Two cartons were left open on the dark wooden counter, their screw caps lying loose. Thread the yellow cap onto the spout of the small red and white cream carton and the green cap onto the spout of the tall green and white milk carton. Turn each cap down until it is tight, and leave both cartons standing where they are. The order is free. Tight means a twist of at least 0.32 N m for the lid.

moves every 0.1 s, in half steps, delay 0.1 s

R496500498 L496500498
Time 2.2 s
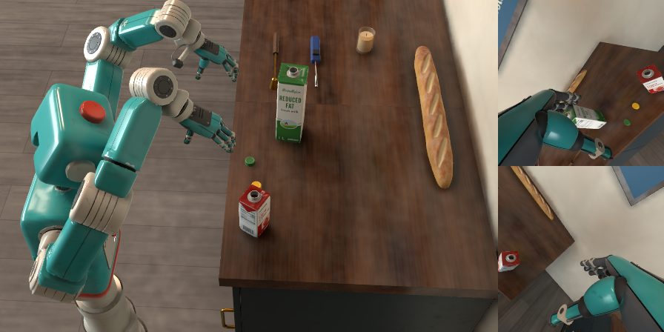C552 R481714428500600500600500494063t510492581i514569582m503570583r492570580l481569568e440706388 L482738492500600500400500506064t510508581i514431582m503430583r492430580l481431568e422732507

L494516499
L491540501500502500500
L489568502500504500500
L489590502500506500500
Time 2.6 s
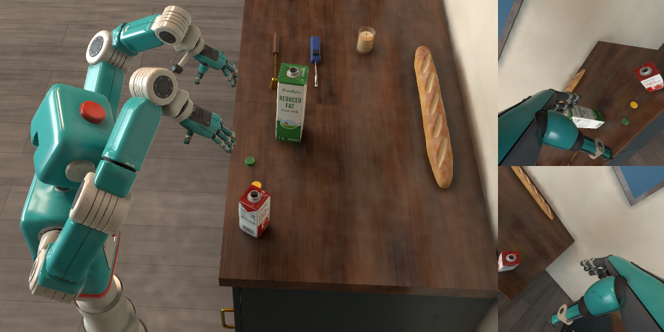C552 R481714428500600500600500494063t510492581i514569582m503570583r492570580l481569568e440706389 L481743493500600500400500507064t510508581i514431582m503430583r492430580l481431568e422736509

L496602498502506499500
L506606491502506499500e532630487
L516608488500506500500e509602480
L525604484500506500500e497576480
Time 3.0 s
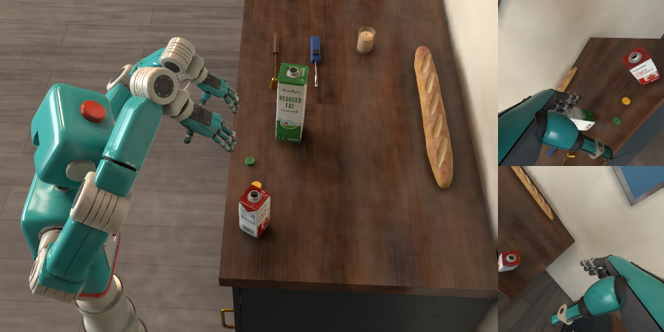C552 R481714428500600500600500494063t510492581i514569582m503570583r492570580l481569568e440706388 L482768492500600500401500512064t510508581i514431582m503430583r492430580l481431568e428768509

L535600480500506500500
L545596477500506500500
R498500497 L551592475500506500500
L554590473500506500500
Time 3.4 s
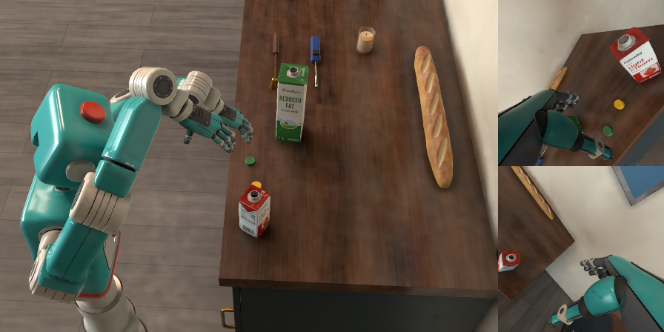C552 R481714428500600500600500495063t510492581i514569582m503570583r492570580l481569568e440706389 L490787488500600500401500515064t510508581i514431582m503430583r492430580l481431568e428776506

L552588474500506500500
L547586478
L532576483501504497500
L517558489
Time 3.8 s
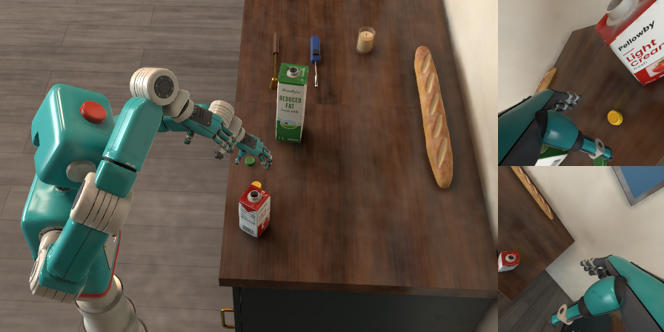C552 R482714428500600500600500494063t510492581i514569582m503570583r492570580l481569568e440706389 L501806484499600500402499519064t510508581i514431582m503430583r492430580l481431568e433782501

L506536494
L501516497
hold
hold
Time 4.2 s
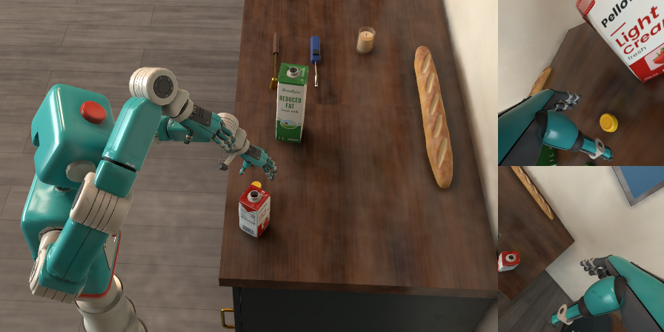C552 R481714428500600500600500494063t510492581i514569582m503570583r492570580l481569568e440706389 L503813483500600500402500520064t510508581i514431582m503430583r492430580l481431568e434786498

hold
hold
hold
L495496496
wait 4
Lr500505501l500501501
Li501500500m501500500r500525498l501513504
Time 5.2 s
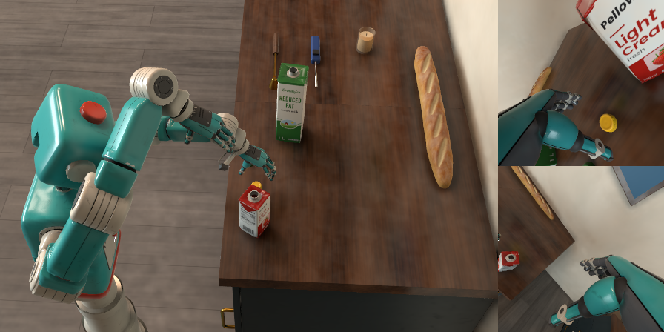C552 R481714428500600500600500494063t510492581i514569582m503570583r492570580l481569568e440706389 L503812483500600500402500520064t510508581i514431582m503430583r492430580l481431568e434786498

Li502500500r501541480l504534499
L496498498m501500500r502534467l505540481
Lr501516471l503526469
Lr501503485l501509476
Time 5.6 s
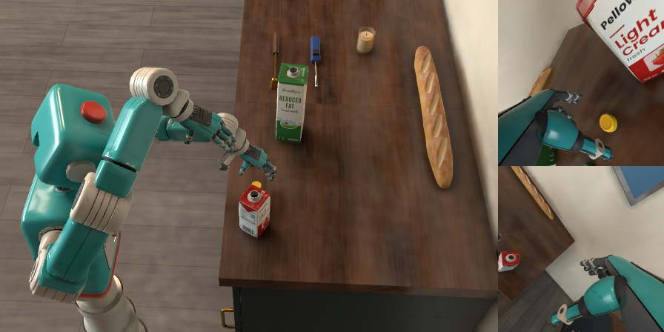C552 R481714428500600500600500494063t510492581i514569582m503570583r492570580l481569568e440706389 L503812483500600500402500520064t510508581i516431582m504430583r493471561l485466565e434786498

Ll500499490
Lr500500496l500500497
L497506499t500493501i500507501m500505500l500500497
L497522499l500500498
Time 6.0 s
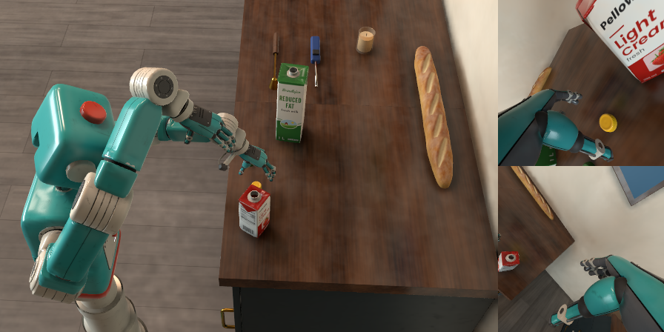C552 R481714428500600500600500494063t510492581i514569582m503570583r492570580l481569568e440706389 L503812483500600500402500520064t510508581i516431582m504430583r494474546l486474541e434786498

L497534499t500494500i500506500m500505500
L498540501501498502500t500496500i500504500m500505500
L498538501t500495500i500504500m500505500
L497530499500500500500t500495500i500504500m500505500
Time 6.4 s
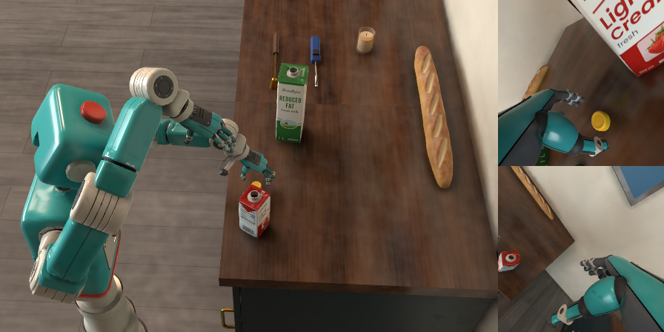C552 R481714428500600500600500494063t510492581i514569582m503570583r492570580l481569568e440706389 L503819483500600500402500519052t510500582i516439583m504437583r493474544l486474539e433788497

L496518498t500495500i500504500m500505500
Lt500495500i500504500m500505500
Lt500495500i500504500m500505500
Lt500496500i500504500m500505500
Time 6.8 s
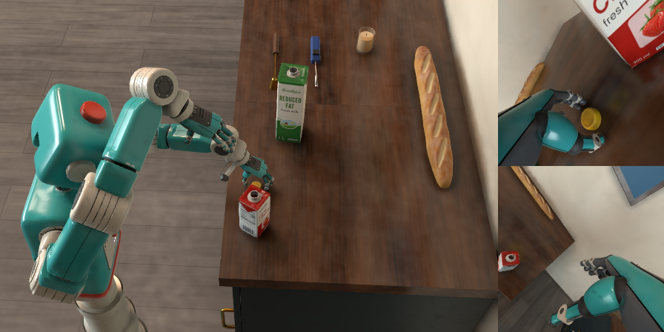C552 R481714428500600500600500494063t510492581i514569582m503570583r492570580l481569568e440706389 L503823483500600500402500519040t510494582i516444583m504443583r493474544l486474539e433790496

Lt500496500i500505500m500505500
Lt500496500i500505500m500505500
Lt500496500i500506500m500505500
Lt500496500i500506500m500505500
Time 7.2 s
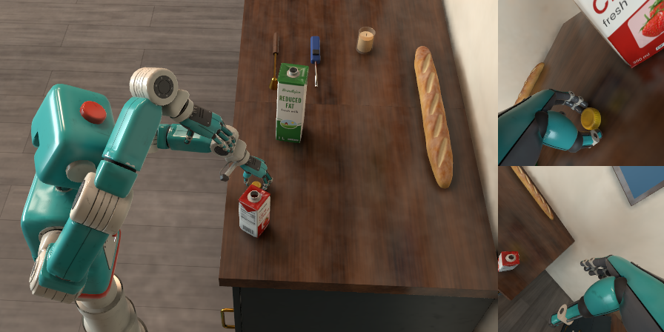C552 R481714428500600500600500494063t510492581i514569582m503570583r492570580l481569568e440706389 L503823483500600500402500519029t510489582i516450583m504450583r493474544l486474539e433790496

Lt500496500i500506500m500505500
Lt500500499i500501500m500505500
Lt500498499i500503499m500501499
Lt501491499i499505499m500502499r500500499
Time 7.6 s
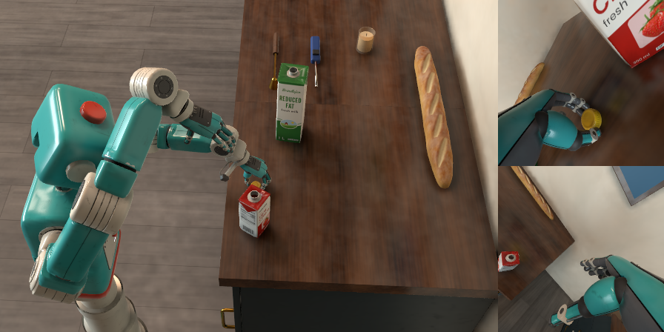C552 R481714428500600500600500494063t510492581i514569582m503570583r492570580l481569568e440706389 L503823483500600500402500519024t510488582i516454583m504455583r493474544l486474539e433789496

Lt501484497i499507498m500504498r500500498l500500498
Lt501483496i499508498m500506498l501500498
Lr500500498
L496494498i498510498m500507498r500500498l501500498
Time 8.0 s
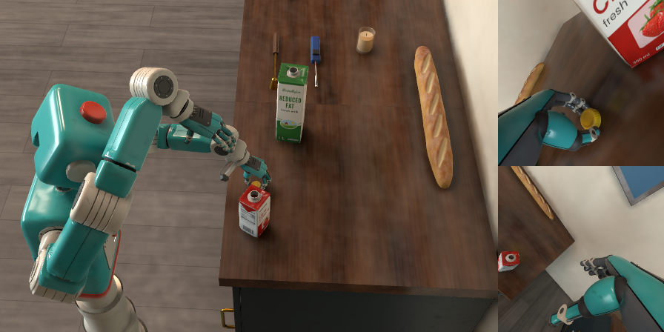C552 R481714428500600500600500494063t510492581i514569582m503570583r492570580l481569568e440706389 L503823483500600500402500519021t510486582i516455583m504455583r493474542l486474538e433789496

L496474498500498500500t502485496i498510497
L493450497500496500500r500500498
L483426496500490500500
L475408494500484500500r500500498l500500498
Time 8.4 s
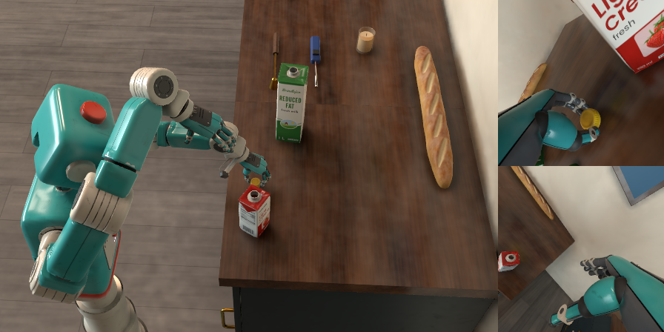C552 R481714428500600500600500494063t510492581i514569582m503570583r492570580l481569568e440706389 L502818483500600500402500518021t509486582i516455583m504455583r494474540l486474536e433788497

L470400493500480500500
L466398491500480500500e508476514
L465398489500480500500
L465402482500480500500
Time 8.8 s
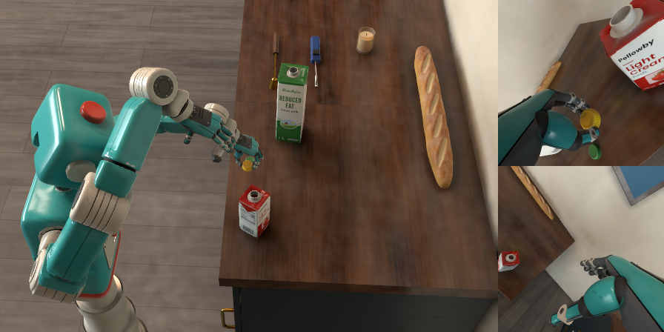C552 R481714428500600500600500494063t510492581i514569582m503570583r492570580l481569568e440706389 L497798482500600500400500505021t509486582i516455583m504455583r494474538l486474534e433782501

L468412464500480500500e536462505
L475430445500480500500e548454498
L498460426498480501500e565462480
L525486411498480501500e581478456
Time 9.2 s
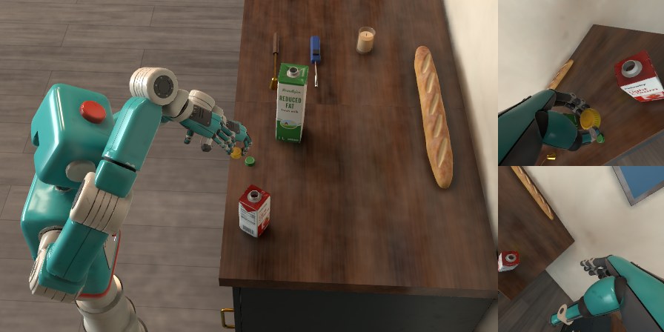C552 R481714428500600500600500494063t510492581i514569582m503570583r492570580l481569568e440706388 L491780475500600500400500490021t509486582i516455583m504455583r494474538l486474534e440775502

L544502411500480500500e582484442
L548510423502484499500e564480448
L534520448502490499500e536486468
L515526472499494498500t503484496i499509498r500499499l500499500e514500484
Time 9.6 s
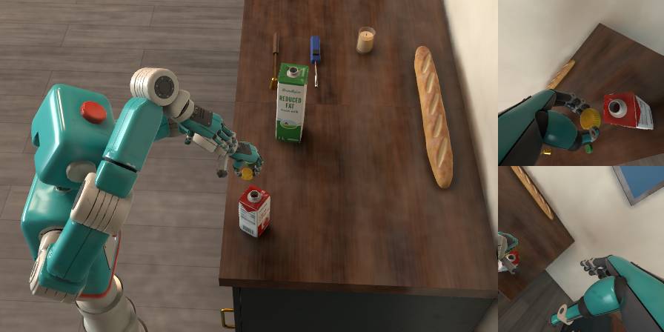C552 R482714428500600500600500494063t510492581i514569582m503570583r492570580l481569568e440706389 L499780458499600500403499477021t509486582i516455583m504455583r494474538l486474534e456770492

L504520488
hold
hold
L498500497
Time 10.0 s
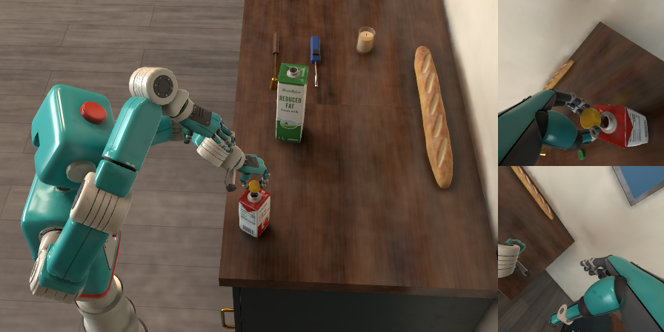C552 R481714428500600500600500495063t510492581i514569582m503570583r492570580l481569568e440706389 L502784455500600500403500474021t510486582i517455583m504455583r494473537l486473534e457770490

hold
hold
hold
L497510499
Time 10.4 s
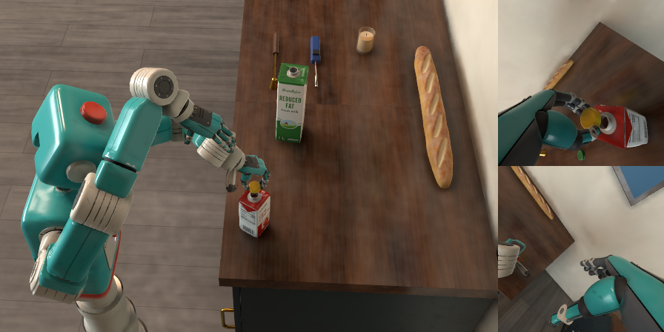C552 R481714428500600500600500494063t510492581i514569582m503570583r492570580l481569568e440706389 L502784454500600500403500474021t511486582i517455583m504455583r494473537l486473534e457770490

L497520499
L496526498
L496526498502502499500
L497524499
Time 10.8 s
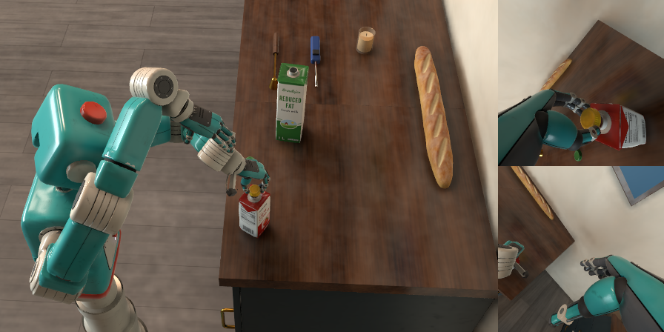C552 R481714428500600500600500494063t510492581i514569582m503570583r492570580l481569568e440706389 L502788454500600500403500474021t511486582i517455583m504455583r494473537l486473534e456772491

L497522499500506500500
L496514498500538500500
L496506498500568500500
L499504498500554500500
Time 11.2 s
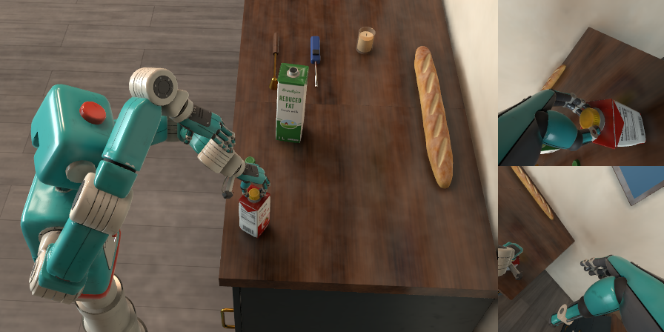C552 R481714428500600500600500495063t510492581i514569582m503570583r492570580l481569568e440706389 L502792454500600500400500492021t511486582i516455583m503455582r494473537l486473534e453773493

L498502497500522500500
Lt499484496i498510497r500499500l500499500
hold
hold
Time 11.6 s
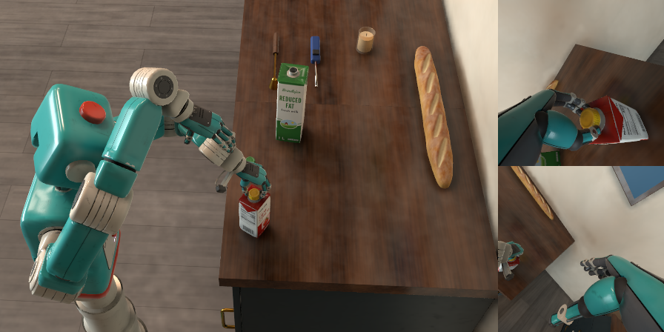C552 R481714428500600500600500494063t510492581i514569582m503570583r492570580l481569568e440706389 L502792455500600500400500509021t511486582i516455583m503456582r494472537l486473534e451772496

Lt500492498i499505499m500503499
Lt501500500i500499500m500501500r500501500l500501500
Lt501502500i500497500m500498500
Lt501504500i500496500m500496500
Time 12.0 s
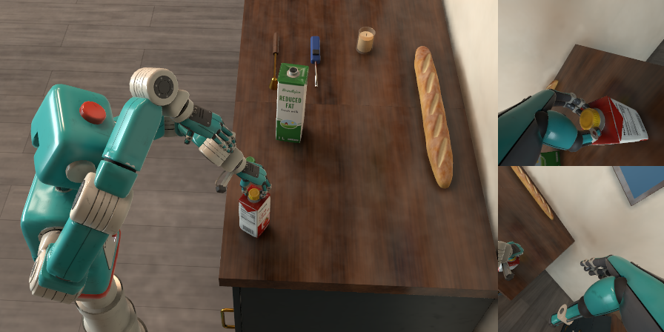C552 R481714428500600500600500494063t510492581i514569582m503570583r492570580l481569568e440706389 L502792454500600500400500509023t511488582i516454583m503455582r494473537l486473534e451772496

Lt500509500i500488499m500489500r500500501l500500501
Lt499507500i500491500r500500501l501501502
Lt499503500m501494500r500500503l500501503
hold
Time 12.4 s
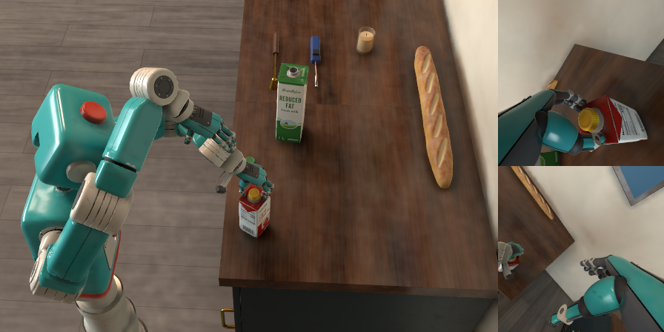C552 R481714428500600500600500494063t510492581i514569582m503570583r492570580l481569568e440706389 L502792454500600500400500509041t511495582i516444583m503445583r494473539l486474535e451772496

hold
Lr500500503l500500502
L497496499
L497490499
L496480498
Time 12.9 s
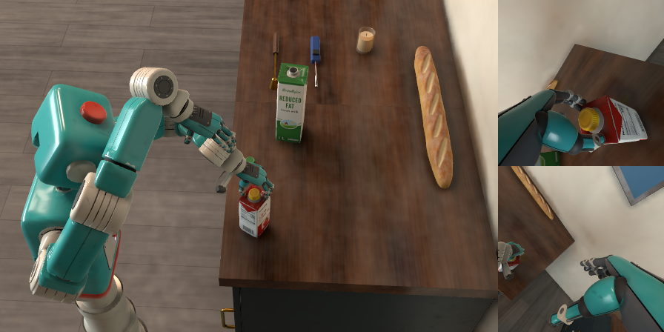C552 R481714428500600500600500494063t510492581i514569582m503570583r492570580l481569568e440706389 L502792454500600500400500509041t510494582i516444583m504444583r494473543l486474538e451772496

L498468497
L498468497
L496482498
hold
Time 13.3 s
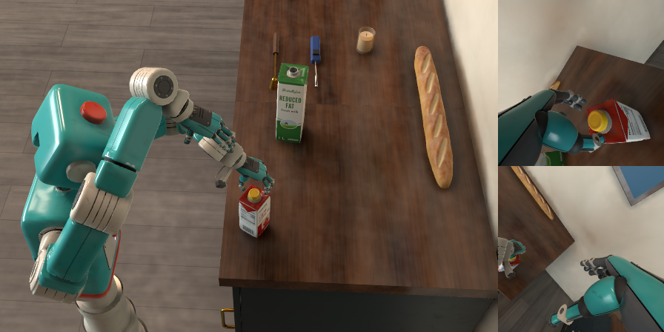C552 R481714428500600500600500494063t510492581i514569582m503570583r492570580l481569568e440706389 L502787454500600500400500509041t510494582i516444583m504444583r494473543l486474539e452770496

hold
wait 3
L499500498
hold
hold
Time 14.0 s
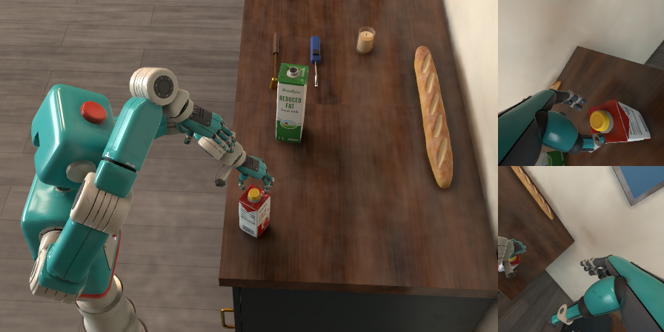C552 R481714428500600500600500494063t510492581i514569582m503570583r492570580l481569568e440706389 L502787454500600500400500509041t510494582i516444583m504444583r494473543l486474539e452770496

hold
Lt503498500i500498499
Lt520487499i500489498m500492501r500501505l501500501
Lt533472491i501479494m500476499r499495522l500500510
Lt531458479i501471487m499464491r496468535l495485527
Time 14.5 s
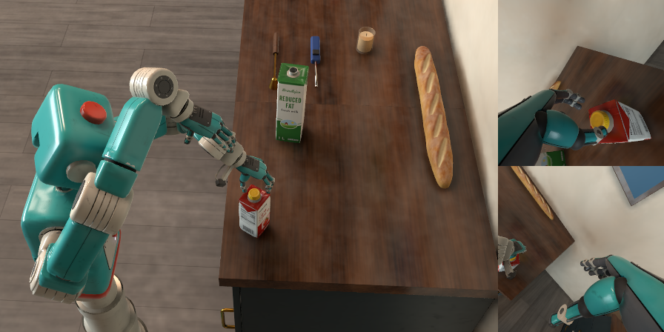C552 R481714428500600500600500494063t510492581i514569582m503570583r492570580l481569568e440706389 L502787455500600500400500509040t531483581i516432581m504434584r493474552l486475542e452770496

Lt512453471i501474484m499469487r496438520l488457524
Lt494463475r496440499l488449508
Lt489480486i500493493m499493494l492464493
Lt492493496m499495496r499489492l498486491
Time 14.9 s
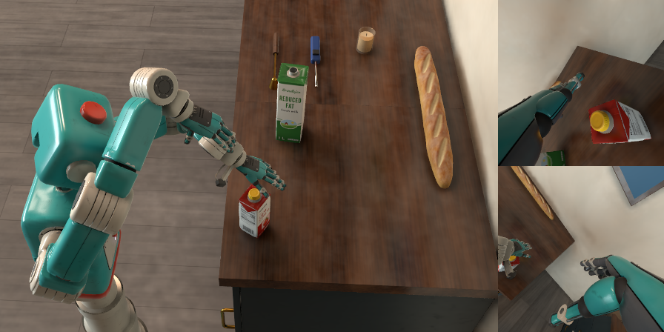C552 R481714428500600500600500494063t510492581i514569582m503570583r492570580l481569568e440706389 L502787455500600500400500509021t544436551i517407566m503404572r489412572l474429565e452770496

Lt495497500r500495495l500495495
L498500497500492496500m500498498l500496496
L502500496500474488500m500499498l500497497
L504504495503456482500t499499499
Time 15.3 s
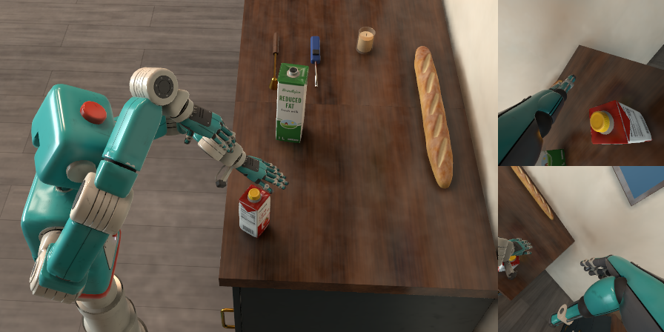C552 R481714428500600500600500494063t510492581i514569582m503570583r492570580l481569568e440706389 L502787454502600500400502504020t537432550i517406564m503399568r489405565l474420557e452770495

L506508499506440475500m500499499
L506514501508430471500
L507518503510428470500
L504518502512438474500m500501501e524512459
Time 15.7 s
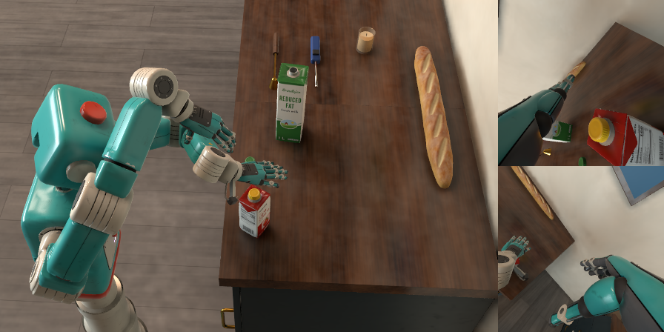C552 R481714428500600500600500494063t510492581i514569582m503570583r492570580l481569568e440706389 L504789455518598509410520462020t537431549i517406564m503398567r489405565l474419557e456774490

L502514499510456482500e529468479
L500510500509466487500e537424491
L499510506508468490500e536410487
L497510507509468492500e531424474
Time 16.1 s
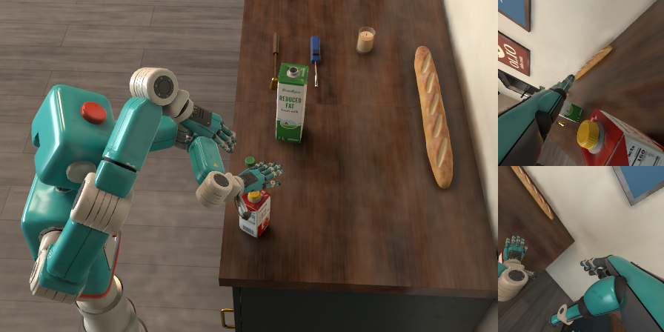C552 R481714428500600500600500495063t510492581i514569582m503570583r492570580l481569568e440707389 L506793456525594524432535436019t537431549i517406564m503399568r489405565l474419557e464764484

L496518505514458492500e534428446
L494528509517442489500e536440418
L495526510514438489500e528466416
L493522504506446494500e514492439
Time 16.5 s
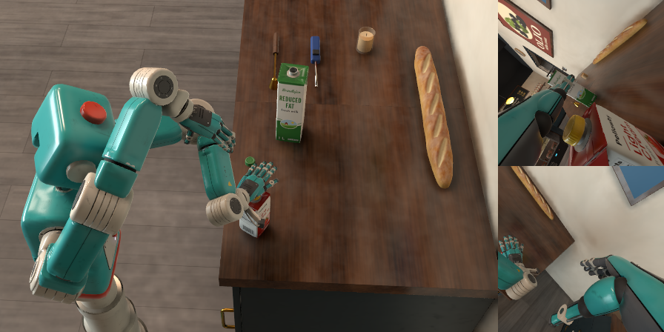C552 R481714428500600500600500494063t510492581i514569582m503570583r492570580l481569568e440706389 L505797458521589541458545422019t537431549i517406564m503399568r489405565l474419557e469754474

L491524501502466499500e508510460
L493526500e504514476
L496526500e501514487
L496522500
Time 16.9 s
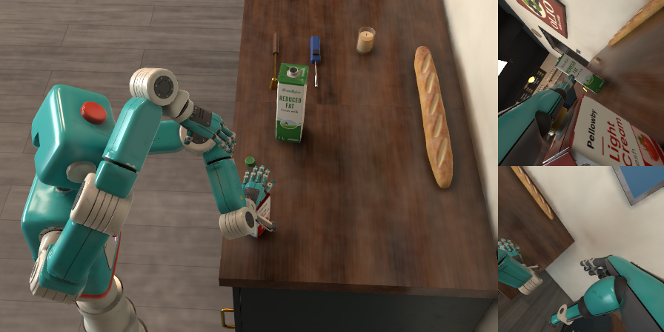C552 R481714428500600500600500494063t510492581i514569582m503570583r492570580l481569568e440706389 L504803459513588546475547415019t537431549i517406564m503399568r489405565l474419557e471754465

L497516499498514501500
L501514497498534501500
L502512499500554500500
L501512497502568499500
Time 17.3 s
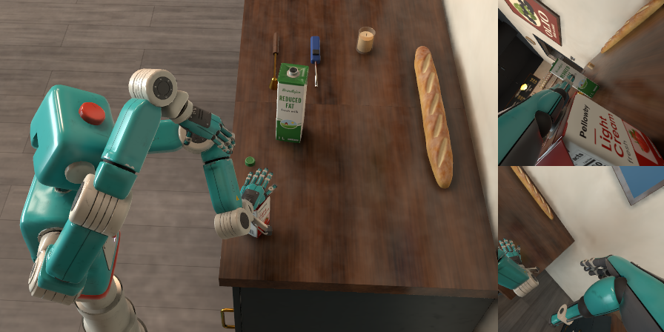C552 R481714427500600500600500494063t510492581i514569582m503570583r492570580l481569568e440706389 L505803458520588542462547420019t537431549i517406564m503399568r489405565l474419557e471754466

L502512496502576499500
L501512494500578500500e482500558
L500512496500578500500e474514568
L500512496500578500500e463524580
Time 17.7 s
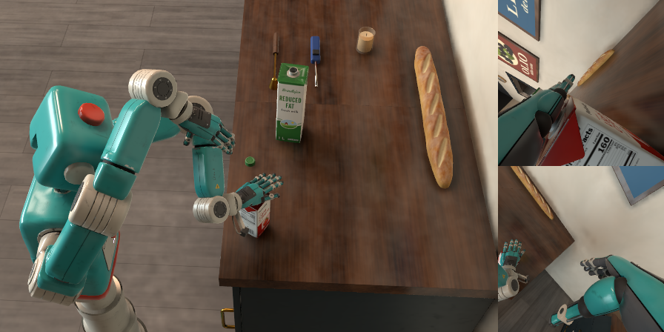C552 R481714427500600500600500495063t510492581i514569582m503570583r492570580l481569568e440707389 L507804455540588524424547455019t537431549i517406564m503399568r489405565l474419557e467750480

L497512495500576500500t499500501e456526580
L497512495499576498500e448526575
L497512495499578498500e442526569
L496512493499578498500t499500500e439526562
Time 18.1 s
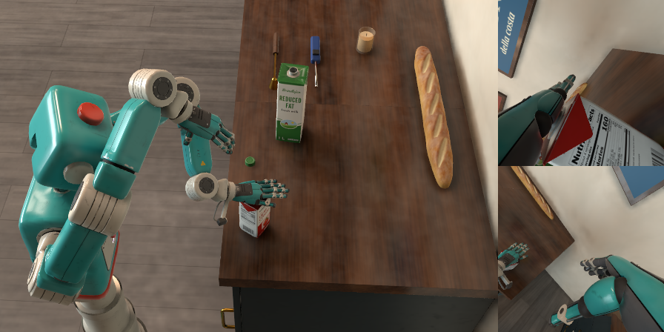C552 R481714427500600500600500495063t510492581i514569582m503570583r492570580l481569568e440707389 L506804453546589503411546495020t537432550i517406564m503399568r489405565l474419557e459753492

L494512494499578498500e445520548
L495512496499578498500e459510533
L494510494499576498500t499499499
L492512495499572498500t500500499
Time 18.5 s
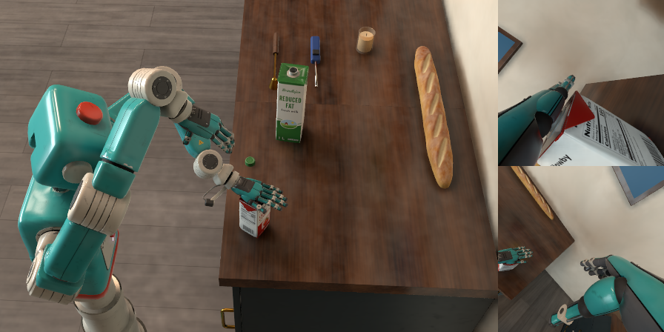C552 R481714427500600500600500494063t510492581i514569582m503570583r492570580l481569568e440707389 L505804451542588478422547542020t537432550i517406564m503399568r489405565l474419557e449756502

L492512495500572500500
R500500500 L491514501503572501500t501500500
L491512501501568502500t503501500
L493512497498560501500t501500500e524524478
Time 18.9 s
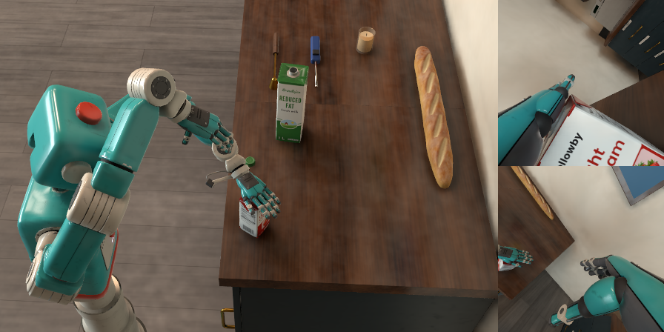C552 R480714427500600500600500494063t510492581i514569582m503570583r492570580l481569568e440707389 L503804450526589462452546575020t538432549i517406564m503399568r489405565l474419557e445763503

L496512498497544499500t499499500e522516479
L499512498497524499500e515510486
Lt497499500e503510493
hold
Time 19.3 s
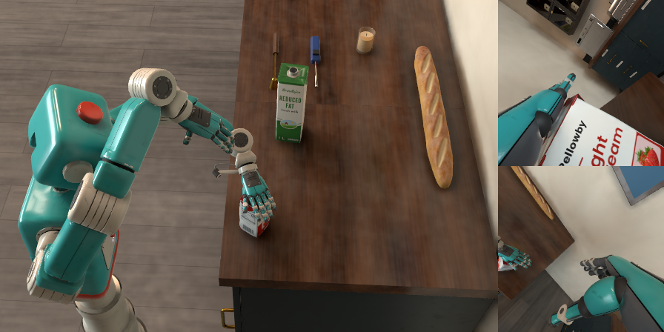C552 R481714427500600500600500494063t510492581i514569582m503570583r492570580l481569568e440707389 L502804450515588456473547584020t538432549i517406564m503399568r489405565l474419557e448766500

L500512500t497499501
hold
L501504497
L501494497
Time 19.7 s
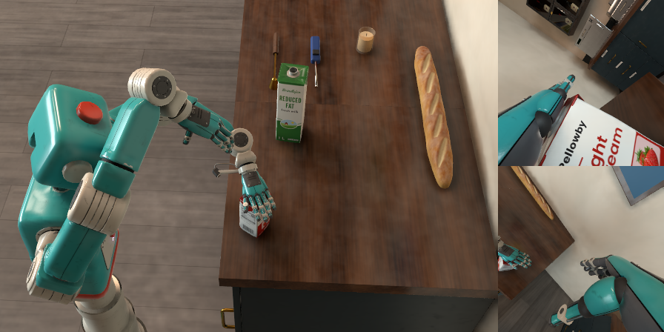C552 R481714428500600500600500494063t510492581i514569582m503570583r492570580l481569568e440707389 L502804450515588456473547584019t537432549i517406564m503399568r489405565l474419557e448766500

L501486497
L497478499499498498500
L496480498501480497500
L499488498502460499500t500500499
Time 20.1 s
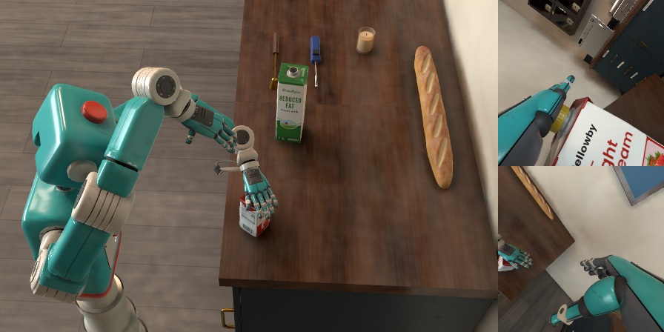C552 R482714428500600500600500494063t510492581i514569582m503570583r492570580l481569568e440706389 L503801450516588456471547583019t535431550i517406564m503399568r489405565l474419557e448765501

L499494498500456500500
L502496499500462500500t501500500
L503498498500466500500
L502498496500468500500t501500500
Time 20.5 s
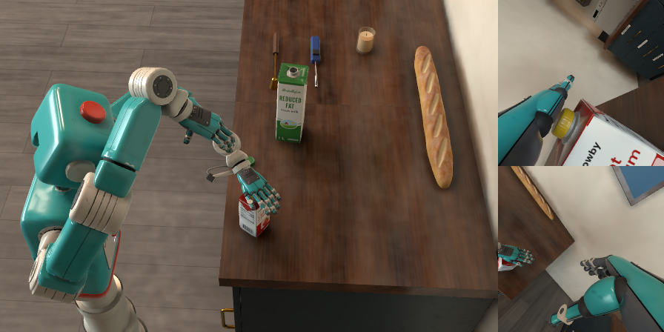C552 R481714428500600500600500494063t510492581i514569582m503570583r492570580l481569568e440706388 L504800450528589463448547571019t536431549i517406564m503399568r489405565l474419557e444761504

L500496496499470498500
L500494496499466498500
L502494499497446499500t501500500e530438476
L507496507500424500500e531462474
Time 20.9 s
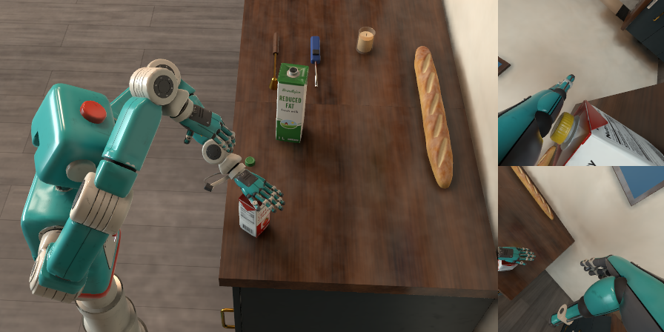C552 R481714428500600500600500494063t510492581i514569582m503570583r492570580l481569568e440706388 L505799450537588469432548555019t537431549i517406564m503399568r489405565l474419557e447751503

L506502513504412502500t499500500e534496472
L504502514504408502500e539522468
L501500513503406501500t498499500e542540462
L501500513501404502500t502501500e548546449
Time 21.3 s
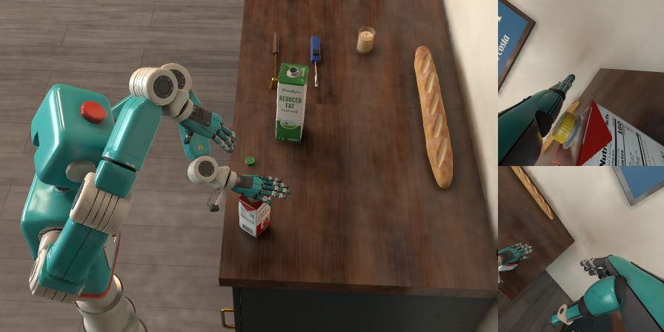C552 R481714428500600500600500495063t510492581i514569582m503570583r492570580l481569568e440706389 L507799453547588497412547505020t537432549i517406564m503399568r489405565l474419557e454749497

L499500513500404500500t499500500e554532431
L495500510502404499500t500500501e552520420
L494500509502404499500e543522419
L492502510500404500500e534514422
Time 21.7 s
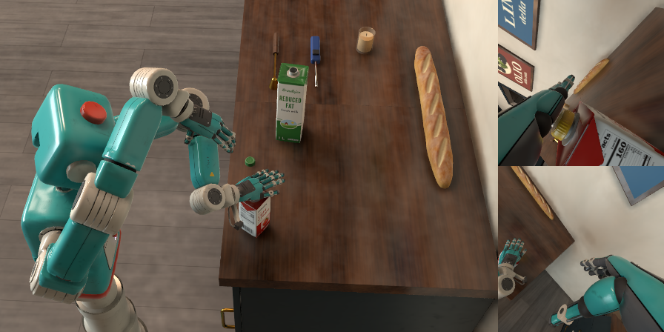C552 R481714428500600500600500494063t510492581i514569582m503570583r492570580l481569568e440706389 L506800456537589528429547447020t537432549i517406564m503399568r489405565l474419557e464755485

L491502508500416500500e528490424
L492500505502434499500e520480433
L493504504502460499500e510488459
L494514501e506504475
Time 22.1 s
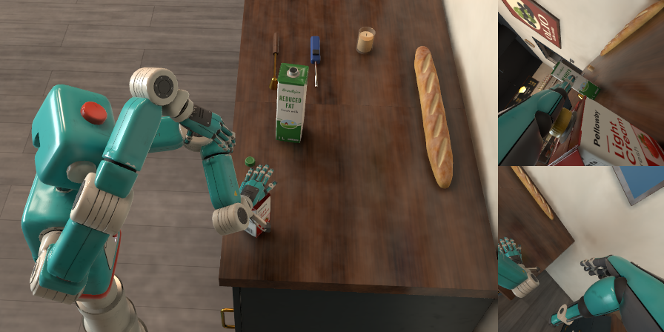C552 R481714428500600500600500494063t510492581i514569582m503570583r492570580l481569568e440706389 L505801459517588544467547418020t537432550i517406564m503399568r489405565l474419557e470755470

L496522500
L497522499
L499516498500514500500t500500499
L501512497500534500500
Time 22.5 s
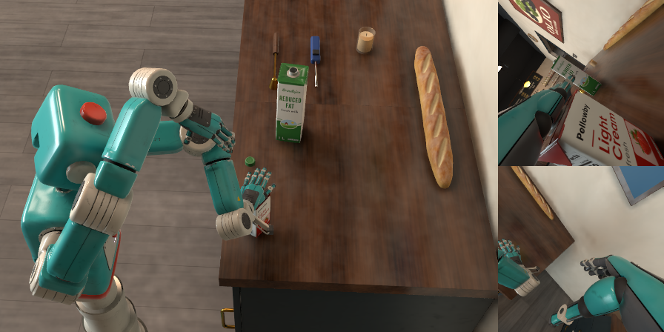C552 R481714427500600500600500495063t510492581i514569582m503570583r492570580l481569568e440706389 L505804458516588544469547417020t537432550i517406564m503399568r489405565l474419557e471756467

L502512496500552500500
L502512496500564500500t502500500
L501512494500570500500
L501514494502570499500t499500500e483500548
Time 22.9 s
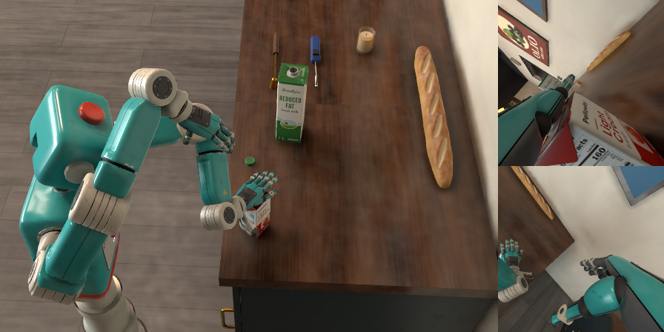C552 R481714427500600500600500495063t510492581i514569582m503570583r492570580l481569568e440707389 L506804457533589532436546438020t538432549i517406564m503399568r489405565l474419557e469752475

L501514494502572499500t498499500e474512564
L500516493500572500500e465524572
L500516493500572500500e458528569
L499518494500570500500t498500500e451526568
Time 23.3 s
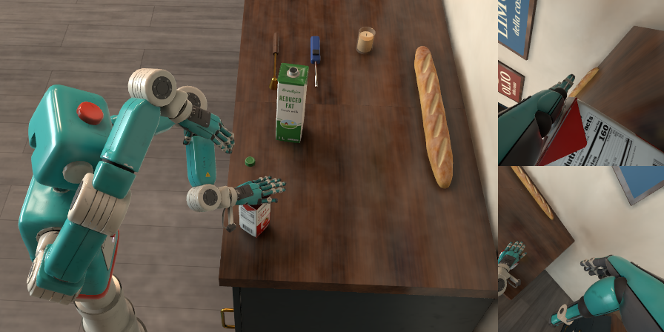C552 R481714427500600500600500495063t510492581i514569582m503570583r492570580l481569568e440707389 L506804454544588515416547471019t537431549i517406564m503399568r489405565l474419557e464753485

L499518494502564499500e450528560
L500518496502554499500e460522542
L499518498502534499500e478512521
Le491510508
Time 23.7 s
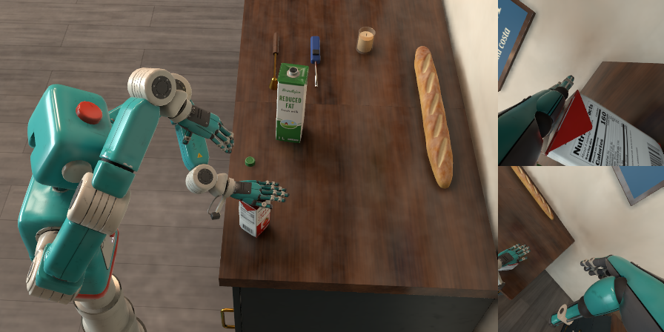C552 R481714428500600500600500494063t510492581i514569582m503570583r492570580l481569568e440707389 L506804453547588496412547508019t535431549i517406564m503399568r489405565l474419557e454756497

L502518499500504500500t500499501
Lt501500501
Lt500500501
L502518499500506500500
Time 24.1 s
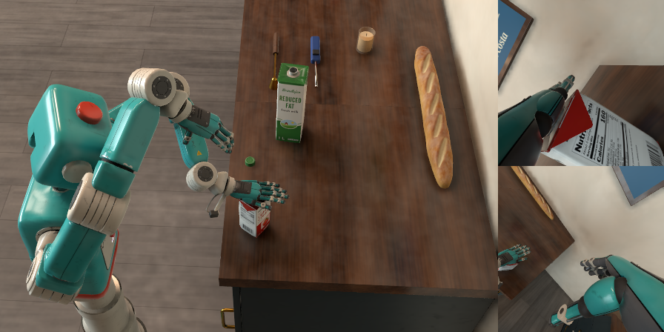C552 R481714428500600500600500494063t510492581i514569582m503570583r492570580l481569568e440707389 L506804453547588495412547510020t537432549i517406564m503399568r489405565l474419557e453757498

L502518499500520500500
L501518497500534500500t499499499e481514514
L500518496500538500500
L501518497500538500500
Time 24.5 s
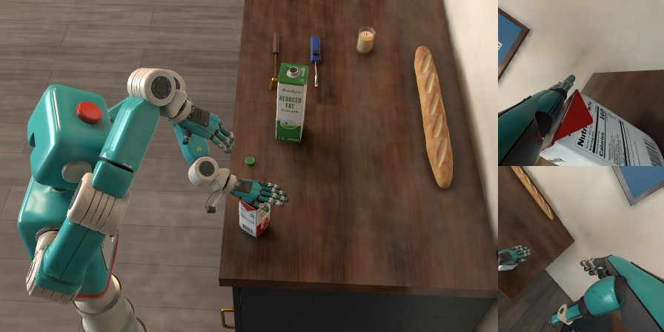C552 R480714427500600500600500494063t510492581i514569582m503570583r492570580l481569568e440707389 L505804452545588487415547524019t537431549i517406564m503399568r489405565l474419557e451757500

L500520496500536500500
L500520496500536500500
L500520496500536500500
L500518496500536500500
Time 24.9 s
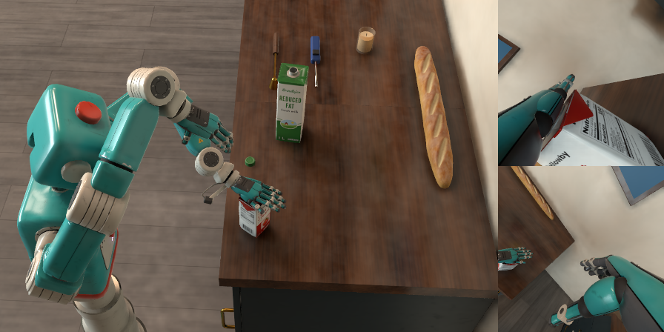C552 R480714427500600500600500494063t510492581i514569582m503570583r492570580l481569568e440706389 L505804451541588477424547545019t537431549i517406564m503399568r489405565l474419557e447757503

L498518497500534500500
L498518497498534501500
L498520497499532503500
L498520497501532502500t497499500
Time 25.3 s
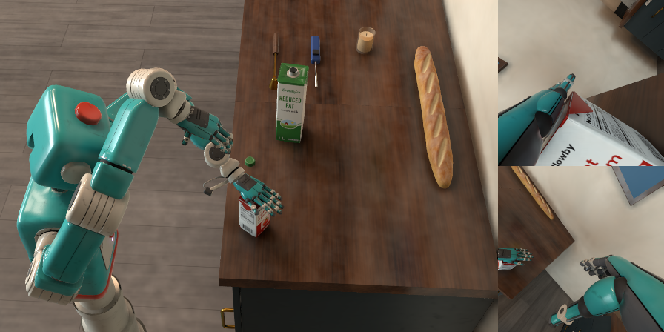C552 R480714427500600500600500494063t510492581i514569582m503570583r492570580l481569568e440706389 L504804450535588468436547561020t538432549i517406564m503399568r489405565l474419557e446759504

L498518497498532501500
L498518497497528499500
Lt496499501
hold
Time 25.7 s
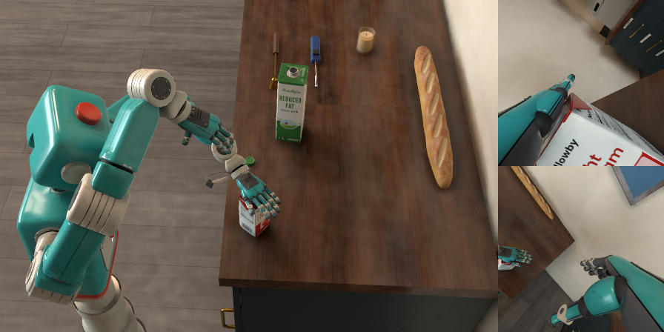C552 R481714427500600500600500495063t510492581i514569582m503570583r492570580l481569568e440707389 L503804450529589463448546572020t537432549i517406564m503399568r489405565l474419557e445763504

hold
hold
L501512497498498501500
L502506496498492501500
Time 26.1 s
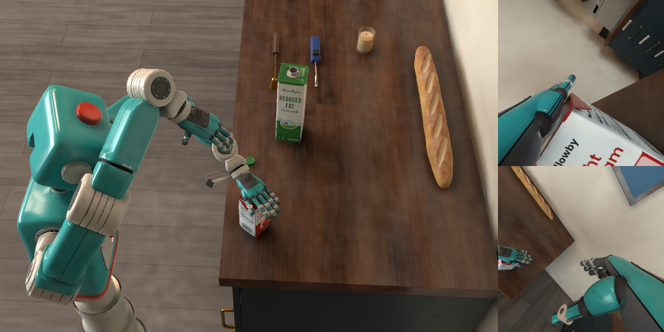C552 R480714427500600500600500495063t510492581i514569582m503570583r492570580l481569568e440706389 L503804450528589463448546572020t537432550i517406564m503399568r489405565l474419557e445763503

L503500498498488501500t496498499
L502492496497486499500
L500478496499488498500
L496464498499492498500t498499500
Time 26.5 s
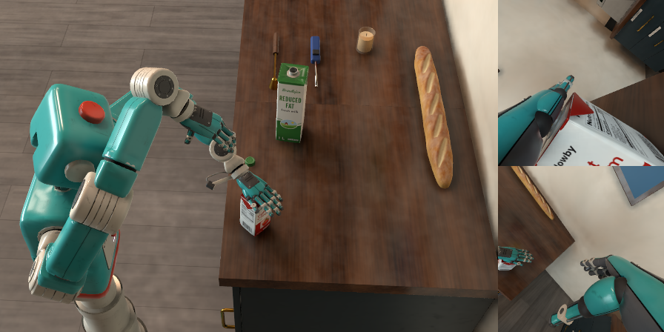C552 R482715428500600500600500495063t510492581i514569582m503570583r492570580l481569568e440707389 L505803451531589465441547566019t535431549i517406564m503399568r489405565l474419557e445761504

L490454511t501500500
L489456524498496501500
L489472535494486506500t503501500
L492490543489474509500t503501500
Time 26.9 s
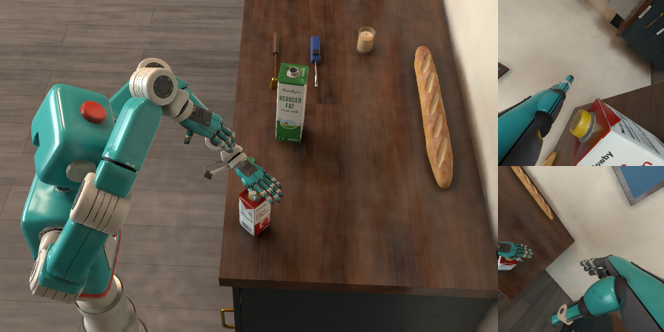C552 R481714428500600500600500494063t510492581i514569582m503570583r492570580l481569568e440706388 L503795456532588466436547561019t536431549i517406564m503399568r489405565l474419557e441753507

L491500546487468513500t501501500
L492506543487468513500t501501500
L492506536489472512500t499500500
L493504530492476510500
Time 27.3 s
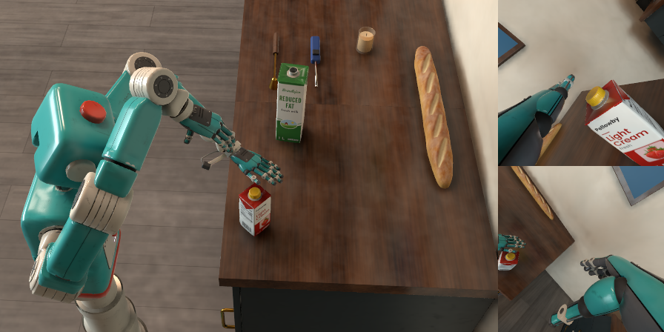C552 R481714428500600500600500494063t510492581i514569582m503570583r492570580l481569568e440706388 L503796464532588465422546542020t537432549i517406564m503399568r489405565l474419557e436752509

L494504528493480507500
L493504526491480508500
L492504529491478508500
Re502502503 L492504529492478510500e480512506
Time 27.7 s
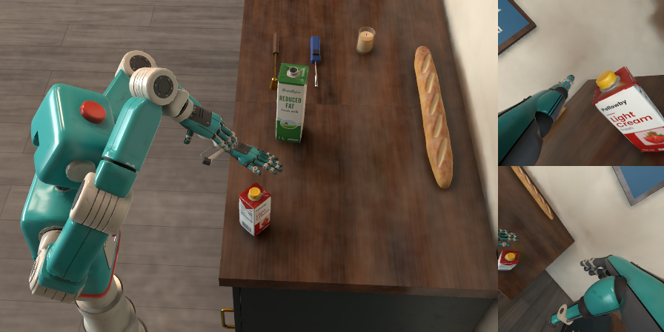C552 R481714428500600500600500494063t510492581i514569582m503570583r492570580l481569568e440706388 L502797470532587463414543526019t536431549i517406564m503399568r489405565l474419557e433752510

L490506532490474511500e475520506
L489508542487468513500e471524506
L489508547487468513500e474516504
L491510546488468515500
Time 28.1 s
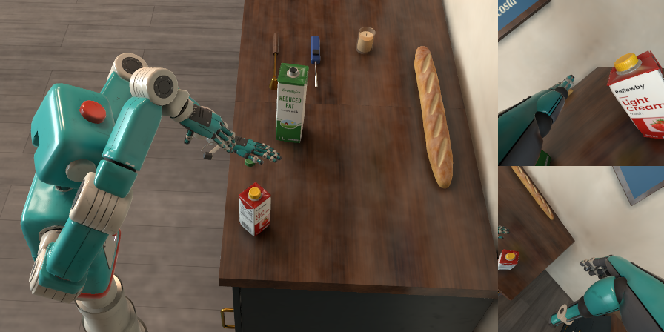C552 R481714428500600500600500494063t510492581i514569582m503570583r492570580l481569568e440706388 L501799478533587463407537505019t536431549i517406564m503399568r489405565l474419557e428755511

L491510546486466516500
L491510546487466513500
L492512547487466513500
L492514547487466513500e497498502
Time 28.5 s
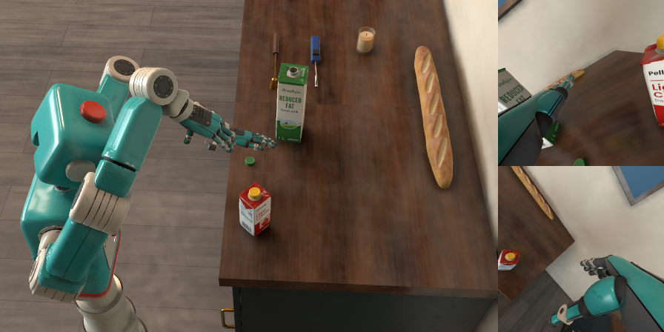C552 R481714428500600500600500494063t510492581i514569582m503570583r492570580l481569568e440706388 L499803490533587462406525476019t536431549i517406564m503399568r489405565l474419557e422758512

L493514545487466513500e498494501
L492514543487466513500e501494502
L492518543487466513500e503496501
L490520541487466513500e507498500
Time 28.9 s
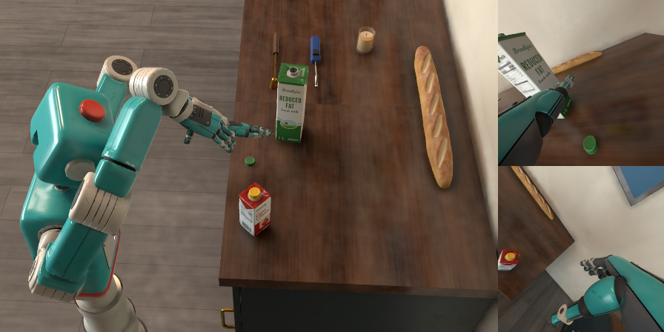C552 R481714428500600500600500494063t510492581i514569582m503570583r492570580l481569568e440706388 L498806498534586462412514454019t536431549i517406564m503399568r489405565l474419557e422757512

L493526535490474511500
L494532525
L497526514
L496512505500500500500
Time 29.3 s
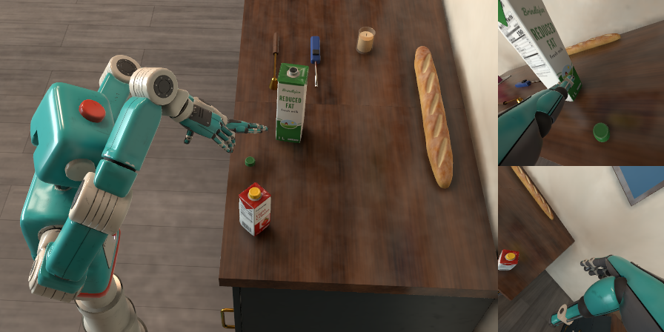C552 R481714428500600500600500494063t510492581i514569582m503570583r492570580l481569568e440706388 L497812505534586462419506441019t536431549i517406564m503399568r489405565l474419557e424757512

L496502500
L496498498
hold
hold
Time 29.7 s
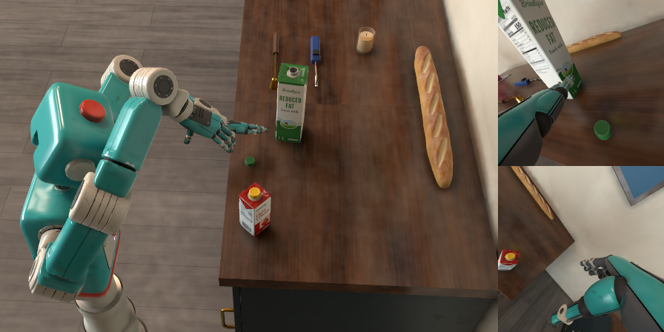C552 R481714428500600500600500494063t510492581i514569582m503570583r492570580l481569568e440706388 L497813506534586462420506441019t536431549i517406564m503399568r489405565l474419557e425757511

hold
hold
hold
L496496498
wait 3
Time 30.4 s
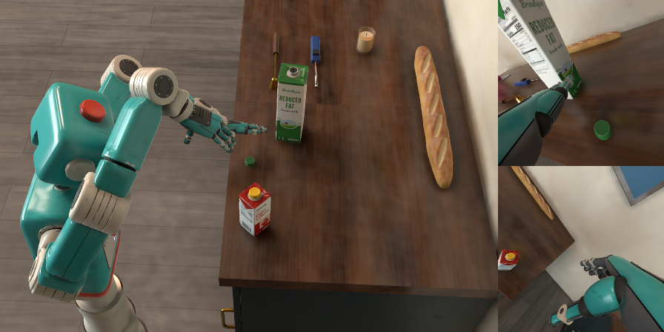C552 R481714428500600500600500494063t510492581i514569582m503570583r492570580l481569568e440706388 L497813506534586462419506441019t536431549i517406564m503399568r489405565l474419557e425757511

Lt503502501i500501501
Lt514514509i500507507m500505504r500507506l500501501
Lt514533521i499515513m501515511r501536515l501514509
Lt497551529i499521515m501525513r504562499l508542508
Lt468559525m501524510r504557472l511551488
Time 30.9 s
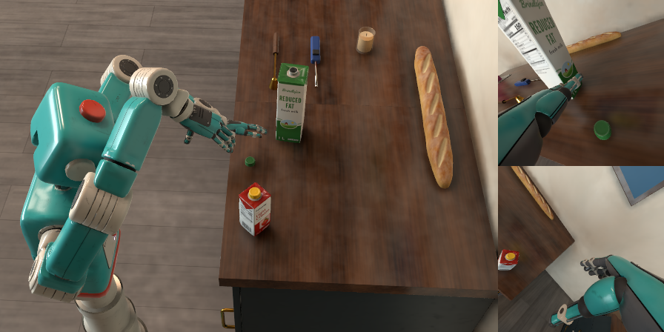C552 R481714428500600500600500494063t510492581i514569582m503570583r492570580l481569568e440706388 L497813506534586462419506441026t549445558i517413571m503406573r489417574l474423560e425757511

Lt464545512i499511505m501516504r502530466l508536473
Lt475527501l506513476
Lt490512498m500502500l503501490
Lt493503499i500501501m500502500r500500498l501500497
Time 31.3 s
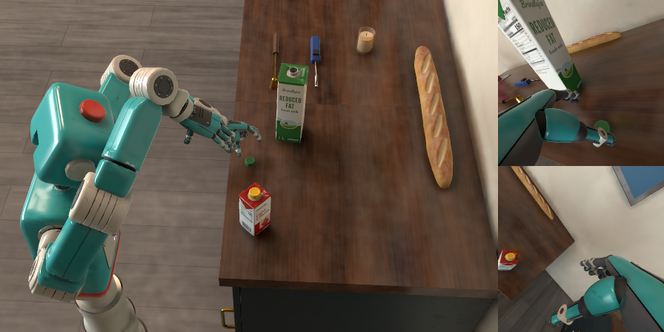C552 R481714428500600500600500494063t510492581i514569582m503570583r492570580l481569568e440706388 L497813506534586462419506441064t517503583i516430582m504430582r493473546l485474543e425757511

L500506496t495487500i500513501m500513500
L503518493i500514501r500500499
L506530491t499496500i500503500m500501500
L505536490t500492500i500503500m500503500r500500499l500500499
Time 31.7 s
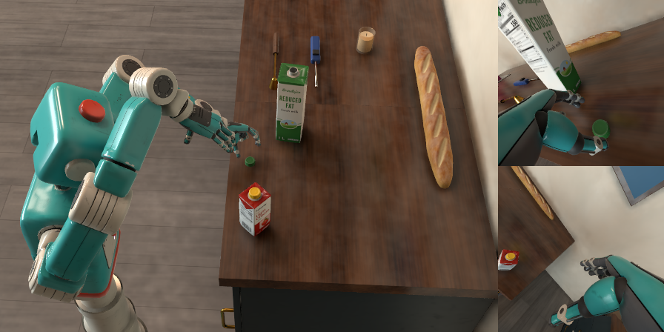C552 R481714428500600500600500494063t510492581i514569582m503570583r492570580l481569568e440706388 L498815506534586462419506441046t510497582i516442583m504440583r493473544l486474540e427756511

L501528490t500498500i500499500m500501500
L499512494499500498500t500492500i500503500m500505500
Lt501489499i500505500m500506500r500500498l500500499
Lt501486498i500508500m500508499l501500498
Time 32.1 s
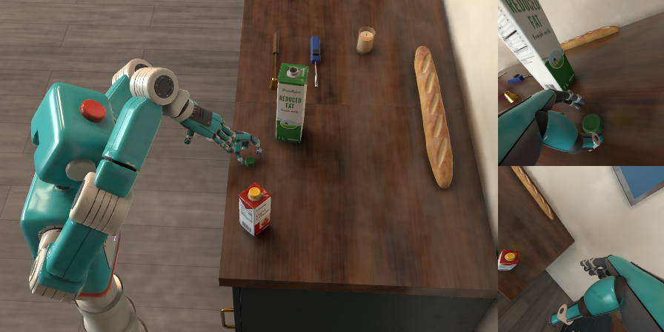C552 R481714428500600500600500494063t510492581i514569582m503570583r492570580l481569568e440706388 L499821504534586461419506441040t510492582i516442583m504442583r494473543l486474539e432758510

L497502499t500506500i500500499m500499500r500500501l500500501
L497512499m500497500l500500501
L498512497t499512501l500500501
L500510496t495510500i500499500
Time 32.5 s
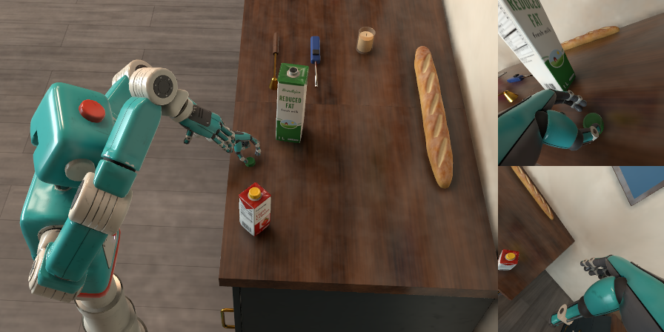C552 R481714428500600500600500495063t510492581i514569582m503570583r492570580l481569568e440706388 L499822505535585461419506441032t514487582i516445582m504445583r494474543l486474539e432758510

Lt498503500
Lt499500500
hold
Lt500499500
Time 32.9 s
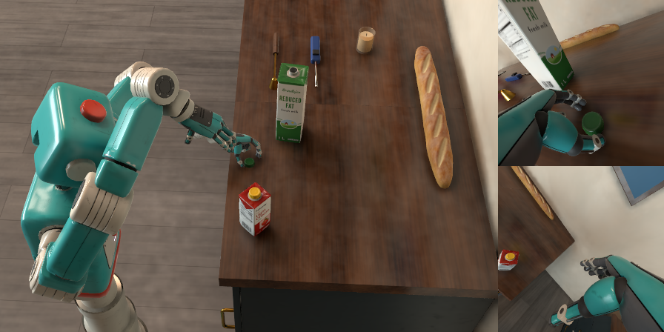C552 R482714428500600500600500494063t510492581i514569582m503570583r492570580l481569568e440706388 L499823504535585461419506441041t510495582i516444582m504444583r494473543l486474539e433759509

Lt500499500i500502500m500501500
Lt500495500i500505500m500505500
Li500505500
Lt500495500i500505500m500505500
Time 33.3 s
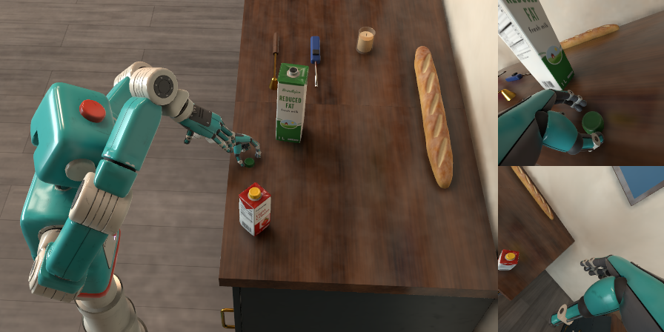C552 R481714428500600500600500494063t510492581i514569582m503570583r492570580l481569568e440706388 L499823504535585461419506441033t510491582i516449582m504448583r494473543l486474539e433759509

Lt500496500i500505500m500505500
Lt500496500i500504500m500505500
Lt500496500i500504500m500505500
Lt500495500i500504500m500505500
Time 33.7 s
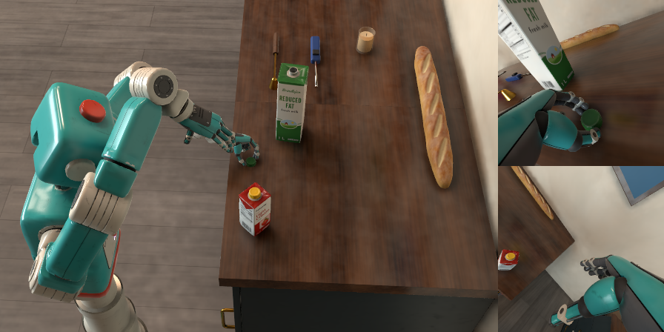C552 R481714428500600500600500494063t510492581i514569582m503570583r492570580l481569568e440706388 L499823504535585461419506441025t510488582i516453583m504453583r494473543l486474539e433759509

Lt500501500i500499500m500505500
Lt501496499i500501499m500501499
Lt501490498i499504499m500502499r500500499
Lt501484496i499507499m500504498r500500498l500500498
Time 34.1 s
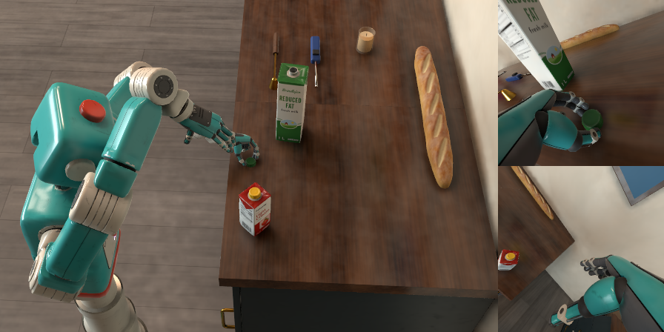C552 R481714428500600500600500494063t510492581i514569582m503570583r492570580l481569568e440706388 L499823504535585461419506441023t510487582i516453582m504455583r494473543l486474539e433759509

Lt500489497i499505499l501500498
Lt501490498i499506499r500500498
Lt501491498m499505498r500500498l501500498
hold
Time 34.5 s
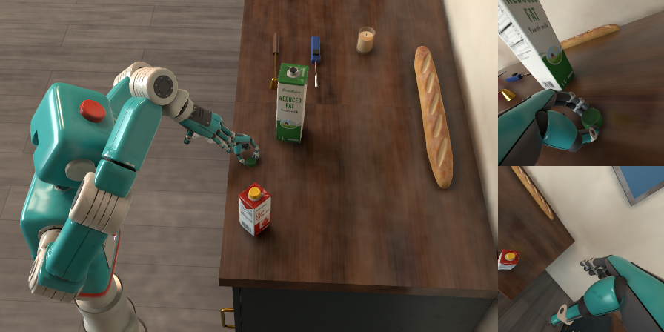C552 R481714428500600500600500494063t510492581i514569582m503570583r492570580l481569568e440706388 L499823504535585461419506441021t510485582i516453583m504455583r494474541l486474537e433759509

hold
L497476499r500500498l500500499
L497454499
L498450497e476486508
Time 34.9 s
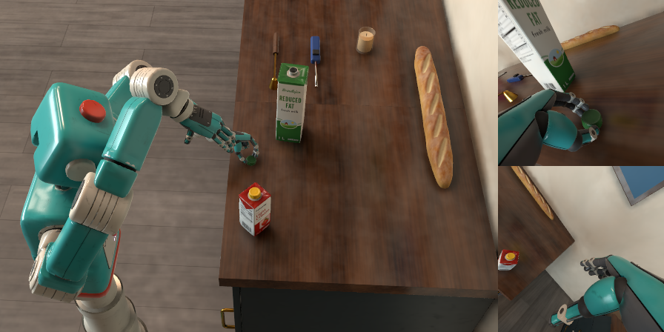C552 R481714428500600500600500494063t510492581i514569582m503570583r492570580l481569568e440706388 L499819505535586462419506441020t510485582i515456582m503455582r494474539l486474535e430757510

L497458495t500491498m501507498r500499499l500499499e477496505
L495472496
hold
L499496498500500500500
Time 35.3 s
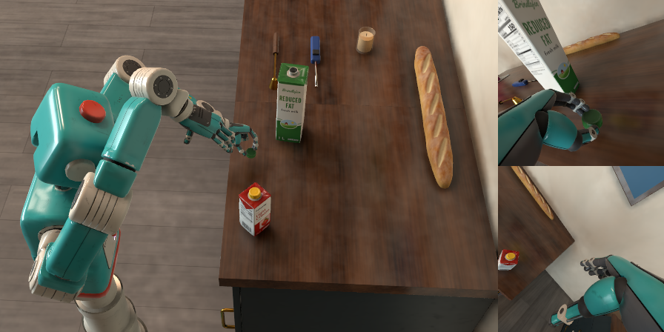C552 R481714428500600500600500494063t510492581i514569582m503570583r492570580l481569568e440706388 L499813504535585461419506441019t510485582i515456582m504455583r494473538l486473534e427757511

L499498498
hold
hold
hold
hold
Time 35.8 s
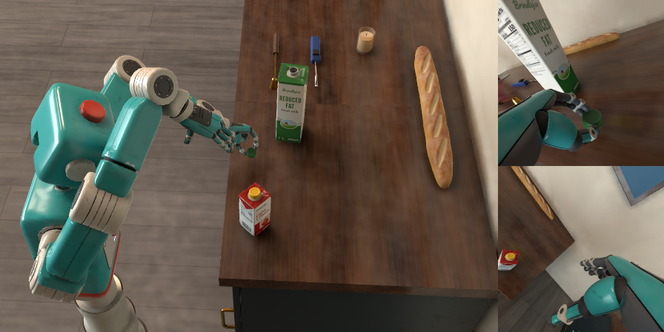C552 R481714428500600500600500494063t510492581i514569582m503570583r492570580l481569568e440706388 L499813504535585461419506441019t510485582i515456582m505455583r494473538l486473534e427757511

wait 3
L501476502500496500500
L506452506501490497500
L508436509501480494500
L508432509501470494500
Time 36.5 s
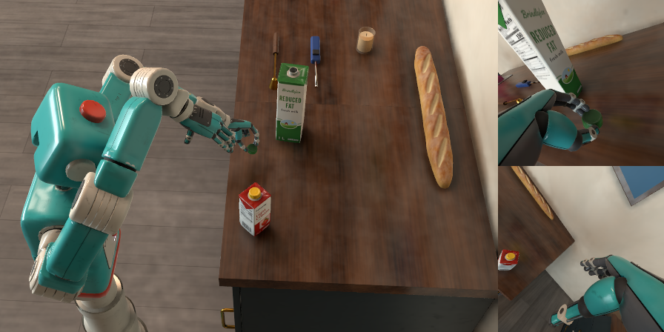C552 R481714428500600500600500494063t510492581i514569582m503570583r492570580l481569568e440706388 L500809505537585463422507438019t510485582i515456582m505455583r494473538l486473534e425756512

L510430508503466493500t499491498i500502499m499507497r499499499l500499500
L510430508502464492500
L511430510502464492500
L511430510502464492500
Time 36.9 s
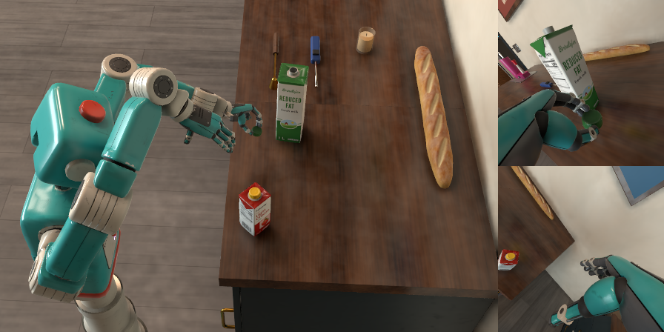C552 R481714428500600500600500494063t510492581i514569582m503570583r492570580l481569568e440706388 L503793508549583475441511420019t509485582i515456582m504456583r493472537l486472534e423756512

L510430508502464492500
L510430508502464492500
L510430508503464493500
L511430510503464493500
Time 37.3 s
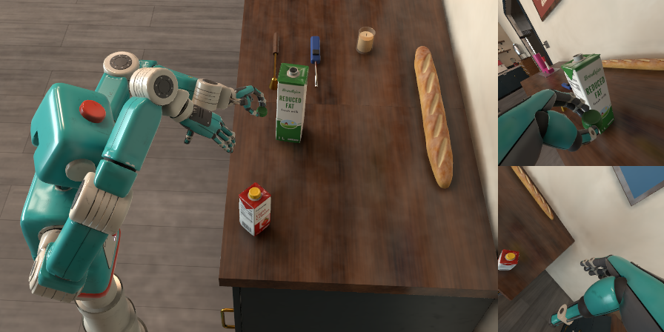C552 R481714428500600500600500494063t510492581i514569582m503570583r492570580l481569568e440706388 L505780511558581489462515409019t509485582i515456582m504456583r493472537l486472534e426753511

L514430510502464492500
L515432512502464492500
L518434514502464492500
L522438519503464493500
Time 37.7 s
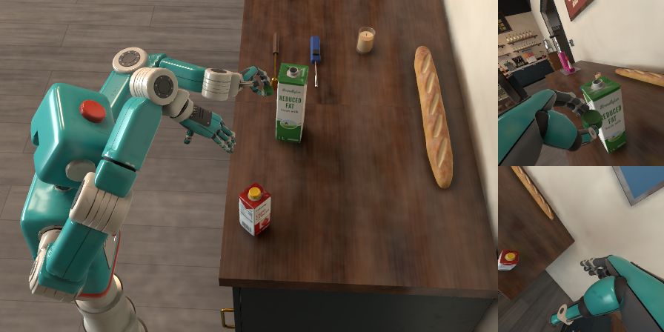C552 R481714428500600500600500494063t510492581i514569582m503570583r492570580l481569568e440706388 L509766514562578506488517402019t509485582i515456582m504456582r493472537l486472534e434749509

L529448527503464493500
L537462533502466492500
L543484539502466492500
L543506539503466493500t500489498i500503500m500507497
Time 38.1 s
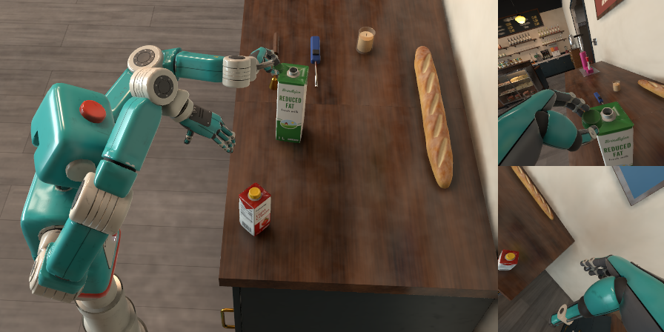C552 R481714428500600500600500494063t510492581i514569582m503570583r492570580l481569568e440706388 L516755520563575523514518403019t509485582i515456582m504456582r493472537l486472534e445743503

L530522529504476495500t501488497i500504499m500508496
L514528515502490496500t501487497
L503520505t500490497m500507497
Lt500492498i499502500m500506498
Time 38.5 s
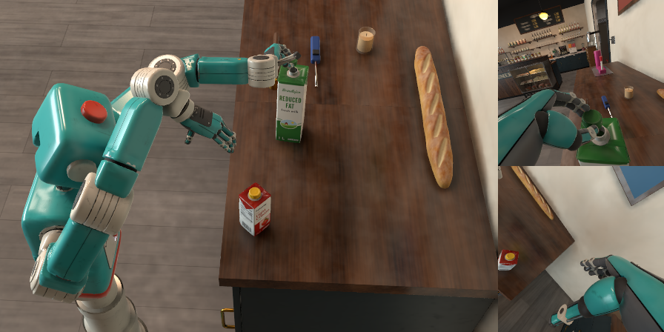C552 R482714428500600500600500494063t510492581i514569582m503570583r492570580l481569568e440706388 L523758527560572535531519407018t509484582i516457582m504456582r493472537l486472534e454743496

L496500498
hold
hold
hold
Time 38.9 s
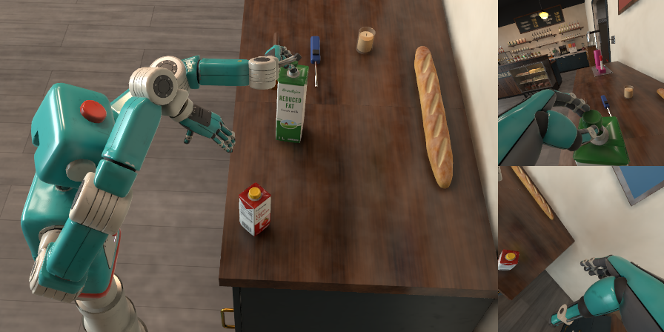C552 R481714428500600500600500495063t510492581i514569582m503570583r492570580l481569568e440706388 L523760528561572535531519407019t509484582i515456583m504456582r493472537l486472534e454744496

L493500497500498500500
hold
hold
hold
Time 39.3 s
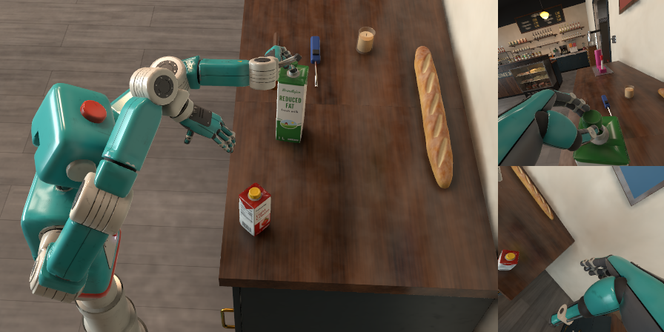C552 R481714428500600500600500494063t510492581i514569582m503570583r492570580l481569568e440706388 L523760528560572535532519407019t509484582i515456583m504456582r493472537l486472534e454744496

L496508498502500492500
L497520499504500483500
L496524500504500483500
L496522500501500487500
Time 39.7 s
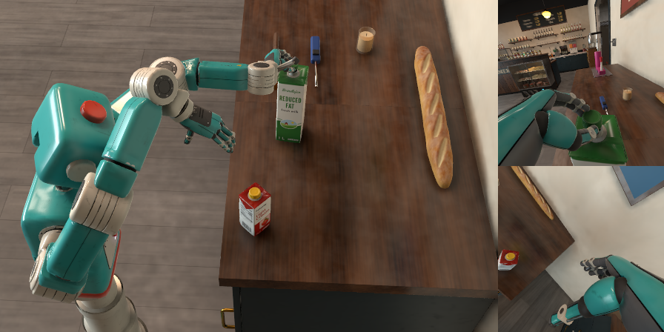C552 R481714428500600500600500494063t510492581i514569582m503570583r492570580l481569568e440706388 L524763528565567536533518407019t509484582i515456583m504456582r493472537l486472534e453745497

L497520499
L498518497501504497500
L496512498502516499500
L494504501500528500500t502490498i500504499m500505499
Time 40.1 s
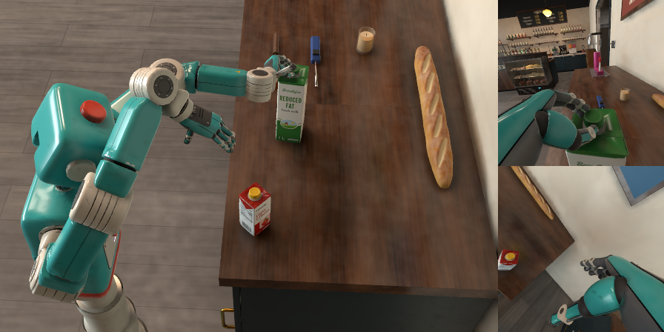C552 R481714428500600500600500494063t510492581i514569582m503570583r492570580l481569568e440706388 L524767528569563535532517407017t509483581i516456583m504457582r493472537l486472534e452748499

L496502505498534501500t502489498i499506499
L498502504500538500500t501488497i499507498m500506498
L498502504500538500500t501487496m500507498
L498502504500538500500i498508498
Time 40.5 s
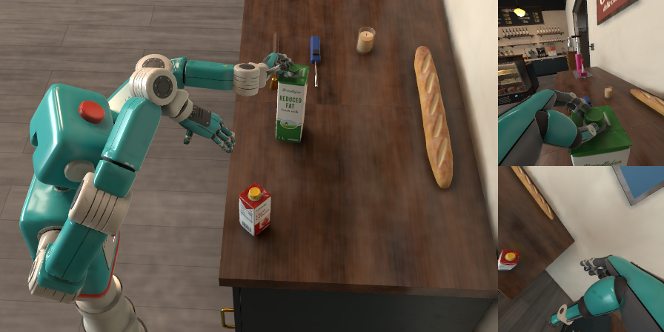C552 R481714428500600500600500494063t510492581i514569582m503570583r492570580l481569568e440706388 L523767529576563517508517402016t510482582i516455583m504457582r493472537l486472534e446749504

L498502504500538500500m500507497
L498502504501538502500
L499502503499538503500
L499502503498538501500
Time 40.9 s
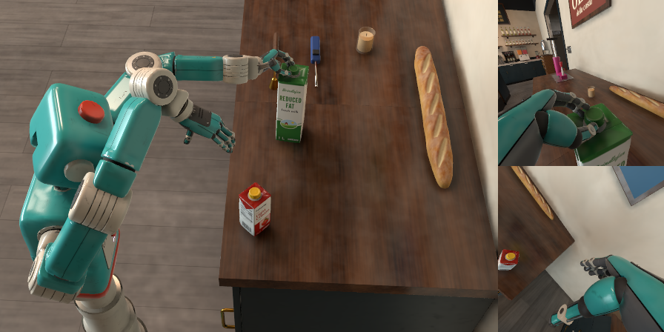C552 R481714428500600500600500494063t510492581i514569582m503570583r492570580l481569568e440706388 L523767529577564497481518403016t510482582i516455583m504456583r493472537l486472534e440750507

L499504503500538500500
L498504501500538500500
L500504500499536503500
L501502502500534500500
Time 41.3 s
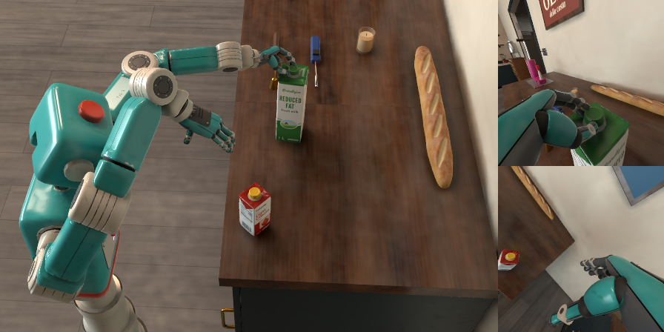C552 R481714428500600500600500495063t510492581i514569582m503570583r492570580l481569568e440706388 L523767530573564476456517412016t511481581i516454583m504456583r493472537l486472534e438751508

L500502500502522499500
hold
hold
hold
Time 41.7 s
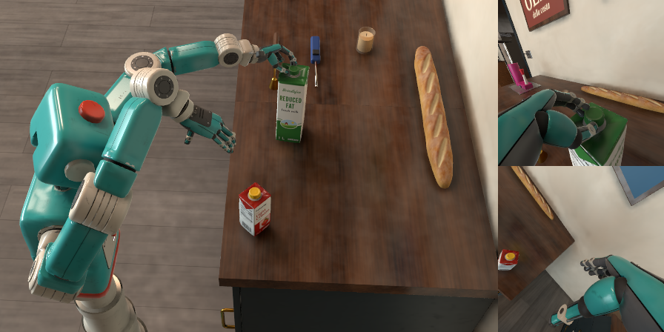C552 R481714428500600500600500494063t510492581i514569582m503570583r492570580l481569568e440706388 L523767531570563467445518418016t510481581i516454583m504456582r493472537l486472534e439751507

Lt500494499i499504499m500504499
L499502494t501500500i501500500m501500500
Lt500502500i500498500m500498500
Lt500504500i500496500m500496500
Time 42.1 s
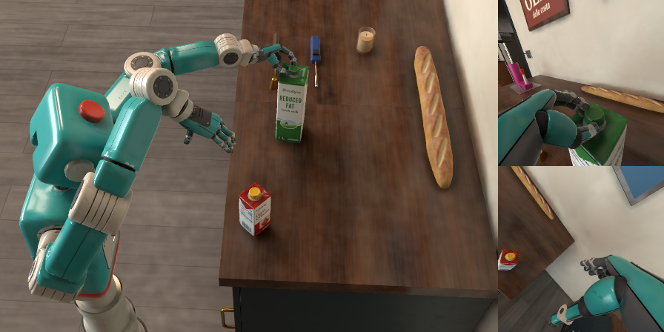C552 R481714428500600500600500494063t510492581i514569582m503570583r492570580l481569568e440706388 L523767530570563467445518418018t511482582i517454583m505455583r493472537l486472534e439751507

L497500495500502500500t499511500i500489500m499489500r500500501l500500501
Li499488499m500490500r500501503l501502502
Li498489499r500501502l500501502
Lt500503500i497493499r500501504l501502502
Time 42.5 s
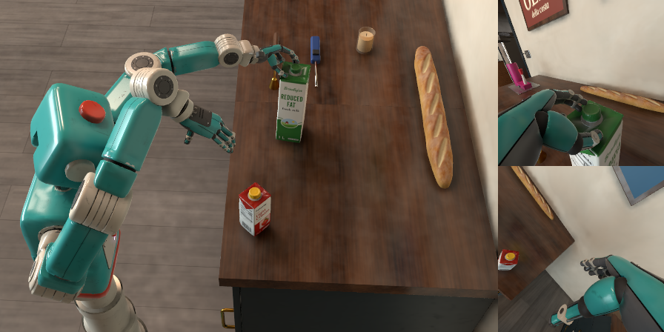C552 R481714428500600500600500494063t510492581i514569582m503570583r492570580l481569568e440706388 L524767530570563466445518418038t510492582i517444583m504445583r493473539l486473535e439751507

Li499500500l500501502
Li500503500r500500503
Li501504500l500500501
Ll500500501
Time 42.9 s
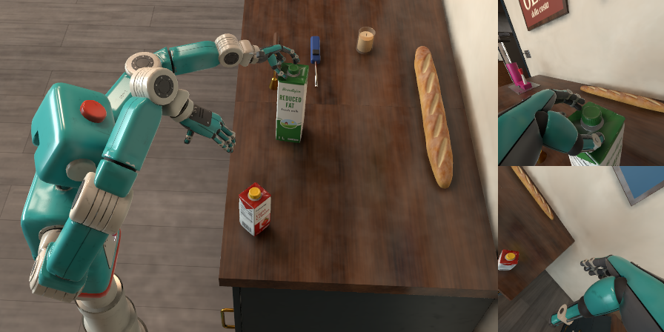C552 R481714428500600500600500494063t510492581i514569582m503570583r492570580l481569568e440706388 L524767530570563466445517419041t510494582i515442582m504444583r493473543l486475538e439751507

L497494495
L497486495l500500501
L495472496
L494456494
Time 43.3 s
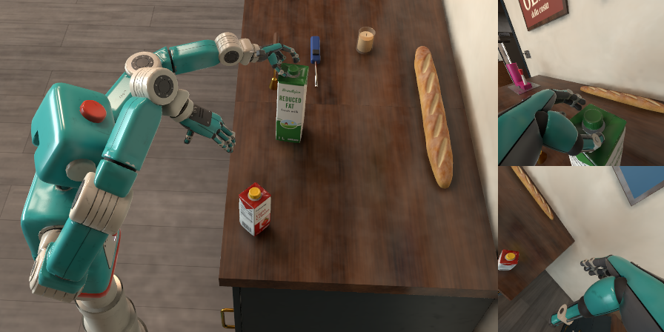C552 R481714428500600500600500494063t510492581i514569582m503570583r492570580l481569568e440706388 L524766530570563466445517419040t510494582i516444582m504444583r493473543l486475539e439751507

L494458494
L495476496
hold
L497498495
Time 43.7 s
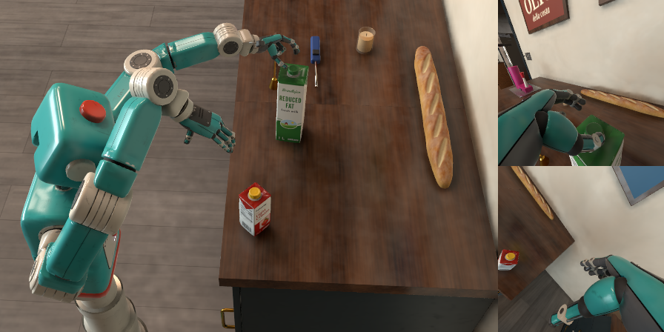C552 R481714428500600500600500494063t510492581i514569582m503570583r492570580l481569568e440706388 L524759530570563466445518419040t510494582i516444582m504444583r493473543l486475539e439749507

hold
Li500500501
Lt510495501i500495500m500497501r500500501
Lt528480496i501481496m500488501r500502510l501500503
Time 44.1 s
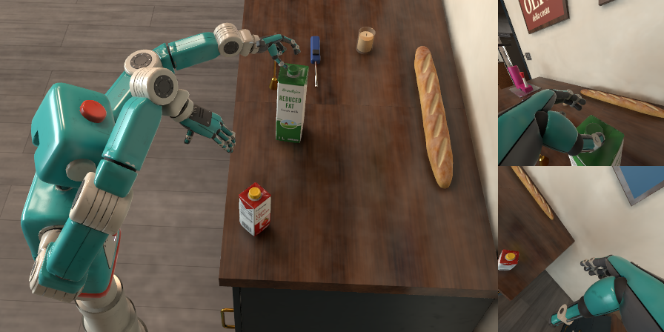C552 R481714428500600500600500494063t510492581i514569582m503570583r492570580l481569568e440706388 L524759530570563466445517419040t511494582i516443583m504444583r493473543l486475539e440749507

Lt535464485i501469487m499472497r498485531l498495519
Lt524454474i501471484m499464488r496451531l492471529
Lt499456471i501484489m499470484r495431507l486450516
Lt490472481i500494495m499484488l490452497
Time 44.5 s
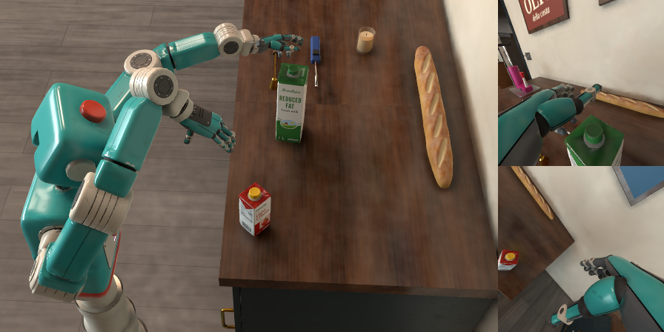C552 R481714428500600500600500494063t510492581i514569582m503570583r492570580l481569568e440706388 L524759530570563466445517419032t550452563i517411569m504410577r490443580l479460567e440749507

Li500496496m499493494
Lt495496497
L495500496502498503500t496498499r500498498l500496496
L500506493517488513500m500499499
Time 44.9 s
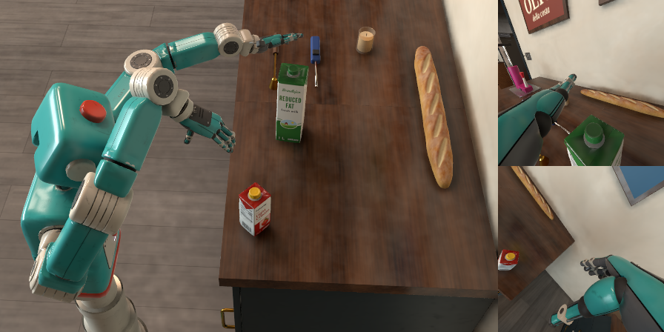C552 R481714428500600500600500494063t510492581i514569582m503570583r492570580l481569568e440706388 L524760530570564467445517418021t538432549i517406565m503398567r488405565l473421558e439749507

L505514490536476527500
L510524489553466540500r500499499e537478477
L511534491564460550500e558478461
L507538493570460555500
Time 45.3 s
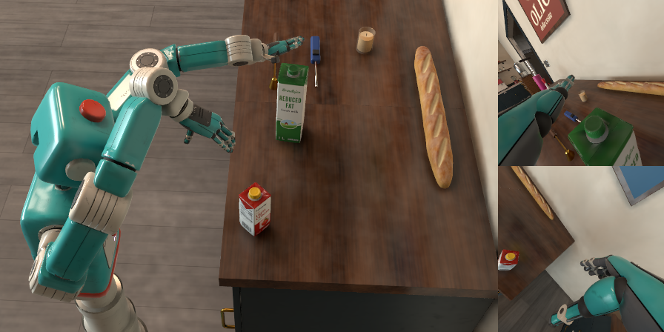C552 R481714428500600500600500494063t510492581i514569582m503570583r492570580l481569568e440706388 L525765530556583500455530416020t536432549i517405564m503398566r488404564l473419556e443746505

L503542493564462557500
L503538489541470538500
L505532485518478517500
L500528488506488506500
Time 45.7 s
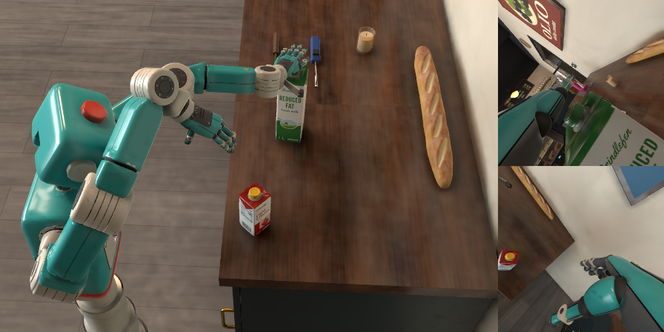C552 R482714428500600500600500494063t510492581i514569582m503570583r492570580l481569568e440706388 L527773530521588542463547420020t536432549i517405564m503398566r488403563l473419556e457746494

L494524494
L493522497
L493520497499502498500
L492512495500518500500
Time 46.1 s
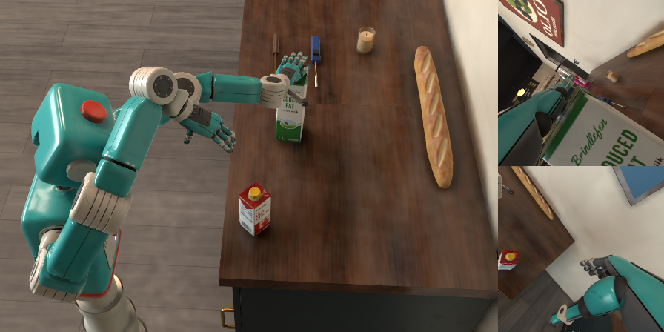C552 R481714428500600500600500494063t510492581i514569582m503570583r492570580l481569568e440706388 L527779529519588544465547419021t536432549i517405564m503397566r488403563l473419556e461749490

L492508495498536501500m500501501r500501501
L493508500498554501500
L493508500500566500500
L492508498500570500500m500502502e453498539
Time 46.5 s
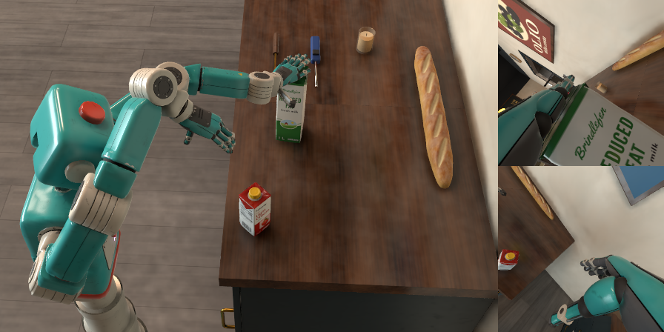C552 R481714428500600500600500494063t510492581i514569582m503570583r492570580l481569568e440706388 L527779529530588536443547432021t536432549i517404562m503397565r488404564l473419556e454748497

L492510498498568501500i500502502m501503503r501501500e465502527
L492510498497556499500e477508517
L494510499499540498500i501502503e489514509
L496510500500534500500i501502502m500502503r500499499
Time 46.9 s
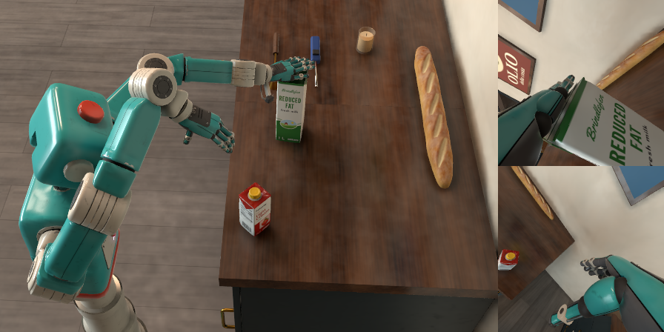C552 R481714428500600500600500495063t510492581i514569582m503570583r492570580l481569568e440706388 L526779528542589518419546465020t536432549i518404563m503399567r489405564l473419556e445749504

L497510502500532500500m500502503
L498510504502532499500m500502502r500499499
L497508502502534499500i499502503
L496508500501534497500i499500501r500500501
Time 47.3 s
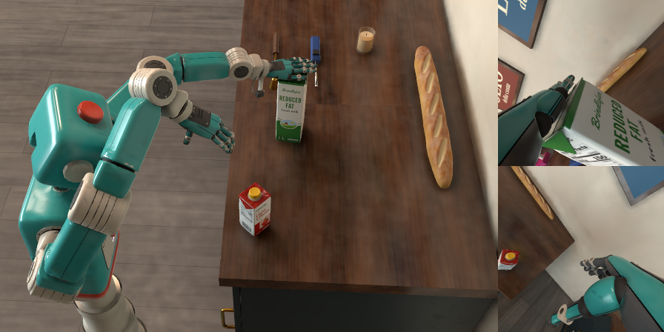C552 R481714427500600500600500495063t510492581i514569582m503570583r492570580l481569568e440706388 L526779528545589510413546482019t536432549i518407565m503399567r489404563l473419556e445751504

L497508499501522497500r500501502
Li499500500
hold
L497508499498502501500i499501501m501500501r500501501
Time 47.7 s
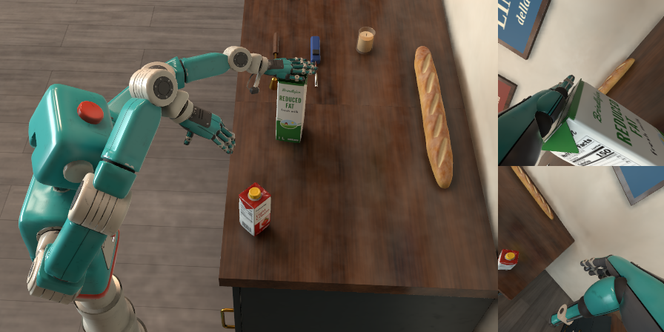C552 R481714427500600500600500494063t510492581i514569582m503570583r492570580l481569568e440706389 L526779528547588504412547493020t536432549i518404563m503400568r488404564l473419556e447754503

Lr500501501
Li499502502
Li499502502m500501502
L497502499m500501502
L497494499i500501501
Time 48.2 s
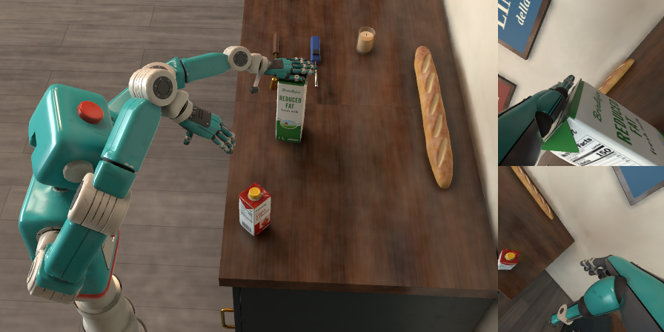C552 R481714427500600500600500494063t510492581i514569582m503570583r492570580l481569568e440706389 L526779528547588504412547494020t536432549i517406564m503397565r488405565l473419556e447754503

L497484499i501500500
L496476498i501499499m500502502
L495474496500488500500r500499499
L496482493500472500500
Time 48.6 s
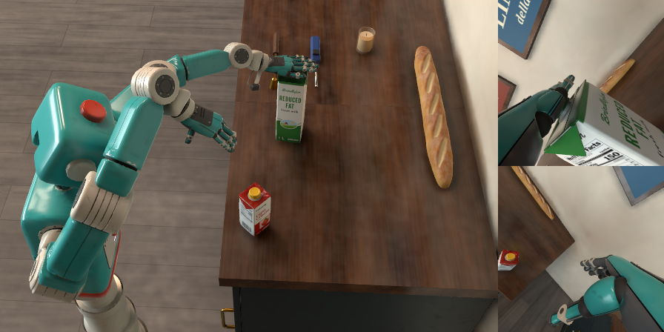C552 R482714428500600500600500494063t510492581i514569582m503570583r492570580l481569568e440706388 L526777529546589503412546493019t536432549i518406565m503399568r488405565l473419556e447753503

L495490492500464500500m500499499
L495496492500462500500
L497498492500460500500
L499496494501458497500
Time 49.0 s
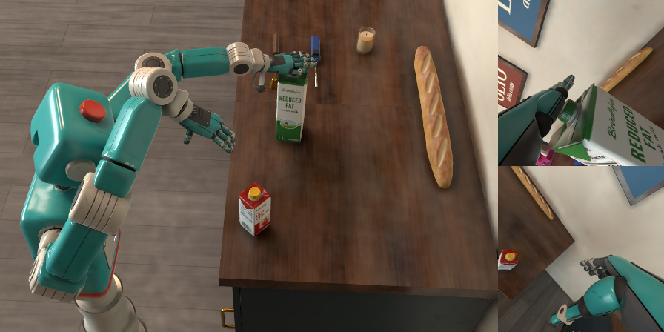C552 R481714428500600500600500494063t510492581i514569582m503570583r492570580l481569568e440706388 L526775529544589514415546474020t536432549i518406564m503399567r488404564l473419556e444748505

L498494497501456497500
L499496498502450499500
L499498498502430499500
L501500497501420497500
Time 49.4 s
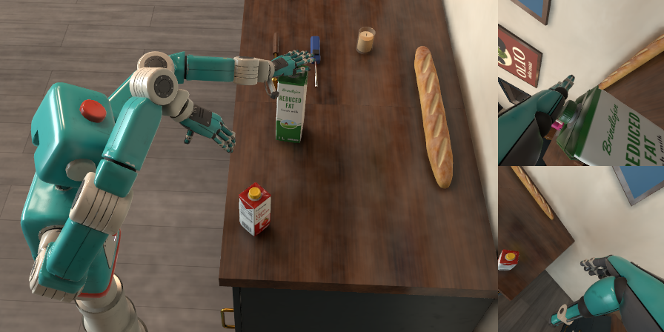C552 R481714428500600500600500494063t510492581i514569582m503570583r492570580l481569568e440706388 L527774529537589527428546448020t536432549i518406564m503399567r488404564l473419556e447747503

L501500497499426498500
L498506497500446500500
L493514497500472500500
L492520498
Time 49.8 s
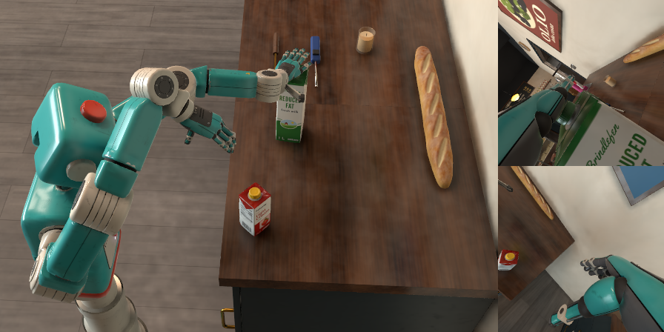C552 R482714428500600500600500494063t510492581i514569582m503570583r492570580l481569568e440706388 L528775529520588542462547420020t536432549i518406564m503399567r488404564l473419556e459748492

L492522498
L493518497500508500500
L494510494501524502500m500500499
L493510497501542502500
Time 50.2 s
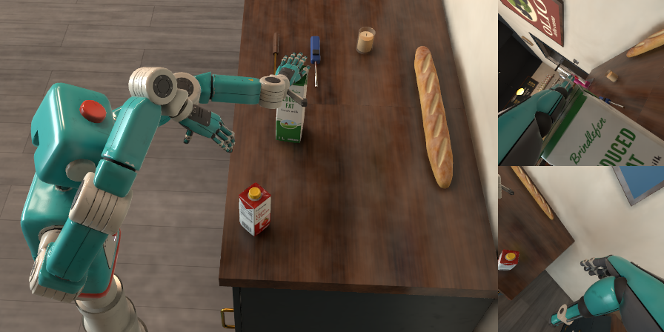C552 R481714428500600500600500495063t510492581i514569582m503570583r492570580l481569568e440706388 L527779529520588543464547419020t536432549i518405564m503398567r488404564l473419556e460750491

L494510499500558500500m500501500
L493510500500568500500m500500501
L493512500500570500500m500500501e453502534
L493512500500566500500e472500522
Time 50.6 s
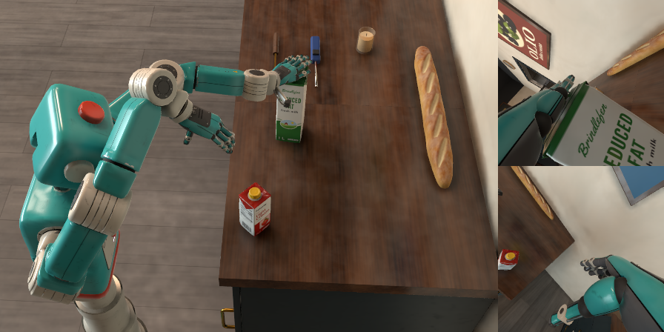C552 R481714428500600500600500494063t510492581i514569582m503570583r492570580l481569568e440706388 L527779528533589533436546438020t536432549i518405563m503399567r488404564l473419556e450749501

L494512499500550500500
L497512502501536497500
L498512504502532499500i500501501
L496512505502530499500
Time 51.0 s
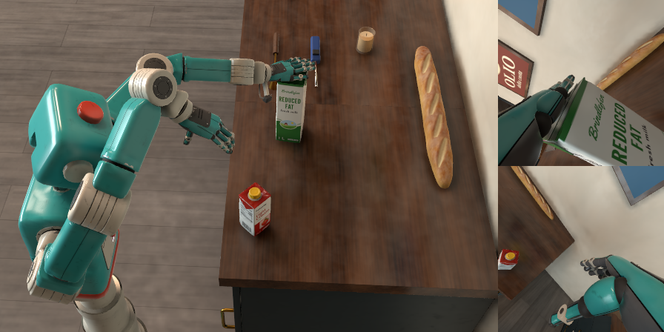C552 R481714427500600500600500494063t510492581i514569582m503570583r492570580l481569568e440706388 L526779527543589516417546468020t536432549i518405563m503398567r488404564l473419556e445748504

L497512507502530499500
L496510505502534499500i500501502
L494510501501534497500
L494510499501522497500i500501501m500501501
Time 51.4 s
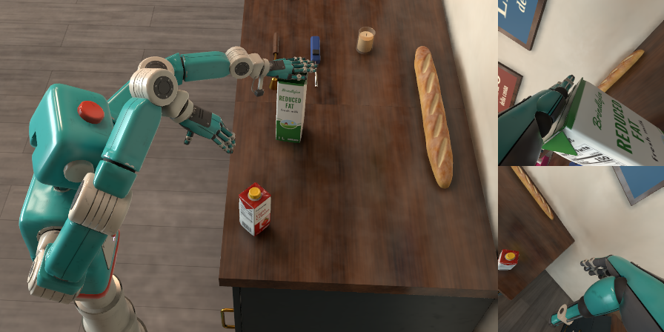C552 R481714428500600500600500494063t510492581i514569582m503570583r492570580l481569568e440706388 L526779528545589508412546485020t536432549i518405564m503398567r488404564l473419556e446752504

Li500501501
Lm500501501
hold
Li500501501
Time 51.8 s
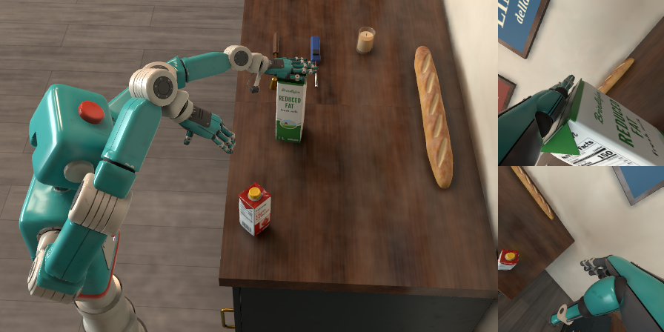C552 R481714427500600500600500494063t510492581i514569582m503570583r492570580l481569568e440706388 L526779528546589504412546493020t536432549i518405564m503399567r488404564l473419556e447754503

L496504498
L496494498
L496484498
L496476498
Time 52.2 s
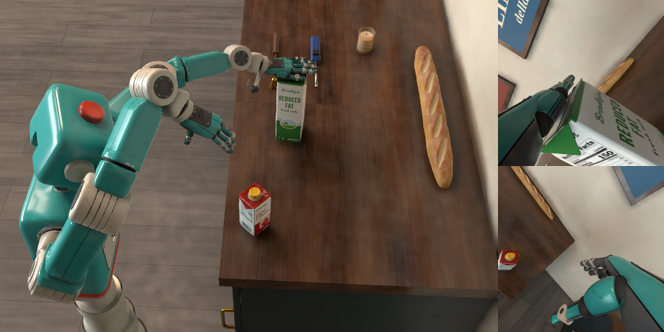C552 R481714428500600500600500494063t510492581i514569582m503570583r492570580l481569568e440706388 L526778528546589504411546493019t536432549i518406564m503399568r488404564l473419556e447753503

L494476494501488497500m500499499
L495484492500472500500i500499499
L496492493500464500500
L497496492500460500500
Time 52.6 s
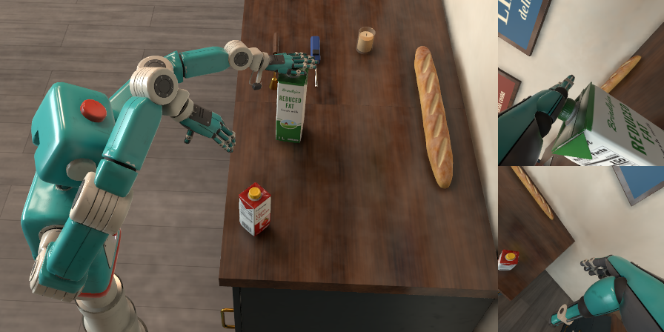C552 R481714428500600500600500495063t510492581i514569582m503570583r492570580l481569568e440706388 L526775529545589508412546485020t536432549i518406564m503399567r488404564l473419556e445750504

L497498492499460498500
L499496494501460497500
L498494497501458497500
L499496498502450499500
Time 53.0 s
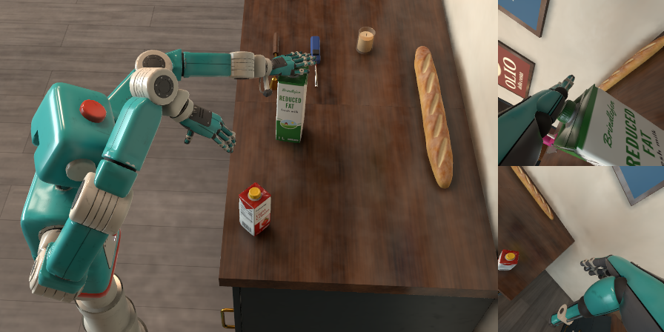C552 R481714428500600500600500494063t510492581i514569582m503570583r492570580l481569568e440706388 L527775528541589520420546461020t536432549i518405564m503398567r488404564l473419556e445746504

L499498498500430500500
L501500497500420500500
L501500497502428499500
L498506497502446499500
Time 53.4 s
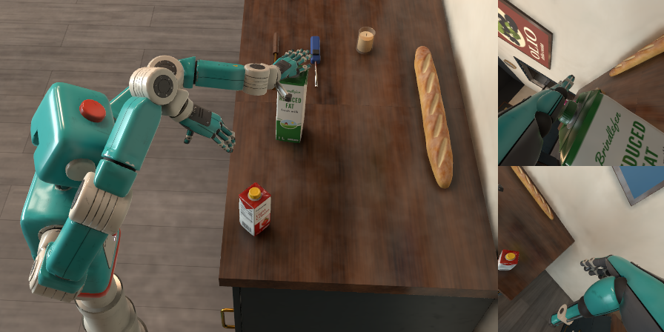C552 R481714428500600500600500494063t510492581i514569582m503570583r492570580l481569568e440706388 L527775529528589537446546430020t536432549i518405564m503398567r488404564l473419556e453746498

L493514497500472500500
L492520498
L492522498
L493518497502506499500
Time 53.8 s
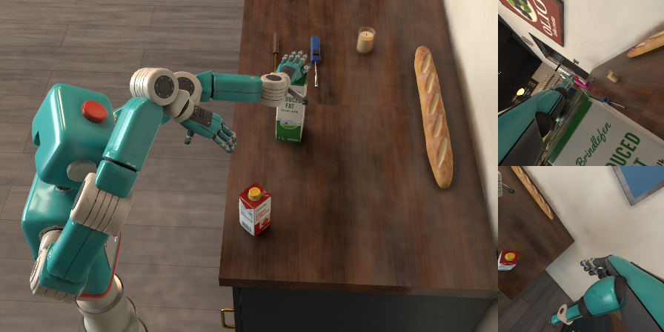C552 R481714428500600500600500494063t510492581i514569582m503570583r492570580l481569568e440706388 L527778530518589543465547419020t536432549i518405564m503398567r488404564l473419556e461749490

L494510494500524500500
L493510497500542500500i500501501
L492510498500558500500m500501501
L492510498500568500500
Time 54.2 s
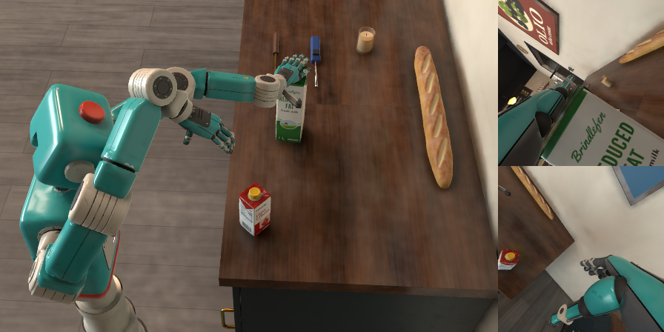C552 R481714427500600500600500494063t510492581i514569582m503570583r492570580l481569568e440706388 L527779529527588539449547428020t536432549i518405563m503398566r488404564l473419556e453748498

L493510500500572500500
L493512500500566500500m501501501
L496510500500550500500i500501502
L497512502500536500500
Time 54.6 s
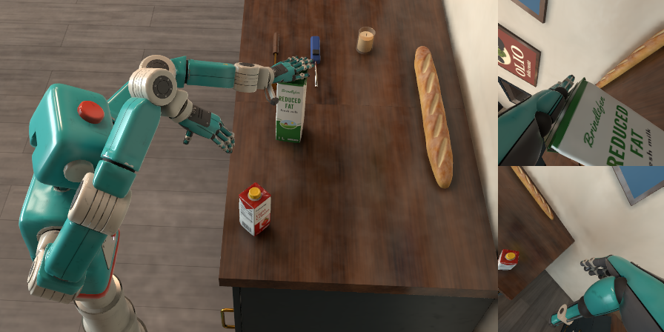C552 R481714428500600500600500494063t510492581i514569582m503570583r492570580l481569568e440706388 L526779528540589523423546455020t536432549i518405563m503399567r488404564l473419556e446749503

L497512502499530498500i500502502
L496512505501530497500
L497512507502532499500i500502502m500501501
L496510505502534499500
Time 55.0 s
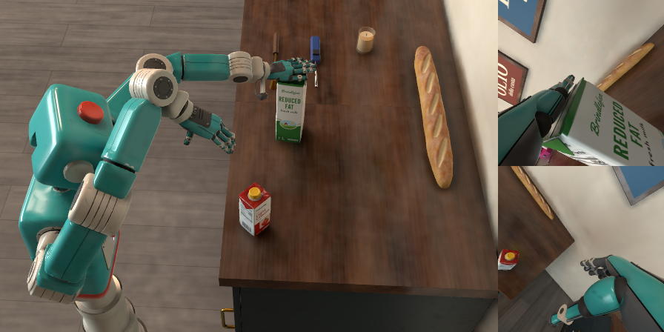C552 R481714427500600500600500494063t510492581i514569582m503570583r492570580l481569568e440706388 L526779527544589512415546475020t536432549i518405564m503399567r488404564l473419556e445749504

L496510500501534497500
Lm500501501
L496510498501508497500
hold
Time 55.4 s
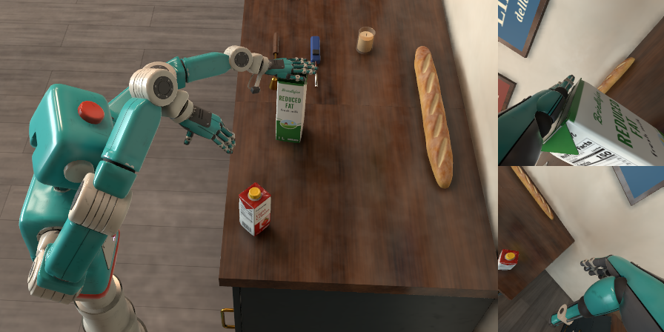C552 R481714427500600500600500494063t510492581i514569582m503570583r492570580l481569568e440706388 L526779528546589504412546492019t536432549i518406564m503400568r488404564l473419556e447754503

hold
L496500498
L497490499
L497482499m500499499
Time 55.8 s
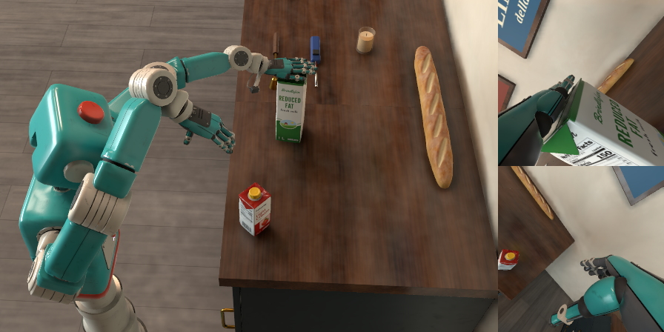C552 R481714428500600500600500494063t510492581i514569582m503570583r492570580l481569568e440706388 L526779528546589503411546493019t536432549i518406565m503400569r488404564l473419556e447754503

L495474496501498497500
L494478494502482499500i500499499
L495486492502468499500
L495494492500462500500
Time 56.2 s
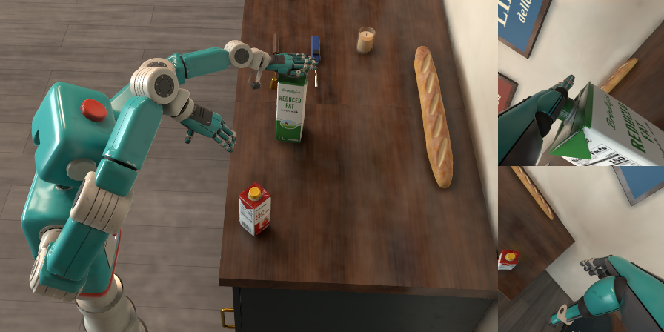C552 R481714428500600500600500495063t510492581i514569582m503570583r492570580l481569568e440706388 L526775529545589508412546486019t536432549i518406565m503399568r488404564l473419556e445750504

L497496492500460500500
L499496494500458500500e507496496
L498496497501458497500
L496498498501452497500
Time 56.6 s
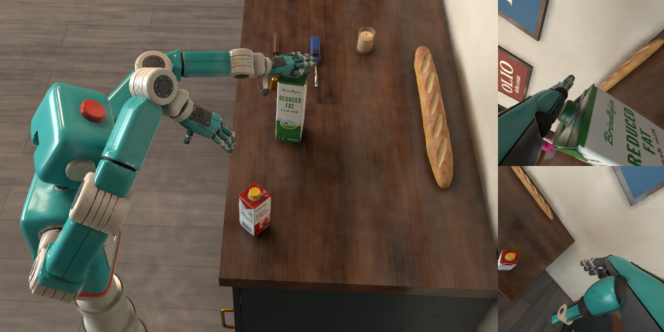C552 R481714428500600500600500494063t510492581i514569582m503570583r492570580l481569568e440706388 L527775528541589520420546462019t536432549i518405564m503399568r488404564l473419556e445748504

L499498498501436497500
L501498497502426499500
L500500496502432499500
L498504497500450500500
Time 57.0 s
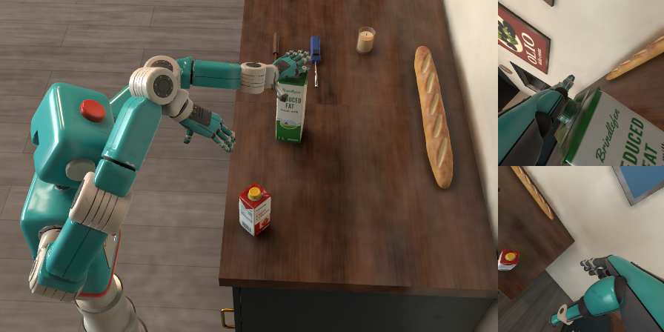C552 R481714428500600500600500494063t510492581i514569582m503570583r492570580l481569568e440706388 L527775529531588535441547434019t536432549i518405564m503399568r488404564l473419556e451748500

L496512498
L493516497500492500500
L492516498
L493514497
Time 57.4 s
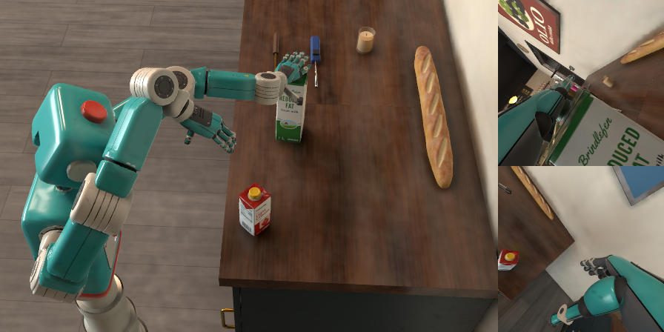C552 R481714428500600500600500494063t510492581i514569582m503570583r492570580l481569568e440706388 L527777529522588541458547422019t536432549i518405564m503399568r488404564l473419556e457749494

L495512496
L495512496
L497514499
L498516501m500500501
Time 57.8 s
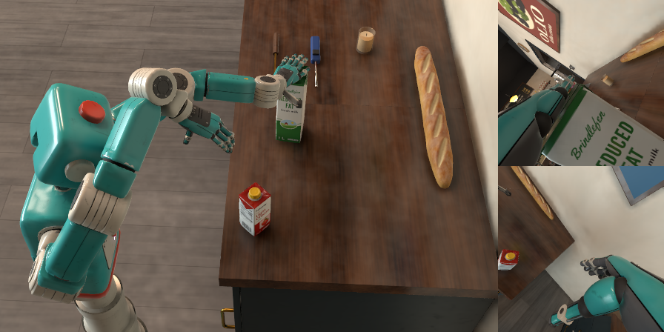C552 R481714427500600500600500494063t510492581i514569582m503570583r492570580l481569568e440706388 L527779529522588541458547422020t536432549i518405563m503399567r488404564l473419556e458750494

L498514501
Lm500501501
Lm500501502
Li499501502
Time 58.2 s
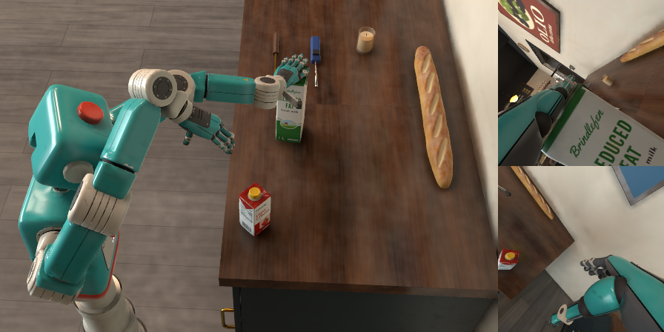C552 R481714427500600500600500494063t510492581i514569582m503570583r492570580l481569568e440706388 L527779529522588541458547422021t536432549i518405563m503396564r488404564l473419556e458751493

L498514501500502500500m500502503
L498516501500514500500m500503503e488496515
L497516502498530501500i499504504m500503504r500501501
L494518501499538503500m501503503
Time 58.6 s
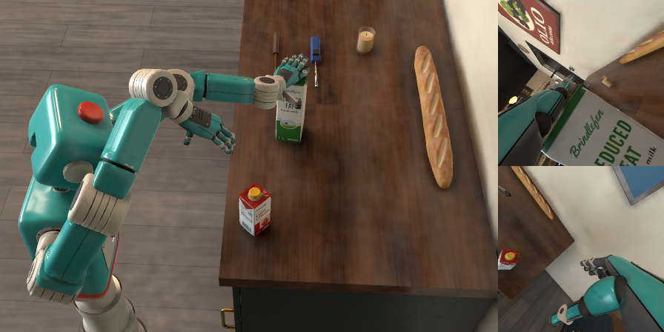C552 R481714427500600500600500495063t510492581i514569582m503570583r492570580l481569568e440706389 L527779528524588541456548424022t536432549i518403561m502397565r488404564l473419556e457750494

L497518502501538502500i500504504m501504504
L497520502500538500500i500503503
L497520502500536500500i500503503
L497520502500534500500i500502502m501504504
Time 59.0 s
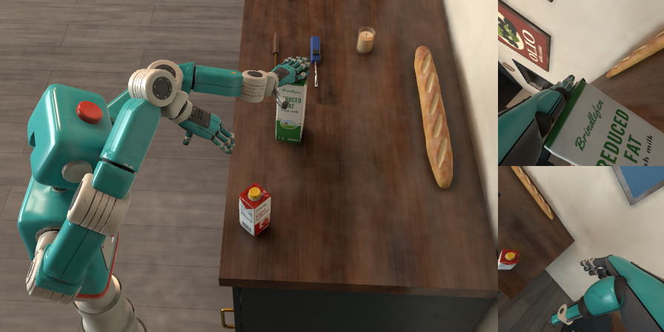C552 R481714427500600500600500494063t510492581i514569582m503570583r492570580l481569568e440706388 L526780528534588533437547439019t536432549i517407565m502399567r488405565l473419556e450749501

L499520503499534503500
L499520503499534503500m503503503r501500500
L499520503500534500500i501500500
L499522503500532500500i501500500m504502503
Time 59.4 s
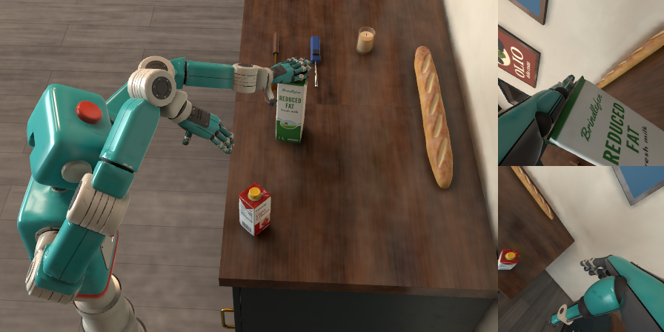C552 R481714427500600500600500495063t510492581i514569582m503570583r492570580l481569568e440706388 L526780528540588524424547455018t536432549i517408566m501400567r488404564l473419556e446750503

L498520504501532502500i501499500m504502503
L499522506501530502500m504503504
L500520507500528500500m504504506r502501501
L499520506500520500500i500500501m504503504
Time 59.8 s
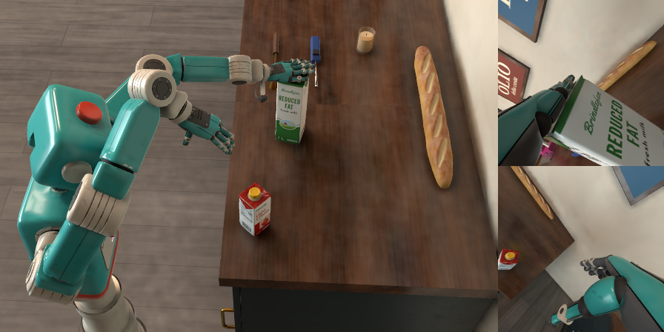C552 R481714427500600500600500494063t510492581i514569582m503570583r492570580l481569568e440706388 L526780527544588514416547473020t536432549i518405564m502399566r487404564l473419556e445749504

hold
Li499501501m504504504
Lm504504504
hold
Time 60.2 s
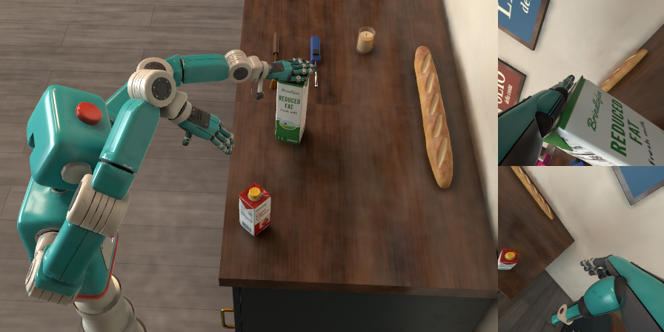C552 R481714427500600500600500494063t510492581i514569582m503570583r492570580l481569568e440706389 L526779527547588511415548480021t536432549i519402560m503399567r489405564l473419556e445751504

L498522504499506503500i499503504m502503503
L498522504500516504500i499504505m501502503
L496522505500526504500r500500501
L496522505499528503500i499505506m501502503
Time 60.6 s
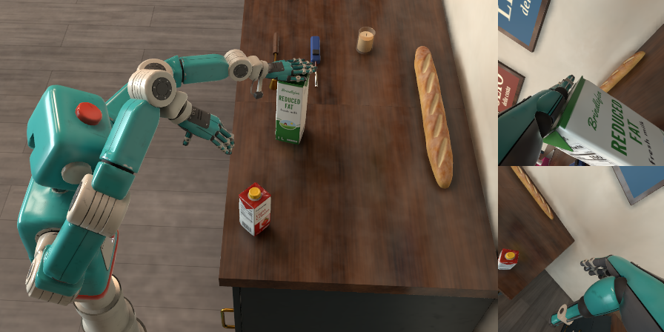C552 R481714427500600500600500494063t510492581i514569582m503570583r492570580l481569568e440706389 L526779527547588509414548484021t536432549i518402560m504400568r489405564l473419556e446753504

L497522502499524503500
Li499505506
L497524502501506502500i500505506m503505506
Li500506506
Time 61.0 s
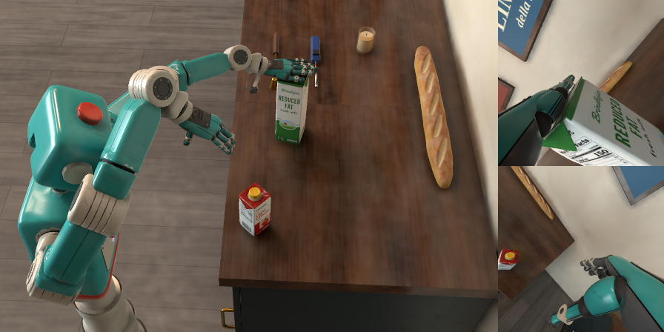C552 R481714427500600500600500495063t510492581i514569582m503570583r492570580l481569568e440706389 L526779528548588502412548496022t536432549i517403561m502397566r489405565l473419556e449755502

Li500506506r499500500
Li500506506m503506506r499500499
L498518501500500504500i501506506
L498510501500498504500i501506506
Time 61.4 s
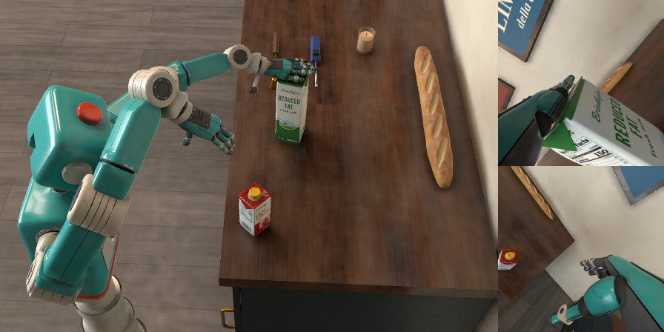C552 R481714427500600500600500495063t510492581i514569582m503570583r492570580l481569568e440706389 L526779528548588502412548496021t536432549i517403561m502400568r488405565l473419556e449755502

L498500501501494502500i501506506m503502502
L497492502501490502500i500505505m502500500
L496486500501480502500i499503502r500498497
L494480499500470500500i499501500m498497497
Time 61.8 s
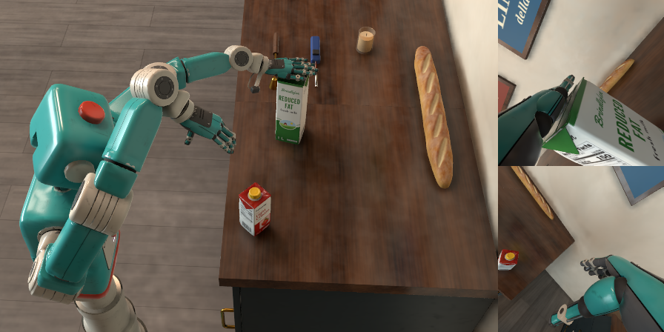C552 R482714428500600500600500494063t510492581i514569582m503570583r492570580l481569568e440706388 L527778528546589504412546492017t536432549i519408567m506402571r488406567l473419556e447754503

L494480494501464497500i499499498
L496486490499462498500i500497496m498498498
L498490489499460498500m499499499
L497494492502460499500
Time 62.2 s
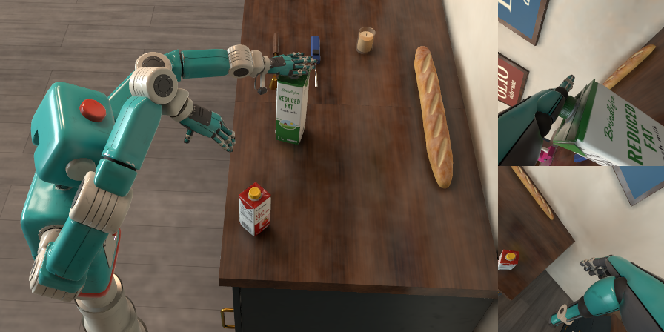C552 R481714428500600500600500495063t510492581i514569582m503570583r492570580l481569568e440706388 L526776529544589515416546472017t536432549i517410569m504399568r488406566l473419556e444748505

L500496496502456499500i500497497
L501498497500440500500
L500500496501428497500
L500500496501432497500i500498498
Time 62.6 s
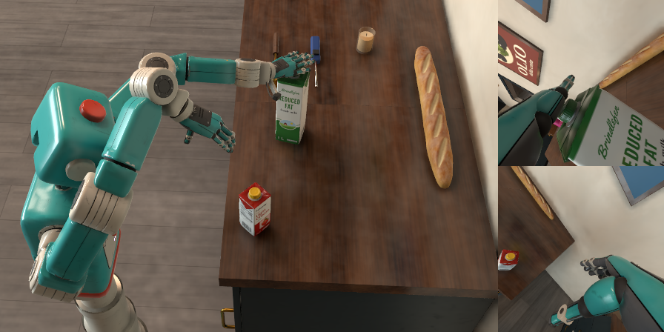C552 R481714428500600500600500494063t510492581i514569582m503570583r492570580l481569568e440706388 L527775529536589529431546445019t536432549i517407566m503399567r488405566l473419556e448747502

L498504497500448500500i500498498
L496510498500472500500i500498498
L493516497
L494518499
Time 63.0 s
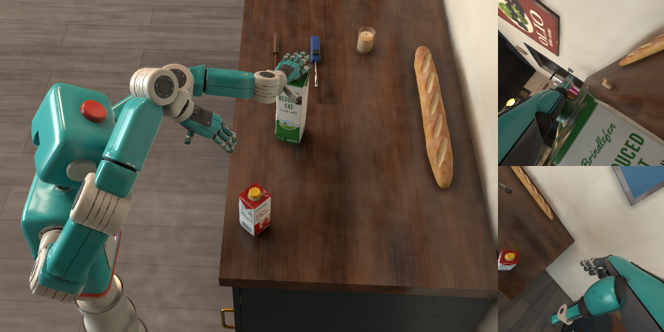C552 R482714428500600500600500494063t510492581i514569582m503570583r492570580l481569568e440706388 L528776529523588540456547423020t536432549i517405563m503399567r488405566l473419556e457748494

L497518499
L499516498
L500516500i500501501
L502520503i500501501
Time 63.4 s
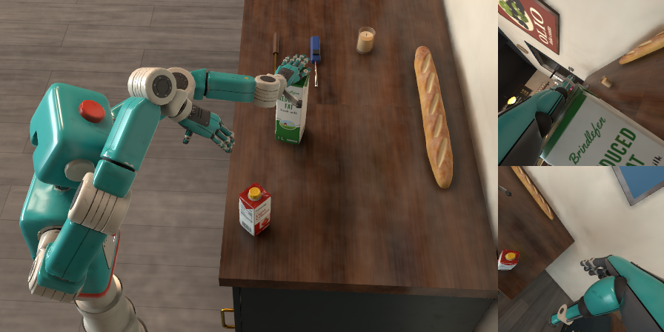C552 R481714427500600500600500494063t510492581i514569582m503570583r492570580l481569568e440706388 L527779529524588541457547423021t536432549i518404562m503399567r488405565l473419556e458750494

L502522503501500502500r500499498
L502522503i500501501
hold
hold
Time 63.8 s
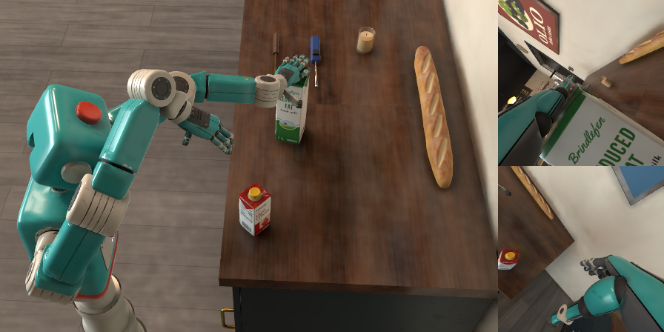C552 R481714427500600500600500494063t510492581i514569582m503570583r492570580l481569568e440706388 L527779529523588541457547423020t536432549i518404563m503399567r488405565l473419556e459750492

L503524505501514502500i500501501
L503524505501526502500
L500526504500532500500i501501500
L500526504500532500500i501502500
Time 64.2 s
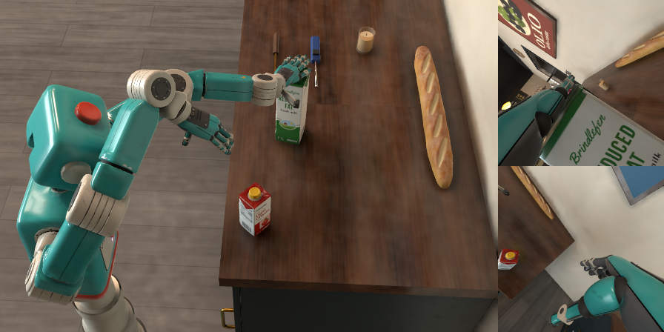C552 R480714427500600500600500494063t510492581i514569582m503570583r492570580l481569568e440706389 L528779529527588538450547427020t536432549i517405563m503399567r488405566l473419556e457750494

L500524504503532501500i502501500r500499499
L500522504503530501500i502501500e481502519
L500522504501528502500r500499499e482502513
L500522504500524500500e486506511
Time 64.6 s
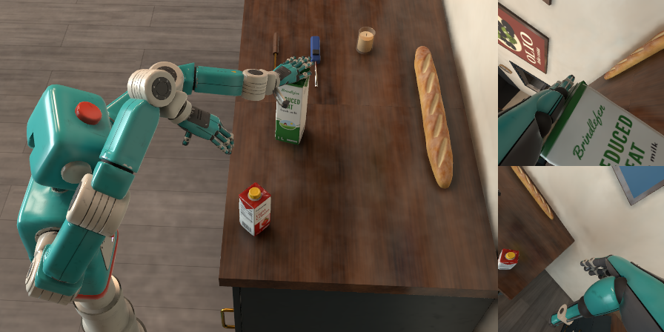C552 R481714427500600500600500495063t510492581i514569582m503570583r492570580l481569568e440706388 L528779528534588532436547440020t536432549i518405563m502398566r488404565l473419556e452750500

L501522506500516500500i500499499r501502501e493508507
L501522506m502502502r501502501e498508501
Li500500501r501500499e500508500
Li500501501r500499498
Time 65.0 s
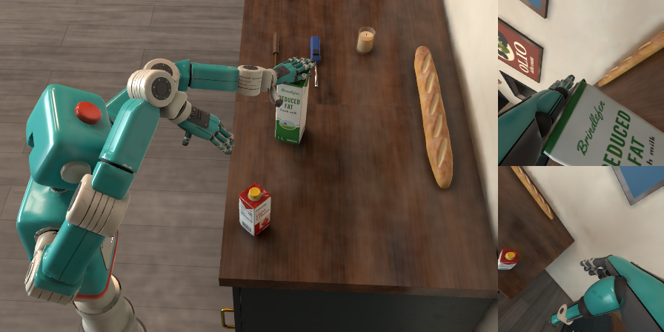C552 R481714427500600500600500494063t510492581i514569582m503570583r492570580l481569568e440706388 L527779528537588528429547447021t536432549i518403561m502398566r489406566l473419556e450749501

Li499502502m501502502
Li499502503m501502502r500499499
L503522508501506497500r500500501
L501522509499518498500i500501501m501502502r500500501
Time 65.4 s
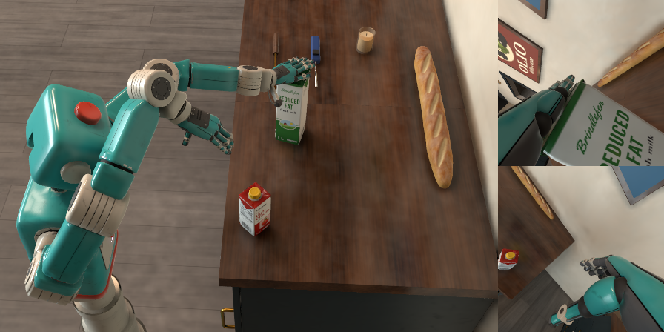C552 R481714427500600500600500494063t510492581i514569582m503570583r492570580l481569568e440706388 L527780528537589528429547448020t536432549i518405562m503400568r489405564l473419556e450749501

L499522510498528501500i500501501r500501502
L499524513498532501500r500500501
L499524513500530500500i500501502
L501524513499528498500r500500499
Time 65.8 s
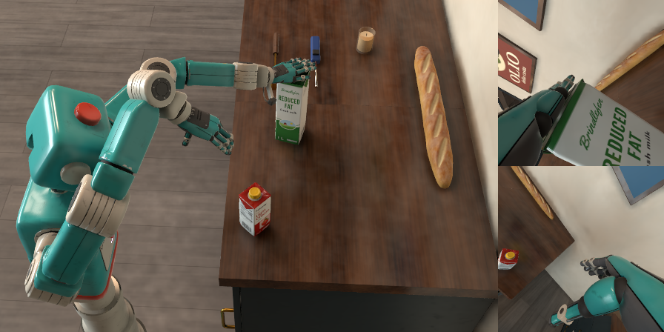C552 R480714427500600500600500494063t510492581i514569582m503570583r492570580l481569568e440706389 L527779527541589521421546460019t536432549i517405563m503401569r488404564l473419556e448749502

L501524513499520498500m501500501r501502502
L501524513499510498500i501500500r501501501
Li500501501
Li500501501m500499500r502500499
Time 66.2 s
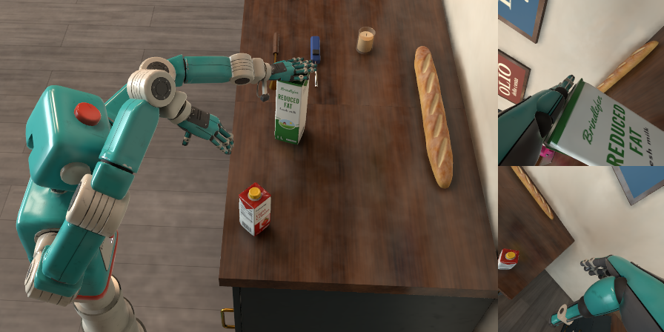C552 R480714427500600500600500495063t510492581i514569582m503570583r492570580l481569568e440706389 L527779528545588516417547472019t536432549i518405564m503400568r487405565l473419556e447749503

Li499500500
L501524506i500501500m500500499r502500499
L499518503497498502500m500501502r502500499
L498512497498494501500i500501501r502500498
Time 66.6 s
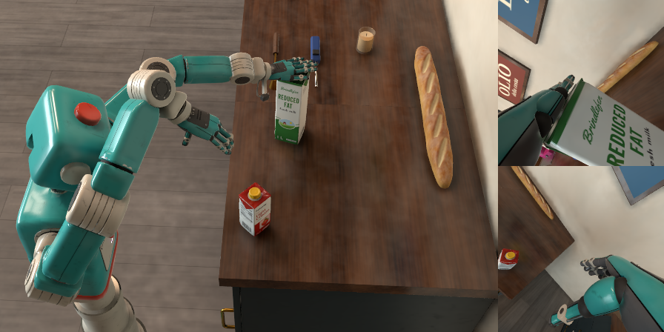C552 R481714427500600500600500495063t510492581i514569582m503570583r492570580l481569568e440706389 L527779528545588516417548472021t536432549i518405564m503397566r488405565l473419556e447749503

L497504495498490501500r502500498
L495492496497484499500m500501501r502500498
L502480503499464498500r501500498
L508472509501444497500i500499500m500501500r500499497
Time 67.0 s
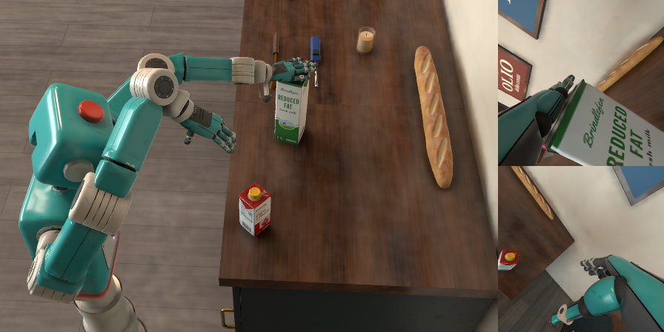C552 R482714428500600500600500494063t510492581i514569582m503570583r492570580l481569568e440706388 L527779527542589519418546465020t536432549i518406565m503398567r490405566l473419556e446748504

L507476512501434497500r499500499
L505486511500438500500r499500500
L501494506500460500500r499500500
L497498502i500499499m499499500r499500500
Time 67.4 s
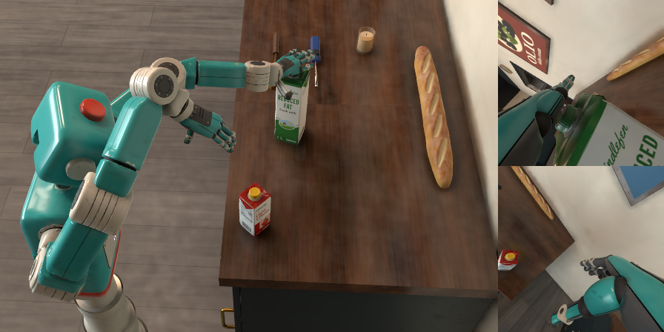C552 R481714428500600500600500495063t510492581i514569582m503570583r492570580l481569568e440705387 L529775531531588535440547435019t536432549i518405564m503400567r489407567l473419556e454747497

hold
hold
hold
Lr500499499
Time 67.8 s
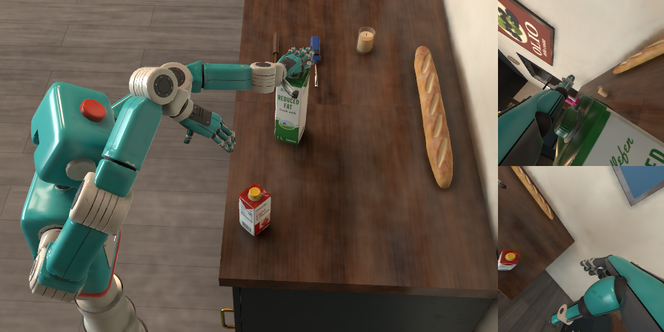C552 R481714428500600500600500495063t510492581i514569582m503570583r492570580l481569568e440705388 L530775532529588536445547431020t536432549i518404563m503398567r488407568l473419556e456747495

hold
L495500496
hold
L495510496r500500499
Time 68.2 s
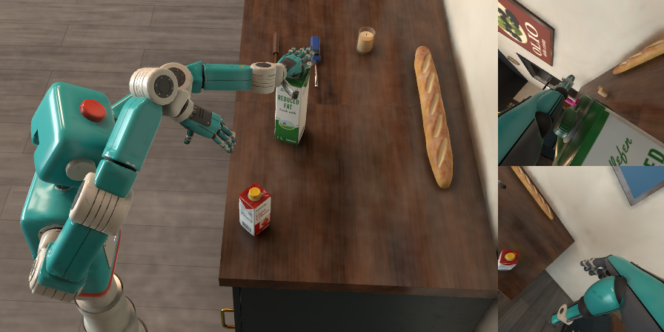C552 R481714428500600500600500494063t510492581i514569582m503570583r492570580l481569568e440705388 L530775532529588537445547431020t536432549i518404563m503399567r488406567l473419556e456748495

L497518495
L498522497
L498520497r500497496
L497520499
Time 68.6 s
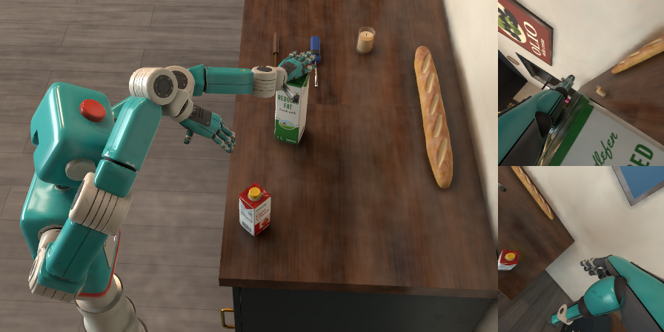C552 R481714427500600500600500494063t510492581i514569582m503570583r492570580l481569568e440705388 L530779531529588537445547431020t537432549i518404563m503399567r489408568l473419556e457750494

L500520504
L500522507
L501524509500502500500
L504526510500510500500t501500500r500501500
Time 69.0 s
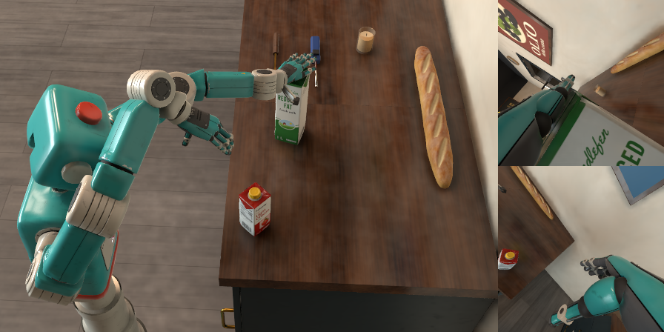C552 R481714426500600500600500494063t510492581i514569582m503570583r492570580l481569568e440705388 L530779531529588537445547431020t537432549i518404563m503399567r489406567l473419556e459751493

L505526508500518500500
L505526508500526500500r500498497
R504500507 L503504508500494500500t498499500
Lt497499500
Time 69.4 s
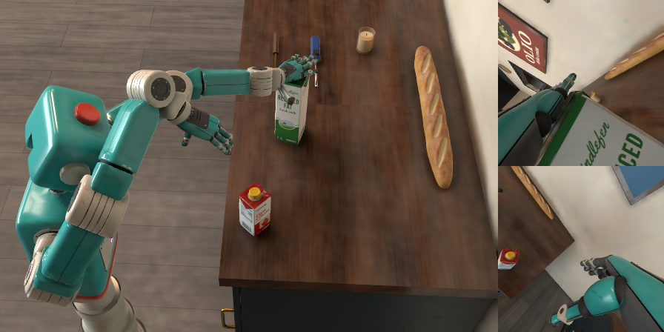C552 R480714427500600500600500494063t510492581i514569582m503570583r492570580l481569568e440706389 L531779531533589533437546438021t540433549i518404563m502399567r489407568l473419556e457751494

hold
Lt497499500
hold
L497504499t498499500
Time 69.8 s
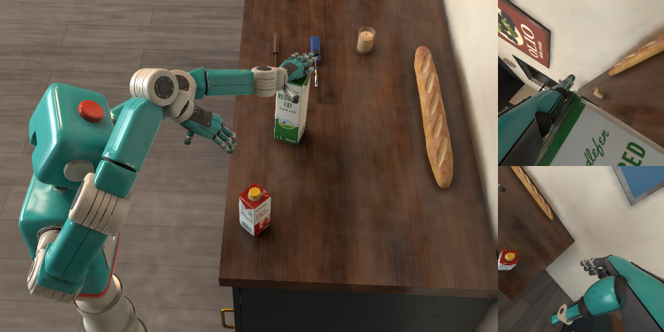C552 R481714427500600500600500495063t510492581i514569582m503570583r492570580l481569568e440706388 L531779532530589535442546433020t537432549i518404563m502399567r489406567l473419556e458751493

L497502499t498499500
L497500499
L496498500r500501500
L494498499t499500500
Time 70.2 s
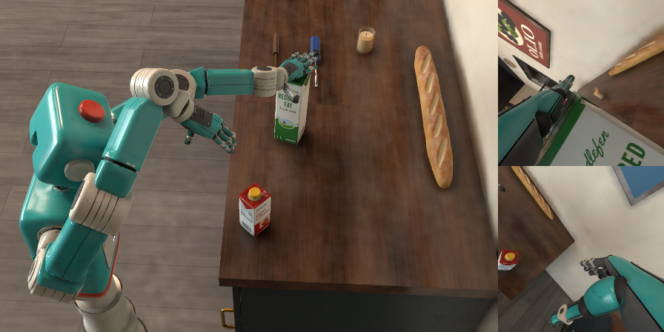C552 R482714428500600500600500494063t510492581i514569582m503570583r492570580l481569568e440705388 L531779532530589535442546433020t536431549i518404563m502399567r489407567l473419556e458750493

Lr499498497
hold
L495498496
L494498494
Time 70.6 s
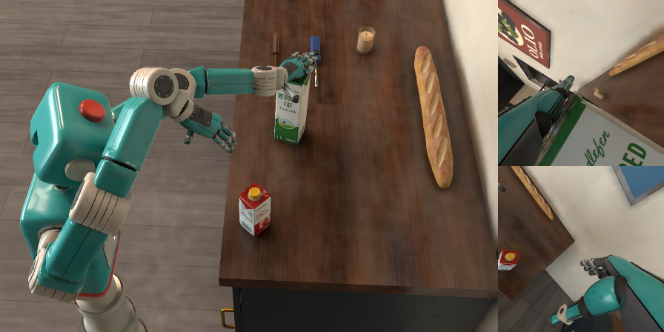C552 R481714428500600500600500495063t510492581i514569582m503570583r492570580l481569568e440705388 L531779532530589535442547433020t535431549i518404563m502399567r488407567l473419556e458750494

L492498491502500499500r500498497
L491498489t501500500
L492496491
L493492493500498500500t499500500
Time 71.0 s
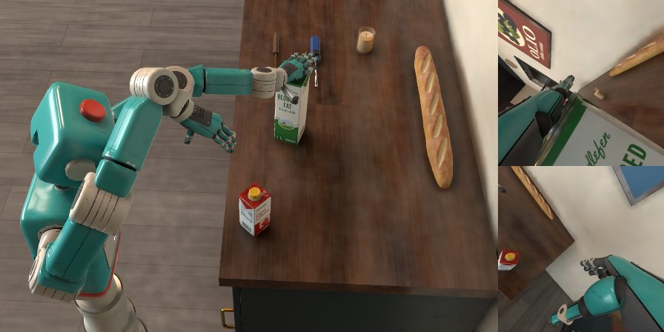C552 R481714428500600500600500495063t510492581i514569582m503570583r492570580l481569568e440705388 L531778531531588536442547433020t536431549i518404563m502399567r488406567l473419556e456750495

L493490497500496500500t499500500
L492490503500494500500t501500500
L489494505500494500500r500501500
L489502502r500498498
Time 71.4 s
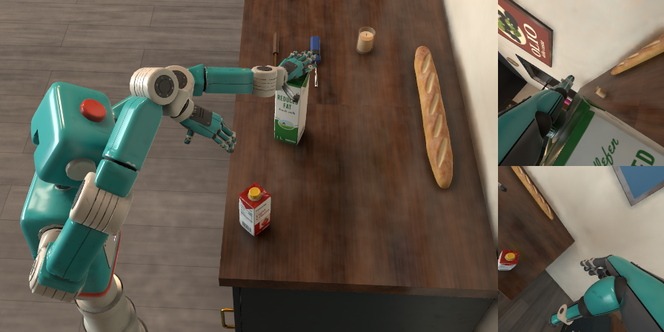C552 R481714428500600500600500495063t510492581i514569582m503570583r492570580l481569568e440705388 L531777532529588537444547431020t536431549i518404563m502399567r488406567l473419556e457749495

L492510498
L494514499
L496516500r500500499
L498518504r500500499
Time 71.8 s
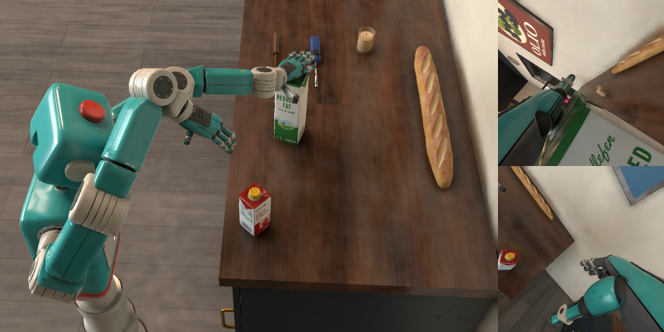C552 R481714427500600500600500494063t510492581i514569582m503570583r492570580l481569568e440705388 L530779532529588537445547431020t537432549i518404563m502399567r488405565l473419556e457750494

L500516504
L499518506t499500500
L499520506
L498520508
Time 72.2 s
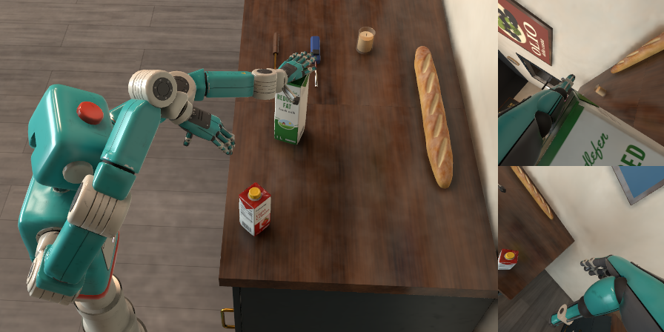C552 R481714426500600500600500494063t510492581i514569582m503570583r492570580l481569568e440705388 L530779531529588537445547431020t537432549i518404563m502399567r488405564l473419556e458751493

Lt499499500
hold
hold
hold
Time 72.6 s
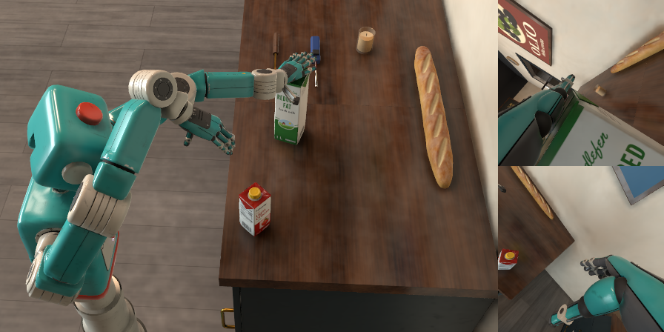C552 R481714427500600500600500494063t510492581i514569582m503570583r492570580l481569568e440706389 L530779531529588537445547431020t537431549i518404563m502399567r488405564l473419556e459751493

L500520507499510498500
L500520507499518498500
L500520507501522497500
L500522507501524497500
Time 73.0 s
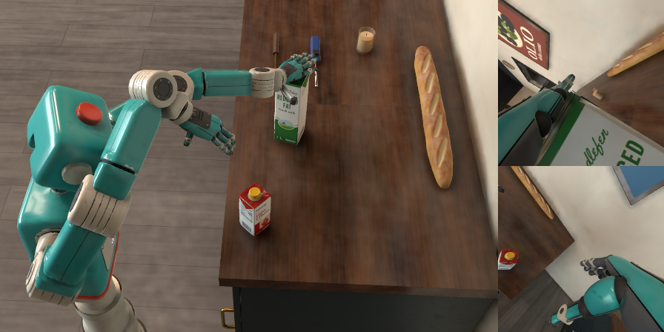C552 R481714427500600500600500495063t510492581i514569582m503570583r492570580l481569568e440706389 L531779531531589534439546435020t537431549i518404563m502399567r488405564l473419556e457751494

L501522506499524498500
L501522506500522500500
L503522508502522499500
L503522508501520497500t498500500
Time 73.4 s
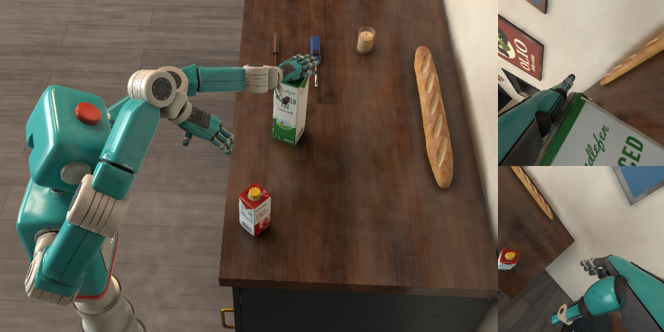C552 R481714427500600500600500495063t510492581i514569582m503570583r492570580l481569568e440706389 L531779530536588529430547446020t537432549i518404563m502399567r488405564l473419556e455751497

L503522508499512498500
Lt498500500
hold
hold
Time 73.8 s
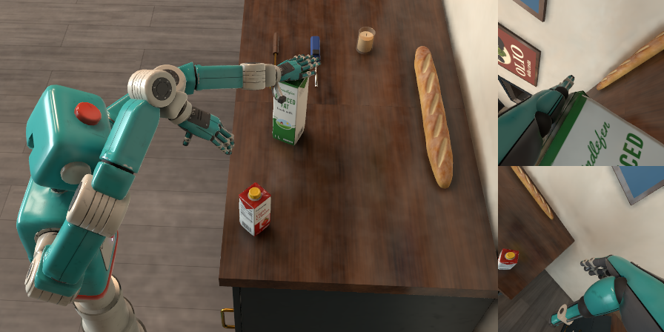C552 R481714427500600500600500494063t510492581i514569582m503570583r492570580l481569568e440706389 L531779530539588526427547451020t536432549i518404563m502399567r488405564l473419556e453751498

L505522508
L506524510500504500500
L507524507500508500500
L506524506500512500500t499499501
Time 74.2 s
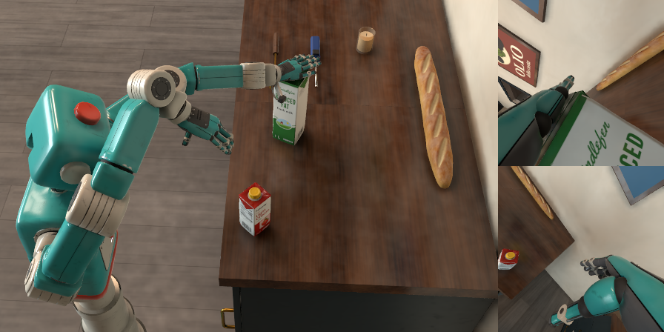C552 R480714427500600500600500494063t510492581i514569582m503570583r492570580l481569568e440706389 L531779530539588525426547452020t535432549i518404563m502399567r488405564l473419556e454751498

L506524506500514500500t500499501
L505524508500514500500t498499500
L504524507500514500500t498499500
L504524507502512499500t498499500
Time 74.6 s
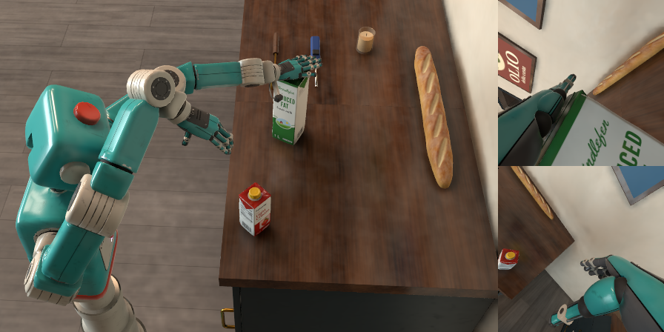C552 R480714427500600500600500494063t510492581i514569582m503570583r492570580l481569568e440706389 L531779530541588522422547458021t539432549i518404563m502399567r488405564l473419556e453751498

L506524506
hold
hold
L501518502498498501500t497498499e499494503
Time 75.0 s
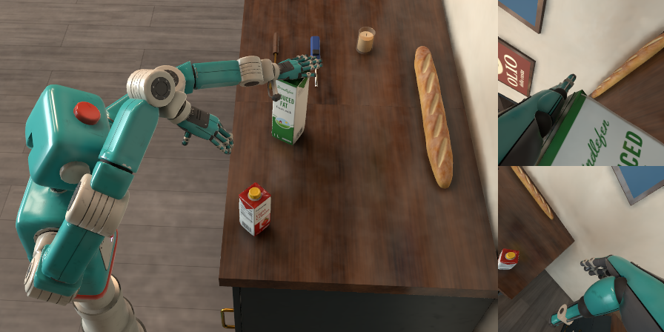C552 R480714427500600500600500494063t510492581i514569582m503570583r492570580l481569568e440706389 L531779530542588521421547461021t538432549i518404563m502399567r488405564l473419556e453752498

L498510501498494501500t496498499
L497502499500490500500
L494492499502488499500
L494476499501490497500t497499500
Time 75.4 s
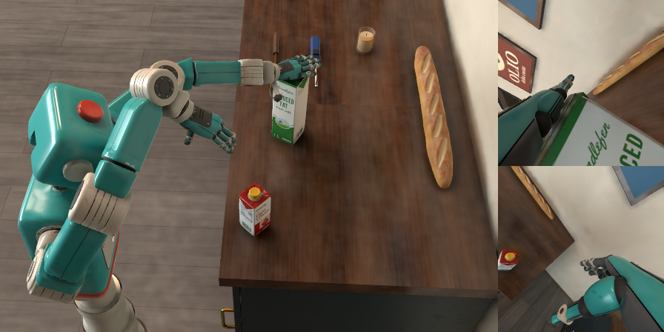C552 R482715428500600500600500494063t510492581i514569582m503570583r492570580l481569568e440705388 L531779530540589524423546456019t536431549i518404563m502399567r488405564l473419556e451749500

L493460497
L487448491500496500500t500500501
L480442487500496500500t502501501
L457442473500496500500
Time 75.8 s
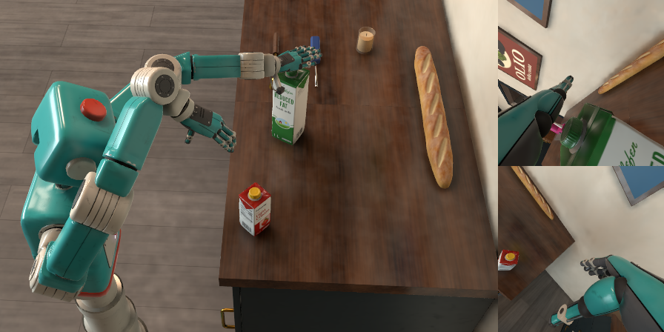C552 R481714428500600500600500495063t510492581i514569582m503570583r492570580l481569568e440705387 L530771530540588525425547453019t535431549i518404563m502399567r488405564l473419556e450746501

L434448459500494500500
L420460451502494499500t501500500
L420472451502494499500
L434480459500494500500
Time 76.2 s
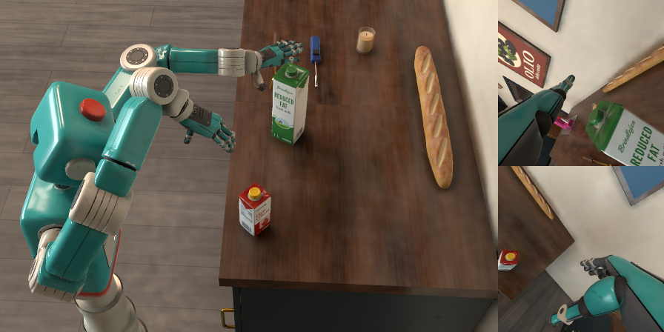C552 R481714428500600500600500495063t510492581i514569582m503570583r492570580l481569568e440705387 L517761522539588527427548451020t537432549i518404563m502399567r488405564l473419556e438745507

L454486468
L475494483
L490498492
hold
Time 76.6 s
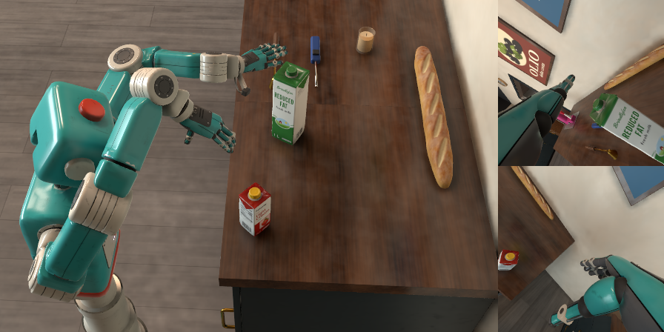C552 R481714428500600500600500494063t510492581i514569582m503570583r492570580l481569568e440705387 L509759517539588528428547449020t537432549i518404563m502399567r488405564l473419556e431747510

hold
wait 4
L499500498
hold
hold
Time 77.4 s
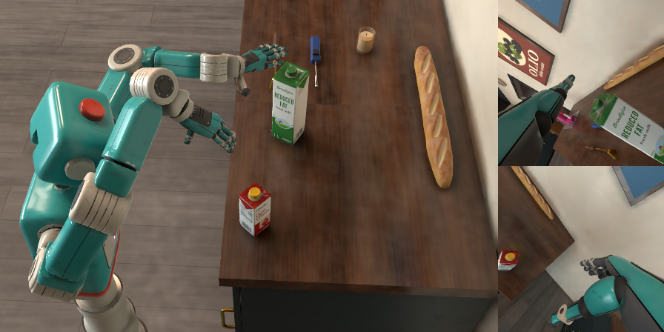C552 R481714428500600500600500494063t510492581i514569582m503570583r492570580l481569568e440705387 L509759517538588527428547449020t537432549i518404563m502399567r488405564l473419556e431747510

hold
hold
hold
hold
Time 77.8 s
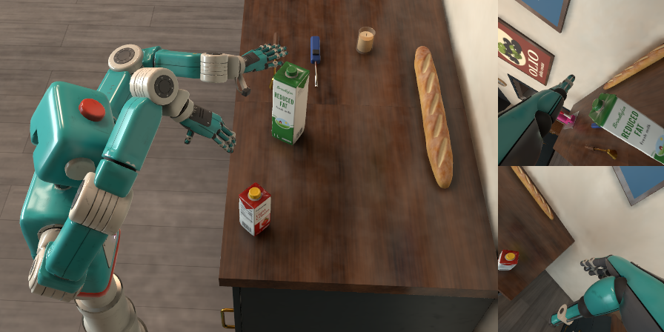C552 R481714428500600500600500494063t510492581i514569582m503570583r492570580l481569568e440705387 L509759517538588527428547449020t537432549i518404563m502399567r488405564l473419556e431747510

hold
hold
hold
hold
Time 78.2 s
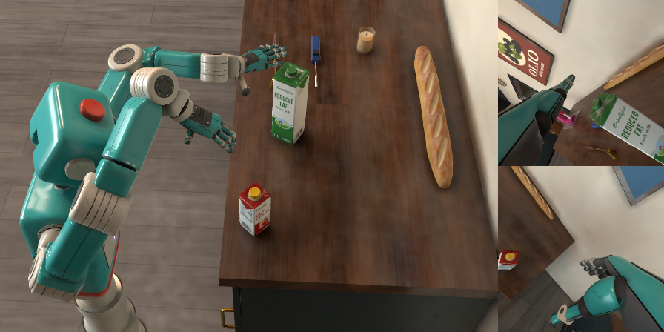C552 R481714428500600500600500494063t510492581i514569582m503570583r492570580l481569568e440705387 L509759517538588527428547449020t537432549i518404563m502399567r488405564l473419556e431747510

done
